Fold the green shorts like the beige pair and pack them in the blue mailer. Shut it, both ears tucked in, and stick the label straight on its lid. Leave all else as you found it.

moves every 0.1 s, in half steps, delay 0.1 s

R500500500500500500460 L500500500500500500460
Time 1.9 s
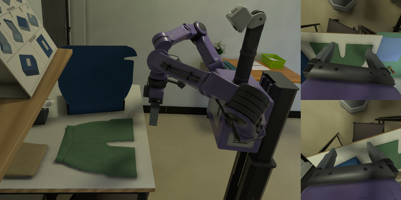C526 R518631552500600500496500400094e568572620 L513627468500600500497500400094e570575405

R500502496500508502460 L494502498500490502460
R497504492500522504463 L486504497500476506460e489514493
R495508488500534506500 L478506496501464508500e485518491
R493510486499540508500 L474508496503458510500
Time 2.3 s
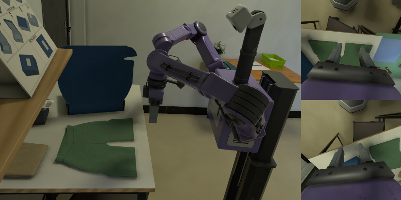C526 R518631552499600500489500401046e568572620 L512627468498600500505500400054e569575405

R493510484499542508500 L472508496503454510500
R495510484497542510500 L472508496503454510500
R495508486497542510500 L472506496503454510500
R495508486497540508500 L472506496505454510500
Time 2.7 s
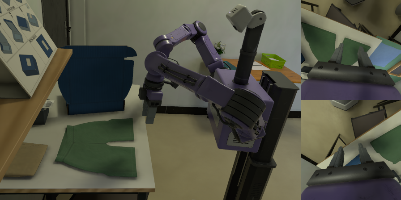C526 R517633549494600500465498406046e567572618 L507629467493600500531502405046e567578404

R495508484497540508500 L472506496505454510500
R495510484497540508500 L472508496505456510500
R495510484495542508500 L472508496507456510500
R493510486493542509500 L472508496507456510500
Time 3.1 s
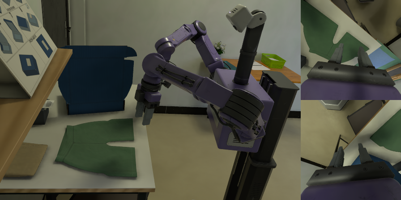C526 R516634546489599501443494418046e567571617 L502630466487599500555507417046e566578404

R493508486493540509500 L472506496507454510500
R495508486493540509500 L474508496507456510500
R495508484493540509500 L474506496509456511500
R495510484493540509500 L474506494509456511500
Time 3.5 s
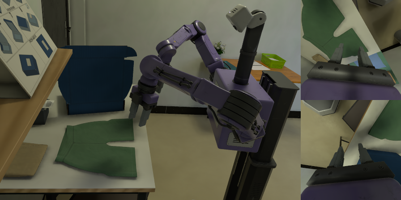C526 R515636544484599500426487434046e566571616 L497631465482598500575514435046e565579404

R495510484493540509500 L472506494509456511500
R495510484491540509500 L472508496511456509500
R493508484491540509500 L472508496511456509500
R493508486489540509500 L472506496511456509500
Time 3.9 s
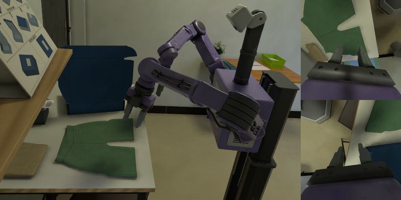C526 R514638541479598500413481455046e565570615 L493632464476597500588522458046e564580404

R495508486489540509500 L472506496511456511500
R495510486489540509500 L472506496513456511500
R495508484489540509500 L474506496513456511500
R495508484489540509500e499492484 L474506496515456511500
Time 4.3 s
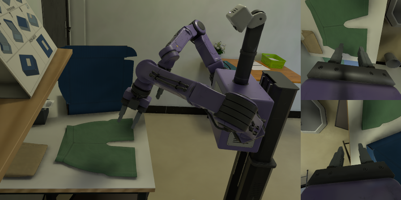C526 R513639539473596499406474478046e564570613 L488634464470595499594529484046e563581404

R495508484486540507500e501492486 L472506494515458511500
R495510484486540507500 L472508496515458511500
R495510484484540507500 L472508496515458511500
R493510486485540509500 L472508496515458511500
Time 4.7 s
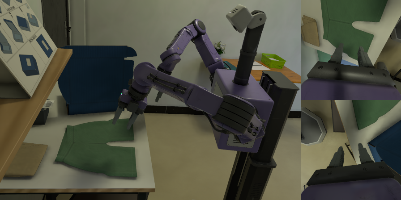C526 R512641536469595499405469504046e564568611 L483635463464593499593536511046e562582404

R493508486485538509500 L472506496517458511500
R495508486485538509500 L474506494517458511500e496498504
R495508484484538507500 L474506496517458511500
R495508484484538507500 L474506496517458511500
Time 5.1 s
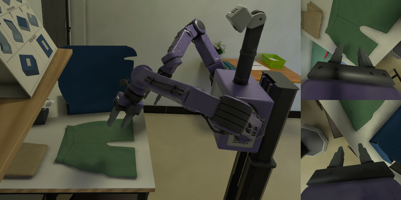C526 R511642534464593498410466528046e563568609 L478636462459591498584539538046e561583404

R495508484482538507500 L472506496519460511500
R495508484482538507500 L472506496519460511500
R495508484480538507500 L472506494521460511500
R495508484480536507500 L474506496521460511500
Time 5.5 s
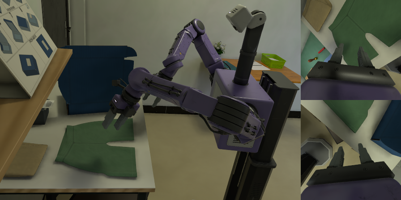C526 R510644531459591498421466551046e562567607 L473637461454589497570538561046e560583405

R495508486480536507500 L474506496521460513500
R495508486480536507500 L474506496521460513500
R493508486480538507500 L474506496521460513500
R493508484478536507500 L472506494521462511500
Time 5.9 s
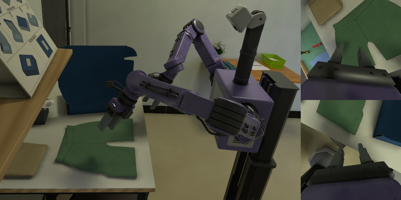C526 R509645528455589496436470571046e561567605 L468638460449586496550533580046e558585405

R495510484478536507500 L472506496523462510500
R495510484478536507500 L472506496523462512500
R495510484476536506500 L474506496523462512500
R495508484476536506500 L474506494523462512500
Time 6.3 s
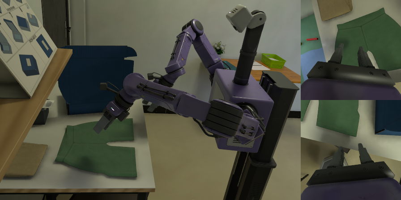C526 R508647526450587496455478586046e559567602 L463639459444583495528524593046e556587405

R495508484476534506500 L474506494525462512500
R495508486476534508500 L472506496525464512500
R495508486476534508500 L472506496525464512500
R495508486474534506500 L472504496525464512500
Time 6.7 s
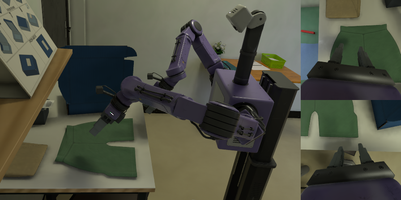C526 R507648523446584494474490596046e558568600 L459641458440579494505511599046e554588406

R495506488480528503500 L480504495521472511500
R497504492488516503500 L488502497513484507500
hold
hold
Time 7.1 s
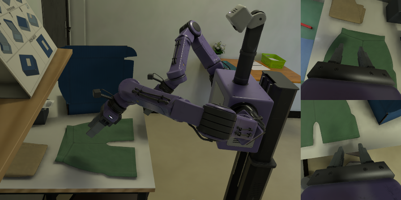C526 R506649521443582494489500599046e556569599 L455641458436577493489500599046e553590406

L502500502500500500500
L500500502
B505500500
B519500500
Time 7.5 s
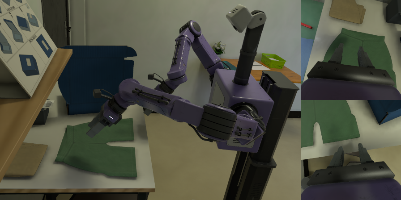C526 R506649521443582494489500599046e556569598 L455641458436577493489500599046e553590406

B534500500
B542500499
B538500499
B524500499
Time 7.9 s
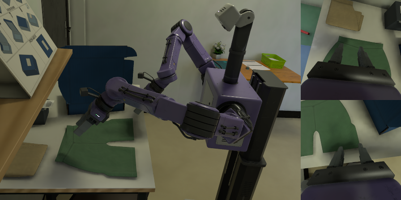C526 R492650522443582494489500599046e545569599 L441642459436577493489500599046e541590406

hold
hold
hold
hold
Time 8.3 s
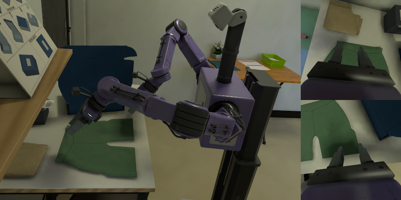C526 R488650522443582494489500599046e538569599 L437641459436577493489500599046e535590407

hold
hold
hold
hold
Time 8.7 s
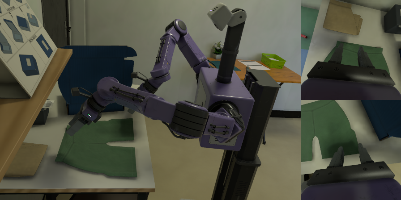C526 R488650522443582494489500599046e539569599 L437642459436577493489500599046e535590407

hold
hold
hold
hold
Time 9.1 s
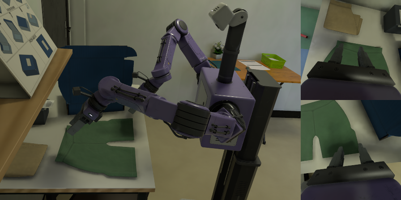C526 R489649522443582494489500599046e539569599 L438641459436577493489500599046e535590407

R500504498 L495506518
R498508498500500498500 L488514537
R494512498500500496500 L484520553500500498500
R492514499500500494500 L480522557
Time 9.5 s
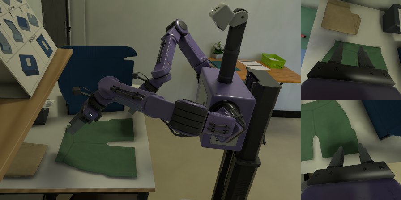C526 R489650522443582494489500599046e538569599 L437643462436577493489500599046e533590409

R494514498 L482522557
R496512496502500496500 L484522555
R496512496502500496500 L484522553
R494512496 L484522555502500498500
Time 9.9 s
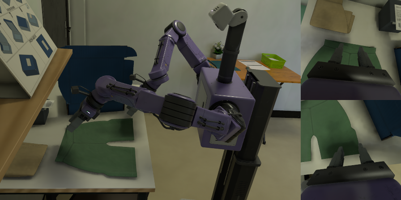C526 R487652521446584494489500599046e537570598 L433646472437577493489500599046e527590416

R494514496500500496500 L482522555
R494514496500500496500 L482522555
R494512496500500496500 L482520555
R494512496500500496500 L482520555500500498500
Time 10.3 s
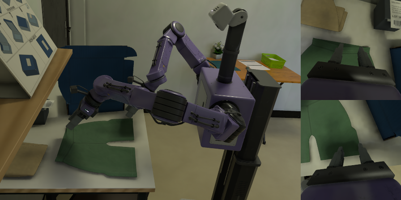C526 R486655521448585494489500599046e535571597 L430650482438578493489500599046e521591424

R494512496500500496500 L482520555
R494514496500500496500 L484524553
R494520496 L485530547
R494526494 L489538539
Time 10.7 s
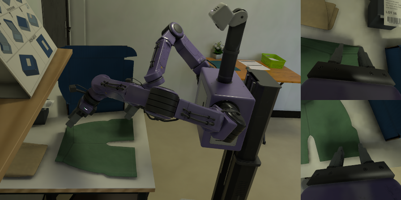C526 R485657520450586494489500599046e533573596 L427654491439579493489500599046e517593433

R492530495 L490542533
R492528495 L490544529
R494520496 L493530520
R498510498 L497516510
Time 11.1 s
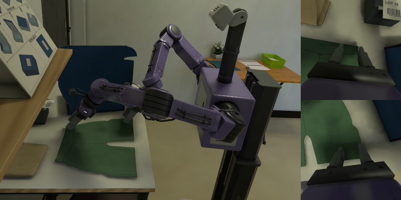C526 R484662519450586495489500599046e531575594 L425661497439579493489500599046e513597439

hold
hold
hold
R502504498 L504502494
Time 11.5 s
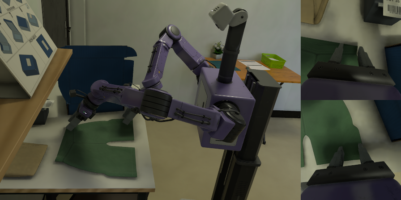C526 R484663519450586494489500599046e530576594 L425662497438579493489500599046e513598440

R502506498 L507506485
R504510496 L511510479
R506508496500498498500 L510510477
R504506496
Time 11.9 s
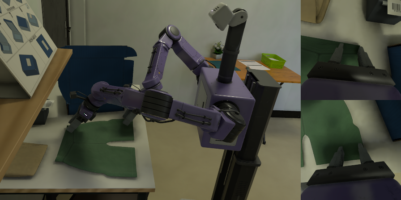C526 R484664519450586494489500599046e530576593 L426664495438579493489500599046e513598438

L503502492500500498500
hold
hold
hold
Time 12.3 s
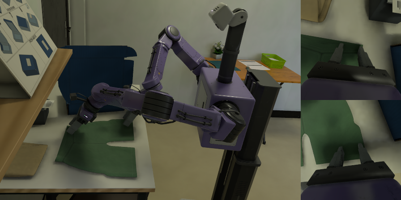C526 R484664518451587494488500599046e529576593 L427664494439579493489500599046e514598437

L500500500
R500502500
R498504500 L498502500
R498506500
R496506500 L498502500
R496506500
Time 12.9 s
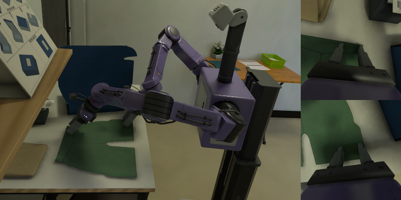C526 R484665518451587494488500599046e529577593 L427664494439579493489500599046e514598437

R496506500 L500502500
L498502500
R498504500
R498504500 L498502500
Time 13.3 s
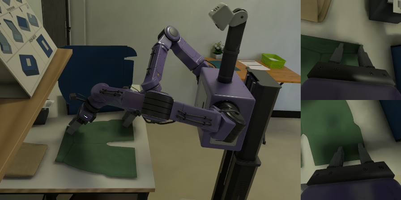C526 R483666518451587494488500599046e528577593 L426665494439579493489500599046e513598437

hold
hold
R498504500502500500494 L500502500500500500494
L498502500
L498502500500500500494
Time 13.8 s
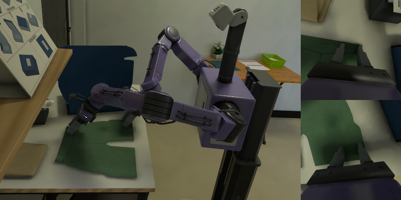C526 R483666518451587494488500599040e528577592 L426665494439579493489500599040e513598437

R498506500500500500494
L498504500500500500494
R500506500500500500494
L498504500500500500494
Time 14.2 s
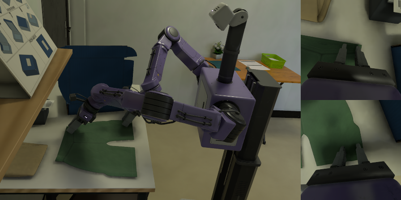C526 R483666518450587494488500599028e528577592 L426665494439579493489500599028e513598437

R500506500500500500494
L496504500500500500494
R498506500500500498494
L496504498500500500494
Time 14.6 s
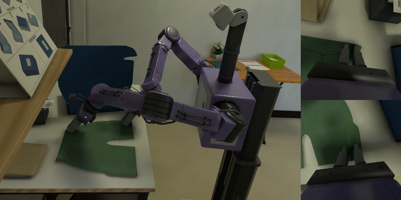C526 R483666518450586494488500599016e528577592 L426665494439579493489500599017e513599437

R498506502500500498494 L498504498
L498504498500500500497
R500508502500500500496
L496506498500500500497
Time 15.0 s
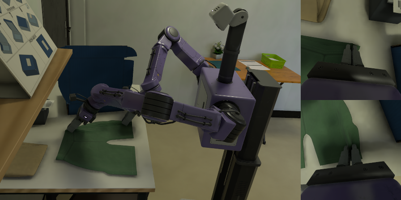C526 R483666518450587494488500599010e528577592 L426665494439579494489500599008e513599437

hold
L498506498
R498508500502500498497
hold
hold
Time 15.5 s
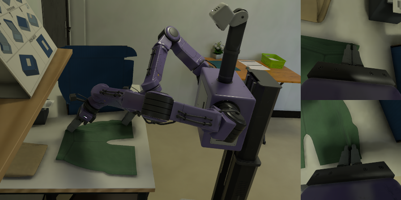C526 R483666518450586494488500599010e528577592 L426665494439579494489500599006e513599437

R500508502
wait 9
R500492500 L498494498
R500474498 L498484496500498498500
R499458492500502498497 L498476494
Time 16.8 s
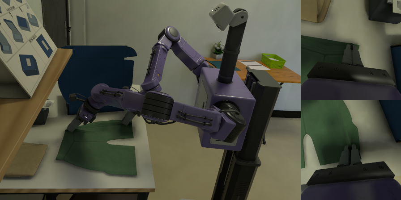C526 R483666518450587494488500599009e528577592 L426664494439579494489500599005e513599437

R501448488 L499472492
R503448482 L501468490502500500500
R504448478 L501468488504500502497
R504452474 L501470484
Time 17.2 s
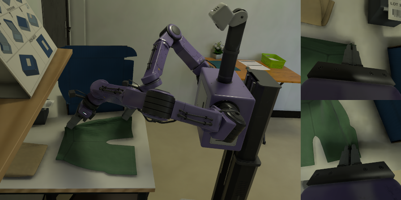C526 R483657516451587495489500599009e530575592 L426660492439579494489499599004e514597436

R504454470 L501474482504500500500
R504456466 L503474480506500500504
R505458462 L503474478
R505462458 L502476476506500502500
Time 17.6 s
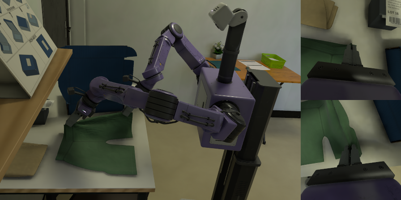C526 R483650511451587495489500599009e532572590 L426656490439579496489497599004e516595432

R507464453 L502478474506500502500
R505468452 L504480472508500501500
R506470447 L504482470508500501500
R506474445 L504484468508500501500
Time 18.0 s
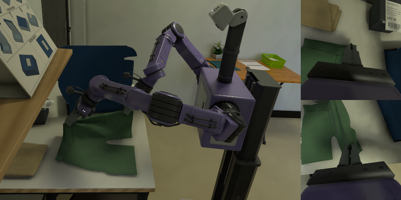C526 R484643503451587495489500599009e533571584 L427651485438579499489492599004e519594427

R508476441 L504488468508500501500
R506480441 L504488466508500499500
R506484439 L504490464508500499500
R506488439 L504492464508500501500
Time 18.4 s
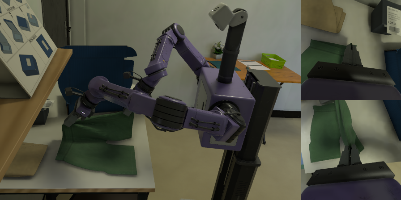C526 R486639493451587495489500599009e533570575 L428649479438579503489488599004e522594421

R508492441 L504494466508500501500
R505496458 L502496476
hold
hold
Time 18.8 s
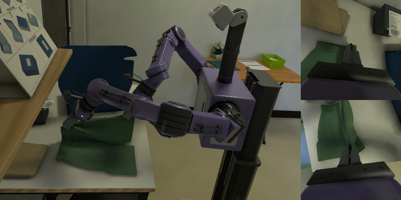C526 R487638483451587495489500599009e533571567 L428648473438578506489483598004e525596415

hold
hold
hold
hold
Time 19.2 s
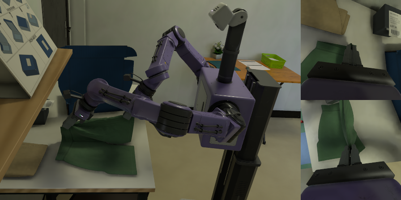C526 R486638483451587495489500599009e533572566 L428648473438578506489484598004e525596415

hold
hold
hold
hold
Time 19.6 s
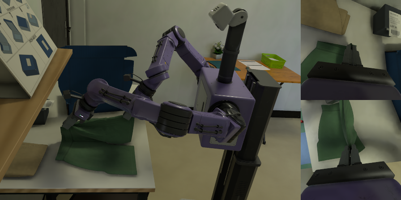C526 R486638483451587495489500599009e533572566 L428648473438578506489484598004e525596415

hold
hold
hold
hold
hold
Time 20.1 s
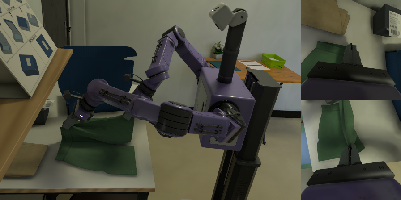C526 R486638483451587495489500599009e533572566 L428648473438578506489483598004e525596415

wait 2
Re494506502
Re473528512
Re455550519
R500498500e445566520
R500500500500500500500e447574518
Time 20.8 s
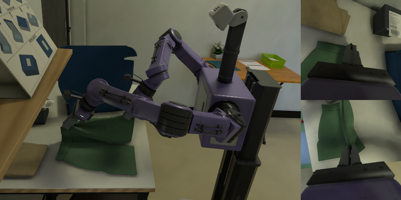C526 R487638483451587495489500599009e529575567 L428648473438578506489483598004e525596415

R500500500e451578511
R502498496e458574505 L502500498502500500500
R503494478498498502500e475552488 L503496488510500499500
R507492455496496502500e492528468 L506494476518500499500
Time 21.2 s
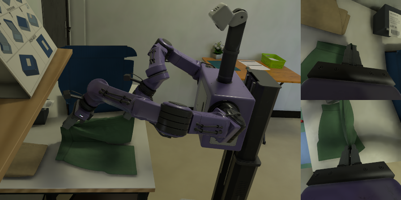C526 R487637483451587495489500599009e520588570 L428648473438578507489483598004e525596415

R510496439494494504500 L506494464524502498500
R510500433494494504500 L507498459526502496500
R508508435494494502500 L505502460526502496500
R508514437494494502500 L504506464524502494500
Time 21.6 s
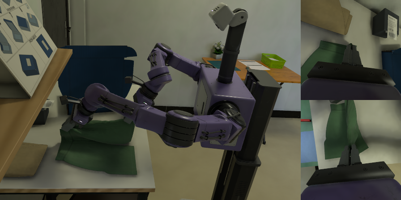C526 R488637473449586491486502599009e520592563 L429647467439577518489470595004e529599408

R508518441492494503500 L502508466524504496500
R508520441492494503500 L504510466524504494500
R506524445492494503500 L504510466524504496500
R506526447494494502500 L504512468524504496500
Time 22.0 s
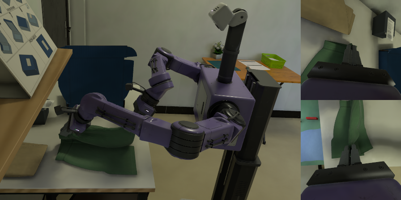C526 R489640463449585486483506598009e521595556 L430649461442576530490457590004e533604402

R505530452494494502500 L502514470524504496500
R507532453492494501500 L502516472524504496500
R505536458492494501500 L502518476524504496500
R505538462492494503500 L503518478524504496500
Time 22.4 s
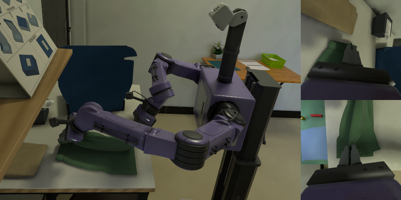C526 R490645454449584481479510597009e522600549 L430651456444572541491445583004e537609398

R504540468494494502500 L503520480524504496500
R504542472494494502500 L503522482524504496500
R502544476492494501500 L501524484526504496500
R503544482492494501500 L501524488526504496500
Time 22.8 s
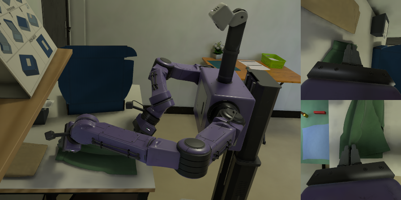C526 R491652449449582476476513596009e522605546 L431655452447567552492434575004e539614396

R503546486492494501500 L499522490524506498500
R501544490494494502500 L502522494522506499500
R502532494 L502516496516504499500
hold
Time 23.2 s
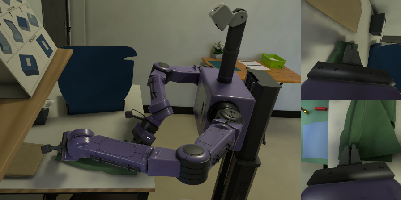C526 R491660446449581471472517595009e521610546 L431659451450559563493424565004e539619395

hold
hold
hold
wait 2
R500498498496500498517 L500500498500500500522
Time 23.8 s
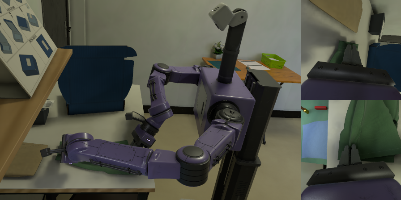C526 R491661446449581470472517594009e520611546 L431659451450558565493423563004e539620395

R502498496492498497500
R502496494490498495500 L500500496
R499496492488498495500 L502500496
R499496492488498495500 L502500494498500500500
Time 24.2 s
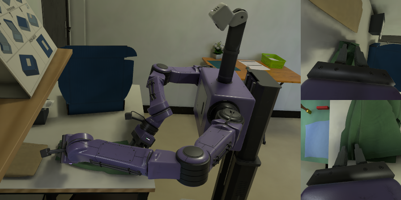C526 R491661445451580467471521593026e520612547 L431659450450558565493423563026e539620395

R501498490487498493500 L501498492
R503498486487494491500 L501498486
R503498480485492489500 L503498478498500500500
R502498474485490489500 L504498472
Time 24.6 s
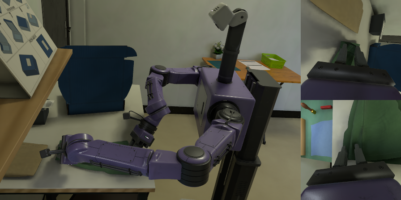C526 R491661443455580460471530591026e519615549 L431659448450558564493424564026e540620395

R502498472483490487500 L504498470498500500500
R504498472483490487500 L504498470498502498500
R504500472483488487500 L504498470
R502498472483488487500 L502498470496500500500
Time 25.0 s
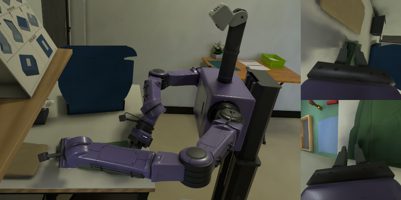C526 R492660438464579450468540586026e518620549 L432659443451559564493424565026e541620394

R502498472483488487500 L504498470
R504498472483490487500 L504498470
R504494476485490489500 L506496472496500498500
R501482490 L510482475490500501500
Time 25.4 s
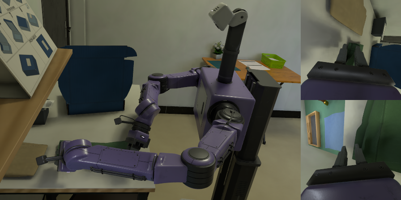C526 R492660433474576440466551579026e518625549 L432659438450560563493425566026e543620393

R498468504498498498500 L517466479482498501500
R499458518504502502500 L523454480476496502500
R501454520506504502500 L525450482472494502500
R499452522506506502500 L525450482472494504500
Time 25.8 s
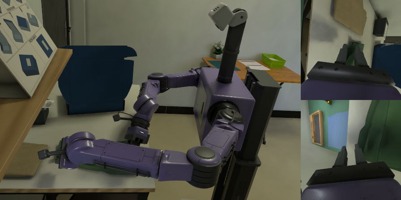C526 R492655434476575439466552578026e518624550 L435653434449566555492433573026e546617391

R497454520506506502500 L523450482472496504500
R497454520506504504500 L523450480474496502500
R497456520506504504500 L523452482474496502500
R499468514 L517466487482496501500
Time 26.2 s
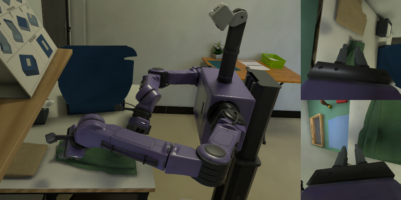C526 R492647437473577442467549581026e517618551 L439645430446573542491445583026e550613389

hold
R500496502502500500500
hold
hold
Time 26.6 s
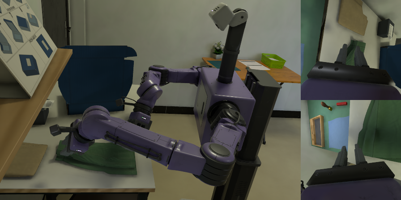C526 R492644438472578444468547582026e517615552 L441642429445575537490450586026e552612389

R500500524504504502500 L511502511494514500540
R497500548510508503500 L521504521488526503540
R494500567512510505500 L530506528484538503540
R493500573514510505500 L532506530484540503518
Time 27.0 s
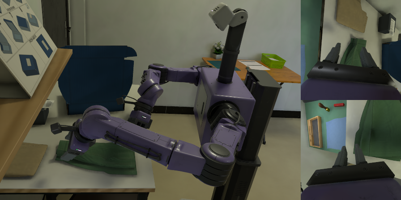C526 R492644443469579447470544584026e517614554 L443642431448576539499454589066e552612389

R495502571514510505500 L532506530484540503500
R495502571516510505500 L532506528484540503500
R495502571516510505500 L532508528484538503500
R495500573516510503500 L532508528484538503500
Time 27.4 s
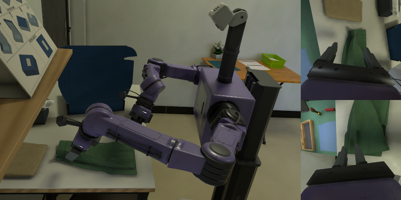C526 R491644455464582456473536589026e515610562 L448643436457579543521463590080e552612389

R495500573514510503500 L532508528482540505500
R495500571514510505500 L532508526482540503500
R495500571514510505500 L532508526482540503500
R495502571516510505500 L532506526484538503500
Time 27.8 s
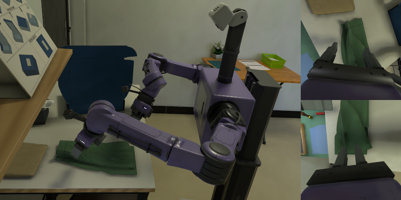C526 R490645467459584465478528594026e514606569 L454645441465583544543473586080e552611389

R495500571516510505500 L534506526484538503500
R495500571516510505500 L534506526484538503500
R497500570514510505500 L534508526484540503500
R497502572514510503500 L532508526482540503500
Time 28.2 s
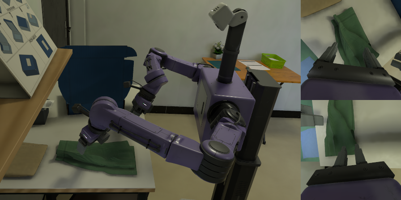C526 R489645478455586474482520596026e515601576 L459646444472586543560481578080e551610389

R495500573514510503500 L532508526482540503500
R495500573514510503500 L530508526484540503500
R495500573512508503500 L526512524488538505500
R497500572510504503500 L522518523494536504500
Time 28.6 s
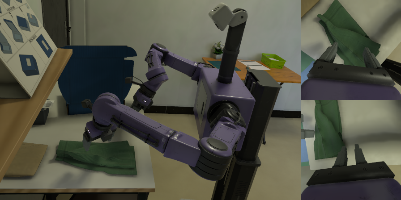C526 R488645492452586485488510599026e516598583 L465647449481590539579490561080e550609390

R497500574508502501500 L520524523496534506500
R499500576508500499500 L518526523498534504500
R499500576506500500500 L518526525498534506500
R499500576506500500500 L518524525498536504500
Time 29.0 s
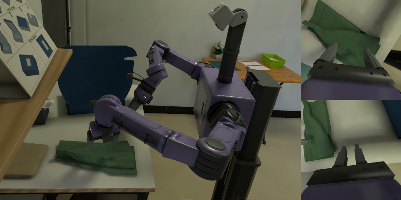C526 R487645505451586490489505599026e518596593 L468651453486590541590494543080e549609390

R497500574506500502500 L518526523498536506500
R497500574506500502500 L518524523498534504500
R497500574506500500500 L515526521498534506500
R499500572506500500500 L515522521498532506500
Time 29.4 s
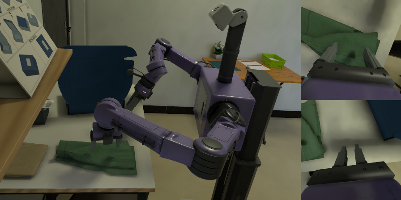C526 R487645518450586492489502599026e522596604 L471656457492590542597498523080e548610391

R499500550 L511516515498524504500
R500500526
hold
hold
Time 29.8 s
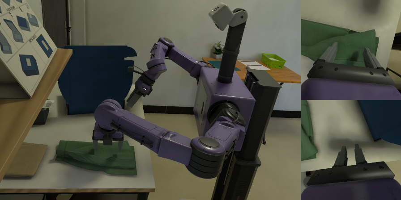C526 R487645526450586494489500599026e526596612 L473658460495591542599500510080e546610392

hold
L500500500
L500504500
L500506500
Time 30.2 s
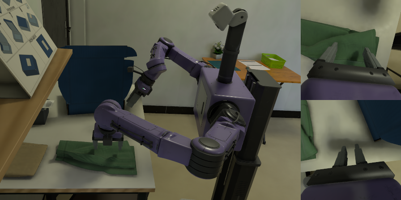C526 R487645526450586494489500599026e526596612 L473658460496591542599500510080e546610392

L500508500
L502508500
L502510500
L502510500
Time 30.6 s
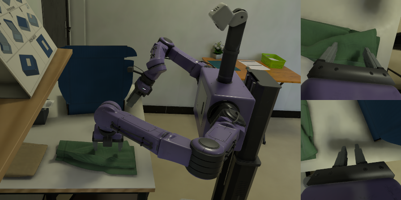C526 R486645526450586494489500599026e526596612 L473660460495591542599500511080e546610392

L500510500
L500508500
L500508500
L500508500
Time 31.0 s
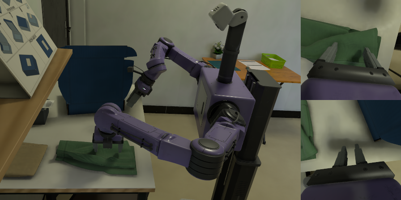C526 R486645526450586494489500599026e526596612 L473661460496591542599500511080e546611392

L500510500
L500510498500498500500
L502510498
L502508498
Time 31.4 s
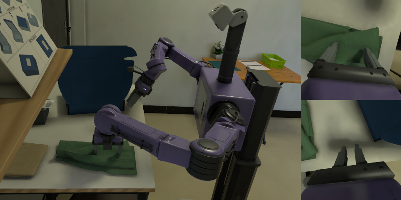C526 R487645526450586494489500599026e526596612 L473663459495591542599500511080e546611392

L500508500
L500508500
L500508500
L500508500
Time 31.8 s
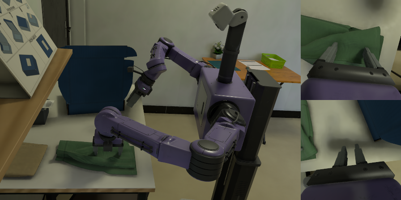C526 R487645526450586494489500599026e526596612 L473665459495591542599500511080e546611391

L500510500
L500510500
hold
L500498500
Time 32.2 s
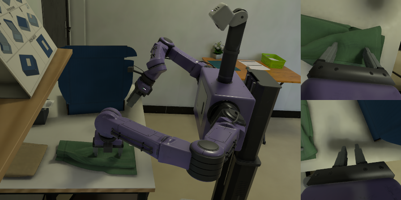C526 R487645526450586494489500599026e526596612 L473666459495591542599500511080e546612391

hold
L500500500
hold
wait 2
L502500494
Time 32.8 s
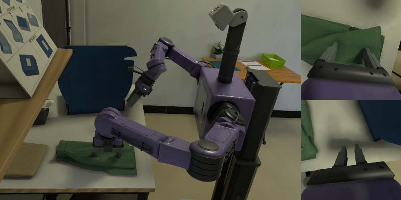C526 R487645526450586494489500599026e526596612 L473665459495591542599500511080e546612391

L503500490
L505500484
L507500483
L507500482
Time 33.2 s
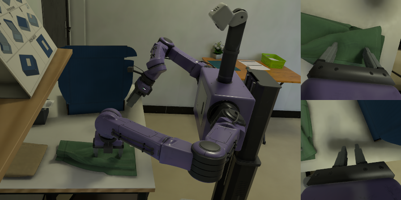C526 R487645526450586494489500599026e526596612 L473665458495591542599500511080e547612391

L507500483
L507500483
L507500483
L507500483
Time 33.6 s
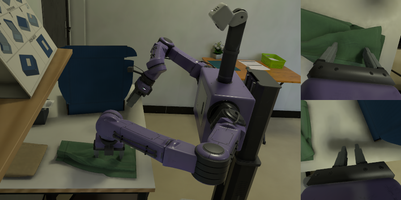C526 R487645526450586494489500599026e526596612 L475665455495591542599500511080e550613390

L505500484
hold
L502502494
hold
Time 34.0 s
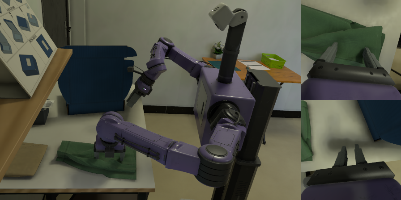C526 R487645526450586494489500599026e526596612 L475665452495591542599500511080e552613389

hold
hold
R490504467498486502494
R479510433498472506500
R472514408497462508494 L500500500
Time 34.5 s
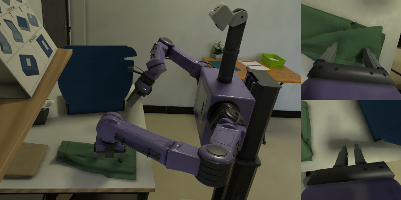C526 R486645525450586493487500599020e525596612 L475665452495591542599500511080e552613389

R469514400497460508500
R469514400495460508495
R471514402495458510500
R471514402495458510497
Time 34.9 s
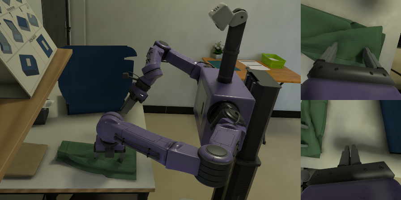C526 R481647509449584481465501594008e520599603 L475665452495591542599500511080e552613389

R471512400495458510500
R471512400495458508500
R473514402495460508500
R470520414495466508500
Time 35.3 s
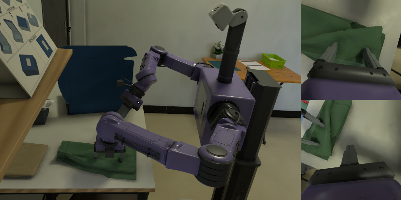C526 R476650492452581466444501583000e516604593 L475665452495591542599500511080e552613389

R469528428496472506500
R466532436496478504500
R466534440496480504500
R466534440496480504500
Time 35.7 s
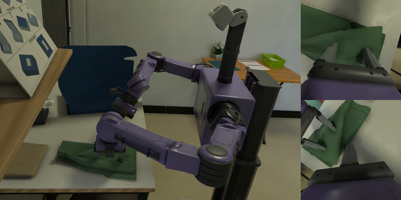C526 R471654478456578456430500571000e513610584 L475665452495591542599500511080e552613389

R468532444496482504500
R477522461496486502500
R489512481
hold
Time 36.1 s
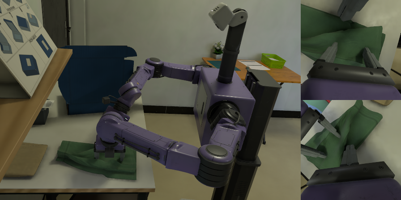C526 R466659469459577451423500563000e512616576 L475665452495591542599500511080e552613389

R500500500500500500500
hold
hold
R500502500
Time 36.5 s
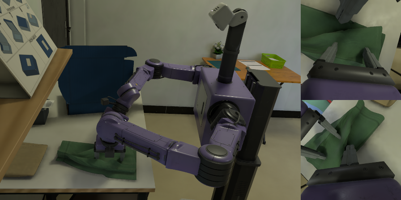C526 R465659468460577450422500563000e512616576 L475665452495591542599500511080e552613389

R500504500
R500510498
R500512498
R500514498
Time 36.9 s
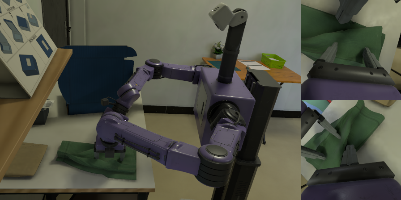C526 R465660468460577450422500563000e512616576 L475665452495591542599500511080e552613389

R500512498
R500512498
R500512498
R500514498
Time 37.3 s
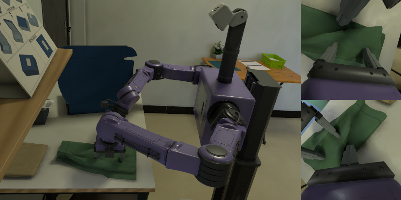C526 R465662468460577450422500563000e512618575 L475665452495591542599500511080e552613389

R500514498
R498514498
R498512498
R498514500
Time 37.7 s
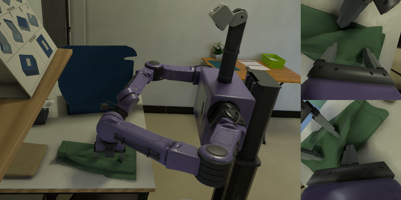C526 R465665467460577450422500562000e512619575 L475665452495591542599500511080e552613389

hold
R500500500
hold
hold
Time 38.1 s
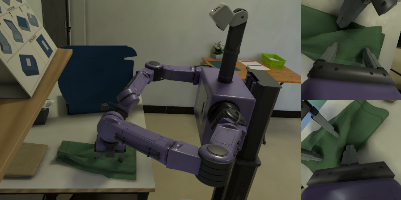C526 R465665467459576449422500562000e512619575 L476665452495591542599500511080e552613389

hold
hold
hold
L500500494
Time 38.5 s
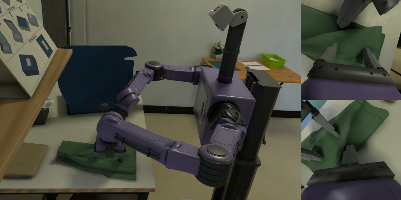C526 R465665467460576450422500563000e512619575 L476665452495591542599500511080e552613389

L501500490
L503500484
L503500484
L503500482
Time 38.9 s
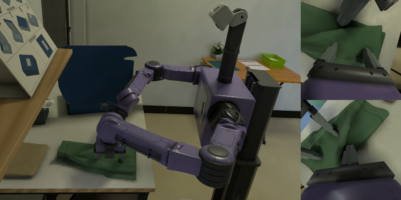C526 R465665467460577450422500563000e512619575 L476665450495591542599500511080e552613388

L503500484
L503500484
L503500484
L503500484
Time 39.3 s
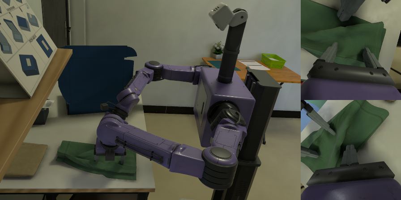C526 R465665467460577450422500563000e512619575 L476665448495591542599500511080e554614388

L503500482
L503500484
L503500484
L503502484
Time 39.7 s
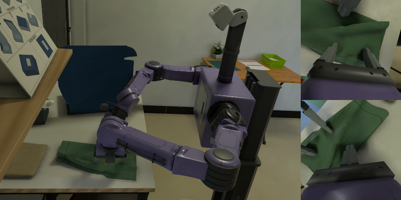C526 R465665467460577450422500563000e512619575 L477665445495591542599500511080e556614387

L503502484
hold
L502500494
L500500498
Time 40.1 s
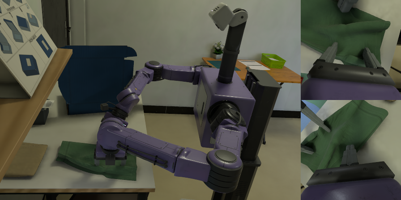C526 R465665467460577450422500563000e512619575 L477665442495591542599500511080e557615386

hold
hold
R505482510 L494480498500500500494
R511462517 L490460499
R516446523 L484444499
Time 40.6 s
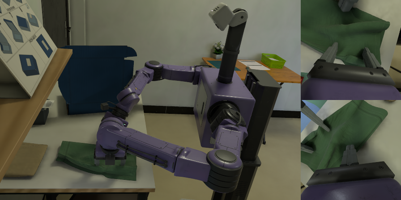C526 R465664468460577450422500563000e512618575 L477665442495591542599500511078e557615386

R520442525502500500500 L482442503500500500494
R526454534504500498500 L465456510
R533466542508498495500 L445474520502500500494
R535476548508500493500 L430488529504500500500
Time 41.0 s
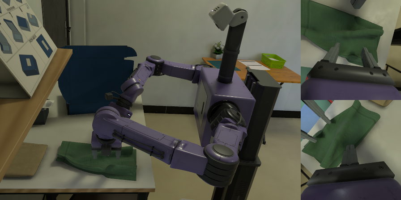C526 R469655473460577451422500563000e513613580 L473655443495591542599500511062e554612388

R536478552509500491500 L424494533506500500494
R538478552509500491500 L422494533
R540478551509500491500 L424492531504500502500
R540480551510500493500 L424492531504500504500
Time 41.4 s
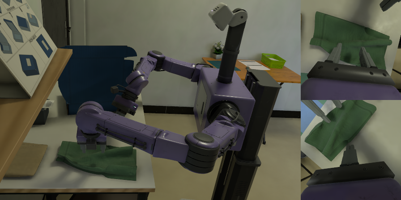C526 R475651482464581455422500563000e514608587 L460654448496590544599499511056e543608394

R538480552510500493500 L426494531
R538480554510500493500 L438502526504500502500
R538480554509500491500 L449508519
R538480556509500491500 L461514513
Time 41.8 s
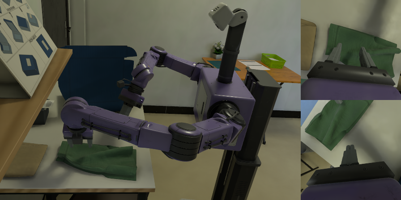C526 R482647491467585459422500563000e516604594 L448653453495588546599499511056e532606403

R538478554510498493500 L465516510
R538478556510498493500 L467516510
R538478556508500493500 L467516512
R538480556507500491500 L465514512
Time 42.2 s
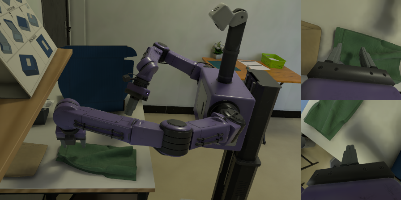C526 R487644499470588463422499562000e519601602 L442655454495588547599499511056e526607408

R536482552508500493500 L467516510
R525486536 L476510508
R513492519504500498500
hold
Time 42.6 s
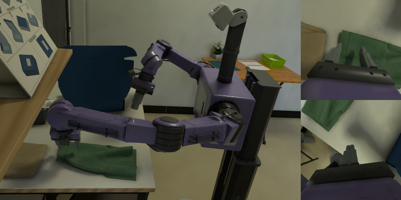C526 R494640508473590466422500562000e523598608 L436658457495588547599500511056e522608414

L500500498
hold
L500502500
L500512500
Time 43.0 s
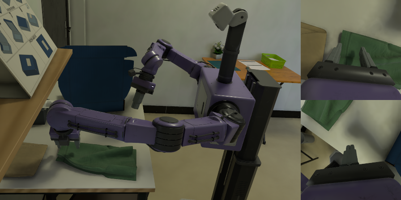C526 R494640508473591467422500562000e523598609 L436658456495588547599500511056e521609414

L502522500
L502532498
L502532498
L500524498
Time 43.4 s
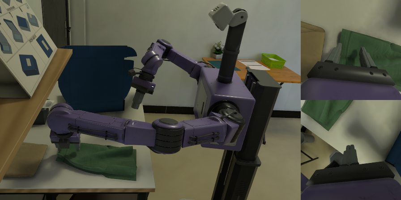C526 R494640508473591467422500562000e523598609 L436662456495588547599500511056e521610414

hold
L500502500498500500497
L500498500498500500496
L500498500500500500490
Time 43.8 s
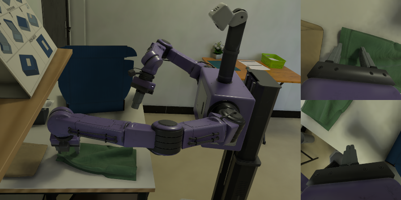C526 R494640508473591467422500562000e523598609 L436664456495588546599500511052e521611413

hold
L500500500500500500510
hold
hold
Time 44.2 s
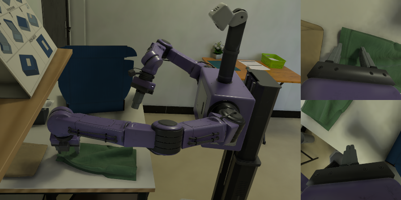C526 R494640508473591467422500562000e523598609 L436664456495588547599500511055e521611414

R500500500
hold
L500504502
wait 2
L500504502
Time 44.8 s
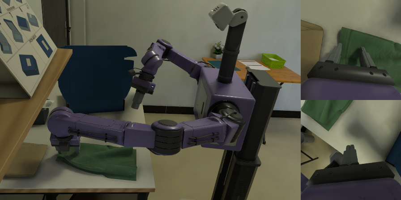C526 R494640508473591467422500562000e523598609 L436664456495589546599500511055e521611414

hold
L500504502
L500504502
hold
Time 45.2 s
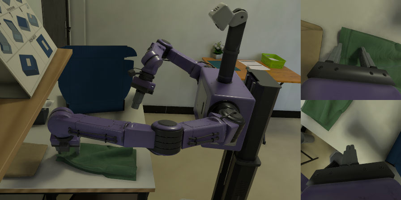C526 R494640508473591467422500562000e523598609 L436665456495589546599500511055e521611414

hold
L500502502
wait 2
L500502502500500500493
L500504502
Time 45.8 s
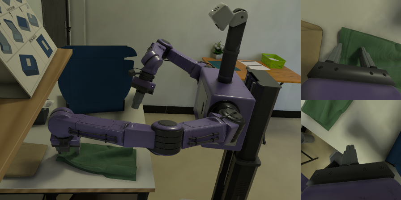C526 R494640508473591467422500562000e523598609 L436665457495589546599500511055e521611414

L500504502500500500493
L500506502
L500506502500500500493
hold
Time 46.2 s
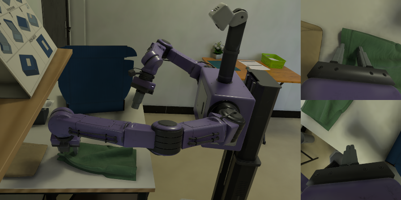C526 R494640508473591467422500562000e523598609 L436665457494589546599500511041e521611414

L500506502500500498493
hold
L500506500500500498493
L500506500
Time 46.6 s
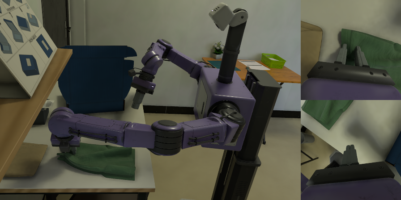C526 R494640508473591467422500562000e523598609 L436665457495589546599500511027e521611414

L500508500500500500493
hold
L500508500500500500494
hold
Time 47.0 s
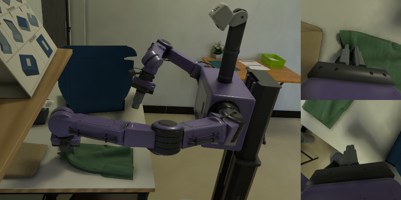C526 R494640508473591467422500562000e523598609 L436665457494588546599501511015e521611414

L500510498500500498496
hold
L500510498
hold
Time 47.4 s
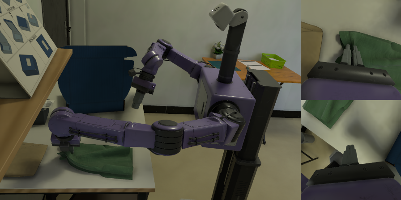C526 R494640508473591467422500562000e523598609 L436665457494588547599501511009e521611414

L500510498500500498497
hold
L500510498500500498497
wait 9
L502490498498500500500
L504478498496500500500
L508466497496500502500
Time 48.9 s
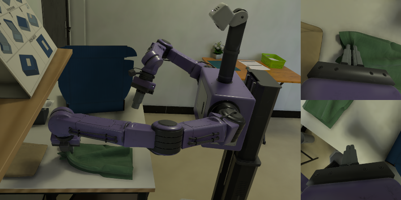C526 R494640508473591467422500562000e523598609 L436665457494588547599500511008e521611414

L512460499496500504497
L516456501497500508500
L518456503495500510500
L522458503495502512500
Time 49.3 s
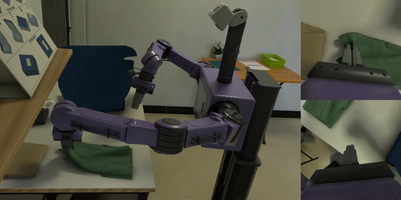C526 R494640508473591467422500562000e523598609 L438658457492589545599503511007e524608411

L526460500495502514500
L530462502493502517500
L534466502493500518500
L536468502493500520500
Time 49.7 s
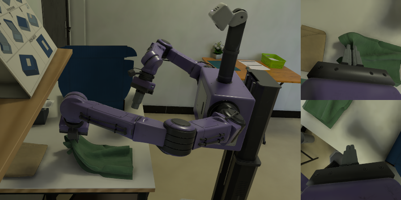C526 R494640508474591467422500562000e523598609 L442651457485590542599512510007e529605406

L538470501494500522500
L542472501492500523500
L544476503492500523500
L546480503490500523500
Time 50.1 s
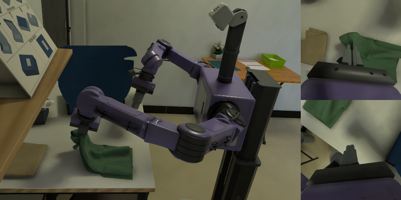C526 R494640508474591467422500562000e523598609 L449646458474589538596525510007e538604399

L544484503492500523500
L532490502493500517500
hold
hold
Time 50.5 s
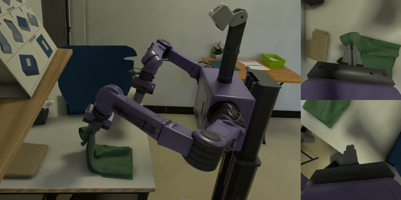C526 R494640508473591467422500562000e523598609 L456643458462586533592538508007e546605393

hold
hold
hold
R502500500
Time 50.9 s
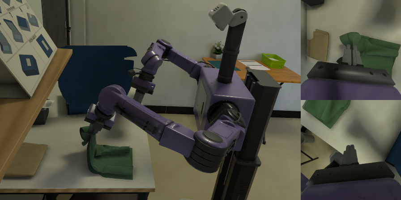C526 R494640508473591467422500562000e523598609 L456643458461586532592538508007e546605393

hold
R500502500e498494500 L500502500e502492498
Re496488500 Le502486498
Re496482500 Le502478496
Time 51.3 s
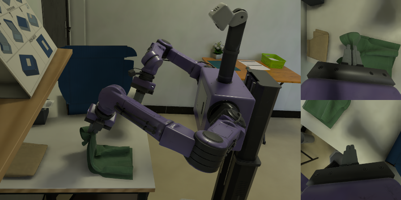C526 R494640508473591467422500562000e523598609 L456643458461586533592538508007e546605393

Re494480502 Le502476496
Re494478502 Le502472496
Re494476502 Le502468496
Re494472500 Le502464498
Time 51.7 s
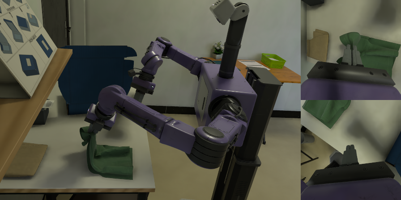C526 R494640508473591467422500562000e522594609 L456643458461586533592538508007e546601392

Re494472500 Le500462498
Re494470500 Le500460498
Re494470500 Le500460498
Re494472500 Le498460498
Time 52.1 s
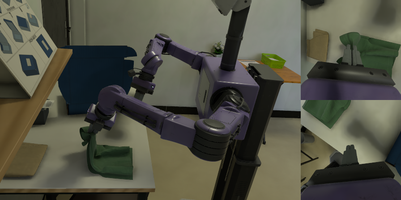C526 R494640508473591467422500562000e521589609 L456643458461586532592538508007e546595392

Re494474498 Le498462500
Re496476498 L500498500e498466500
Re496478498 Le498470500
Re496480498 Le498474500
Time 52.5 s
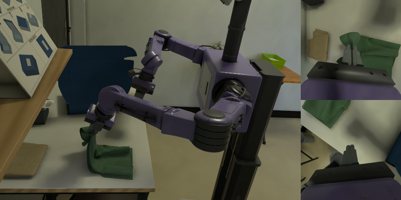C526 R494641508473591467422500562000e520585609 L456643458461586533592538508007e546588392

R500498500 L500496500
Re498488498 Le500484500
hold
hold
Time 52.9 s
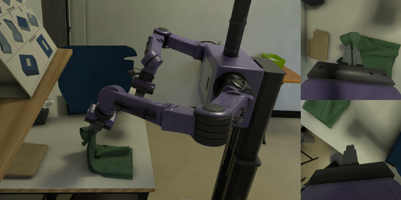C526 R494641508473591467422500562000e520582609 L456643458461586532592538508007e545584392

hold
hold
hold
L516490503501502510500
L532482504503504520500
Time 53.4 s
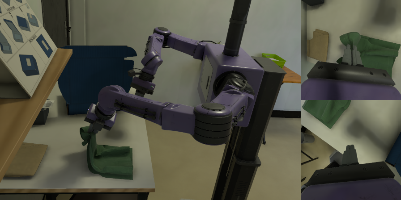C526 R494640508473591467422500562000e520581609 L456643458461586532592538508007e545584392

L546482503504506528500
L550486503504506528500
L550496503502504528500
L548502503502504526500
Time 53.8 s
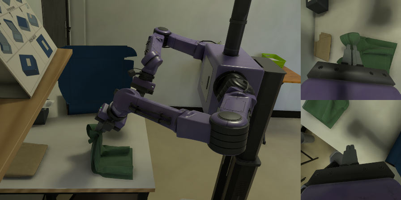C526 R494640508473591467422500562000e520581609 L464641458450579535585552506006e555586387

L546508503502504526500
L546510503502506526500
L544514503504506524500
L544518503504506524500
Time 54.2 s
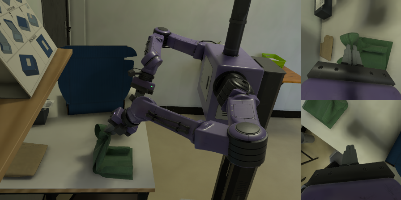C526 R494640508474591467422500562000e520582609 L472642459439570537576564504006e567591384

L540520501503504522500
L536522502501504520500
L532524502501504518500
L530526502503506518500
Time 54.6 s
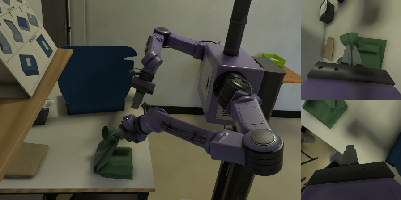C526 R494640508473591467422500562000e520581609 L479646459432561540568574503006e577595383

L528530502503506516500
L524532500503504514500
L520534501503504512500
L516534501503504510500
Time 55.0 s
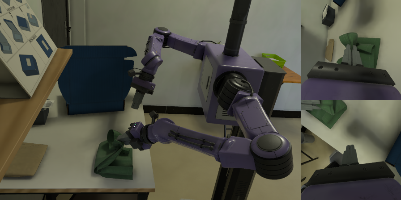C526 R494640508473591467422500562000e520581609 L483651459428554543561580503006e584597383

L510534501503506508500
L506534502
L504524500
hold
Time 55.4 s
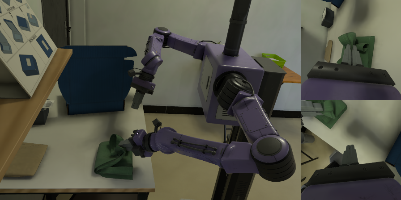C526 R494640508473591467422500562000e520581609 L485657459427550546557582502006e585599383

hold
L500500500
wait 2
L504500500502500496529
L508498499501500492500
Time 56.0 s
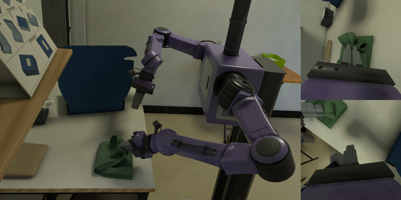C526 R494640508473591467422500562000e520581609 L485658459427550546557582502006e585600383

L512498501501502488500
L512498501501502488500
L512500501501502486500
L514500501501500486500
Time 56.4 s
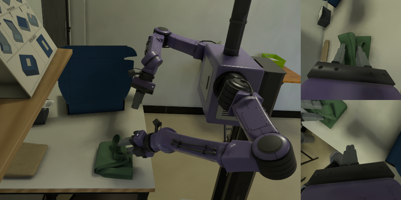C526 R494640508473591467422500562000e520581609 L487657459430554547563578502035e585598383

L520500501503500478500
L526502502504500470500
L530504502504502464500e494482498
L530504504504502464500e490484499
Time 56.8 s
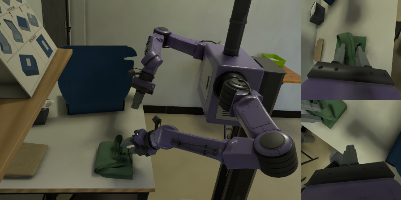C526 R494640508473591467422500562000e520581609 L491658459439563548573568504035e586596383

L530504504503502462500
L532502504503502462500
L532502502505504462500
L532500502506502464500
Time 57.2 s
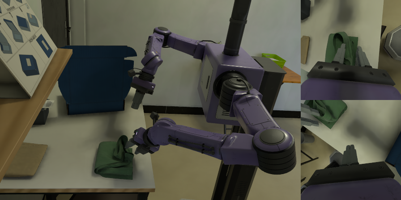C526 R494640508473591467422500562000e520581609 L496658460455574550586550504035e584593383

L532500502504502464500
L534498504502502466500
L534498502502500466500
L532498502502500468500
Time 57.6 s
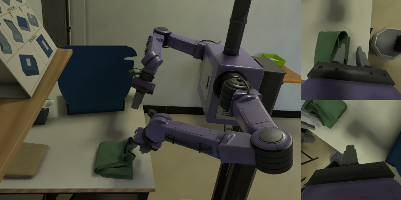C526 R494640508473591467422500562000e520581609 L502658460472580552595531504035e582593382

L532496502500500468500
L532496502500500468500
L534496502500500468500
L530494500500500470500
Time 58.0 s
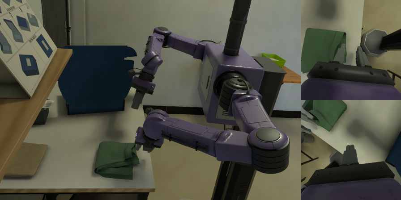C526 R494640508473591467422500562000e520581609 L507658461487584553599512504035e580593382

L516476493499500478500
L499454484495500488500
L486440477494500496500
L482434475492500501500
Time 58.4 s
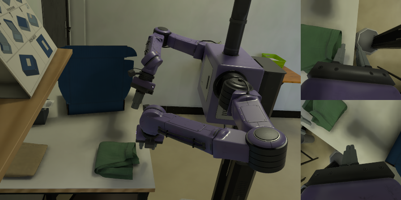C526 R494640508473591467422500562000e520581609 L510654460497585552600500504035e578593382

L482434475492500501500
L482436477492500501500
L487456485
L493478492
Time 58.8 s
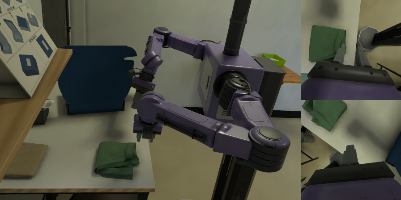C526 R494640508473591467422500562000e520581609 L507641455497588548600501505035e578592382

hold
hold
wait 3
R518500523502494498540
R535500546504486498540
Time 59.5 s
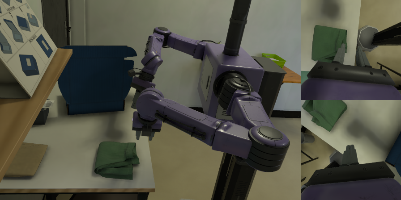C526 R494640508473591467422500562000e520581609 L506640454497588547600501504035e578592382

R550498565506480496534
R555498570506480496500
R555498570508480495500
R553500569508480495500
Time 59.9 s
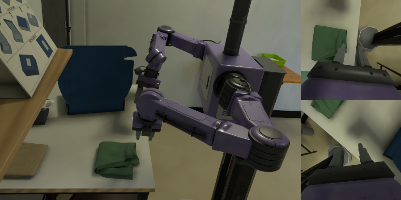C526 R502640519479592467415500553046e525581618 L506640454497588547600501504035e578592382

R553500569508478495500
R551500571508478495500
R539500580506476496500
R524500591506474496500
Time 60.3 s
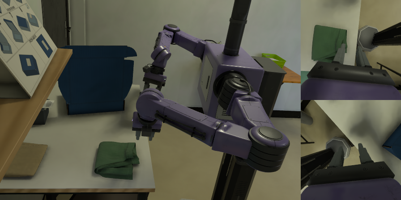C526 R511640530485594469409499542046e533580628 L506640454497588547600501504035e578592382

R511500598506472498500
R507500600508472497500
R507502600508472497500
R507500600508472497500
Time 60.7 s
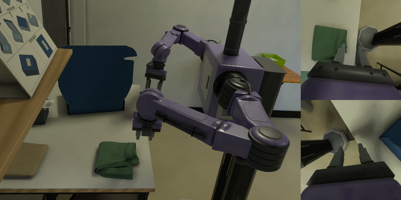C526 R513640547491595470404499527046e547581640 L506640454497588547600501504035e578592382

R505500602506472498500
R505500602506472500500
R505500602506472500500
R503500598508472499500
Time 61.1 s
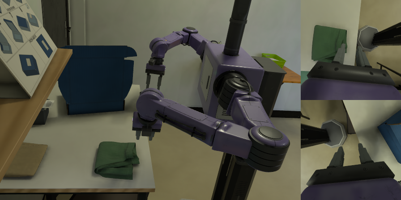C526 R514640562496596472401500513046e563584647 L506640454497588547600501504035e578592382

R480500586508474497500
R457500571506476498500
R436500562506478500500
R430502557506480500500
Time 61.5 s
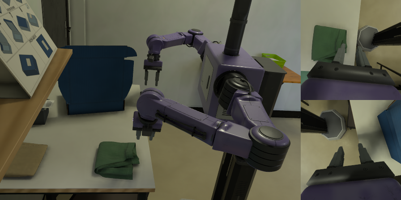C526 R510640578501597475400500495046e571587650 L506640454497588547600501504035e578592382

R430502555506480502500
R432500555506480502500
R432498555504480502500e465494490
R429500551504480502500
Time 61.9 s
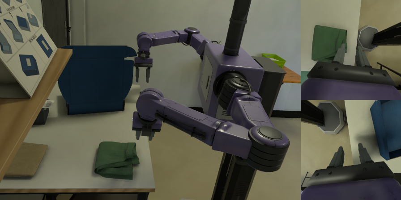C526 R498640588504597478401500483046e566585648 L506640454497588547600501504035e578592382

R428502529504484500500
R424504503502488500500
R423504483502492500500
R422506475500492502500
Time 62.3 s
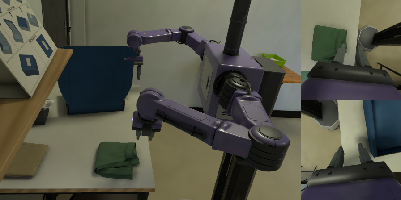C526 R486641592506598480403501474046e557583645 L506640454497588547600501504035e578592382

R424506475500492502500
R424506475500492502500
R422506477500492502500
R426506477500492502500
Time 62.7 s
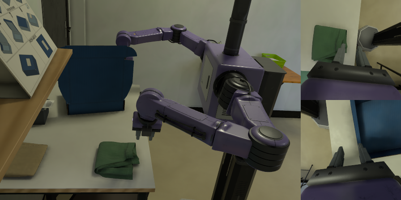C526 R472642588507598480405501469046e545581638 L506640454497588547600501504035e578592382

R447504484
hold
hold
hold
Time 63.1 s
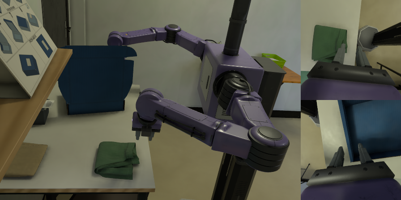C526 R464643585507598481406500466046e536580631 L506640454497588547600501504035e578592382

hold
R504516502
R508532501
R512546503
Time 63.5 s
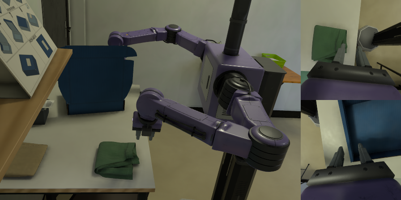C526 R464644585507598481406500466046e536581631 L506640454497588547600501504035e578592382

R514548505
R510554505
R506558502
R502564500
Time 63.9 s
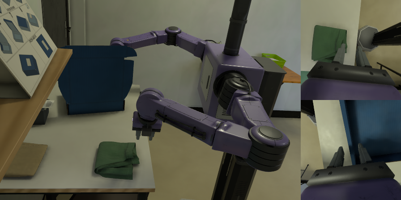C526 R466652586507598481406500466046e537584633 L506640454497588547600501504035e578592382

R500562498
R500544500
hold
hold
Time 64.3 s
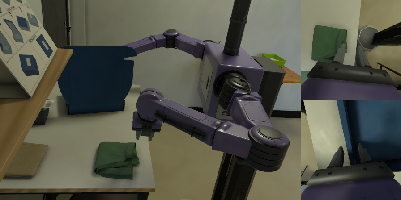C526 R466662586507598481406500466046e536588632 L506640454497588547600501504035e578592382

hold
R500500500500500500497
hold
R500500500500500500497
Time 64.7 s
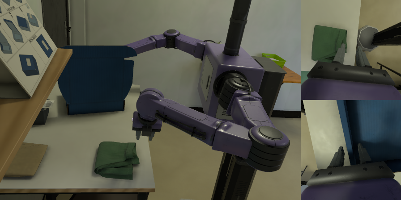C526 R467662586507598481406500467044e536588632 L506640454497588547600501504035e578592382

R500500500500500500497
R500500500500500500497
R500500500500500500497
R500500500500500500497
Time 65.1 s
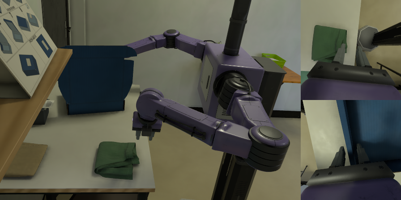C526 R466662586507598481406500467037e536588632 L506640454497588547600501504035e578592382

R500500500500500500497
R500500500500500500497
R500498500500500500497
R500498500500500500497
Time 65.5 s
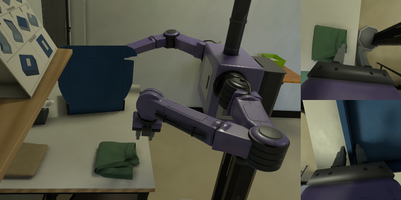C526 R466662586507598481406500467031e536588632 L506640454497588547600501504035e578592382

R500500500500500500497
R500500500500500500497
R500500500500500500497
R500500500500500500497
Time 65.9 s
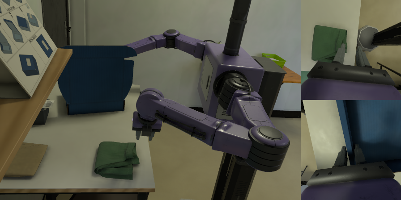C526 R466662586507598481406500467025e536588632 L506640454497588547600501504035e578592382

R500500500500500500497
R500500500500500500497
R500500500500500500497
R500500500500500500497
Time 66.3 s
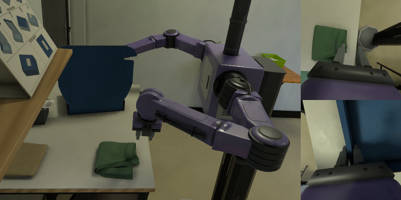C526 R466662586507598481406500467019e536588632 L506640454497588547600501504035e578592382

R502500500500500500497
hold
R500500500500500500497
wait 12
R512500499
R526500500
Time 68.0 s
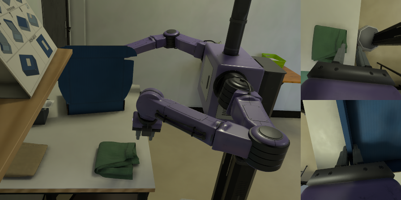C526 R466662586507598480406500467017e536588632 L506640454497588547600501504035e578592382

R536500500
R540500495500502500500
R543500487500508500500
R547500477500514500500
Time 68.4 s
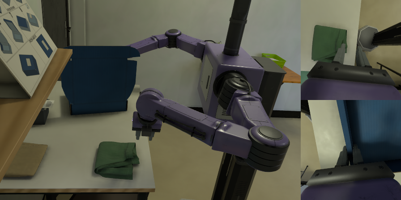C526 R471662586506598481406500467018e539588635 L506640454497588547600501504035e578592382

R550500469500518498500
R552500462498520498500e525510518
R549500459498522498500
R545500457498524500500
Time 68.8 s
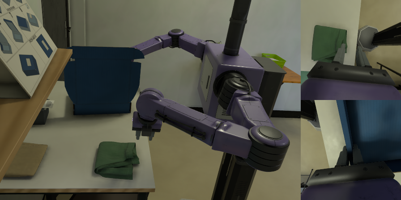C526 R478662582505598481403500475018e544588638 L506640454497588547600501504035e578592382

R537500455500524500500
R529500452500526500500
R521500450500526500500
R518500447498528500500
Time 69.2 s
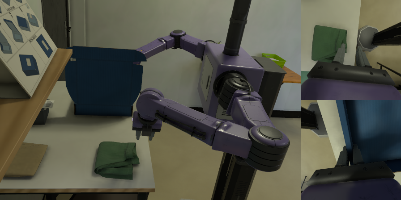C526 R486662574502598480400500491018e546589640 L506640454497588547600501504035e578592382

R516498447498530500500
R516498445498530500500
R514498443500530500500
R512500441500532500500
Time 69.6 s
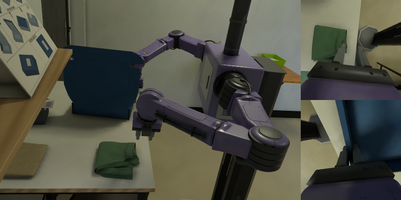C526 R489662566498598479400500506018e543589638 L506640454497588547600501504035e578592382

R510500439500532500500
R508500439498534500500
R506500437498532500500
R504500438500534500500
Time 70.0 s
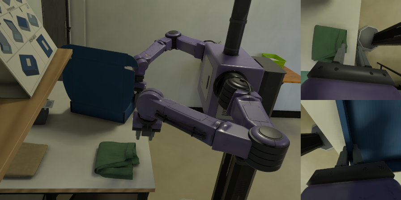C526 R491662554494598480404500527017e538590634 L506640454497588547600501504035e578592382

R504498436500534500500
R502498436500534500500e459510461
R498498436498534500500e461512459
R496500438498534500500e461514455 Le500502500
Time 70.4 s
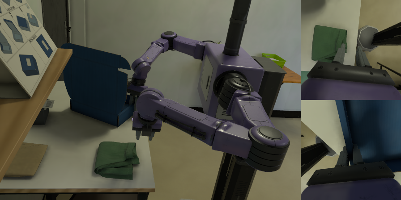C526 R492662543490598482411500546018e531590628 L506640454497588547600501504035e578592382

R494500438498536500500
R494500438500536500500
R490500439500536500500
R488498439500534500500
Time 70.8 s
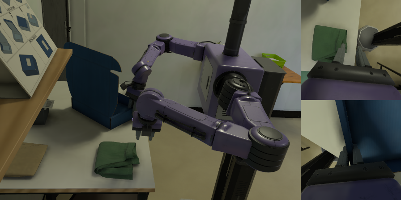C526 R491662533487598484423500564018e525592619 L506640454497588547600501504035e578592382

R486500441498534500500
R486500443498534500500
R484500447500534500500
R482498447500532500500
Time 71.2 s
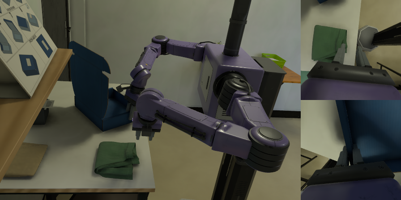C526 R488662522484598487438500579018e519593609 L506640454497588547600501504035e578592382

R481498449500532500500
R479498451498532500500
R479500453500532502500
R479500455500530502500
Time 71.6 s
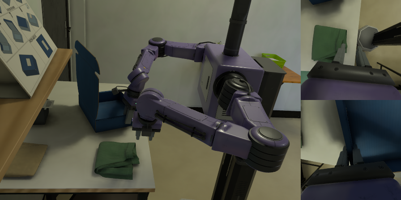C526 R485662513482598491455500589017e515594599 L506640454497588547600501504035e578592382

R479500457500530502500
R477498461498528500500
R477498463498528500500
R478498465500528500500
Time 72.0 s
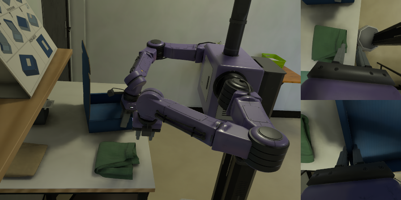C526 R481662506480598495472500596018e513595589 L506640454497588547600501504035e578592382

R480500469500526500500
R480500471500526502500
R482500473500524502500
R482498475500522502500
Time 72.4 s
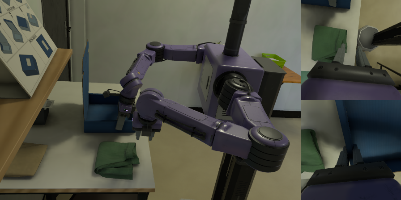C526 R477662500480598498488500599018e512595581 L506640454497588547600501504035e578592382

R484498477500520500500
R485498481498518500500
R489500487498514500500
hold
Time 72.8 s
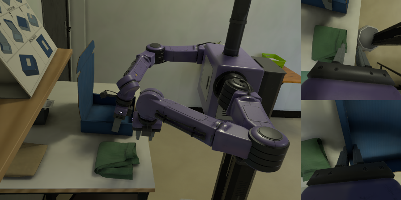C526 R475662496480598500500500600017e512596575 L506640454497588547600501504035e578592382

hold
hold
R502498500500500500525
hold
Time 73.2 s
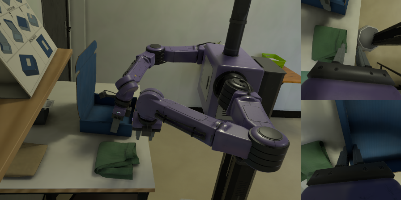C526 R474662495480598501504500600017e512596573 L506640454497588547600501504035e578592382

hold
hold
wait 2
R500496502
R500476502
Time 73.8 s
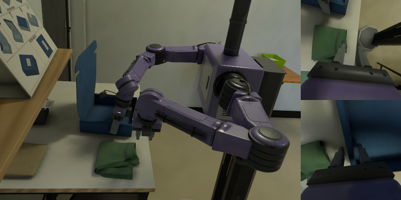C526 R474662495480598501504500600042e512596573 L506640454497588547600501504035e578592382

R502452500
R504434500
R506428500
R506428500
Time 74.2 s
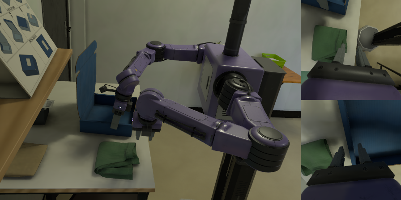C526 R474654495480598501504500600042e512592574 L506640454497588547600501504035e578592382

R504430504500500502500
R502438526503496510500
R499444550505492518500
R499450568508488524500e505468568
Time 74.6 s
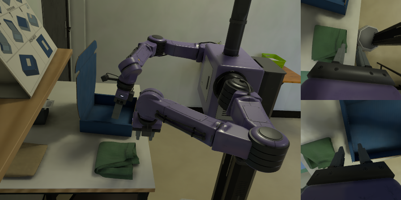C526 R475643497476597501503500600042e512585576 L506640454497588547600501504035e578592382

R497452574508486526500e509466574
R497454574508486526500e513468575
R497454574508486528500
R497454572510488527500
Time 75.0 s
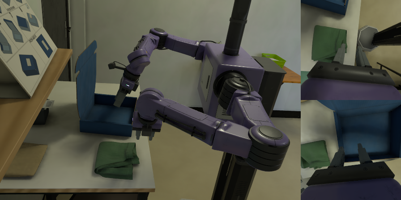C526 R474634510462592502495495600042e514579588 L506640454497588547600501504035e578592382

R497452574510488527500
R497452574510488525500
R497452574508488526500
R497452572508488526500
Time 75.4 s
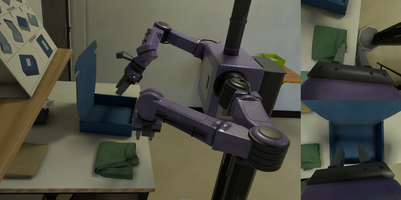C526 R474626522447585503488489599042e518573601 L506640454497588547600501504035e578592382

R499454568508488526500
R499468548
R500484524503496510500
hold
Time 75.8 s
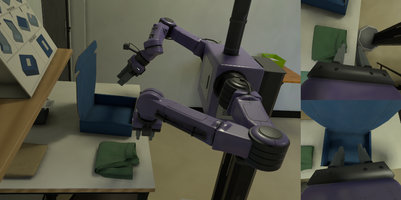C526 R474619533436577502484484597042e525570613 L506640454497588547600501504035e578592382

R498500500
hold
R500498504502498498500 L498500500500500498537
R499492520508490497500 L492502503496500498500
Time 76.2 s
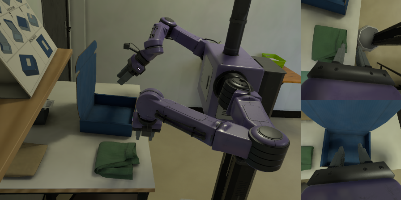C526 R473619533435576502484483597042e525569614 L506640454497588547600501504035e578592382

R498484536516480497500 L482504503492500499500
R497478550522472497500 L476508504488500501500
R498474554524468496500 L472508504488500501500
R500474556524468496500 L472508502488500499500
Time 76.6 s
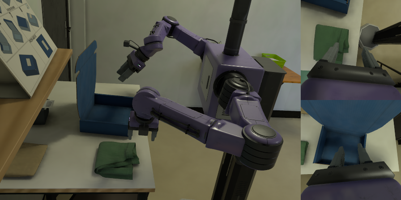C526 R473616539436577502472475593042e528568618 L503641455498590543600500504072e574591383

R502474556524468496500 L472508502488500499500
R502474556526470496500 L472508502488500499500
R500474556526470496500 L474508502488500501500
R500474554524470496500 L472508502488500501500
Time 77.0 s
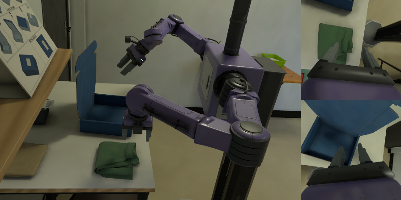C526 R473612549438578501455463581042e536567626 L498642455499593536600500504072e567590384

R500474556524468496500 L474508502488500501500
R500474556524468496500 L472508502486500499500
R500472556524468496500 L474508502486500499500
R500474556524470496500 L472508502488500499500
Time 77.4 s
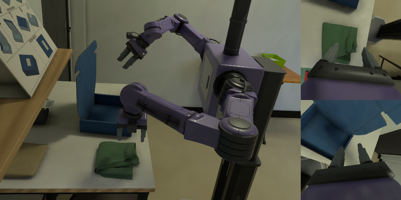C526 R473607558439579501440453565042e543566632 L494644455499596529600500504072e560589385

R500474556524470496500 L472508502488500501500
R500474554524470496500 L472508502488500501500
R502474554526468496500 L474508502488500501500
R502474556526468496500 L474508502488500499500
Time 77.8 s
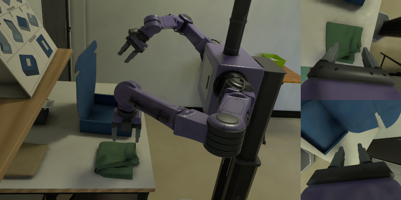C526 R473603568440580501429447546042e550566637 L489645455499597522600500504072e553588388

R500474556526468496500 L474508502488500499500
R500474556524470496500 L472508502488500499500
R500474556524470496500 L472508502488500499500e467502516
R500474556524470496500 L472508502488500499500
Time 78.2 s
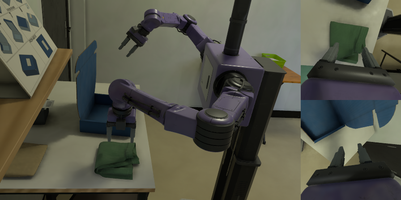C526 R473598578442581502421443523042e556567641 L484647456500599515600499504072e547587391

R502474552522470499500 L474508502488500501500
R500482536516478499500 L482504501
hold
L498500500498500500500
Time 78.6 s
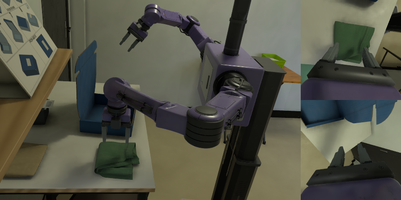C526 R473594586442582502418442504042e561568643 L480648456500600509600500504072e541587394

R500498500
hold
L500502500
L500514500
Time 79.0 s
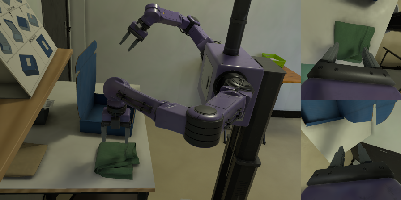C526 R473594586443582502418443503042e561568643 L480648456500600509600499504072e541587394

L500528500
L498538500
L498542500
L498542500
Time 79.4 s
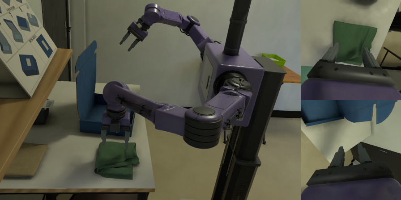C526 R473594586443582502418443503042e561568643 L480653456500600508600499504072e541588394

L498542500
L496542500
L498540498
L500528498
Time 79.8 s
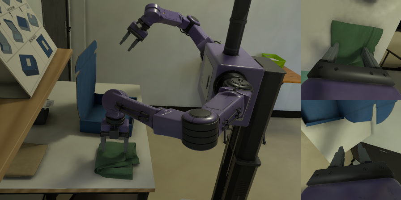C526 R473594586443582502418443503042e561568643 L479660456500600508600499504072e540590395

L500514498500500502500
L500504500
hold
hold
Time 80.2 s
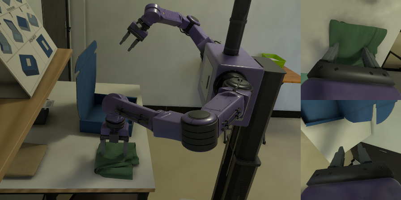C526 R473594586443582502418443503042e561568643 L479663456500600508600500504072e539591395

hold
L500502500
L500504500
L500506500
L500508500
hold
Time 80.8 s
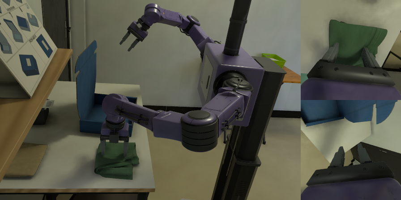C526 R473594586443582502418443503042e561568643 L479663456499600508600500504072e539591395

L500506500
hold
L500504500
hold
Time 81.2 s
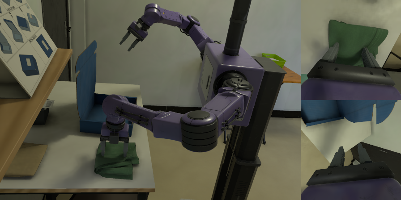C526 R473594586443582502418443503042e561568643 L479664456499600508600500504072e539592395

hold
L500504500500500500493
hold
L500506500500500498493
hold
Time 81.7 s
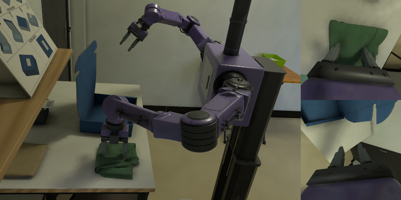C526 R473594586443582502418443503042e561568643 L479664456499600508600501504058e539592395

L500504500500500498493
L500504500
L500504500500500500493
L502506502
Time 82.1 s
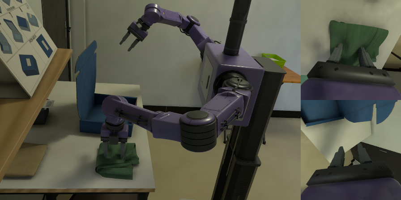C526 R473594586443582502418443503042e561568643 L479665456500600508600500504051e539592395

L502504502500500500493
L500504500
L500504500500500500493
L500506500
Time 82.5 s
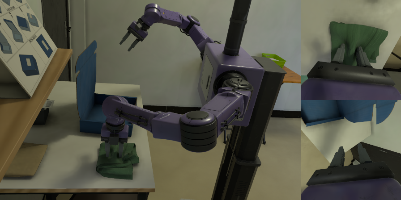C526 R473594586443582502418443503042e561568643 L479665456500600508600500504038e539592395

L500506500500500500493
L500506500
L500506500500500500493
hold
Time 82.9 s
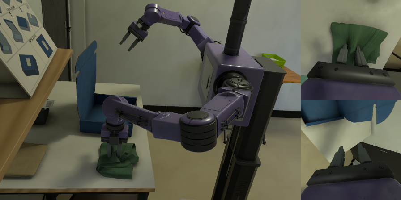C526 R473594586443582502418443503042e561568643 L479665456499600508600500504019e539592395

L502508500502500500493
hold
L502508500500500498495
hold
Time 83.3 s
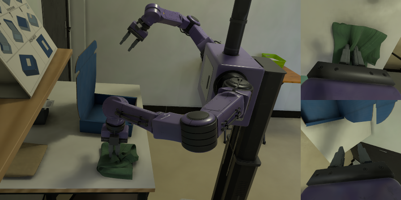C526 R473594586443582502418443503042e561568643 L479665456499600509600501504010e539592395

L500508500500502498496
hold
hold
L500506500500500500500
hold
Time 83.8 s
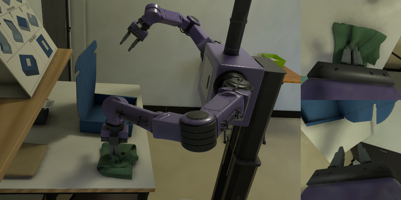C526 R473594586443582502418442503042e561568643 L479665456500600509600500504009e539592395

L500508500
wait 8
L500506500
hold
L500508500
hold
hold
L500500500
hold
hold
L500504500500500500497
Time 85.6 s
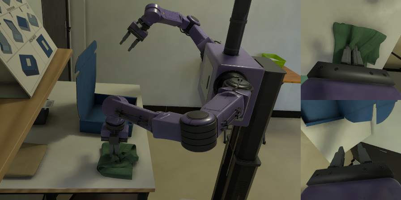C526 R473594586443582502418443503042e561568643 L479665456500600509600500504009e539592395

L500500500
hold
L500500500500500500497
L500502500500500500497
hold
L500500500500500500497
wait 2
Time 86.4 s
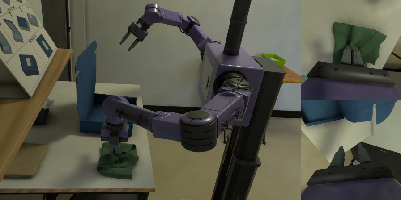C526 R473594586443582502418443503042e561568643 L479665456499600508600500504009e539592395

L500502500500500500497
L500502500500500500521
hold
hold
hold
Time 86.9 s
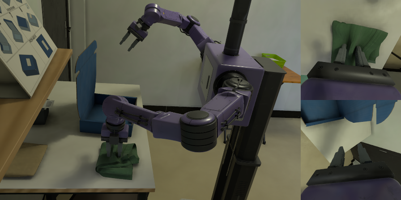C526 R473594586443582502418443503042e561568643 L479665456499600508600500504030e539592395

hold
hold
L500500500500500500522
hold
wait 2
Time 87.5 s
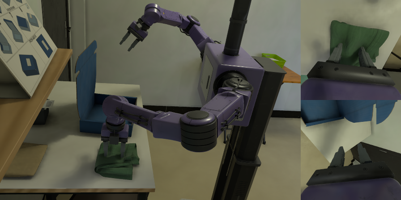C526 R473594586443582502418443503042e561568643 L479665456499600508600500504052e539592395

hold
hold
L500502500500500500522
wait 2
L500500500
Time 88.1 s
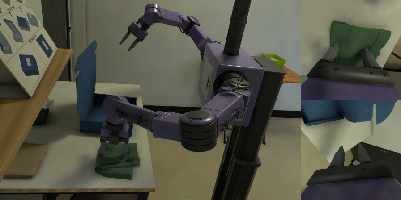C526 R473594586443582502418443503042e561568643 L479665456499600508600500504074e539592395

hold
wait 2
L500510500
L502516500
L508516499
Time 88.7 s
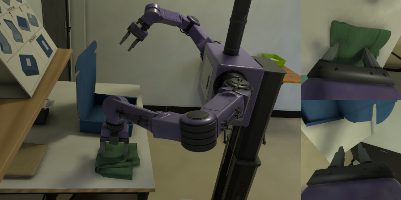C526 R473594586443582502418443503042e561568643 L479665456499600508600500504074e539592395

L514512501
L518510501
L522510501
L522510501
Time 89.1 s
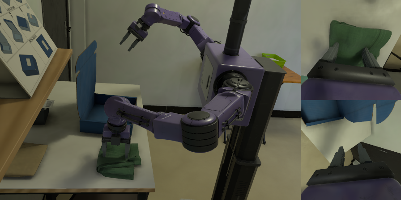C526 R473594586443582502418443503042e561568643 L481666457499600508600501504074e540592395

R500500498 L522510501
L522510503
L522510501
L524510500
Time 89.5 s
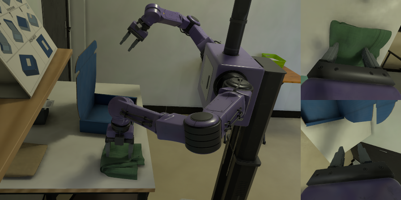C526 R473594586443582502418443503042e561568643 L484666457499600508600501504074e541592394

L524510500
L524510502
L522510503
hold
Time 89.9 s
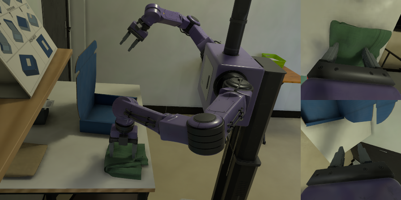C526 R473594586443582502418443503042e561568643 L488666457499600508600501504074e543592392

hold
hold
L504510498
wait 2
L510510499
L518510501
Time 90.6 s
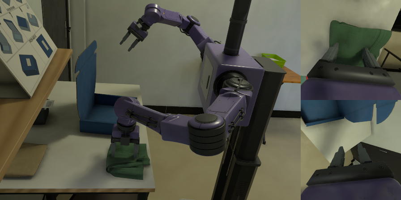C526 R473594586443582502418443503042e561568643 L489666458499600508600501504074e544592392

L524508500
L526508500
L526508500
L524508502
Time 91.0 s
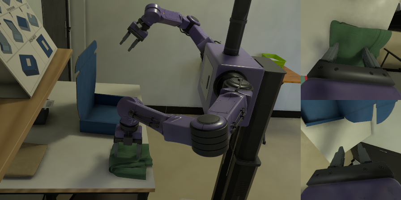C526 R473594586443582502418443503042e561568643 L492666458499600508600501504074e546592391

L524508502
L526508502
L526508500
L526508500
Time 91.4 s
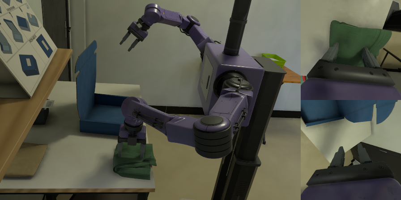C526 R473594586443582502418443503042e561568643 L495666458499600508600501504074e548592390

L526508502
L526508502
L526508502
L524506500
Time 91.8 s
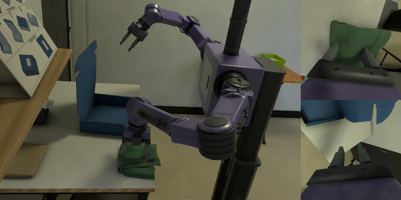C526 R473594586443582502418443503042e561568643 L499666459499600508600501504074e550592389

L524506502
L524506502
L526506502
L524504500
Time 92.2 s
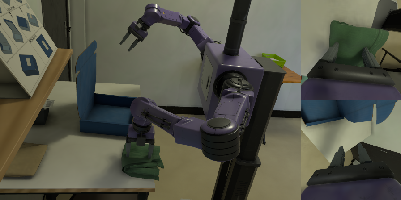C526 R473594586443582502418443503042e561568643 L503666459499600508600501504074e552592388

L520488495
L511468487
L505452482
L503444480
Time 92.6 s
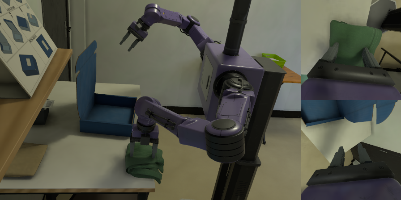C526 R473594586443582502418443503042e561568643 L507664458499600508600501504074e555592387

L503442480
L503444482
L501462488
L502480494
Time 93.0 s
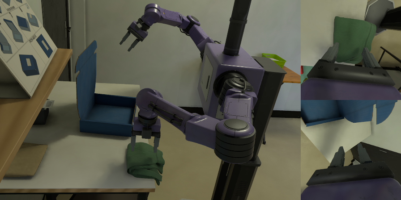C526 R473594586443582502418443503042e561568643 L507654455499600509600501504074e560590385

L500496498500500498500
L500500500
hold
hold
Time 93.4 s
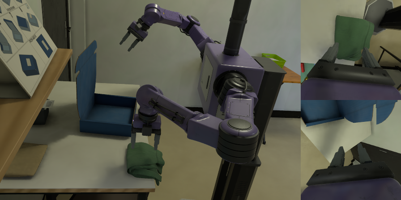C526 R473594586443582502418443503042e561568643 L507651454500600508600500504074e561590385

hold
R500498500 L500498500
R500488500e500486500 L500486500e502490500
R500470500e500468500 L500470500e502472500
R500452500e500452500 L500452500e502454500
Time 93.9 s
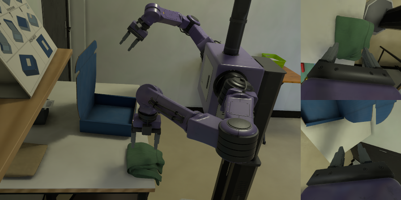C526 R473593586443582502418443503042e561568643 L507650454500600508600500504074e561590385

R502444500e500446498 L502444500e502446500
R502444500e500448498 L500444500e502450500
R500456500e500454500 L500458500e500454500
L500476500
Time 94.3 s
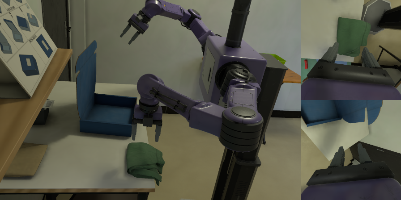C526 R473584586443582502418443503042e561559643 L507641454500600509600500504074e561581385

hold
hold
hold
hold
B499500500
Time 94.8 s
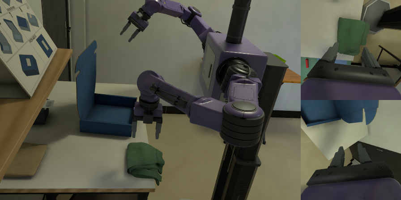C526 R473582586443582502418443503042e561556643 L507639454500600508600500504074e561578385

B492500500
B478500500
B462500500
B450500500
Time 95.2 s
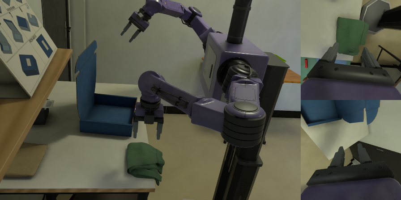C526 R475583586443582502418443503042e565556643 L509640454501600508600499504074e564578385

B443500500
B441500500
B446500500
B456500500
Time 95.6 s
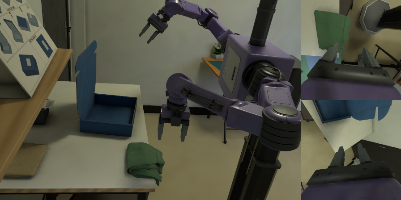C526 R500581585442582502418442503042e588556642 L534639453500600508600500504074e587578384

B470500500
B486500500
hold
hold
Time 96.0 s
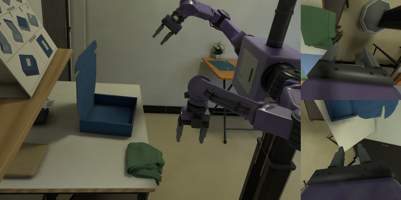C526 R514581584442582502419442503042e601556642 L548639453499600508600500504074e600578383

hold
hold
hold
hold
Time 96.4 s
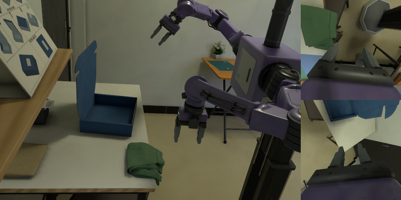C526 R512582584443582502418443503042e601556642 L546639453500600508600500504074e600578384

hold
hold
hold
hold
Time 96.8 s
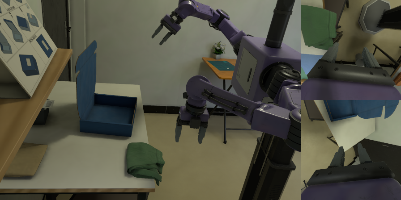C526 R513582584443582502418443503042e601556642 L547639453500600508600500504074e600578384

hold
L501510490490496505520
L501520480478490507500
L498528474471488512500
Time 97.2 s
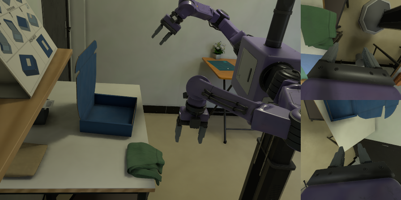C526 R513582584443582502418443503042e601556642 L547639452499600507600500504082e600578384

L496530472469488514500
L494530474469490514500
L492528474469490516500
L492526474469490516500
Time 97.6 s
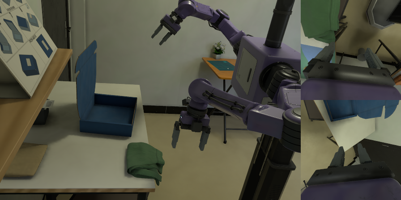C526 R512582584443582502418443503042e601556642 L546644448492599490599509510094e597578384

L492526476471490518500
L491524479471492518500
L491522481473494520500
L491522483473496522500
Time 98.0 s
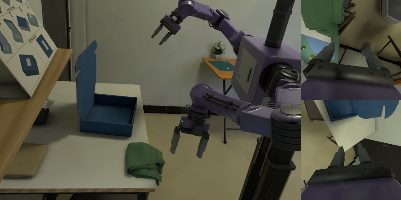C526 R512582584443582502418443503042e601556642 L545649444485595474597519513094e591579387

L493522482475496522500
L493520484478496524500
L493520486478498524500
L491518491480500525500
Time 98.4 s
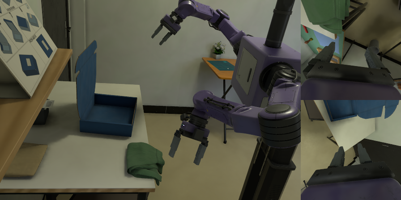C526 R512582584443582502418443503042e601556642 L543653440473586457593535512094e586579389

L491518493480500525500
L492518495482502525500
L492518497482502527500e462512525
L492516499484504527500e464512525
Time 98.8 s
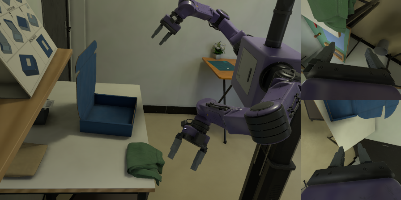C526 R512582584443582502418443503042e601556642 L541656439460575447586550507094e579580393

L492516501486506527500
L492514503488508529500
L492514507490508529500
L493514509492510529500
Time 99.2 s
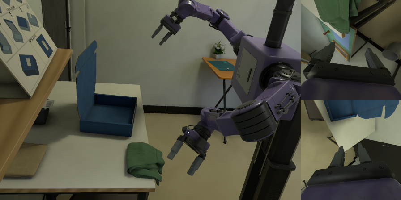C526 R512582584443582502418443503042e601556642 L540659439447562442577564499094e572582398

L491514511494510528500
L491514513494512528500
L491514517496512530500
L493514518498514530500
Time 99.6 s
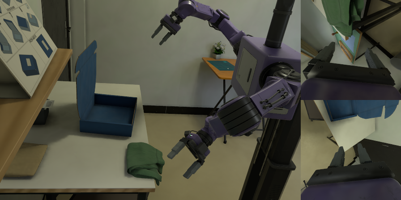C526 R512582584443582502418443503042e601556642 L538661440434549443564576491094e565584405

L493514520500516530500
L494512522502518528500
L494512524504518528500
L494512526506520528500e468516564
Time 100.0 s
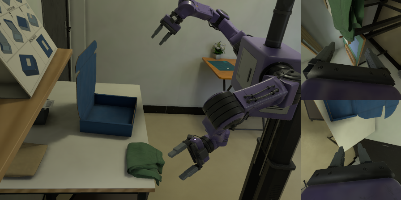C526 R512582584443582502418443503042e601556642 L537664443423537449550585486094e558586416

L494512526508520528500e471518568
L496514528510522527500e469516580
L498514530510522525500e461506631
L496512532512522525500e462496673
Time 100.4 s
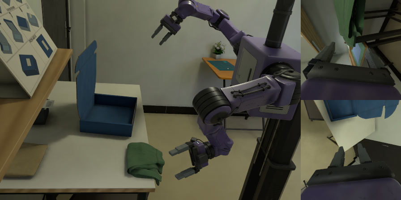C526 R512582584443582502418443503042e601556642 L536666448411523461531594484094e552588427

L494510534514522525500e477500698
L494508534516524525500e501512686
L496508534518524525500e521528667
L498508532520526523500e536536646
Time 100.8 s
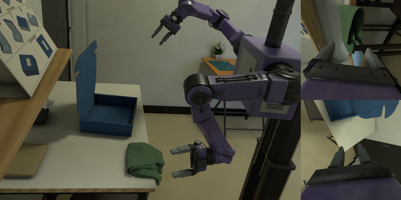C526 R512582585443582502418443503042e601556642 L535668454404512476515598489094e548589458

L498508530521524521500e542538621
L499504522515518515500e533528580
Le519514541
L500500504
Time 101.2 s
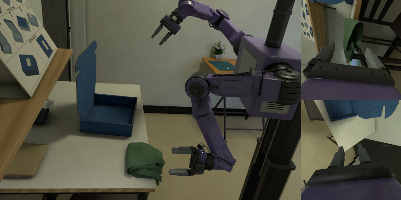C526 R512582584443582502418443503042e601556642 L535669460400501492501600499094e554595480

hold
hold
L486500497
L470500496
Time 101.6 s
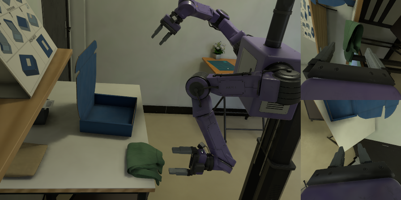C526 R512582584443582502418443503042e601556642 L535669460400500493500600500094e555595482

L458502495
L454502495500498500500
L454504495
L454502495
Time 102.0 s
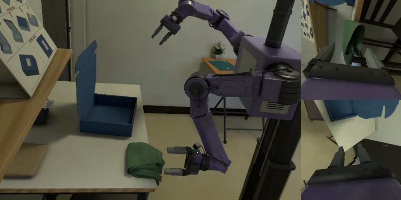C526 R512582584443582502418443503042e601556642 L529670459400499492500600500094e552593476

L454502495
L456502495500500498500
L456502495
L457500493
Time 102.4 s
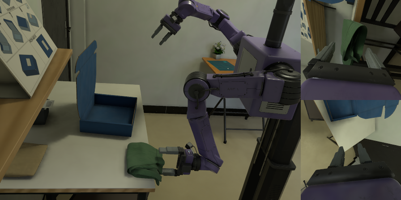C526 R512582584443582502418443503042e601556642 L521670459400500491500600500094e549591467

L470500496
hold
L496500500
L500500500500498500500
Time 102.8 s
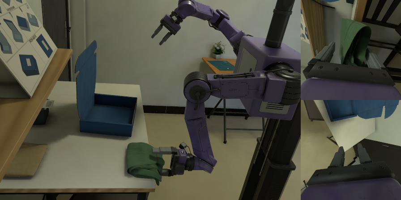C526 R512582584443582502418443503042e601556642 L515670458400500491500600500094e548589462

hold
hold
L498494500
L498488500
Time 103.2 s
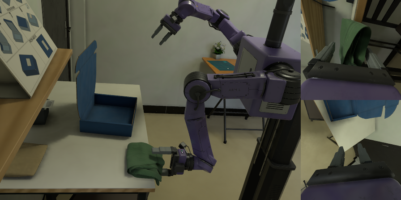C526 R512582584443582502418443503042e601556642 L515670458400500490500600500094e548589462

L496482500
L496482500
hold
L498492500
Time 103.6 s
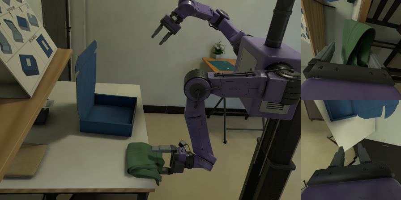C526 R512582584443582502418443503042e601556642 L514668458400500490500600500094e548587461

hold
hold
L500500500
hold
L500500500502500500493
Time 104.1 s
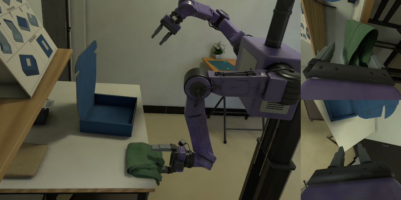C526 R512582584443582502418443503042e601556642 L514667458400500490500600500094e547586461

hold
L500500500500500500493
hold
L500500500500500500493
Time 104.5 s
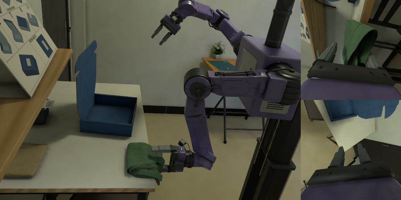C526 R512582584443582502418443503042e601556642 L514667458400500490500600501082e547586461

hold
L500500500500500500493
hold
L500500498500500500493
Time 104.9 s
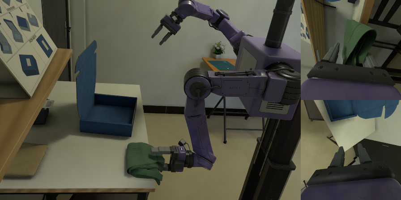C526 R512582584443582502418443503042e601556642 L514667458400500490500600500068e547586461

hold
L500500500500500500493
hold
L500500500500500500493
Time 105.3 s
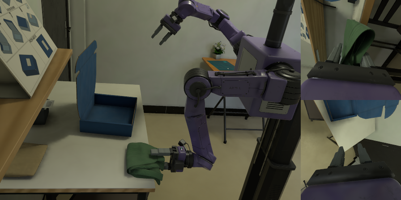C526 R512582584443582502418443503042e601556642 L514667458400500490500600500054e547586461

hold
L502498500500500502493
hold
L502492500500500502493
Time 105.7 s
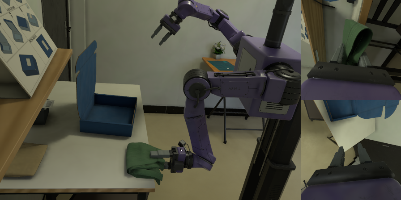C526 R512582584443582502418443503042e601556642 L514668458400501490501600500042e547586461

hold
L502486500500500504493
hold
L502484500500500506493
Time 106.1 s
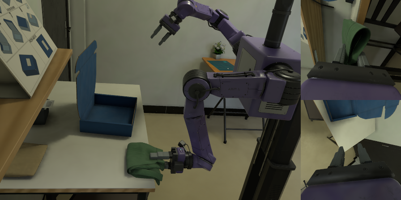C526 R511582584443582502418443503042e601556642 L514669458400503491503600500034e547586460

hold
hold
hold
L502482500501500508493
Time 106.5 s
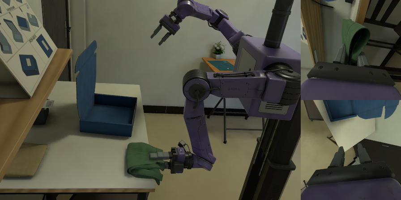C526 R511582584443582502418443503042e601556642 L514669458400503491503600500032e547586460

hold
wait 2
L502480500501500508493
hold
hold
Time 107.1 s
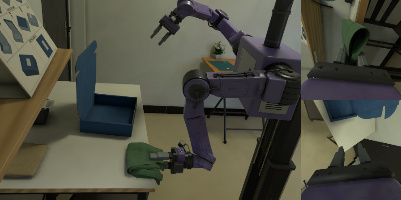C526 R511582584443582502418443503042e601556642 L514669458400504491504600500030e547586460

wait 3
L506496502500500500500
hold
hold
L506494502500500502492
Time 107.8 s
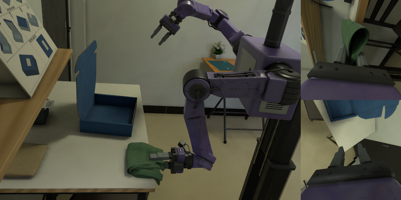C526 R512582584443582502418443503042e601556642 L514670458401505491505600501029e547586459

L502498500500500500500
hold
hold
hold
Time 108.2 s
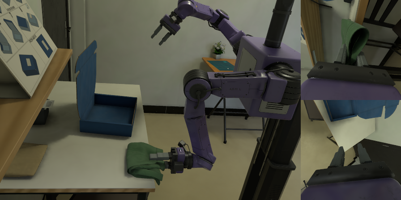C526 R512582584443582502418443503042e601556642 L514670458401505491505600501029e547586458

L500500500
hold
hold
hold
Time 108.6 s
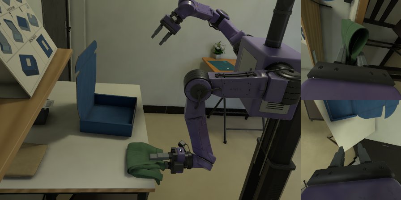C526 R512582584443582502418443503042e601556642 L514670458401505491505600500028e547586458

hold
L500500500500500500528
hold
hold
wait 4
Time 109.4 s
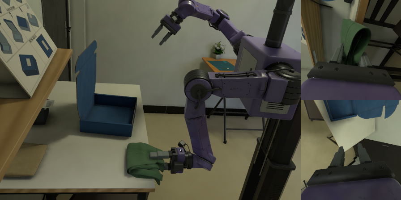C526 R512582584443582502418443503042e601556642 L514670458400505491504600500057e547586458

hold
hold
L502498500
hold
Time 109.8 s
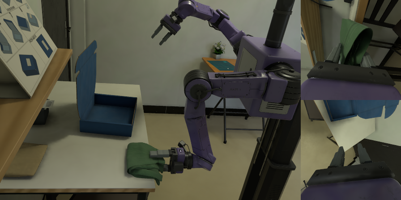C526 R512582584443582502418443503042e601556642 L514670458400505491505600500056e547586458

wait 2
L500500500500500500497
hold
L500500500500500500497
hold
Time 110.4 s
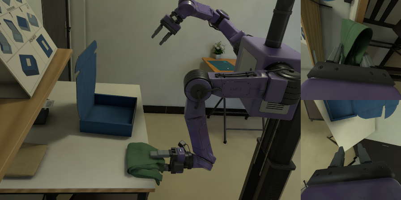C526 R512582584443582502418443503042e601556642 L514670458400505491505600500053e547586458

L500498500500500500497
hold
L500500500500500500497
hold
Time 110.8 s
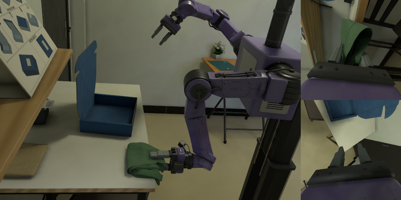C526 R512582584443582502418443503042e601556642 L514670458400505491505600500047e547586458

L500500500500500500497
hold
L500498500500500500497
hold
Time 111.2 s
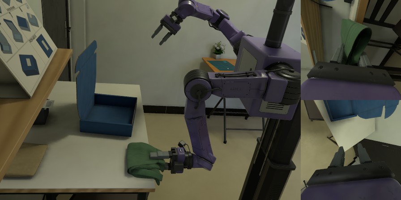C526 R512582584443582502418443503042e601556642 L514670458401505491505600500042e547586458

L500500500500500498497
hold
L500500498500500500497
hold
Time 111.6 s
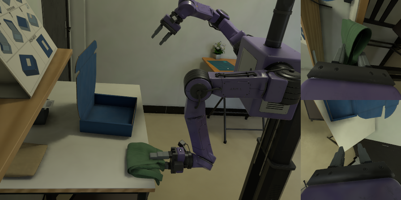C526 R512582584443582502418443503042e601556642 L514670458401505491505600500036e547586458

L502502500500500500497
hold
L502502500500500500497
hold
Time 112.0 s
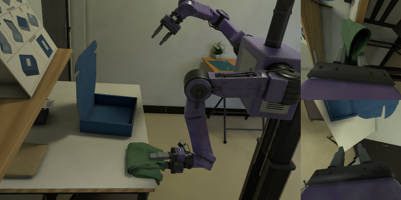C526 R512582584443582502418443503042e601556642 L514669458401505491505600500031e547586458

L502500500500500500497
hold
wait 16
L502500500500500498531
hold
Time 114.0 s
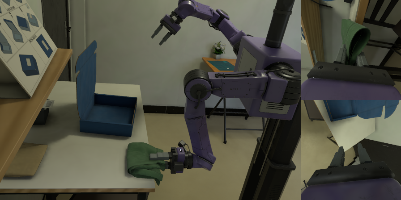C526 R512582584443582502418443503042e601556642 L514670458400505491505600500030e547586458

hold
hold
hold
L502490500500500502500
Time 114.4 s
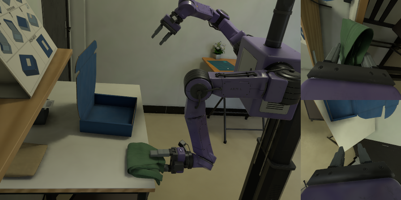C526 R512582584443582502418443503042e601556642 L514670458401505491505600500061e547586458

L506480500500500504500
L510476499500500506500
L510482501
L510488501498498506500
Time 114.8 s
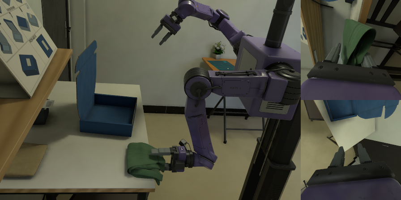C526 R512582584443582502418443503042e601556642 L515667458400504491504600501061e547584460

L508492501
L506496500498500504500
L504498500500500502500
hold
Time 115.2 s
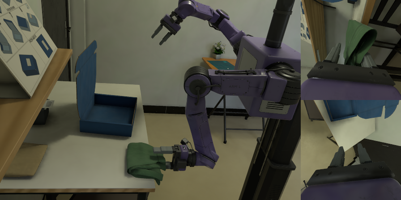C526 R512582584443582502418443503042e601556642 L516666458400501491501600500061e547584463

hold
hold
L500498500500500500497
hold
hold
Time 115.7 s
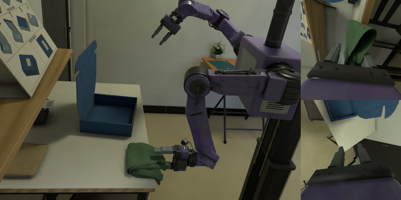C526 R512582584443582502418443503042e601556642 L516666458400501491501600500061e548585463

L500500500500500500497
hold
L500500500500500500497
hold
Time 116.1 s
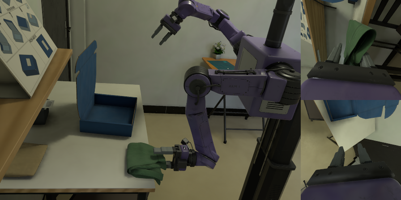C526 R512582584443582502418443503042e601556642 L516665458400501491501600500055e548584463

L500500500500500500497
hold
L500500500500500500497
hold
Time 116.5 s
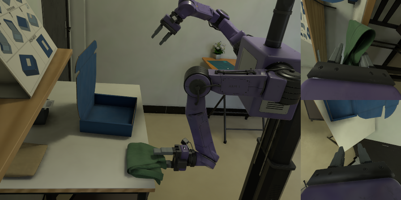C526 R512582584443582502418443503042e601556642 L516665458400501491501600500049e548584463

L500500498500500500497
hold
L500500500500500500497
hold
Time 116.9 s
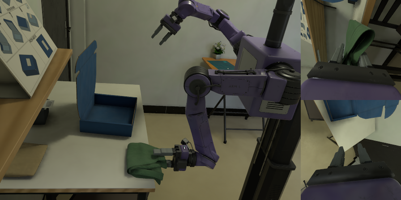C526 R512582584443582502418443503042e601556642 L516666458400501491501600500043e547585463

L500500500500500500497
hold
L500500500500500500497
hold
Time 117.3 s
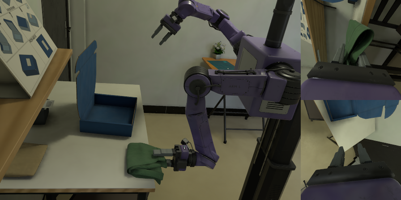C526 R512582584443582502418443503042e601556642 L516666458400501491501600500037e547585463

L500500500500500500497
hold
L500498500500500500497
hold
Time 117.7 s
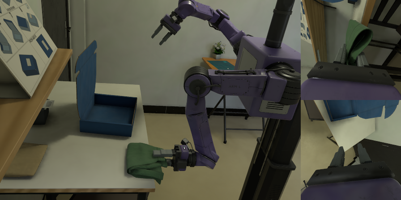C526 R512582584443582502418443503042e601556642 L516666458400501491501600500031e547585463

L500498500500500500497
hold
L500500500500500502497
hold
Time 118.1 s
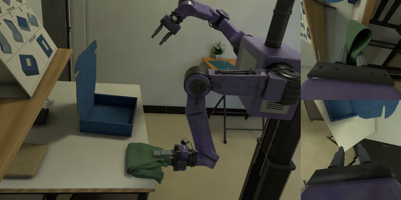C526 R512582584443582502418443503042e601556642 L516665458400501491501600500025e547584463

L502500500500500500497
hold
L500500500500500500497
L500500500
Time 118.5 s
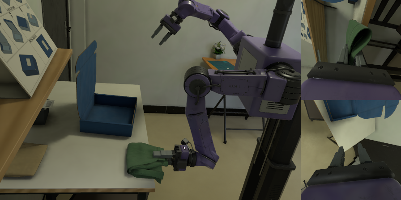C526 R512582584443582502418443503042e601556642 L516665458400501491501600500021e548585463

L500500500500500500497
hold
L500500500500500500497
hold
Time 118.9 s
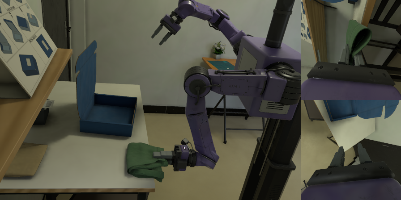C526 R512582584443582502418443503042e601556642 L516665458400501491501600500016e548585463

L500500500500500500497
hold
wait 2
L500500500500500500497
hold
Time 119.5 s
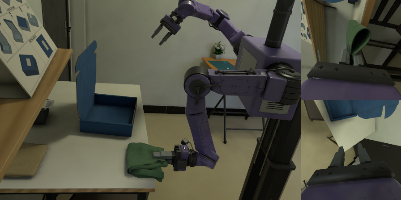C526 R512582584443582502418443503042e601556642 L516666458400501491501600500012e548585463

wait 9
L500498500500500500496
hold
hold
hold
hold
L496484496500500494500
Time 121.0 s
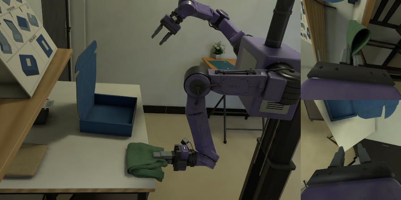C526 R512582584443582502418443503042e601556642 L516665458400501491501600500011e548584463

L492468497501500488500
L488454495501500482500
L486450497503500480500
L482450499503500480500
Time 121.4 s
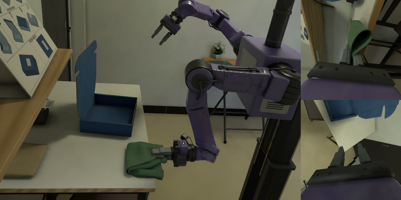C526 R512582584443582502418443503042e601556642 L515661458401507490507600500011e547577458

L480448499503500480500
L478448501501502480500
L478448501503502478500
L476446504503502478500
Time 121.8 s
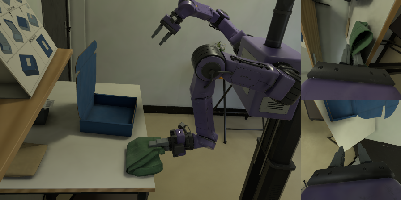C526 R512582584443582502418443503042e601556642 L512653457402519490519598502011e549561446

L472444506503500478500
L468440508503502478500
L463438511502502476500
L461436515502504476500
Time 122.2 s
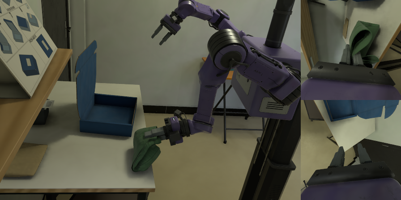C526 R512582584443582502418443503042e601556642 L506642458406534491534594503011e557547433

L459438519502504476496
L457442523503506478504
L457446523501504480500
L458456525501504484500
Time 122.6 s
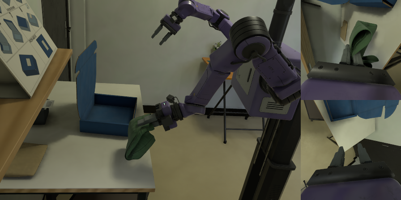C526 R512582584443582502418443503042e601556642 L499631461412547494546589503011e568536425

L462466525501504488500
L473478518
L487490509500502496500
hold
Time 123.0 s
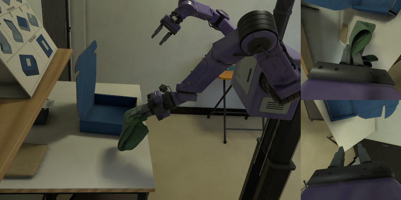C526 R512582584443582502418443503042e601556642 L493626465415552496552585503011e572532425

hold
hold
hold
hold
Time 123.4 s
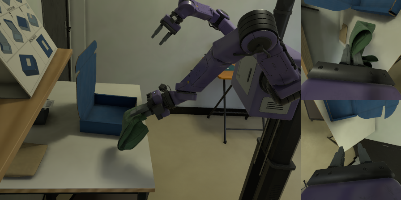C526 R512582584443582502418443503042e601556642 L493626465415553496553585503011e572532425

hold
hold
hold
hold
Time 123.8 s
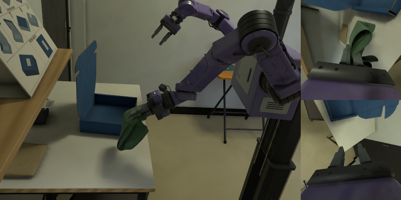C526 R512582584443582502418443503042e601556642 L493626465415553496553585503011e572532425

hold
hold
hold
hold
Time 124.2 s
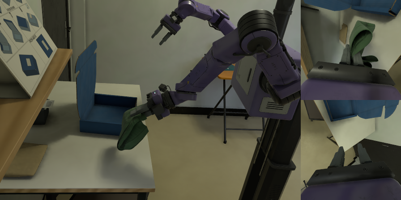C526 R512582584443582502418443503042e601556642 L493626465415553496553585503011e572532425

hold
hold
hold
hold
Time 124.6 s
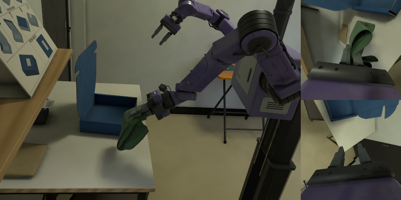C526 R512582584443582502418443503042e601556642 L493626465415553496553585503011e572532425

hold
hold
hold
hold
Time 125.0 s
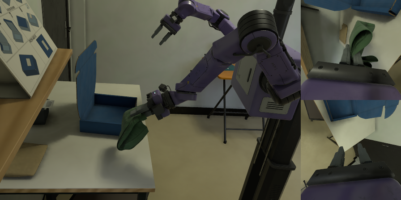C526 R512582584443582502418443503042e601556642 L493626465415553496553585503011e572532425

hold
hold
hold
hold
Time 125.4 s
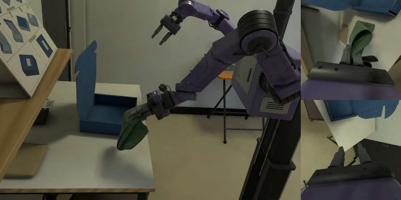C526 R512582584443582502418443503042e601556642 L493626465415553496553585503011e572532425

hold
hold
hold
hold
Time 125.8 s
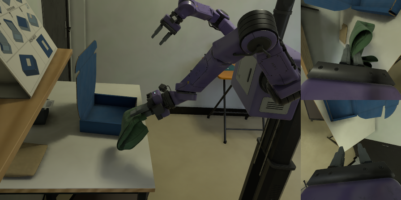C526 R512582584443582502418443503042e601556642 L493626465415553496553585503011e572532425

hold
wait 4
L491494515500502498500
L480490531500502496500
L470488554500504496500
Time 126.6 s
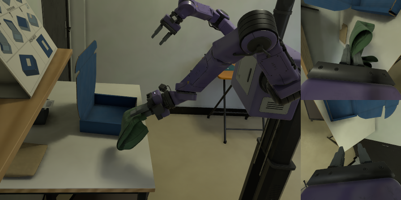C526 R512582584443582502418443503042e601556642 L493626465415553496553585503011e572532425

L469488570500504496500
L470488584500504496500
L470488594500506496500
L473490604
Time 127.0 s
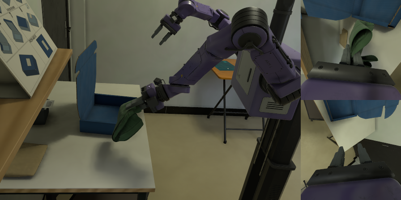C526 R512582584443582502418443503042e601556642 L488624474416555497555584502011e568531433

L473490610500506498500
L474492614500506498500
L474492614500506498500
L474492612
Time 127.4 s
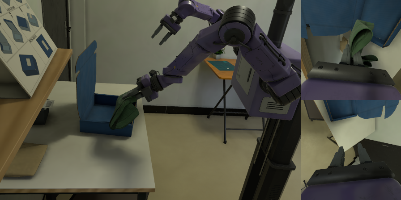C526 R512582584443582502418443503042e601556642 L482622494417556499556583500011e564533446

L473494608502504498500
L473494600502504498500
L474496592
L475496578500504500500
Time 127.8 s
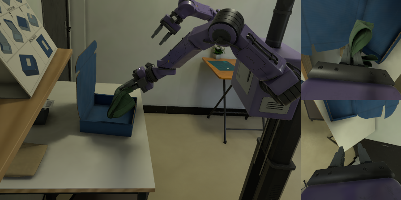C526 R512582584443582502418443503042e601556642 L477621513418557502557582499011e560537459

L474498566
L473502550
L473508540
L472518528500500498500
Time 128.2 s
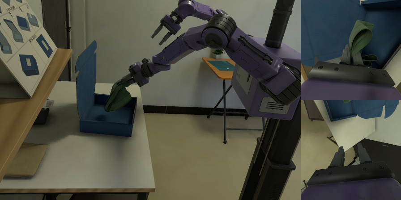C526 R512582584443582502418443503042e601556642 L473621526418557503557582498011e558542467

L471528520500500496500
L473534514500500494500
L473534512499500492500
L473534510499500492500
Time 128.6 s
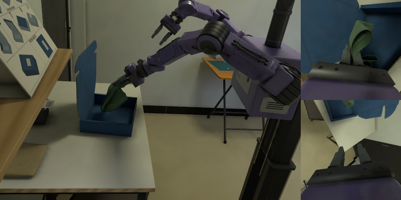C526 R512582584443582502418443503042e601556642 L468625530419559502559581498011e555549471

L473534512499500492500
L473536512500502494500
L475534512500502494500
L482524507
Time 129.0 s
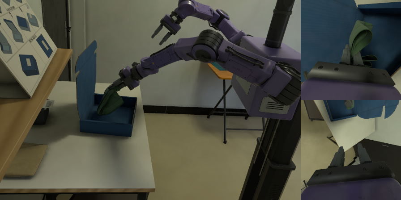C526 R512582584443582502418443503042e601556642 L463631532422563502563578498011e553557474

hold
hold
hold
hold
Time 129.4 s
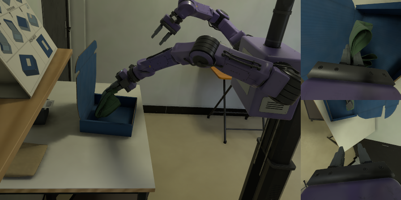C526 R512582584443582502418443503042e601556642 L460635533423564503564577497011e552561475

hold
hold
hold
hold
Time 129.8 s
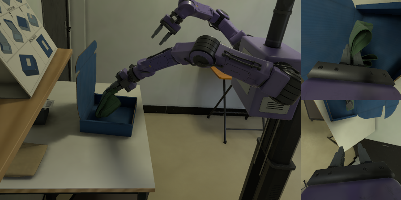C526 R512582584443582502418443503042e601556642 L461634533423564503564577497011e552561475

hold
hold
hold
hold
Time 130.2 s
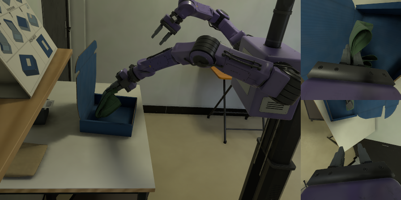C526 R512582584443582502418443503042e601556642 L461634533423564503564577497011e552561475

hold
hold
hold
hold
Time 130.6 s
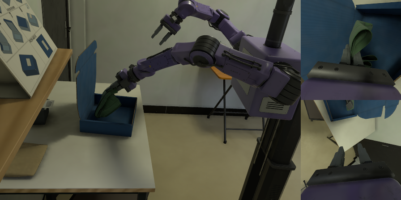C526 R512582584443582502418443503042e601556642 L461634533423564503564577497011e552561475

hold
hold
hold
hold
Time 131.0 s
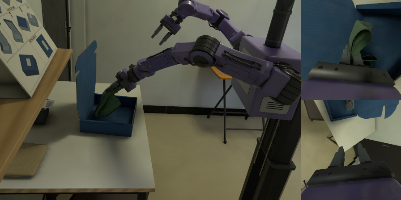C526 R512582584443582502418443503042e601556642 L461634533423564503564577497011e552561475

L489506489
L479516479502498502500
L472522474
L474526476502500504500
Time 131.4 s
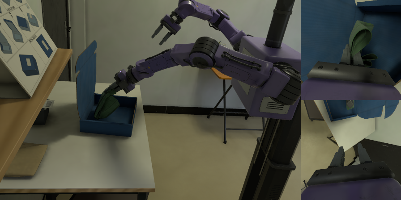C526 R512582584443582502418443503042e601556642 L458636531423564502564577498011e552562475

L481522479
L487524483
L491522489
L497524492
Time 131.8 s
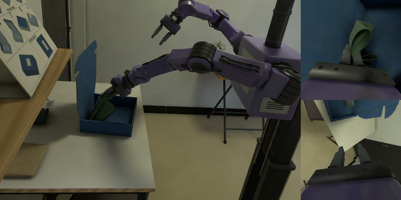C526 R512582584443582502418443503042e601556642 L455640528422562503562578498011e551566473

L502524498
L508522501500500498500
L512524505500500496500
L517524507500500494500
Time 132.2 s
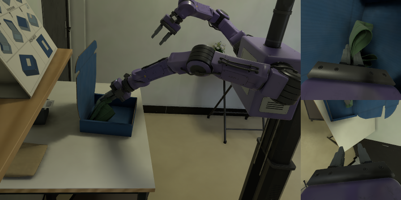C526 R512582584443582502418443503042e601556642 L455644527422562503562578498011e550569474

L519524509499500492500
L521522509499500492500
L523522508499500492500
L523522508499500492500
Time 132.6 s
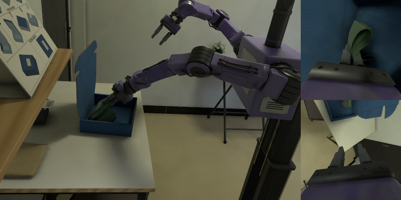C526 R512582584443582502418443503042e601556642 L458648528425566503566575498011e550570474

L523522508499500492500
L520522507499500492500
L518520507499500492500
L518520507499500492500
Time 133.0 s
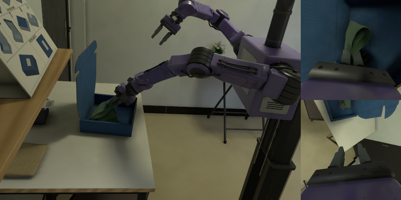C526 R512582584443582502418443503042e601556642 L462652530428569502569572498011e550571475

L519518509499500492500
L521518509499500492500
L521518509499500492500
L521518509501500492500
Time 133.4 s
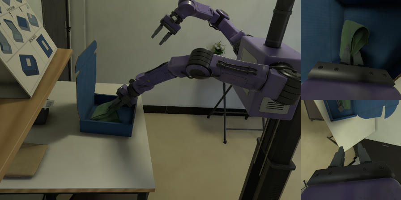C526 R512582584443582502418443503042e601556642 L465655531431572502572569498011e550572476

L521518509501500492500
L521516509499500492500
L523516508499500492500
L523514508499500492500
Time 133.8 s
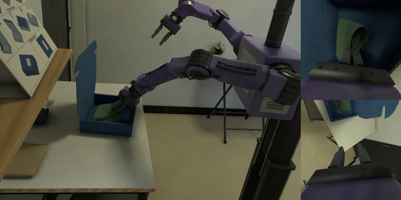C526 R512582584443582502418443503042e601556642 L469659533434575502575566498011e550573476

hold
L508504503
hold
hold
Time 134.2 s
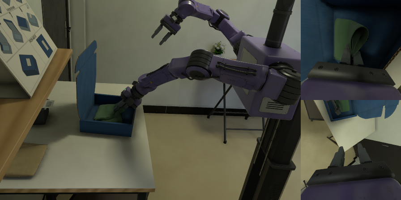C526 R512582584443582502418443503042e601556642 L471660534436577502577564498011e551574477

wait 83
L500500504500502498500
L501502510
L501504514
L501504516500500496500
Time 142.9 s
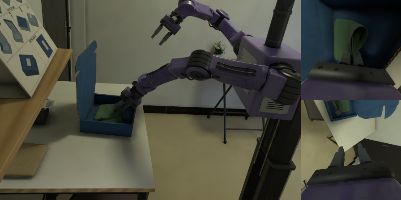C526 R512582584443582502418443503042e601556642 L471660534436577502577564497011e551574477

L499504514500500496500
L501504514
L499502514500502496500
L501502516
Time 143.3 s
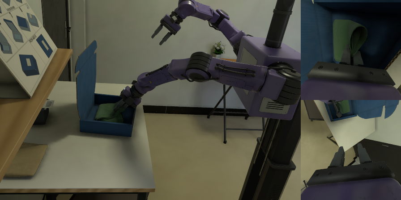C526 R512582584443582502418443503042e601556642 L471661537438578502578562497011e551577479

L501502516500500496500
L501504514500500496500
L501502510
hold
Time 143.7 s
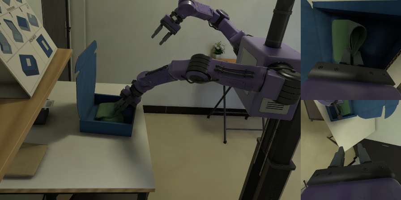C526 R512582584443582502418443503042e601556642 L471661539439579502579561497011e552579481

L500500502
hold
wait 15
L500500494
L499500488502502500500
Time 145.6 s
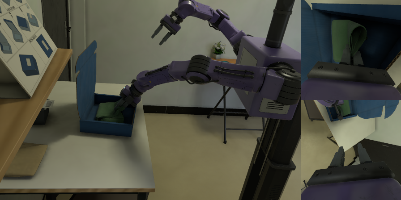C526 R512582584443582502418443503042e601556642 L471662540440580502580560497011e552580482

L499500484
L499500482
L499500480500504498500
L499500480
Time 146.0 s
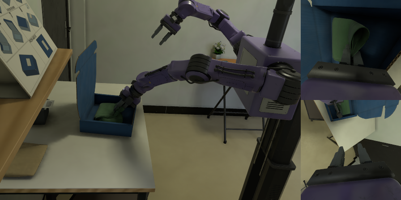C526 R512582584443582502418443503042e601556642 L471662538440580504580560496011e551578479

L499498482
L499500482500502500500
L499500482500504500500
L499500482
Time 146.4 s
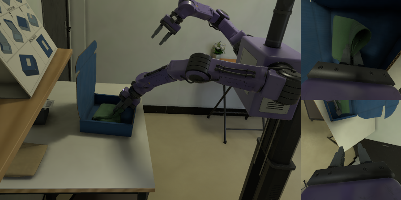C526 R512582584443582502418443503042e601556642 L470662535440580505580560495011e550577476

hold
L499500492
hold
L500500498
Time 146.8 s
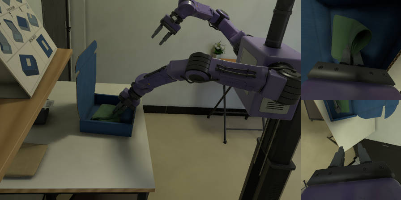C526 R512582584443582502418443503042e601556642 L470662533440580506580560494011e550575474

hold
L500500500500500500521
hold
hold
hold
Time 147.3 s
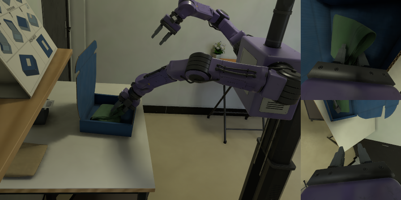C526 R512582584443582502418443503042e601556642 L470662533440580506580560494032e550576474

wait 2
L502498500
L508492497
L514484497
L518478497
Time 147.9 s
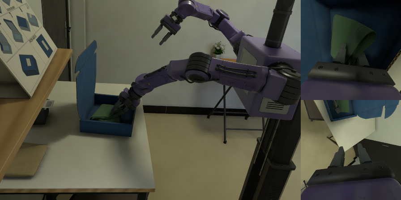C526 R512582584443582502418443503042e601556642 L470661533440580506580560493032e550575474

L520476499
L520476499
L522476499
L522476499e504466494
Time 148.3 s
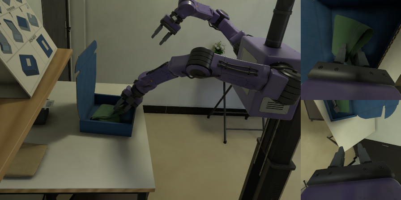C526 R512582584443582502418443503042e601556642 L473658532440580506580560494032e550570472

L520476499e506464498
L520478499e506468498
L522476499
L528464496
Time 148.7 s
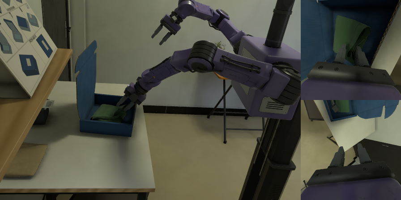C526 R512582584443582502418443503042e601556642 L477654532440580506580560494032e550564471

L534452496
L540442495
L540440493
L533440478
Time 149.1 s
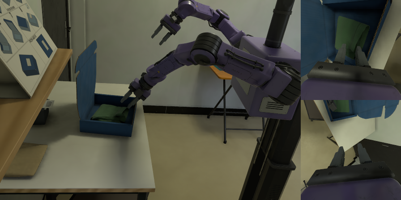C526 R512582584443582502418443503042e601556642 L481648532440580506579560494032e552556469

L523442458498498500500
L514442443498496500500
L512444439
L512444437500496500500
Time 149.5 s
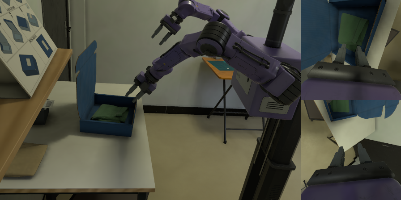C526 R512582585443582502418443503042e601556642 L487636526440580505579561494032e555546462

L512444437500496498500
L512442437500494498500
L512446441
L507462459
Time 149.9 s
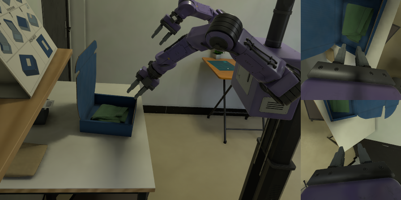C526 R512582584443582502418443503042e601556642 L489626515440580503580560496032e559538452

L505482480498498500500
hold
L500500500
L498500500500500500500
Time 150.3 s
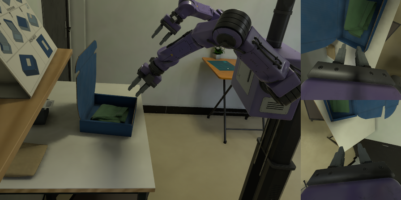C526 R512582584443582502418443503042e601556642 L490622510440580502580560497032e561535447

hold
hold
hold
hold
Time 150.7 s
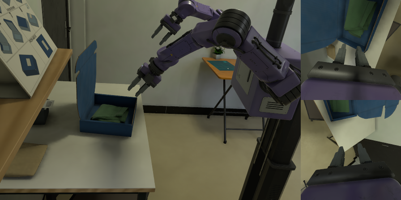C526 R512582584443582502418443503042e601556642 L490622510440580502580560497032e561535447

R472500494500500504510 L495486492500500500503
R445502486500500506500 L489472483500500498500
R422502479501500508500 L484460475
R416502476501500510500 L482458471500500496500
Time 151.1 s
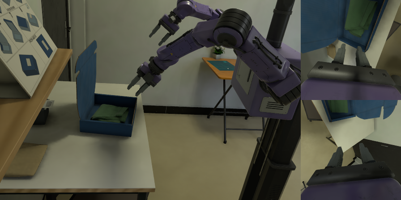C526 R509582584441581502419441503052e599555640 L490620509440580502580560497035e562534446

R416502476501500510500 L482458471500500496500
R416502480499500512500 L482456473
R419500481499500512500 L484456475500498496500
R416500480499500512500 L484458473
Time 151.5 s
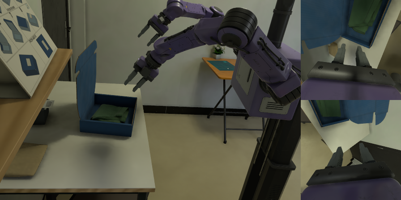C526 R494583580437578503422437503052e590552635 L486612504442581502581558497035e564533441

R416500478501498510500 L484458473
R416500478501498510500 L484458471500500496500
R416500478501498512500 L484458471
R416500478501500512500 L482458473500500496500
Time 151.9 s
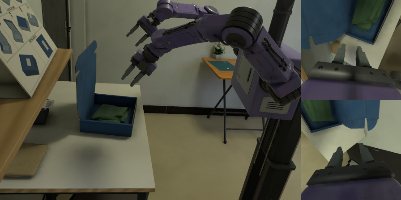C526 R482583577434575502425434503052e581551628 L484606500443582502582557497035e566532438

R416500480501500512500 L484458473
R416500480501500512500 L482456475500500498500
R418502479501500512500 L484456473500500496500
R418500477501500512500 L482456473
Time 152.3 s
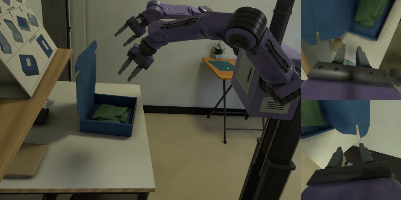C526 R466583573429570503430429502052e573551620 L481598495445583502583555497035e567531435

R418500477499500510500 L484458473500498496500
R420500479499500510500 L484460475
R445500486 L489472481
R472500494500500506500 L495486490
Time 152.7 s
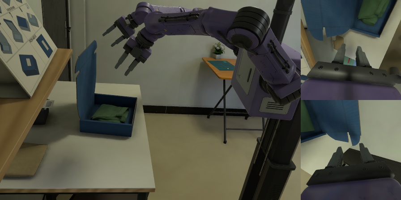C526 R452583569425566502434425502052e565554611 L478590490446584501584554498035e568531433

hold
L502498502500500500500
hold
L500500500
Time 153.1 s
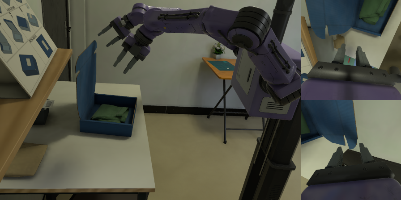C526 R448583568423564502436423502052e563555608 L477589489447585501585553498035e569531433

hold
hold
hold
L500500498
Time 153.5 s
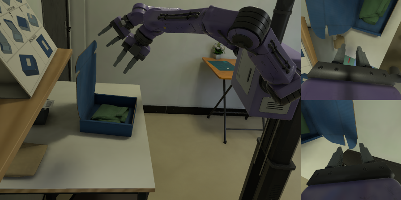C526 R448584568423564503436423502052e563555608 L477589489447585501585553498035e569531433

hold
hold
L500500500
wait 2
R484512501
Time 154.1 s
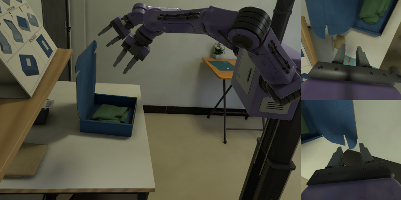C526 R448583568423564503436423502052e563555608 L477589489447585501585553498035e569531433

R468526500
R456538501
R452542501
R452540501500498500500
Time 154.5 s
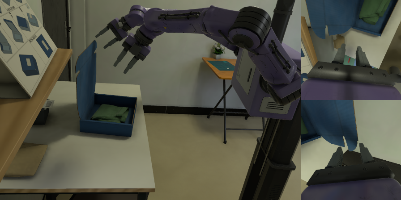C526 R444587568423564502436423502052e561557605 L477589489447585501585553498035e569531433

R456536501
R470524500
R486512501
hold
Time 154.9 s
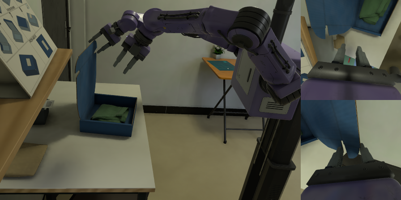C526 R436593568424565502435424502052e557562598 L477589489447585501585553498035e569531433

hold
R514502501502502498500
R528506500502502494500
R540510499501502492500
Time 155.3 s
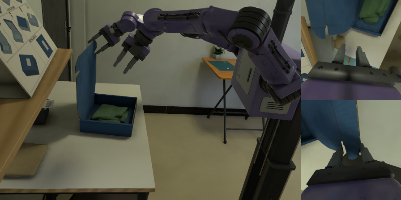C526 R436594568424565502435424502053e557563598 L477589489447585501585553498035e569531433

R544512499499500490500
R544514499499500490500e514494533
R542514499499500488500e514496529
R542514499499500488500
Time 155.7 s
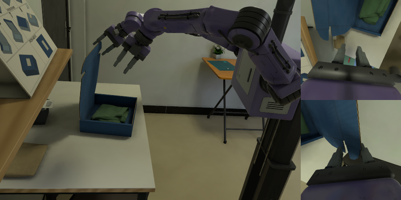C526 R443595568426568503432426502053e559560603 L477589489447585501585553498035e569531433

R540514497499500488500
R542514497499500490500
R542516499499500490500
R542516499501500490500
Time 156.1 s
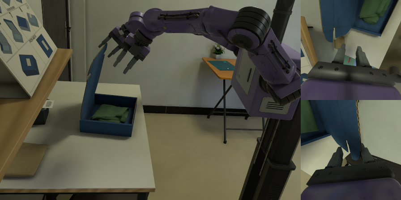C526 R451597568431573502427431502053e561559608 L477589489447585501585553498035e569531433

R538516499501500490500
R526512498
R514508499500500496500
hold
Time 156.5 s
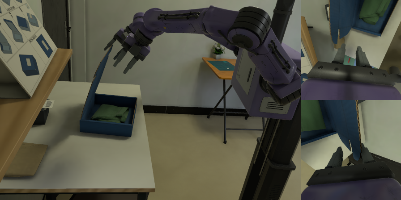C526 R457600568435576503424435502053e564558611 L477589489447585501585553498035e569531433

hold
hold
R510506499500498496500
R524514498497498492500
R534518498497498490500
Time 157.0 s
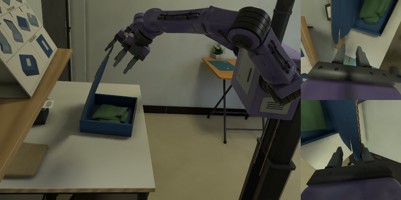C526 R458600568436577502423436502053e564558612 L477589489447585501585553498035e569531433

R538520499499500490500
R536520500499500490500
R536522500501500490500
R536524500499500490500
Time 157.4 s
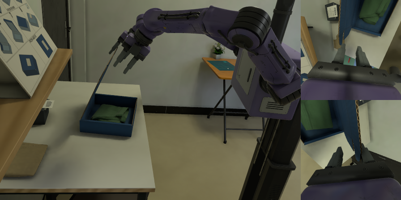C526 R464604568440580501420440502053e566558615 L477589489447585501585553498035e569531433

R536524500499500492500
R536524498499500492500
R534524498499500492500
R524516498
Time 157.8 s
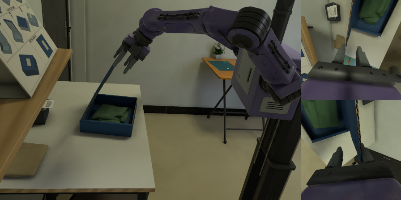C526 R469607567444583501417444502053e568558617 L477589489447585501585553498035e569531433

R512510499500500496500
hold
hold
hold
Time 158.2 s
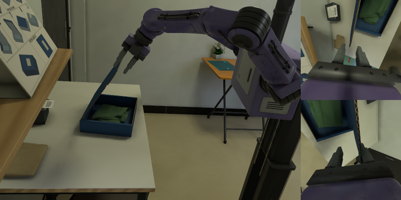C526 R473610567447585501415447503053e568558618 L477589489447585501585553498035e569531433

hold
L490518499
L480534497
L472550498
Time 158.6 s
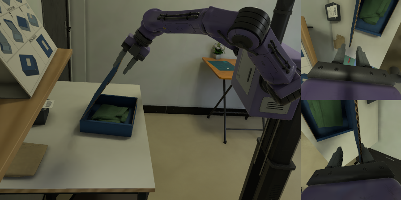C526 R473610567447585501415447503053e568558618 L476590489447585501585553498035e568531433

L468552498
L468552498
L470548498
L480532497
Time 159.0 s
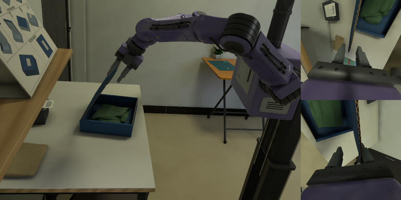C526 R473610567447585501415447503053e568558618 L471599488447585501585553498035e564536434

hold
L498504500
hold
hold
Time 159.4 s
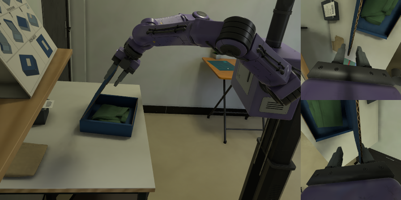C526 R473610567447585501415447503053e568558618 L469602488447585501585553498035e562538435

hold
hold
L500498502
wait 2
L494508500500500498493
L488518501
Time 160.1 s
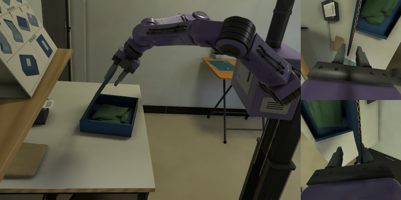C526 R473610567447585501415447503053e568558618 L469602489447585501585553498035e562538435

L484528499500500500493
L482530501
L482530499500502500493e489512513
L482530501e489514513
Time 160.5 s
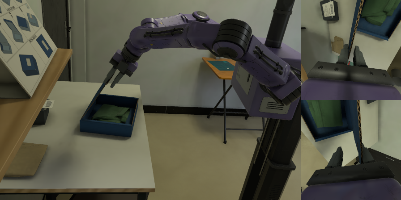C526 R473610567447585501415447503052e568558618 L467606488447585501585553498021e560540437

L482530499
L484530501
L488520501
hold
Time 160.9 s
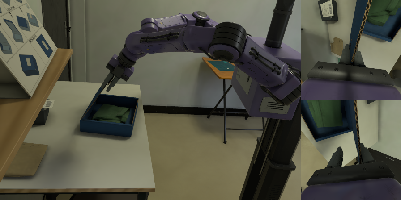C526 R473610567447585501415447503052e568558618 L463611489447585502585553497014e558543439

hold
hold
R492502503
R484504505
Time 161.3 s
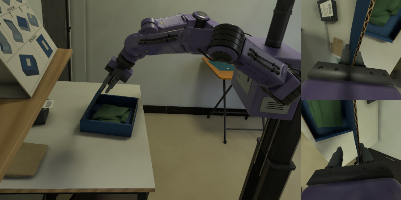C526 R473610567447585501415447503052e568558618 L463612489447585502585553497014e557544439

R478506505
R476506506502500500500
R476506506
R476506508
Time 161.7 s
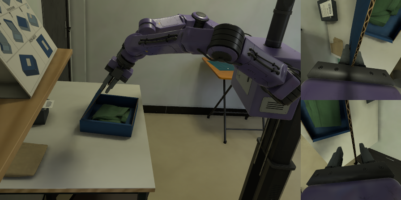C526 R471611568447585501415447503052e567559617 L463612489447585502585553497014e557544439

R476508508
R478508505
R484506505
hold
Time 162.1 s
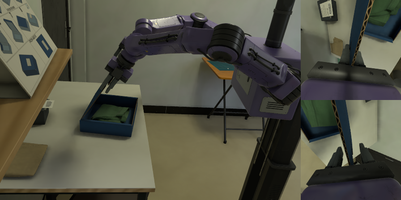C526 R466611569447585502415447502052e565560615 L463612489447585502585553497014e557544439

hold
hold
hold
R498504500500502500494
hold
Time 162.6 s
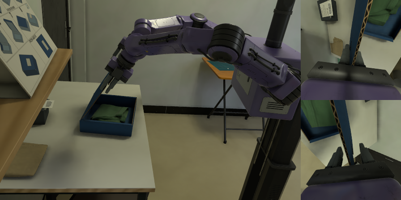C526 R465612570447585501415447502052e565560614 L463612489447585502585553497014e557544439

hold
R498504500502500500494
hold
R498504500500500500494
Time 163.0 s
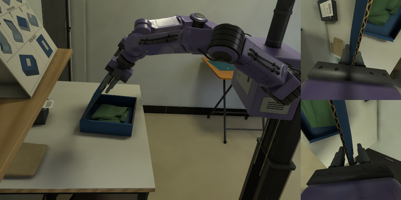C526 R465612570447585502415447503040e565560614 L463612489447585502585553497014e557544439

hold
R498504500500500500494
hold
R500504500502500500494
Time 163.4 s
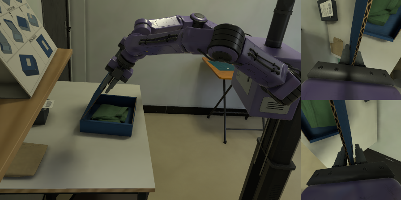C526 R465612569447585501415447503028e565560614 L463612489447585502585553497014e557544439

hold
R500504500500500500494
R498504500
R498504500500500498497
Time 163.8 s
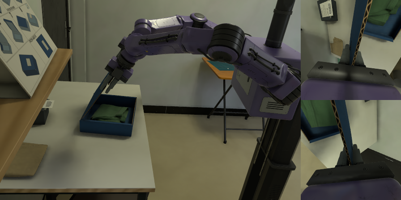C526 R465612570447585502415447502017e565560614 L463612489447585502585553497014e557544439

hold
hold
hold
R498504500494512498500 L500502502508486497500
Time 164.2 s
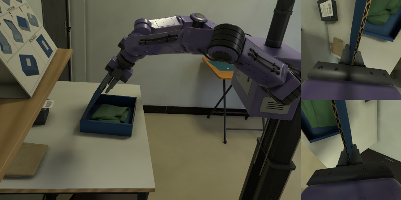C526 R465612569447585501415447502014e565560614 L463612489447585502585553497014e557544439

R498506498486522499500 L502502506516472497500
R500508498480532497500 L506502506520464497500
R502510498478534497500 L506504506522462497500
R506510498478536496500 L508506503522464497500
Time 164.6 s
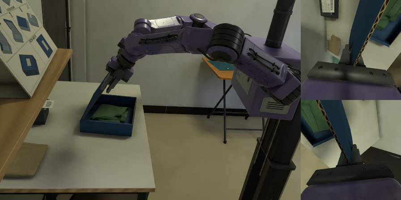C526 R465612569448585501416448517014e564561614 L464612489448586501585551514014e557544440

R508510495478536496500 L508506503524464496500
R508512495478536496500 L508506503524466494500
R508512493476536496500 L506506506524466494500
R508510493476536496500 L507506508524466494500
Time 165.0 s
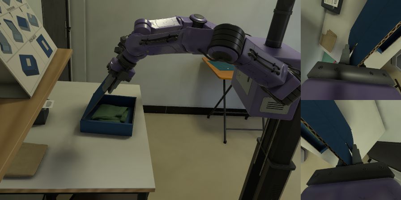C526 R467613569449586500421454540014e564562614 L465613490450586503580545539014e557544439

R508510493476536496500 L507506508522466497497
R507510491476534496500e498516504 L507506510524466496509
R507512491476534496500 L507506512524466496500
R507510489474534496500 L507504512526466494500
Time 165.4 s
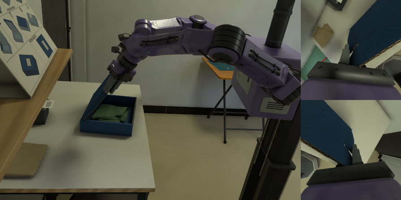C526 R468613568450587499430461559014e565563615 L466614490450587504572539557014e557544438

R505510490476532496500 L505504514524468494500
R503508490482524497500 L503504512518476497500
hold
hold
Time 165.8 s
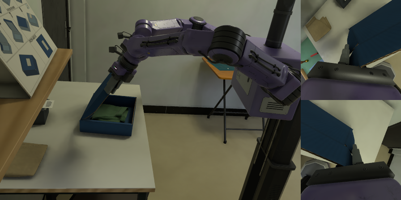C526 R469614567451587496442471576015e565565616 L467614491451587506560528575015e557545437

hold
hold
R503510492490510497500 L503500512510492497500
R507512487480520495500 L505502518518482497500
R509512483474530496500 L507502522524472496500
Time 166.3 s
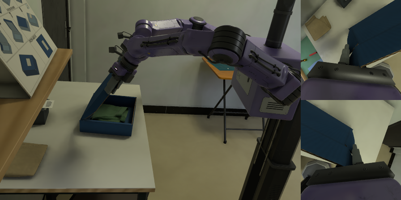C526 R469614567451587496444472578014e565565616 L468615491451587506558527577015e557545437

R507512483472532496500 L505502520526470496500
R505510482472534496500 L503502520528468498500
R505510482472534496500 L503502518528468498500
R503508482474534498500 L501502518526468498500
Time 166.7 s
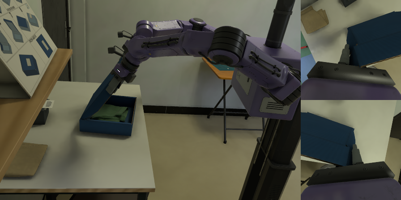C526 R470615565451587491459486590015e566567618 L469615494451587510544515589015e557545436

R503508480474534498500 L501500518526468498500
R503508480472532498500 L501500520528468498500e500496502
R505510480472532498500 L503498522528468498500
R505510480472532498500 L502500524528468498500
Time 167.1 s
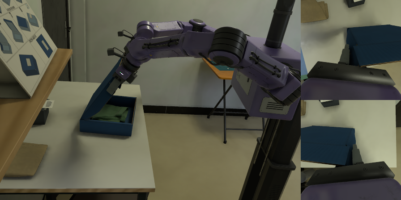C526 R470615563449585489479499598015e566568619 L469615495449585512525501597015e557545435

R503510482472534498500 L502500524526466498500
R501508482472534500500 L497500520526466500500
R501508480474532500500 L497500518524468500500
R501508482482522499500 L497500516518478501500
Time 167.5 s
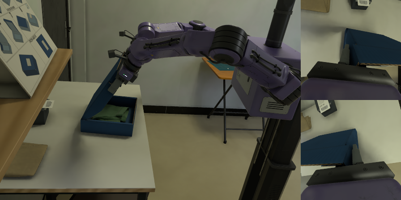C526 R470615562447584487496512599015e566570619 L469615497448584514507488599015e558544436

hold
L499500510
hold
hold
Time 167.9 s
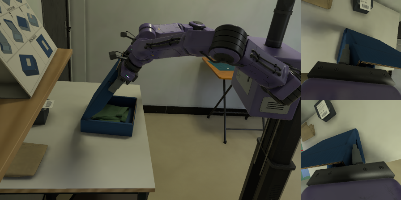C526 R470615561445582487508521597014e566571620 L469615498446583515495479598014e558544436

R495498492498500494500 L494496504502502496500
R491492491499502488500 L488492503501502490500
R485488491499502486500 L482488501501502486500
R485488493499500486500 L484488501501502488500
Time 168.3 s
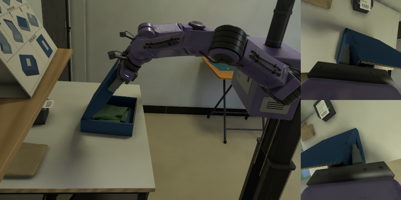C526 R469615560447584487509521597014e565570618 L468614498447584515494479598014e557545437

hold
L496496502500500496500
hold
hold
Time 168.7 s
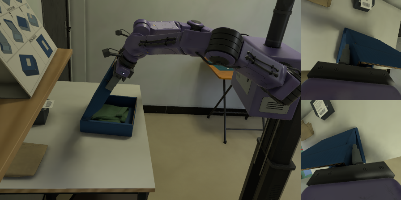C526 R467613560452587487511520597014e563569614 L466613498452587515493479598014e556546438

hold
R500500500500500500500 L500500500500500500500
hold
hold
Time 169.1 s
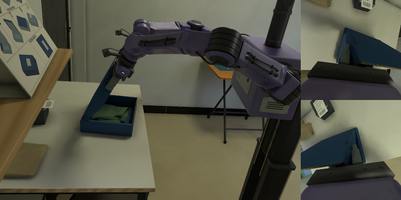C526 R467613560452587487511520597014e563569614 L466613498453587515493479598014e556546439

hold
hold
R508502495498504506500 L508504501502498506497
R516504495497506510500 L514508501503496512496
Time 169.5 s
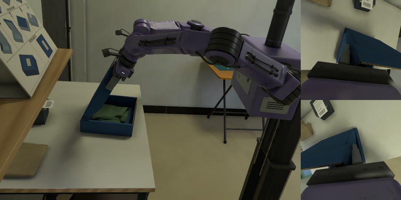C526 R467613560452587487511520597014e563569614 L466613498453587515492479598014e556546439

R522510495497506516500 L522514501503496516500
R526514496497502518497 L526516502503498516500
R526518496497500518509 L526520502503500518500
R524518498497500518500 L526522502503502518500
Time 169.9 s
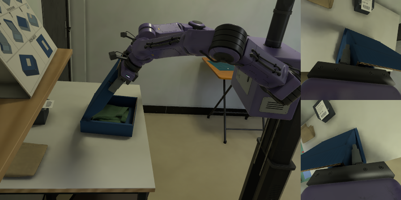C526 R471615560445582488512522597013e566570619 L469615498445582514492478597012e558544436

R524520498499500518500 L524524500501502518500
R524522498499500518500 L524524502501502516500
R522524499499500516500 L522524501501502516500
R522524497499500516500 L522524503503502516500e506490502
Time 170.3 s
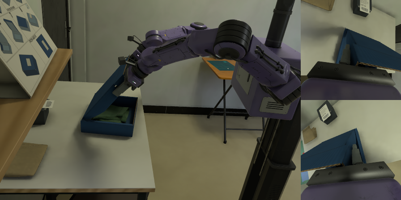C526 R475619560436576488509523597014e570573624 L473619498436576514494477597012e560540435

R520524497499500516500 L522526501503502516500e504494500
R522524497499500516500 L522528501503502516500
R520526497499500516500 L520528501501502516500
R518526497499500516500 L520528501503502516500
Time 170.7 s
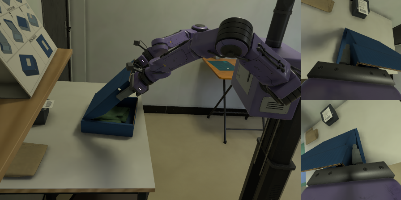C526 R478623560428568488507524597014e573576628 L477623498429569514497477597012e561539436

R516528497501500516500 L518528501503502516500e491518493
R516528497501500516500 L518528503503502516500
R516528497501500516500 L516528501501500516500
R516526499499500514500 L514526503501502516500
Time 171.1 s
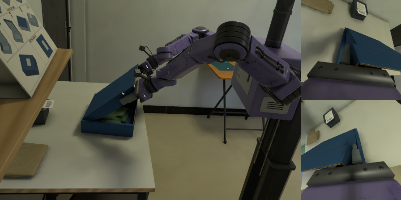C526 R482627559421561488504525597014e576580631 L480627498422561515499476597012e560541435

R512518497499498510500 L510520503503502512500
R506510498
hold
hold
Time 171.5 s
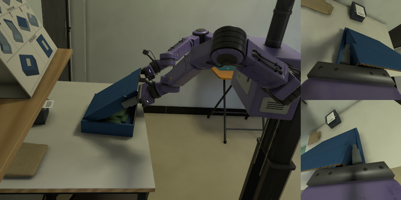C526 R483630559418556488502525597014e577583632 L482630498418556515501476597012e558545434

hold
R504510500500500504500 L504510500500502506500
R508518499501500510500 L508520501501502510500
R512526499501500516500 L512526501501502516500
R512528499499500516500 L512528501501502516500
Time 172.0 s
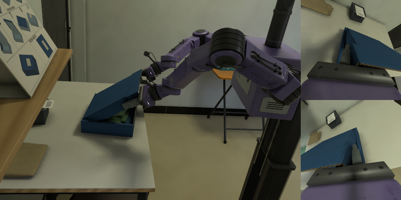C526 R484632559416553488501525597014e578584632 L483632498416553515502476597012e557546434

R510530499499500516500 L512530501501502516500
R510530499499500516500 L512530501501502516500
R510530499501500516500 L510530501501500518500
R510530499501500516500 L510530501501502518500
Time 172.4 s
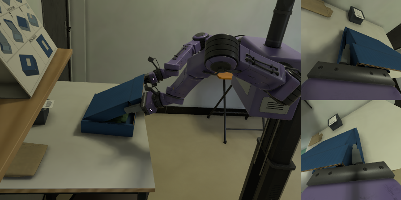C526 R486636559411545488499525597014e579588633 L485636498412545515504476597012e555551436

R508530497499500516500 L510530501501502518500
R508530497499500516500 L508530501501502516500e484530525
R506530498499500516500 L508530501501502516500
R506530498501500516500 L506530502501502516500
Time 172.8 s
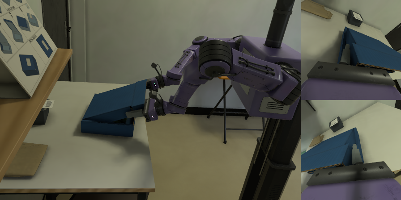C526 R488642559407534488497524597014e580593633 L487642498407534515507477597012e552556439

R506530500501500516500 L506530502501502518500
R506530498501500516500 L506530502501502516500
L504522502503502512500
hold
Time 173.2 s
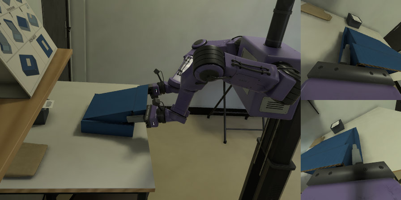C526 R489647559404525488494523597014e581598632 L488647498404525515509477597012e549562444

R500502498
L502500502500502500500
hold
R498500500500500500532
hold
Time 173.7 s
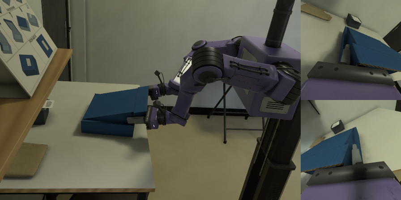C526 R489648559404524488494523597014e581599631 L488648498404524515510477597012e549564445

hold
hold
R500500500
R504500504508500499500
R509502507518500499500 L500500500
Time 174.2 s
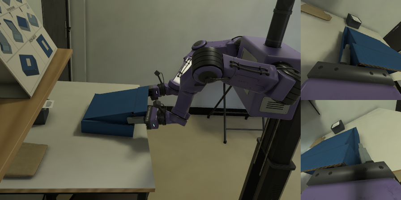C526 R489648559404523488494523597046e581599631 L488648498404524515510477597012e549564445

R511502511526498500500
R511502511528498500500
R511504513528498500500
R515504513526500498500 L500498500500500500503
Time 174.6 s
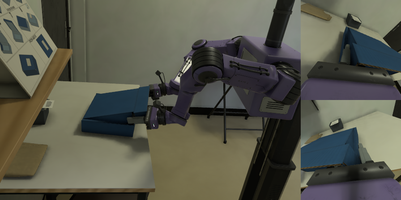C526 R491648560404525490493511599046e581598632 L488648498404524515510477597011e549564445

R529496510518500499500
R547490509
R559484506
R563482506 L500500500
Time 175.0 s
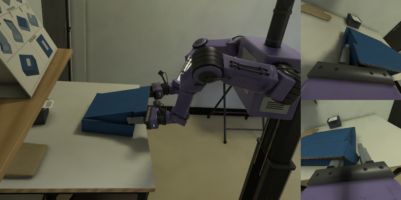C526 R495648562404526493492499600046e583596633 L488648498404524515510477597014e549563445

R563482506
R563484506
R563484506e540500523
R559484506
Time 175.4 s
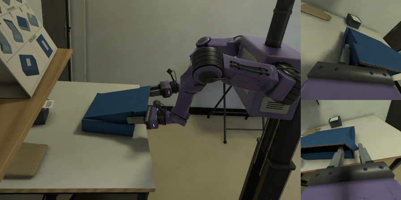C526 R505645563404526493493499600046e588595638 L488648498404524515510477597014e549564445

R540488503
hold
hold
R500500500
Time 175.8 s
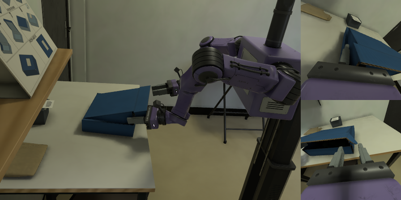C526 R514643564404526493493499600046e593595640 L488648498404524515510477597014e549564445

hold
hold
hold
L500500502500500500540
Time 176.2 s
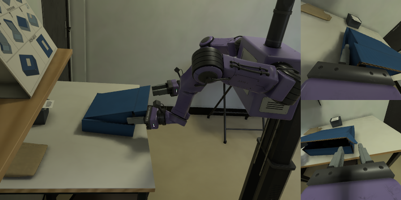C526 R514643564404526493493499600046e593595640 L488648498404524515510477597014e549564445

L500500500502500500540
L500500500502500500540
hold
hold
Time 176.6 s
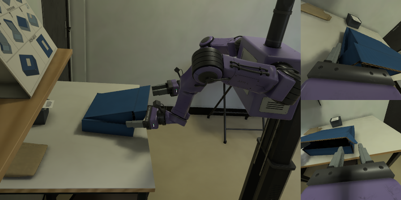C526 R514643564404526493493499600046e593595640 L488648498404524516510476597059e549564445

hold
L502500496494502500500
L503502490486502501500
L507504482478502501500
L507504480474500502500
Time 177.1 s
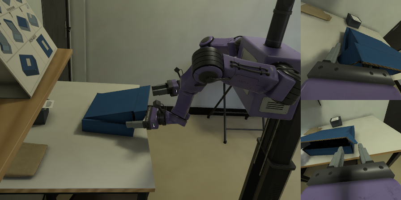C526 R514643564404526493493499600046e593595640 L488648497404524516511479597063e549563445

L508504477472500502500
L509504479472500502500
L519500481476500502500e503480520
L537492483e505476518
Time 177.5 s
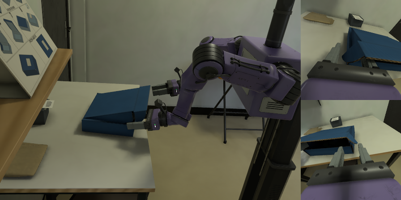C526 R514643564404526493493499600046e593595640 L489648494404525513511493599063e549561447

L555486488e507472514
L565484490
L566482492
L566482492
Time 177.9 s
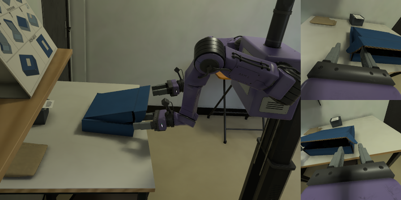C526 R514643564404526493493499600046e593595640 L497647491404526510511501599063e550557450

L566482492
L566482492
L554484492
L532492496
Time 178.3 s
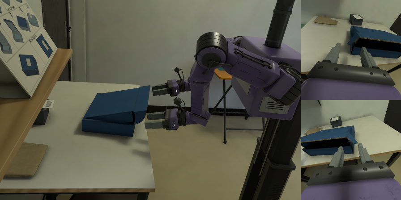C526 R514643564404526493493499600046e593595640 L509644490404526510511501599063e551553451

L512496497
L502500500
hold
hold
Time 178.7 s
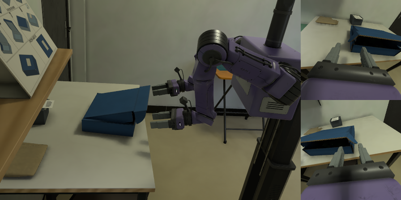C526 R514643564404526493493499600046e593595640 L513643489404526510511501599063e552552452

R500488498490506497540 L498488504508496495532e505490488
R500476494482512495540 L495476508517490491500e508482469
R499466492473518492537 L491466513525488488500
R499464492473520492500 L491462513529486488500
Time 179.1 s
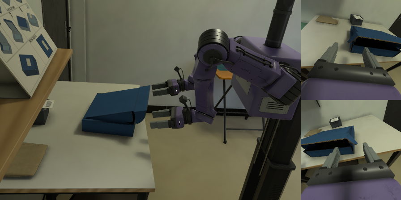C526 R514641564404527495496504600086e593594640 L512641490404527509509497600092e552550451

R499464492473520490500 L491462513529486488500
R499464492473520490500 L491462513529486488500
R499464492471520490500 L491464515527486488500
R496468494473518492500 L489466513525488490500
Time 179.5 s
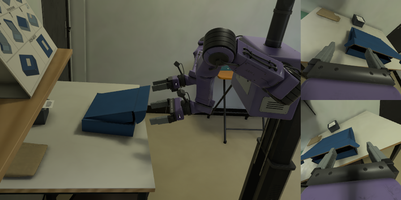C526 R514635563405532501508520598094e590593639 L511635492406533506499480598094e554548441

R478482497482514495500 L475484510518492493500
R458500501 L456502505
R444516502 L442516504
R438520502 L438520504
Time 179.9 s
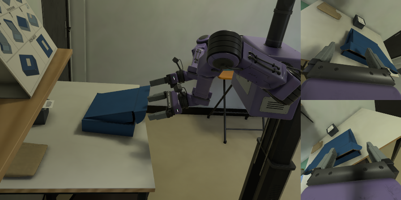C526 R512631562407536505517531593094e586592637 L508631494407537505493469595094e556549435

R438522502 L438520504500500500500
R440520504 L440520504
R442520504 L442520502
R444518504 L444518502e491524509
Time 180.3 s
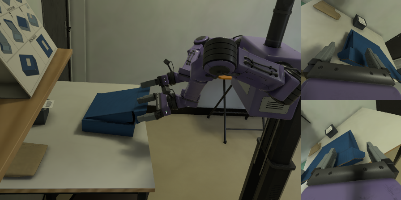C526 R500635562407536505518531593094e583593634 L496635495407537505492469595094e554553434

R460514503 L460512503
L480506501
hold
hold
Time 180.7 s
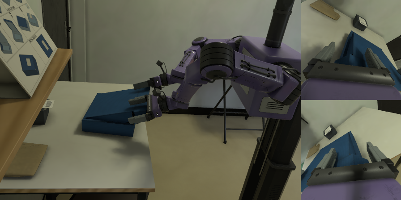C526 R492638563407536505518531593094e580594632 L488637495407537505492469595094e552556435

hold
R502504500498500500500 L502506500
R504512500 L504514500502500502500
R506520502498500504500 L506524500502500506500
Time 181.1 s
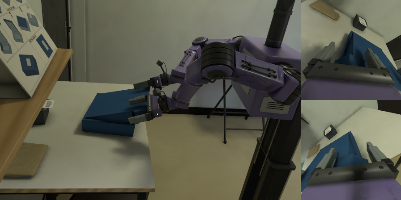C526 R492637563407536505517532593094e580594632 L489637495407537505493469595094e552556435

R508526499501500510500 L508526499501500512500
R508528499501500514500 L508530499501500514500
R506530500501498516500 L508530499501500516500
R506530500501500516500e506530494 L506532500501500516500
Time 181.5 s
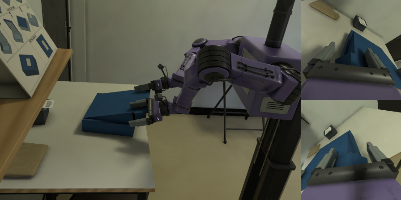C526 R494641563405532505516533593094e580597632 L490641495405532505494467594094e551560438

R506530500501500516500 L506532500499500516500
R506530500501500516500 L504532500499500516500
R504530500501500516500 L504530500501500516500
R502532500501500516500 L504530498501500516500
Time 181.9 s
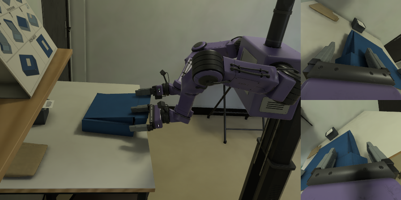C526 R495646563403523505513534593094e581602630 L491647495403522505497467594094e548566444

R502528498501500516500 L504530500501500514500
R502520498 L502522500501500510500
R502510500500500506500
hold
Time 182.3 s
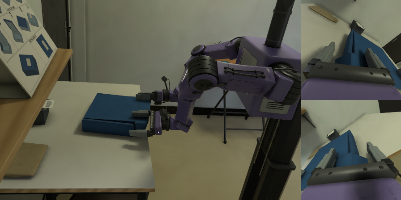C526 R495651563401514505510534594094e581606628 L491652495401514505500465594094e547572449

hold
hold
L502502500498500500500
R498502500500500502500 L502504500
R498504500500500504500 L502506500496500500500
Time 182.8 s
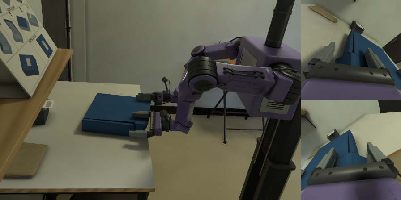C526 R495652563401513505509534594094e581606628 L491652495401513505501465594094e547573449

R500506500 L502506500498500502500
R500506500500500504500 L502506500
R500506500 L502506500500502502500
R500506500 L502506500498502502500
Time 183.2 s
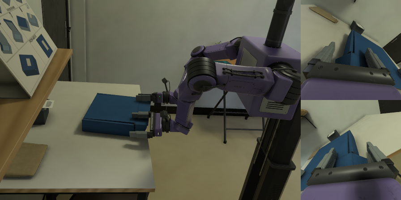C526 R495653563401511505509534594094e581607627 L491653495401512505501466594094e547573450

R500506500500500502500 L500506500
R502506500500500504500 L500506498498500502500
R500506500 L500506500500500504500
L500506498
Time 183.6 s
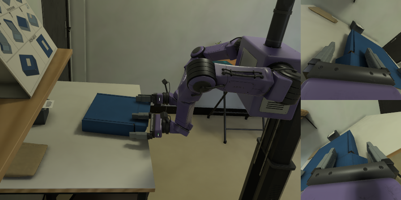C526 R495654563401510505508534594094e580608627 L491654495401510505502467594094e547575451

R500504500500500502500 L500508500
R500500500500500500500 L500500500
hold
hold
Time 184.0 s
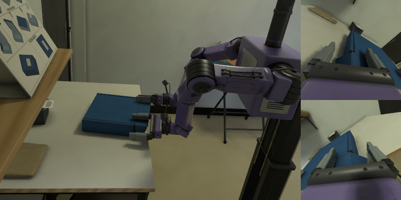C526 R495654563400508505508534594094e580608626 L491654495400508506502466594094e547576452

hold
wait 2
R506496500500500502500 L506498498
R514492499 L514496497500500500500
R528492498 L526496496500500502500
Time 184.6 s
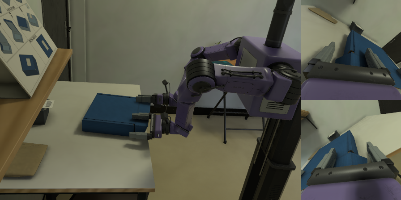C526 R495654563400508505508534594094e580608627 L492654495401509505502466594094e547575452

R536494496500500504500 L536496498
R540498495 L538498499500498504500
R536500492500500506500 L536500504500498506500
R525502486 L525500510
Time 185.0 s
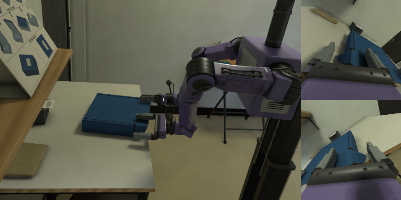C526 R500653562400507505507534594094e582608628 L497653494400508505502466594094e547574453

R513502481 L515502519500500502500
R504500474 L508500526
R500500472 L504502528
R498500472 L502500526
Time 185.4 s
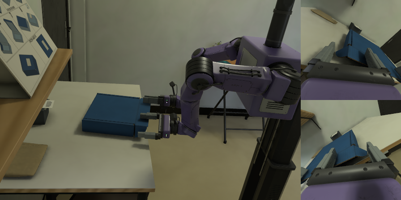C526 R504653560400505505506534594094e582610627 L500653497400506505503466594094e547575457

R498500476 L502500524
R499500480 L501500520
R501500482 L501500518
R499500486 L501500512
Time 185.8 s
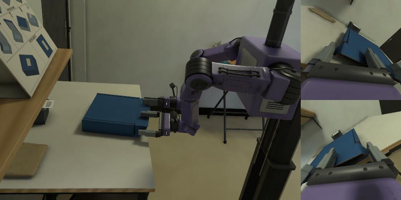C526 R503653555400505505507534594094e580611624 L501653501400506505503466594094e547576459

L501498510
R500498494
hold
hold
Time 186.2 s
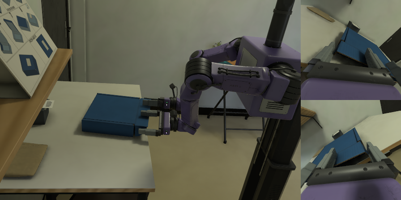C526 R503653554400505505507534594094e579612622 L501653503400506505503466594094e547577460

R500500500 L500500500
hold
hold
R500502500 L500502500
R500504498 L500504502
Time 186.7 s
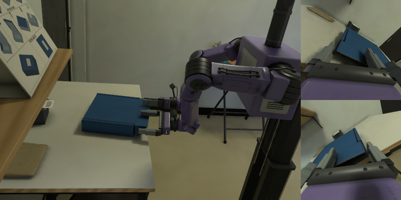C526 R503653553400505505506534594094e579612622 L501653503400506505503466594094e547577460

R500506496 L500506504
R500506496
L502504502
hold
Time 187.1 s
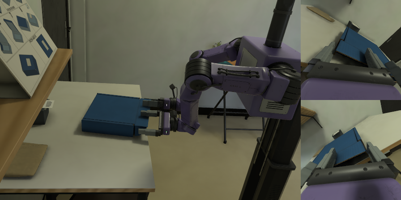C526 R503654553400505505507534594094e579612622 L501654503400506505503466594094e547577461

R500502500
hold
hold
hold
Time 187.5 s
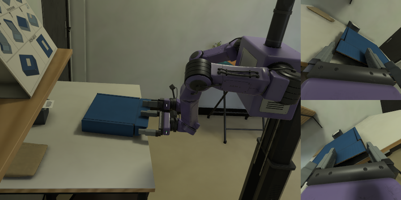C526 R503654553400505505506534594094e579613622 L501654503400505505503466594094e547578461

R500500498
R500500496 L500502502
hold
hold
hold
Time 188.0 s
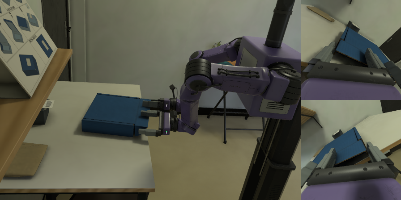C526 R503654553400505505507534594094e578613621 L501654504400505505503466594094e547578461

R500500500
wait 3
R500502500 L500504502
R500504500
L500506502
R500506500
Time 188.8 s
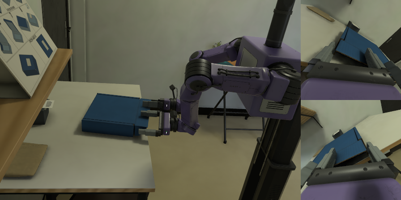C526 R503654552400505505506534594094e578613621 L501654504400505505503466594094e547578461

R500506500 L500506502
R500506500 L500506502
R500508500 L500508502
hold
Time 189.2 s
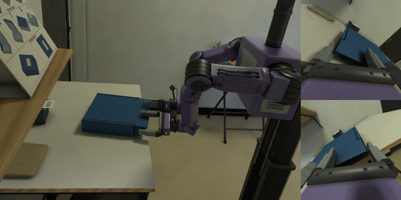C526 R503655552400504505506535594094e578613621 L501654504400505505503465594094e547578461

hold
hold
hold
hold
hold
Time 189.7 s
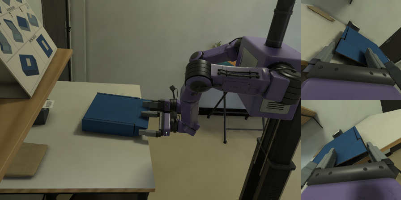C526 R504655552400504505506535593094e578613621 L501655504400505505503465594094e547579461

R498504500 L498504502
R498502502 L498502502
R498500502 L498500502
R498498502
L500500502
hold
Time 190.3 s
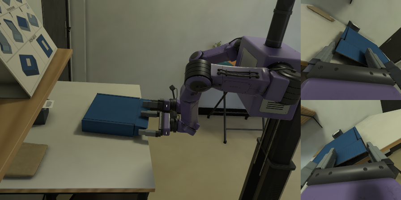C526 R503655553400505505506535594094e578613621 L501654504400505505503465594094e547578461

hold
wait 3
R498504500 L500504502
hold
R498506500 L500506502
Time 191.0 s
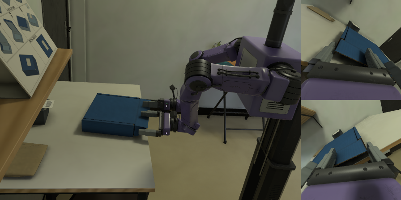C526 R503655553400505505506534594094e578613621 L501654504400505505502465594094e547578461

R498508500 L498508502
hold
R498510500 L498510502
R498510500502500498500
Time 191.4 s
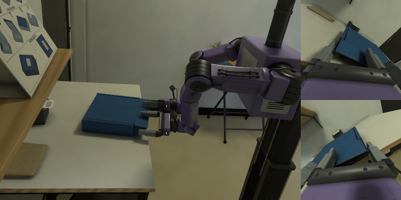C526 R503655553400504505506535594094e578613621 L501655504400505505503465594094e547579461

R498502500500500500500 L498502500500500500500
R498500500502500498500 L498500502498500498500
hold
hold
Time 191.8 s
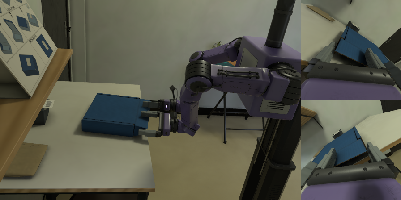C526 R503655553400504505506535593094e578613621 L501655504400504505503464593094e547579461

hold
hold
R500504500 L500504500496502498500
R500506500 L500506500
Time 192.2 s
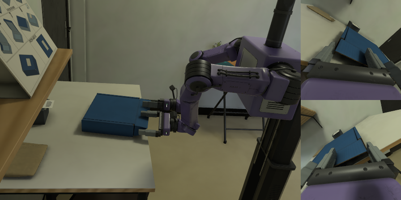C526 R503655553400505505506535594094e578613621 L501655504400505504502465594094e547579461

R498508500 L498508500
R498510500
L498510500
R496512500 L498510500
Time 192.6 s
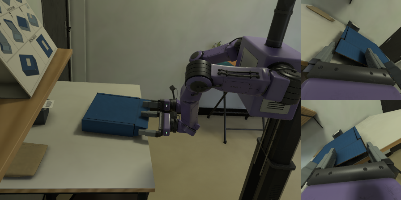C526 R503655553400504505506535594094e578613621 L501655504400505505503465594094e547579461

R496512500 L496512500
R496514500
hold
hold
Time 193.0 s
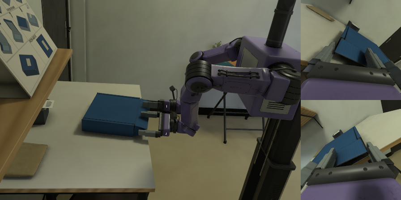C526 R503655553400503505505535593094e578613621 L501655504400504505503465594094e547579461

L496510500
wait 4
R494512500 L494512500
R494514500
L494514500
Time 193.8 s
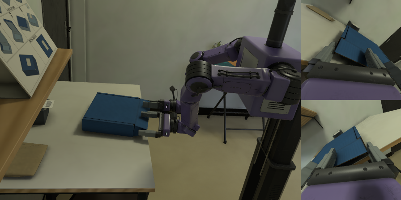C526 R503656553400503504505536593094e578613621 L501655504400504505503465593094e547580461

R492516501 L492514501
R490518501 L492516501
L490518501
R490520501
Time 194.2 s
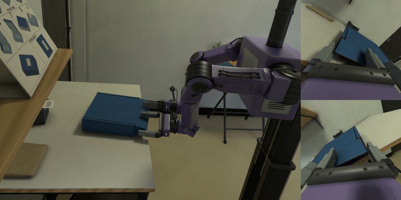C526 R503656553400502504505536593094e578613621 L501655504400504505504464593094e547580461

R490520501 L490520501
R490520501
hold
hold
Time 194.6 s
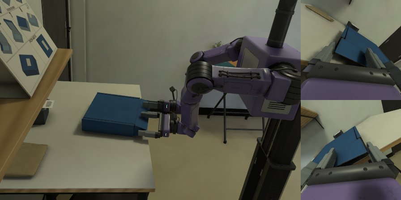C526 R503656553400502504504536593094e578614620 L501656504400503506505464593094e547581461

hold
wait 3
R490516501509502491500 L490516499487498493500
R490514503515502491500 L490512499482498493500
R490512503522502493500 L490510499478498494500
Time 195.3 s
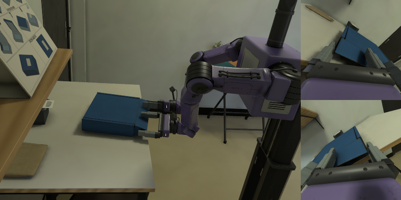C526 R503656553400502504504536593094e578614620 L501656504400503506505464593094e547581461

R490508503524504492500 L490508499476498496500
R494504500522502495500 L494502498476498498500
R496496500520502497500 L496496500480498499500
L502494500486500499500
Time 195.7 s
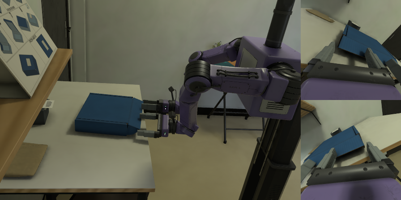C526 R502657553400505505506525597094e577613620 L499657504400505505503475597094e547579462

R502496500508500499500
hold
hold
hold
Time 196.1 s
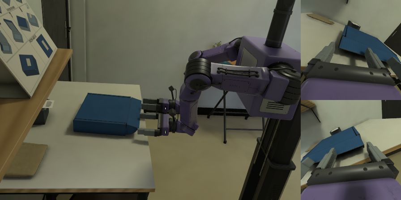C526 R502656553400505505506519598094e577612620 L500656504400506505503481598094e547578463

hold
hold
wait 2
R504490502500500498500
R508480503502498496500
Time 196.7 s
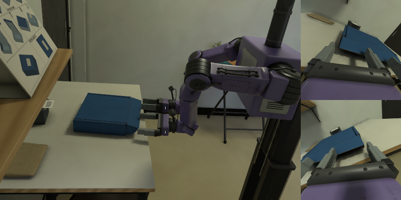C526 R502656553400505505506519598094e577612620 L500656504400506505503481598094e547578463

R508470503503494492500
R506468500505492492500
R498466498505490490500
R489468493507488485500
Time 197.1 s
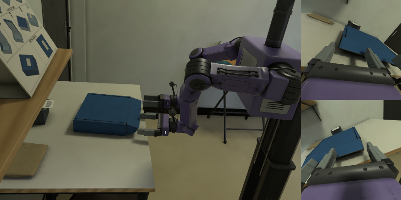C526 R503651553400509502504516599094e578609624 L500656504400506505503481598094e547578463

R473464488509484481500
R461464483511480479500
R448466477512478477500
R442470474512476475500
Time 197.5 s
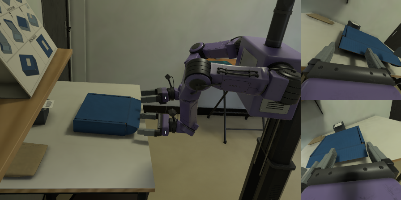C526 R499645551402520494496511599094e578602627 L500656504400506505503481598094e547578463

R438478472512476473500
R440486470512476473500
R442496468512476473500e473468482
R444504466512476473500
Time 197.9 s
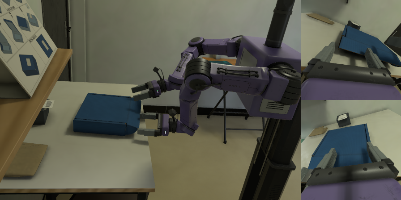C526 R488642546408535483483505598094e574594627 L500656504400506505503481598094e547578463

R443508464512474473500
R443508464514474471500
R443508462514474471500
R443506460512476473500
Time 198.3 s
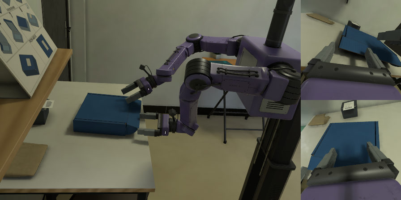C526 R478643540418551473469501595094e568588622 L500656504400506505503481598094e547578463

R445506460510480475500
R447506461510482477500
R450506465509486481500
R452508467507488485500
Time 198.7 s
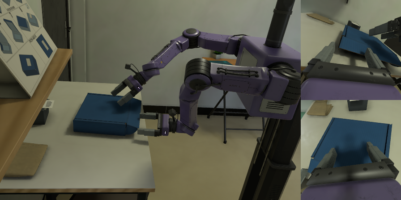C526 R469644533430564467457499590094e560580611 L500656504400506505503481598094e547578463

R456514469505490490500
R458518471503492492500
R462524471503494492500
R464526472502496494500
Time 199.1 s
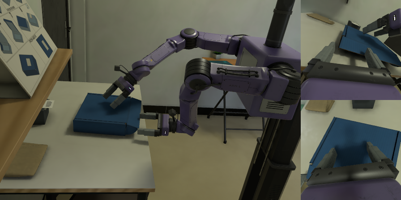C526 R462646529436569466452499588094e555578600 L500656504400506505503481598094e547578463

R477520480
hold
hold
R500500502
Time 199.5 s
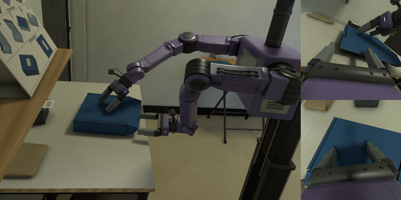C526 R457650525439571465451500587094e553582592 L500656504400506505504481598094e547578463

hold
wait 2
R498502500
R498504500
R500508500
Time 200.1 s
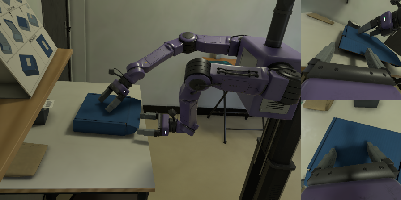C526 R457650525438571465451500587094e553582592 L500656504400506505503481598094e547578463

R500508500
R500510500
R500510500
R500510500
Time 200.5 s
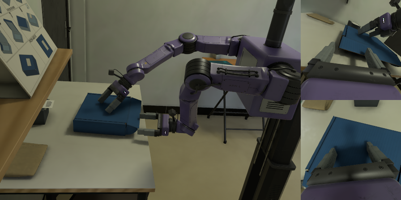C526 R457651525438571465451500587094e553583592 L500656504400506505503481598094e547578463

R500512500
R500514500
R498502500500500500500
hold
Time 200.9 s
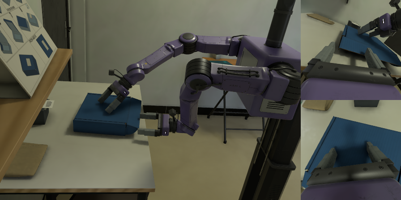C526 R457651525438570465451500587094e553583592 L500656504400506505503481598094e547578463

hold
hold
R500502500
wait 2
R502504500502498498500
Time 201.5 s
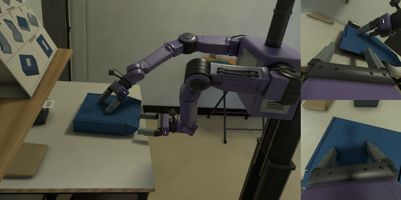C526 R457651525438570465451500587094e553583592 L500656504400506505503481598094e547578463

R502508500
R502512500
R502514500
R502516500 L498502500498500498500
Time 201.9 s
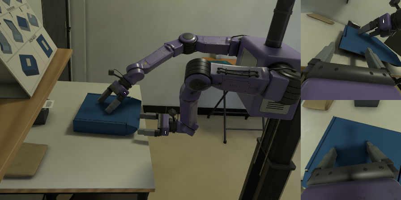C526 R457651525438570465450500587094e553583592 L500656504400506505503481598094e547578463

L494502500496502496500
L490502501494502494500
L488502501491500493500
L488504501489500489500
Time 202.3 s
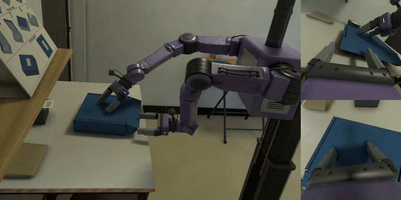C526 R457651525438570465450500587094e553583592 L499655504400507505504483599094e547578462

L488506501487500485500
L486508501487500483500
L486510501487500483500
L486512501487500481500
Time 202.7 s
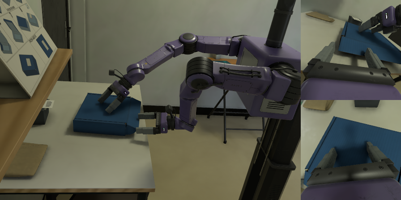C526 R457651525438570465450500587094e553583592 L498656504401514505503489599094e547576459

L486514501487500481500
L486514501489500481500
L486516499489500481500
L484516499491500481500
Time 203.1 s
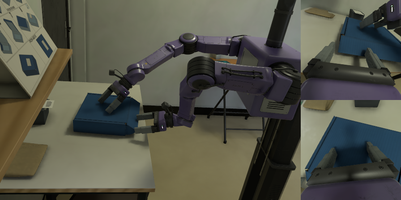C526 R457651525438570465450500587094e553583592 L496657504404526504502496600094e547574455

L482518499491500483500
L484514499493498486500
L488510499495498492500
hold
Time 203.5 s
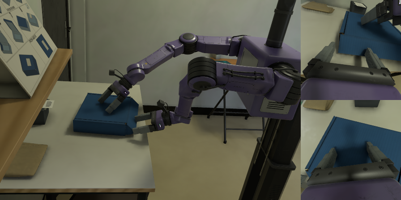C526 R457651525438570465450500587094e553583592 L495659504406535503503499600094e547573452

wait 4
R498518502
R498522502 L492506499
R498524502 L488510499498498496500
R498528500 L484514499
L480518499497498492500
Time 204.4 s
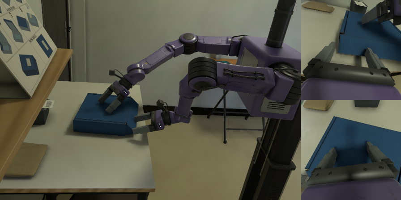C526 R457651525438570464450500587094e553583592 L495659504407536503503499600094e547573452

L478518499497498492500
L476518500497496488500
L478518499497496486500
L480516499497496482500
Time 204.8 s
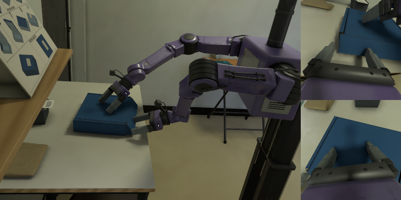C526 R458651525438569464450500587094e553584592 L493660504408540502502499600094e547574450

L482516499497498478500
L482516497496498476500
L482516497498498476500
L482516497498498476500
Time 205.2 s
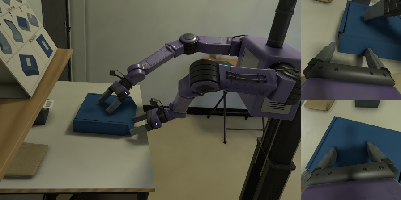C526 R458651525438569464450500587094e553584592 L492661504412548502502499600094e547573447

L482516497497498478500
L482516497497498482500
R492528503
hold
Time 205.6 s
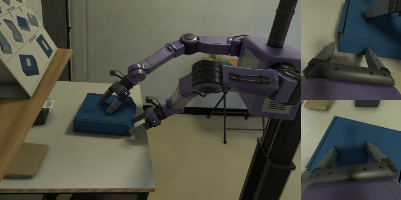C526 R458651525438569464450500587094e553584592 L492662504420560503502499600094e548572443

hold
hold
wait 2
L484518497495496490500
L482520497495496484500
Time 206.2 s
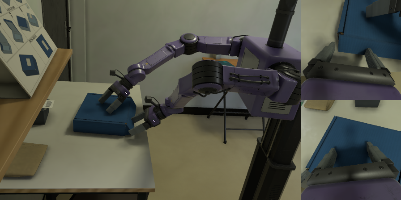C526 R458651525438569464450500587094e553584592 L492662504421561503503498600094e548572442

L482524497495496480500
L480526497495496480500
L480528497495496478500
L478528497495496478500
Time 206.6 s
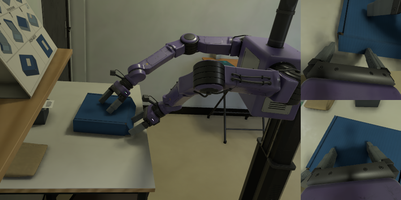C526 R458651525438569464450500587094e553584592 L492662504426567504503498600094e548572441

L478530497493496478500
L478528497493496482500
L478518497495496486500
L482508497497496490500
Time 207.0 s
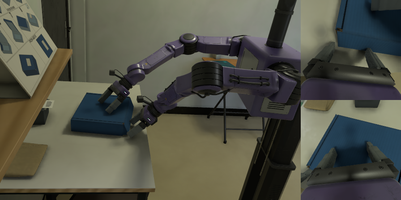C526 R457651525437569464450500587094e553584592 L490665505433574502502499600094e548572441

hold
hold
hold
hold
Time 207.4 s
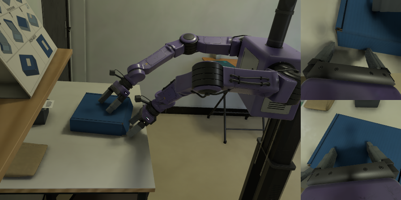C526 R457651525438569464450500587094e553584592 L490665504436577502502499600094e548572441

hold
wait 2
L498506496
L508506495
R496524502 L516504497
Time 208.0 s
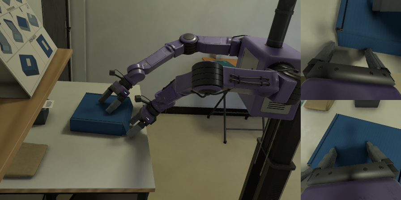C526 R457651525438569464450500587094e553584592 L490665504436577502502499600094e548572441

R500520502 L522502499
R500512502 L524500498
R500502500 L524500498
R498488500 L516500499
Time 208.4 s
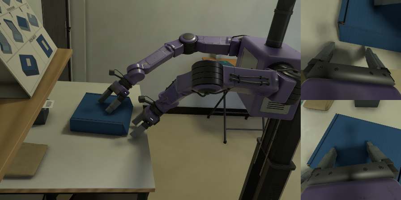C526 R457651525438570464450500587094e553583592 L494665504436577501501500600094e548571440

R498476500
R500464500
R502464500
R502476500
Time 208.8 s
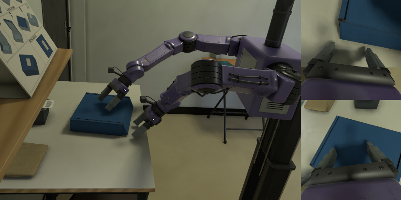C526 R457647525439571465450500587094e553581593 L496665504436577501501500600094e548570440

hold
hold
hold
hold
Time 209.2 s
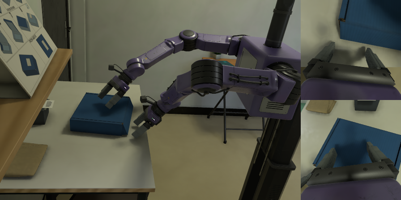C526 R457645525439571465450500587094e553579593 L496665504436577501501500600094e548570440

hold
L504500502 B501500500
L506502502 B502500500
L508502499 B504500500
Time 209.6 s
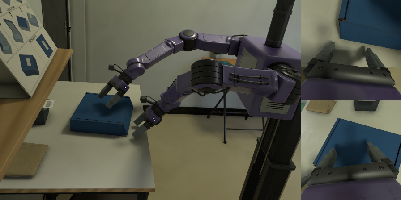C526 R457645525439571465450500587094e553579593 L496665504436577501501500600094e548570440

L512502499 B506500500
L516500499 B508500500
L520500499 B509500500
L524500498 B511500500
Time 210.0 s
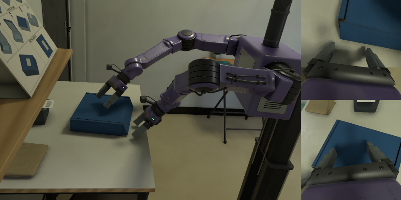C526 R455645525439571465450500587094e551579593 L496665504436577501501500600094e546570440

L528500498e500490506 B512500500
L532502500 B513500500
L534502500 B514500500
L536500500 B515500500
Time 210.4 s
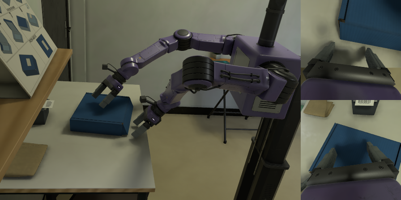C526 R449645525439571465450500587094e546579593 L495665504436577501501500600094e541568440

L538500497 B516500501
L538500497 B517500501
L540500497 B517500500
L540500497 B517500500
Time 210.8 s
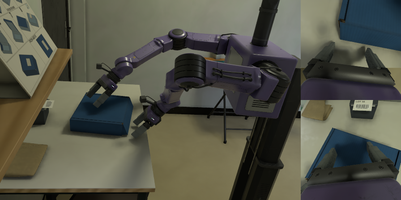C526 R442645525439571465450500587094e540579594 L495665504436577501501500600094e535567440

L542502499 B517500500
L544500499 B517500500
L542500499 B517500500
L540500497 B517500500
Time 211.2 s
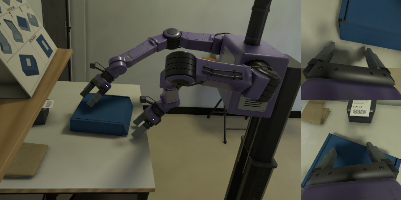C526 R435645526439571465450500587094e533579594 L495665504436577501501500600094e528567441

L538500497 B516500500
L536500498 B515500500
L534500500 B514500500
R502498500 L532500500 B513500500
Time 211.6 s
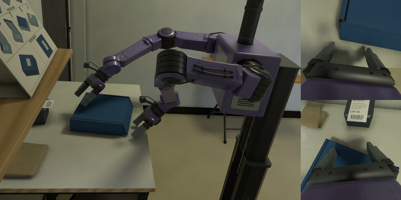C526 R429645526439571465450500587094e526579594 L495665504436577501501500600094e521566442

L530500500 B511500500
L526500498 B510500501
L522500499 B508500501
L518500499 B507500500
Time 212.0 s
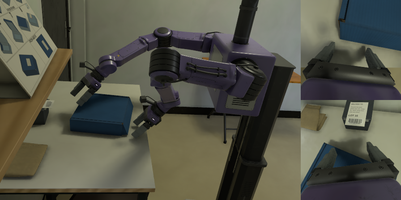C526 R424645526439571465450500587094e521579594 L495665504436577501501500600094e516566443

L514500499 B505500500
L510500499 B504500500
L506500500
hold
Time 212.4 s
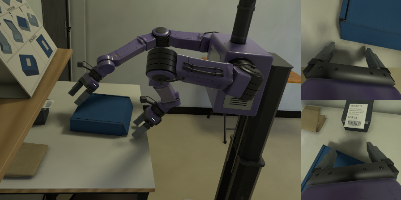C526 R422645526439571465450500586094e519579594 L496665504436577500500500600094e514566444

hold
hold
hold
hold
R498502498502512496500 L501500508
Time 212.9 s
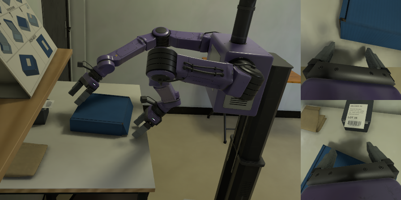C526 R422645526439571465450500587094e518579594 L496665503436577500500500600094e514566444

R496504498501524492500 L501500518
R494504494501534490500 L502500524
R494506496503538490500 L502500524500502500500
R494504496503538490500 L500498526
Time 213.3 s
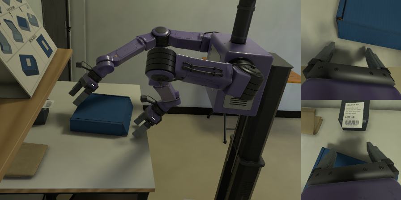C526 R421645526438573472460501591094e518578591 L496665506436577500500500600094e513567446

R496504496503536490500 L502498526
R496504496503536488500 L502500526
R496506496503536488500 L502500526
R496506496503538488500 L502500526
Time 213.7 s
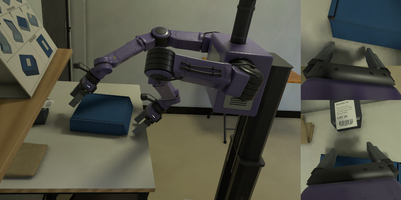C526 R420646525439578487481501598094e517577582 L496665510436577501501500600094e513567449

R496508496503536490500 L500498526500502500500
R496514496502524494500 L500500524
R496524498 L502500526
R498532500 L502500526
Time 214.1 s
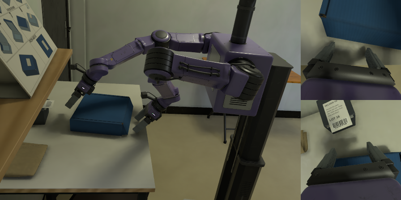C526 R419648524442582500501500600094e517579571 L496665515436577501502500600094e513568453

R498534502 L500498528
R502532500500500500500 L502500526
R502526500 L502500524500502500500
L501500516
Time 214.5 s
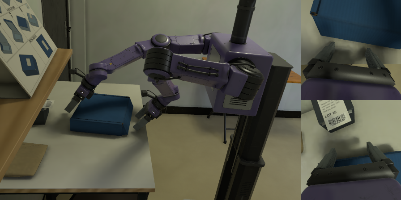C526 R419653524443582501502500600094e517584569 L496665519436577501502500600094e513569456

R502508500
hold
hold
hold
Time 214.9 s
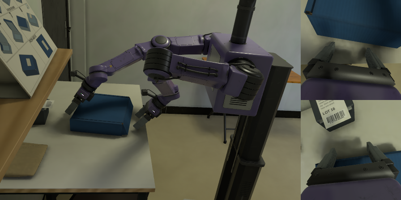C526 R419655524443582501502500600094e517585568 L496665521436577502503500600094e513570458

R506498500
R512498499
R518498499
R520500501
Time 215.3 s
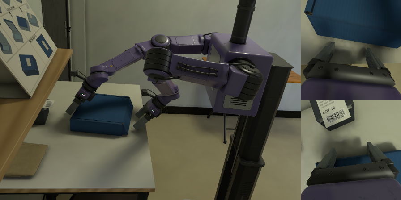C526 R421655524443582501502500600094e517584569 L496665521436577502503500600094e512570458

R520500501
R518500501
R520502499
R518502499
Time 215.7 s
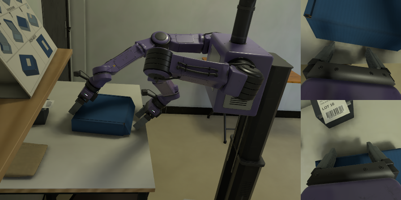C526 R424655524442582501502500600094e517581573 L496665521436577502503500600094e512570458

R518502499
R518502499
R520502499
R520502501
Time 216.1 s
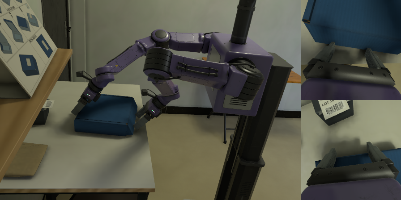C526 R427655524442582501502500600094e517579575 L497665521436577502503500600094e512570458

R522502499
R522502497
R520502495
hold
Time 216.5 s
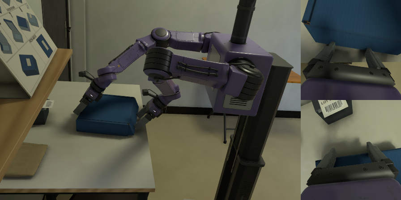C526 R429655525442581501503500600094e517577577 L498665521436577502503500600094e513570458

R512504497
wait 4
R510504497
R512504497
R514504497
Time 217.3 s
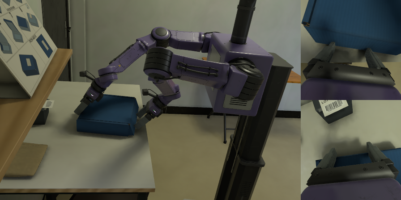C526 R430655524442581501503500600094e517577578 L498664521436577502503500600094e513570458

R516506497 L490502501
R516506495
R518508495
R518508495 L488504499
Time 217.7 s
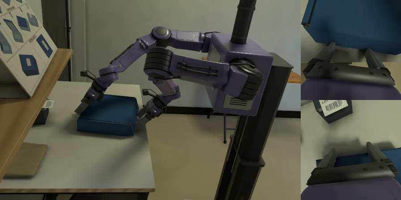C526 R430654524441581501503500600094e517576578 L498664521436577502503500600094e513570458

R518510497
R496502500500500500500 L500500498
hold
L500500500
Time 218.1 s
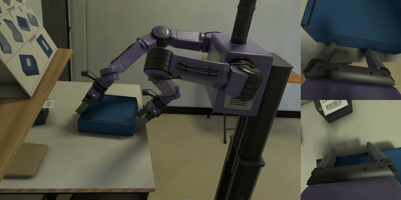C526 R431654524441581501503500600094e517575579 L497664521436577502503500600094e513570458

hold
hold
hold
hold
R504500500 L498500500
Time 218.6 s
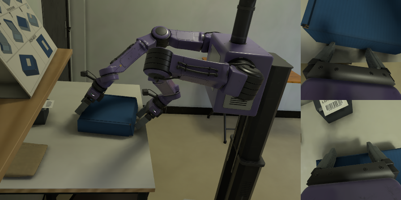C526 R431654524441581501503500600094e517576579 L497664521436577502503500600094e513570458

R506500500
R506500500 L496502498
R508502499
R510502499 L494502498
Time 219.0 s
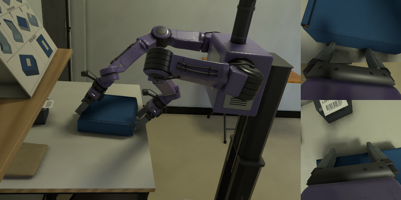C526 R431654524441581501503500600094e517576579 L497665521436577502503500600094e513570458

R512504499 L492502501
R512506499 L490502501
R514506497 L488502501
R516508497
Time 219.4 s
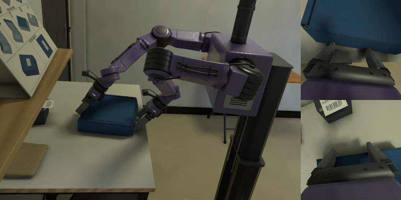C526 R431654525440580501503500600094e517575579 L497665521436577502503500600094e512570458

R518508497 L486502499
R518510497 L486502499
R518510497 L484502499
R518512497
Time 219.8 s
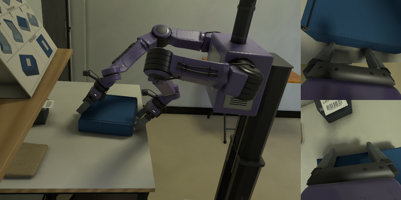C526 R432653524439580502503500600094e517574580 L497665521436577502503500600094e512570457

L484502501
hold
hold
hold
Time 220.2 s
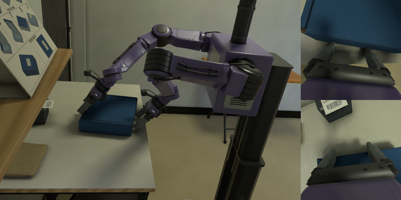C526 R433653524439579502503500600094e517574580 L496665521437577502503500600094e512570457

L488500499
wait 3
R506510500 L494498498
R502506498 L498498500
R496498498 L504496500
R490492499 L512496499
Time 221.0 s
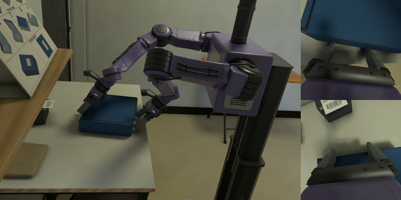C526 R433653524440580501503500600094e517574580 L496665521436577502503500600094e512570457

R486480499 L520490495
R486472501 L524482492
R490464501 L521472489
R494466500 L519468487
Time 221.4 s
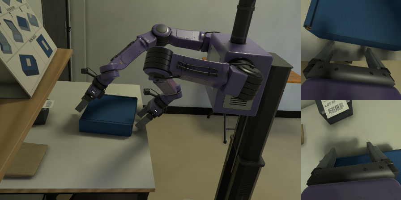C526 R431650524441581501503500600094e517573580 L499663520436577502503500600094e513569458

R496474500 L511476489
hold
hold
hold
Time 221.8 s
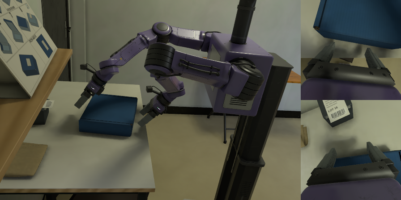C526 R430646524441581501503500600094e517571580 L501659519436577502503500600094e513566456

R494496500486508503494 L499486488500502498493
R490490499474516508500 L501472478
R486488497465522510494 L498460468500504496493
R483486493463522511500 L498458468500504496500
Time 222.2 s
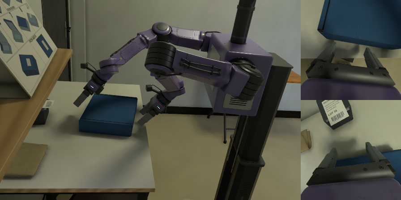C526 R429645524439579498508509599082e517572582 L501656517437577502504500600080e513564453

R482488495461524511494 L494460468500506494493
R482490495463522511500 L494462468498506494500
R482492497463522511494 L492466466498506494493
R482490497465522510500 L492468466498506496500
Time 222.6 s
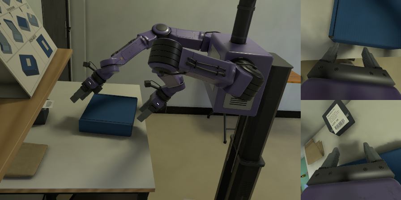C526 R426643523433574489520532593070e517574586 L500650511439579504507500600066e516559443

R482492497465522510494 L492472466500506494493
R482492495465520510500 L492474468500504494500
R482494497467520510494 L490478469500504494493
R482494497467520510500 L488480469500506494500
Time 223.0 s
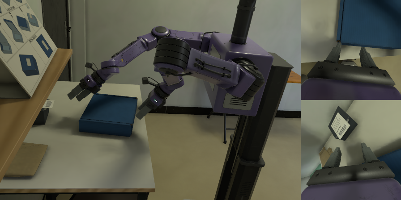C526 R423642523427567483529552580058e517578589 L499645505442581506511501599052e519555433

R482496497468518508494 L486482467498506494493
R482496497468518508500 L484482467498506494500
R482498499470518508494 L480484467498506494493
R480496499471518510500 L476484470500506494500
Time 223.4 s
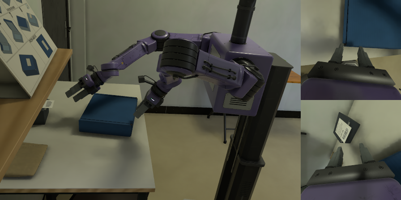C526 R420641522422559479534568565046e518582591 L496641500445583507514501599038e524553424

R480500499471518510494 L474484470500506494492
R480500497472518508500 L472484468500506494500
R480502495472516508494 L470484468500506494500
R480502497472516508500 L468486468500508494500
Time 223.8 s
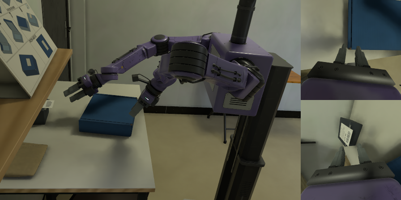C526 R416641522417552479537579549034e518588591 L492639494449585509518501598030e529553416

R480506497472516508496 L464488468500508494500
R480506497474516508500 L462488469498508494500
R480508497474516508500 L460490469497506492500
R480510497476516508500 L458490469497506492500
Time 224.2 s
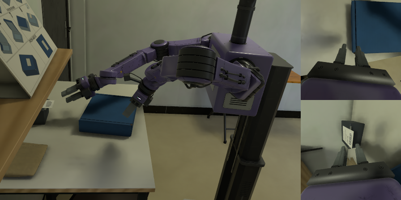C526 R413642521413545479537587532030e519594589 L486637489452587511523501597030e533553410

R480512497476516508500 L456492469500506494500
R480512495476514508500 L454494469500508494500
R480512495476514508500e512544467 L454498469500508494500
R480512495478512507500e516546465 L456498471497508492500
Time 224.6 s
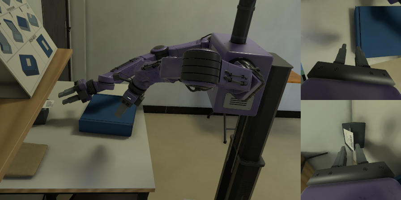C526 R409644521409538481536592516030e520600584 L478635483457589512527500596030e536554407

R486510499e512536473 L469500480
R494506500494504502500 L483498491
L496500498500500500500
hold
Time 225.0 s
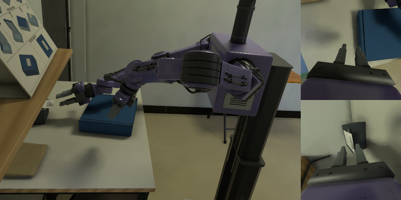C526 R406645520408534482534594507030e522606580 L473635480460591512529500596030e536555407

hold
hold
hold
R500498500 L500498500
Re498502504 Le502498502
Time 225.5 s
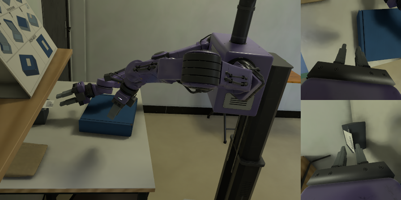C526 R407645520408534483534594507030e522606580 L473635480459591512529500596030e536555406

Re496506506 Le504504502
Re495514510 Le508512499
Re495518512 Le510520497
Re493522517 Le512526497
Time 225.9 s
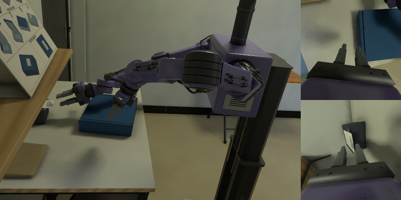C526 R407645520408534482534594507030e522607580 L473635480459591512529500596030e537555407

Re493522517 Le512530497
Re493524517 Le514532497
Re493526515 Le514534497
Re493526515 Le514534497
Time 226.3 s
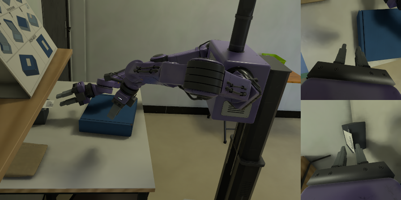C526 R407645520408534483534594507030e521611583 L473635480459591512529500596030e539560406

Re495526512 Le512534499
Re495522510 Le510530499
Re497520508 Le508526499
R500500500e496516506 L500500500e506522500
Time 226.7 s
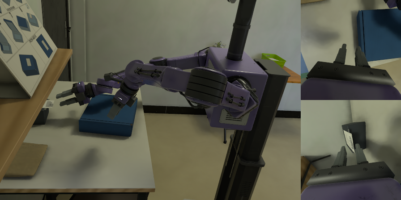C526 R407645520408534483534594507030e520616585 L473635480459591512529500596030e541566405

Re498512504 Le506516500
L500502500
hold
hold
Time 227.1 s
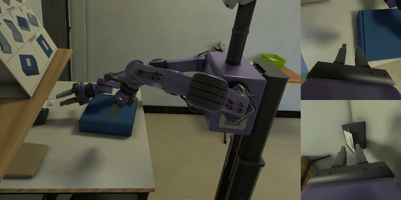C526 R407645520408534483534594507030e519618586 L473635480459591513529500596030e542569405

hold
R498504500
R494506500498500500500
R490508501
R490508501
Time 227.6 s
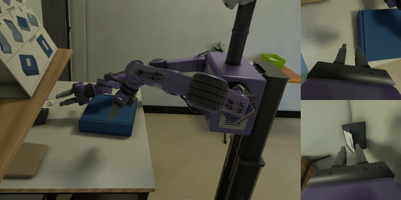C526 R406646520408534482534594506030e519618586 L473635480459591512529500596030e542569405

R488508499
R488506497
R488506497
R488506499
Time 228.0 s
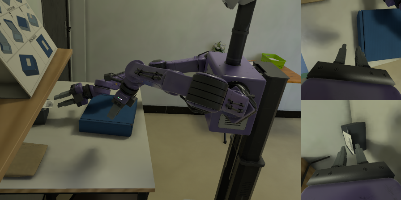C526 R404647520408534482534594506030e519619583 L473635480459591512529500596030e542569405

R488506497
R486504499
R486504497
R488504497
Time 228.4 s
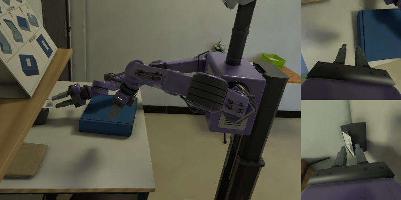C526 R402648520408534482534594506030e519619580 L473635480459591512529500596030e542569405

R488504497
R488504499500502500500
R488504499
R488504499
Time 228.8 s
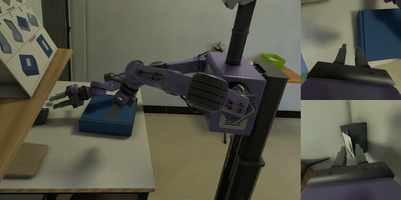C526 R399649519408534483534594506030e519619576 L473635480459591512529500596030e542569405

R488504497
R488504497
R492504499
R496502500
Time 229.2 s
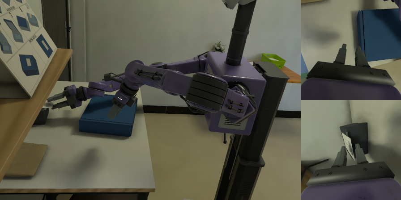C526 R397650519408534483534594506030e519618572 L473635480459591512529500596030e542569405

hold
R500500500
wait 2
R500498500500500500497
hold
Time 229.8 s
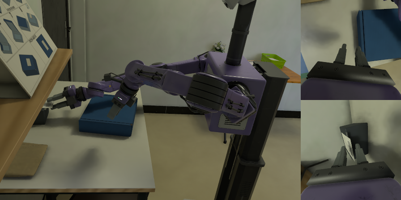C526 R397650519408534483534594506030e519618570 L473635480459591512529500596030e542569405

R500496500500500500497
hold
R500498500500500500497
hold
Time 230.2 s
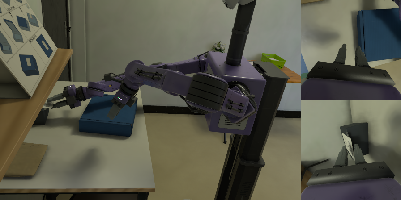C526 R397649519408534483534594506024e519618570 L473635480459591512529500596030e542569405

R500500500500500500497
hold
R500500500500500500497
hold
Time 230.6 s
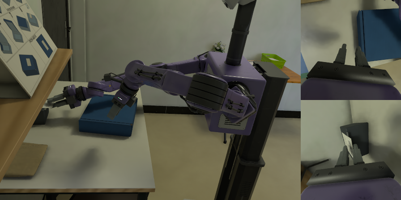C526 R397649519408534483534594506018e519618570 L473635480459591513529500596030e542569405

R500500500500500500497
hold
R500498502500500500497
hold
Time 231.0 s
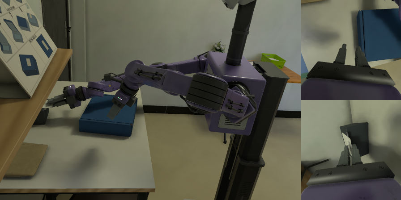C526 R397649519408534483534594506012e519618570 L473635480459591513529500596030e542569405

R500498502500500500497
hold
R502508500
R502506500
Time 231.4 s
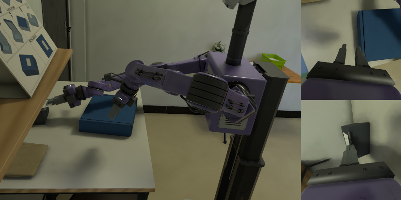C526 R396648519407533483533594506002e519618570 L473635480459591513529500596030e542569405

R502502500
R500498500
R500494500
R500490500
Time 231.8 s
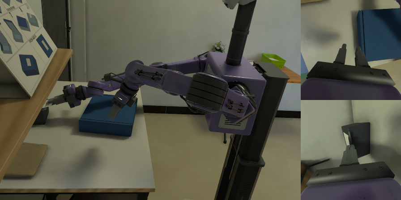C526 R396648519407533483533594506001e519618570 L473635480459591513529500596030e542569405

R500486500
R498484500
R498484500
R498484498
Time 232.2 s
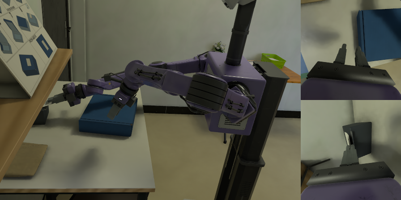C526 R396646519408534483534594506000e519616571 L473635480459591513529500596030e542569405

R498484498
R498484500
R498484500
R498486500
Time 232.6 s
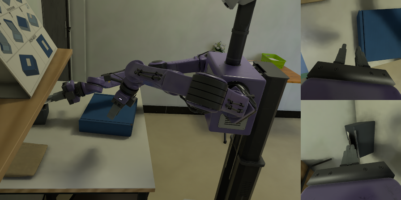C526 R396644518408534483534594506000e518615570 L473635480459591512529500596030e542569405

hold
hold
hold
hold
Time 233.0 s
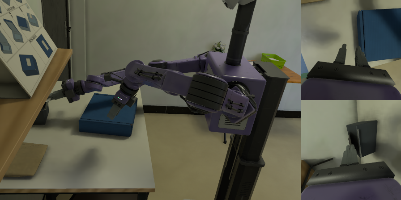C526 R395642518408534483534594506000e518614570 L473635480459591513529500596030e542569405

hold
R502488502
R502478502
R504472502
R508474501
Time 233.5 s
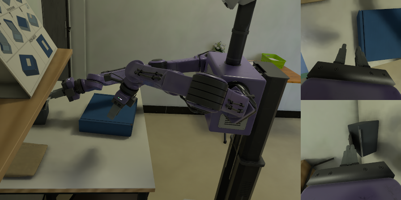C526 R396640519408534483534594506000e518614571 L473635480459591513529500596030e542569405

R512478503
R516482503
R514488501
hold
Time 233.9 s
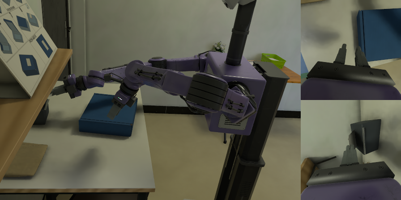C526 R398636519408534483534594506000e518612575 L473635480459591513529500596030e542569405

hold
hold
R516496503500502500500
R534492506
R551490509500504500500
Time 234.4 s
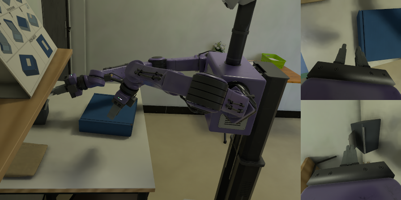C526 R399636519408534483534594506000e517612578 L473635480459591513529500596030e542569405

R557492510500504500500
R561496510500504500500
R565498510500506500500
R571500509500506500500
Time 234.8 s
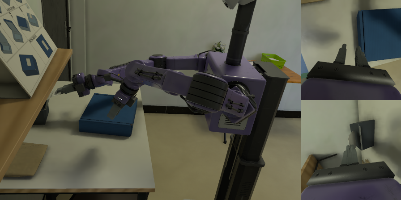C526 R408634521407534485534594505000e518612588 L473635480459591513529500596030e542569405

R575500511500508500500
R579500513500508500500
R583502514500510500500
R587502514502510500500
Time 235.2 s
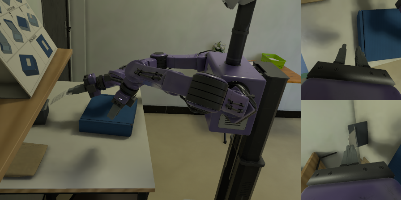C526 R420634522407534489534594503000e520612597 L473635480460591513529500596030e542569405

R587502512500510500500
R587502512500510500500
R587502512500510500500
R585502512500510500500
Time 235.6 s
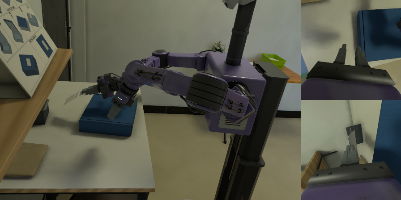C526 R435634525406534494534594502000e522610604 L473635480460591513529500596030e542569405

R583500512500508500500
R577502511500508498500
R573502509
R567504508502506498500
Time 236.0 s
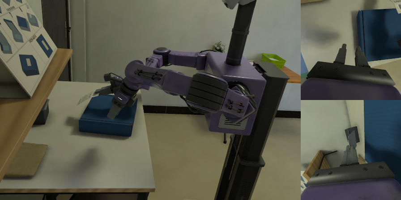C526 R450634527406534499534594500000e524608608 L473635480459591513529500596030e542569405

R565506506502504500500
R561508506502504500500
R556510504500504500500
R554512504500504500500
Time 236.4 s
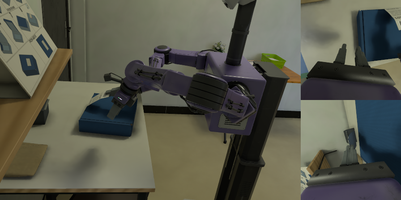C526 R461635528406534501534594500000e524606610 L473635480459591513529500596030e542569405

R552516504500504500500
R550516503
R546516501
R532512500500502500500
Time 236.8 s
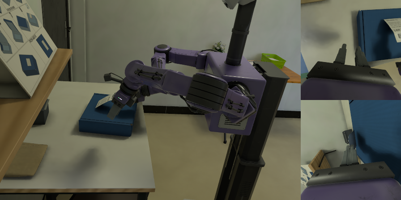C526 R470638529406534503534594499000e524605610 L473635480459591513529500596030e542569405

R516506501
hold
hold
hold
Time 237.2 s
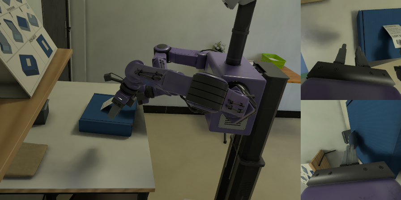C526 R474639529406534504534594499000e524604609 L473635480459591513529500596030e542569405

R494496500 L488500507500498498500
R488494503500500498500 L479500515500494494500
R480494503 L469502522497492492500
R478498505 L468502526497492492500
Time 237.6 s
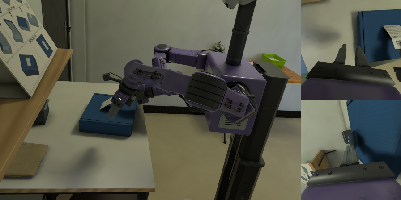C526 R474639529406534504534594499000e524604609 L472635481460591512528500596030e540568407

R482500503 L468502528497492492500
R490504503 L470500528499492492500
R498508500 L474502530499492492500
R504512500 L474502532500492494500
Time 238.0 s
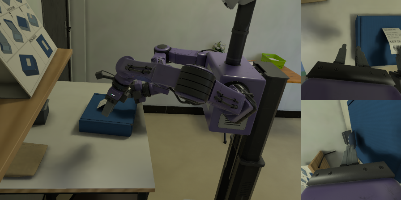C526 R470639530406535504535594499000e524605610 L466636486465593509523500597030e534567415

R508514499 L474502536500494494500
R510516499 L474502538500494494500
R510518499 L476502538499494492500
R510520499 L479502540497492492500
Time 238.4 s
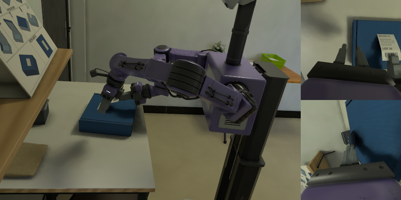C526 R471641530406535504535594499000e524606610 L461636491468595507519499598030e529567422

R510522499 L479502542497492492500
R510522499 L481502543498492494500
R508522499 L481504547500492494500
R508522499 L482506553499492492500
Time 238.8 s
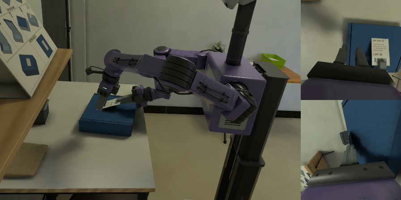C526 R473644530406535504535594499000e524608609 L458636497472596505515500599030e524567432

R506522500 L482506561499492492500
R506522500 L483508567499492492500
R504518502 L485508571500492494500
R502514502 L487510571499492492500
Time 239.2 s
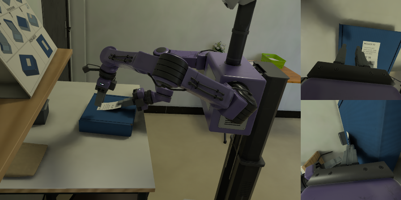C526 R474648529406535504535594499000e524609609 L454637508477597503510499600030e520569443

R502510500 L488510567500494494500
L488512563500494494500
L490514555
L491514547500496498500
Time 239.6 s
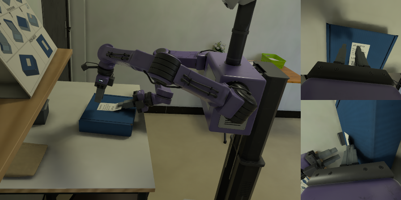C526 R474650530406535504535594499000e524610609 L452639520482598501505500600030e517573457

L494516534
L494518526
L495524520500500500500
L495528518
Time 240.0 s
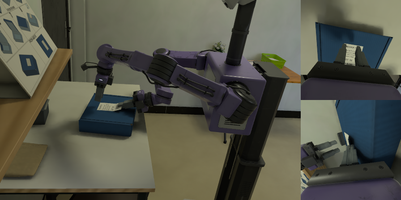C526 R474650530406535504535594499000e524610609 L451642527483598501504500600030e517577465

L497530514
L497532510
L498522504
L500512502
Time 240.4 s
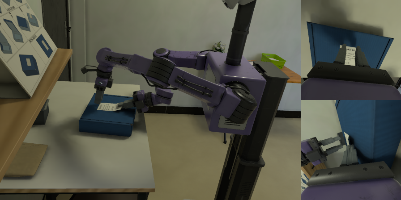C526 R474650530406535504535594499000e524610609 L450647530483599501504500600030e516581468

hold
hold
hold
L496506498
L494512498
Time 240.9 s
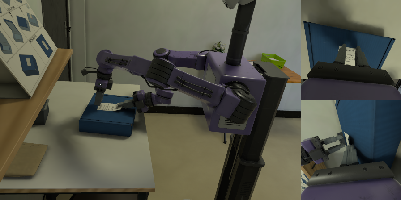C526 R474650530406535504535594499000e524610609 L450649530483599501504500600030e516582469

L494518498
L496516500
L498512500
hold
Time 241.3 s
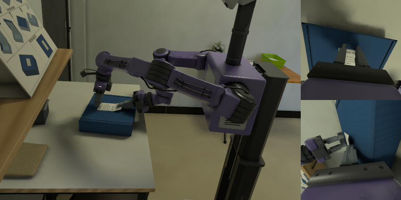C526 R474650530406535504535594499000e524610609 L449651530483599501504500600030e515583469

hold
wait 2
L500502500
L500504500
L498506500
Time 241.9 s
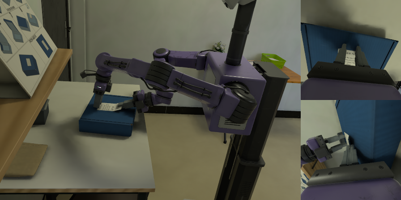C526 R474650530406535504535594499000e524610609 L449652530483599501504500600030e515584469

L498508500
R500500500
L500506498
L504506500
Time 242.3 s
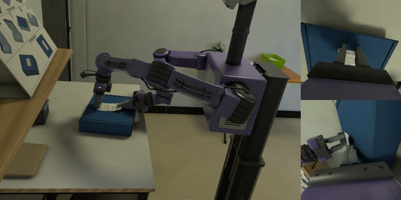C526 R475650530406534504534594499000e524610609 L449652530483599501504500600030e515584470

L510506499
L516508499
L520508499
L522510499
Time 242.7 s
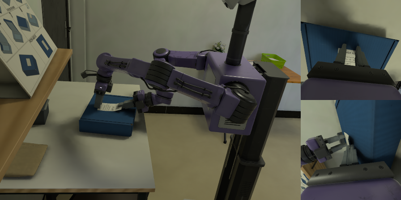C526 R475650529406535504535594499000e524610609 L450652530482598501504500600030e515583468

L520510501
L516510501
hold
hold
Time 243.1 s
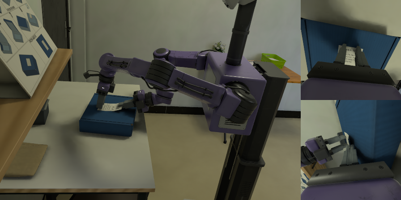C526 R475650529406535504535594499000e524610609 L452652530482598501504500600030e515582466

hold
R498498500500500500509 L502510500
R498498500500500502500 L498510500
R498500500
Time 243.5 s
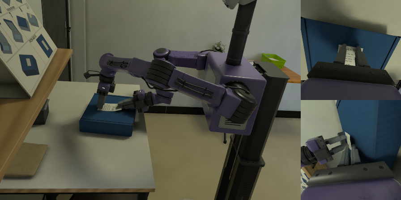C526 R475650529406534504534594499009e524610609 L453652530482598501504500600030e515582466

R500500500
R502500500
R506500500
R514500499
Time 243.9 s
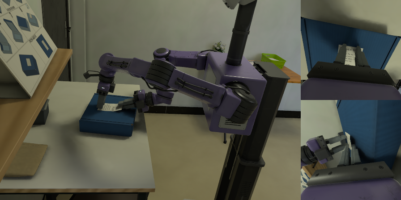C526 R475650530406534504534594499009e524610609 L453652530483599501504500600030e515582467

R522500499
R530500500
R538500499
R548500499
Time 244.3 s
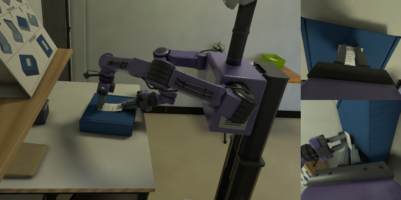C526 R480649529406534504534594499009e524609608 L453652530483599501504500600030e515582467

R556500498
R560500498
R560502498
R552508496
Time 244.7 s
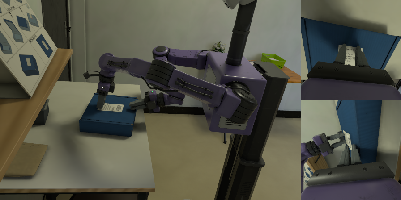C526 R490649529406534504534594499009e522607606 L453652530483599501504500600030e515582467

R542516497
R528528498
R514538501
R500540500
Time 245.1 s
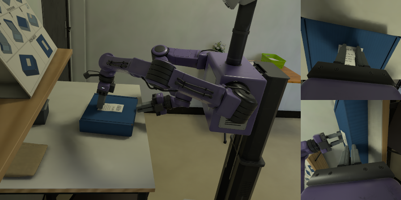C526 R497652529406534504534594499009e520605601 L453652530483599501504500600030e515582467

R492538501
R490526501
R490516501
hold
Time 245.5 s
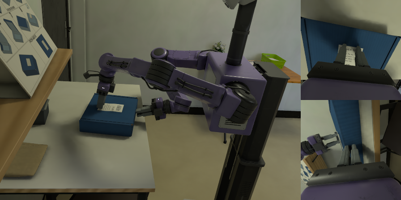C526 R496657529406533504533594499010e520608600 L453652530483599501504500600030e515582467

hold
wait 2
L504510502
L510510501
L516510501
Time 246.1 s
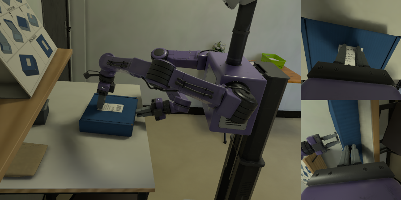C526 R496658529406533504533594499009e520609600 L453652530482598501504500600030e515582466

L522512501
L524512500
L526514500
L524514500
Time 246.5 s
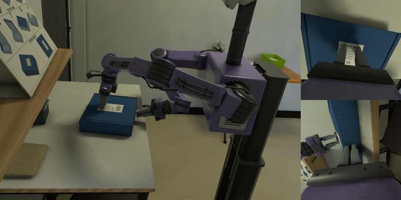C526 R496658529406533504533594499009e520609600 L455652530481598501504500600030e515581464

L524514500
L524514500
L526514500
L526514500
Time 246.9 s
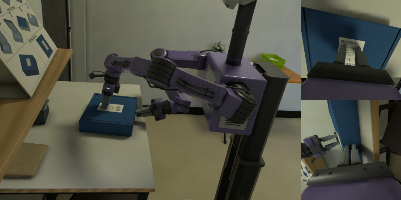C526 R496658529406534504534594499009e520609600 L458652530481598501504500600030e516579463

L528514500
L528514500
L528514500
L526516500
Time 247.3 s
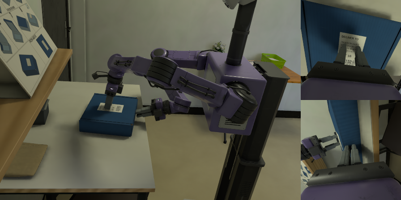C526 R496658529406534504534594499009e520609600 L462652529481598501504500600030e516578461

L526516500
L526516500
L528514500
L526514500
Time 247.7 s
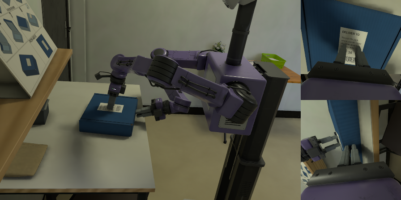C526 R496658529406534504534594499009e520609600 L465652529481598501504500600030e516576459

L528514500
L526514500
L526516500
L526514498
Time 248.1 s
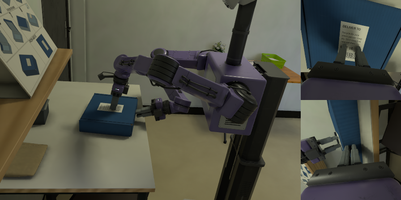C526 R496658529406534504534594499009e520609600 L468652529481598501504500600030e517575458

L528514498
L528514498
L526514500
L528514500
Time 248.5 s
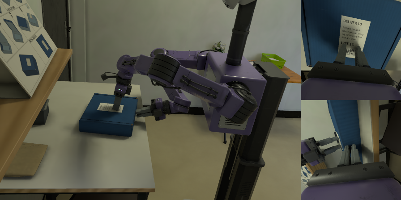C526 R496658529406534504534594499009e520609600 L472652529481598501504500600030e517574456

L526514500
hold
L514514499
hold
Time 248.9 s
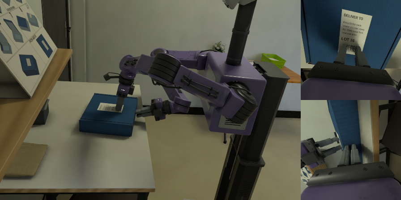C526 R496658529406534504534594499009e520609600 L475652529481598501504500600030e517573455

L508512499
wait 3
L502508500
R500500500 L500502500
R504500500 L500492500
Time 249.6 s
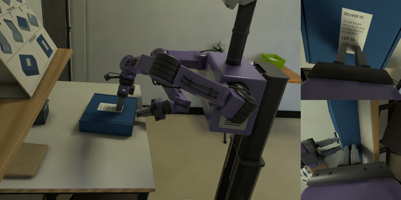C526 R496658529406534504534594499009e520609600 L475652529482598501504500600030e517573455

R508498501 L500478500
R514494503 L502464494
R520490505 L503458486
R524486506 L508456473
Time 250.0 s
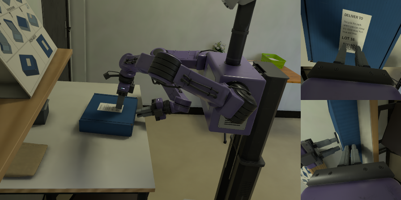C526 R497658529406534504534594499009e520608599 L475649529483599501504500600030e518572455

R523486508 L508458463
R515490507 L506470470
hold
hold
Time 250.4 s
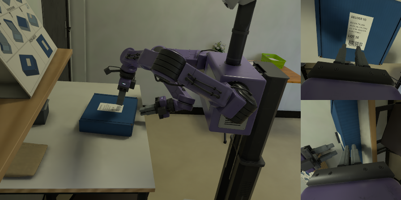C526 R501656530406534504534594499009e520605598 L476642524482598501504500600030e520568449

hold
hold
R500486498499500488500 L502486476500502502540
R498470498501498478500 L505470450500502504540
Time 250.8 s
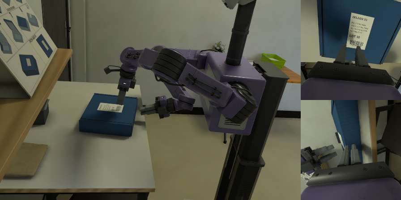C526 R501655531406534504534594499009e520605599 L476642523483599501504500600030e520568449

R494458500500498470500 L507458429500502504540
R492454501502496470500 L509458425500502504524
R490454501504496470500 L509460427500504504500
R486456501504496472500 L508466433500504504500
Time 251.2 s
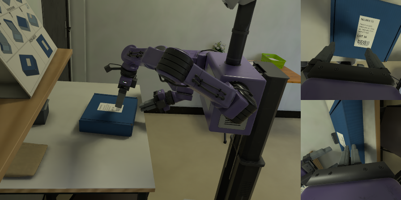C526 R500651530411546503546589499009e523606607 L477637515481598501505500600094e524564439

R490470501503498480500 L507476453
R494484500501498490500
hold
hold
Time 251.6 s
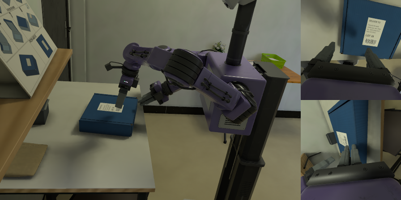C526 R498644530419559503559581502009e525606611 L478632505479598502507499600094e528562430

hold
R492484507505496490540 L503492478500500502500
R485466513511490479540 L505482454500502504500
R479452521514482473540 L508478437500502506500
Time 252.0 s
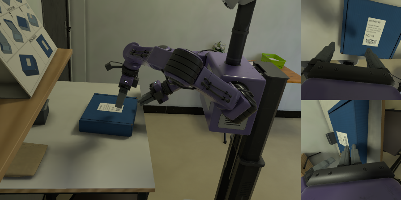C526 R498643531420560502560580503009e525606611 L479631504479598502507500600094e529562430

R480452525516478473540 L512478435500504506500
R480456531516474475540 L514482439
R481462539516474475540 L514482439500504506500
R484468553518470477540 L514484439500504506500
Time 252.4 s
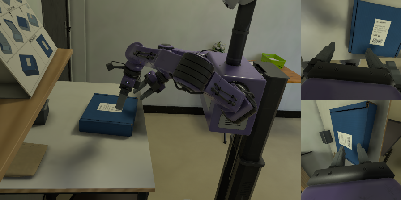C526 R495635535431572500571568518049e529605618 L480627493475597503509499600094e535561419

R486474565519468479531 L514484439500504506500
R489476579519466481500 L514484441500504506500
R492478589519464483500 L514486443498504506500
R494482595519464483500 L514486445499504508500
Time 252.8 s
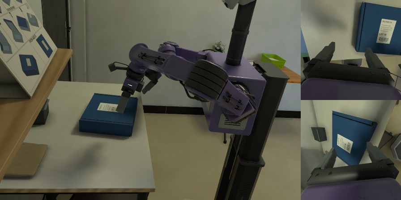C526 R492631543440580497574557536094e537603628 L482625484472596504511499599094e542563409

R497484596517464485500 L516488445501504508500
R498488592515468487500 L518488445501504508500
R502488588515470491500 L518490445500506506500
R504490586514470493500 L518490447500506506500
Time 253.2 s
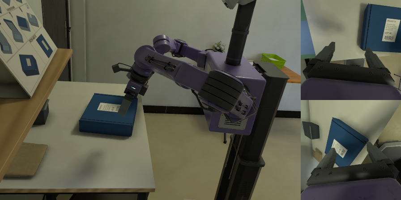C526 R491627561450586493568544559094e551601640 L485622473467594505514499599094e551566401

R504490588514470493500 L516492447501506508500
R504492590512472493500 L519492449501504508500
R504494590512474493500 L521494450501504508500
R504496590512476495500 L521494452501506508500
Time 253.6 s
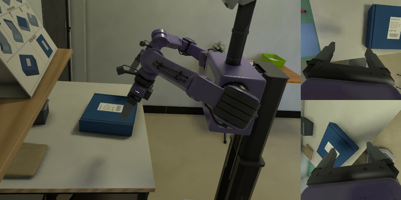C526 R491626576455589491558536573094e564600646 L488621464463593507517499598094e559573393

R504496584510476497500 L519496457501506508500
R502498560 L514498469498504506500
R502500532504492500500
hold
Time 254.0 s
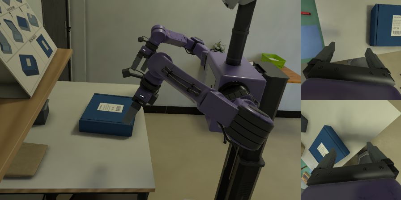C526 R492625590458590491548531582094e575599649 L491620457459591509520499598094e567582387

L498502500500500500500
hold
hold
hold
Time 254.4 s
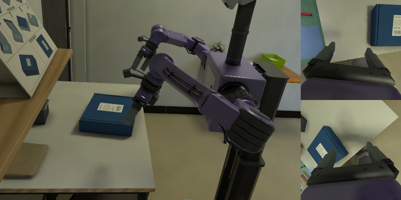C526 R492625592459591491547530583094e576599650 L492620456458591509521500598094e568583387

hold
hold
hold
hold
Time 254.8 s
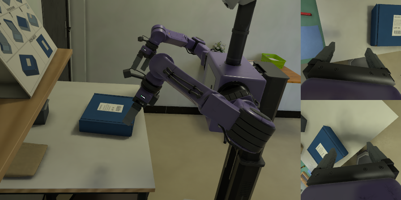C526 R492625592459591491547530583094e576599649 L492620456458591509521500598094e568583387

hold
hold
hold
hold
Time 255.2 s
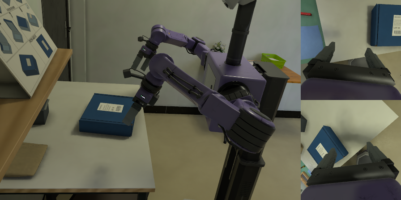C526 R492625592459591491547530583094e576599649 L492620456458591509521500598094e568583387

done
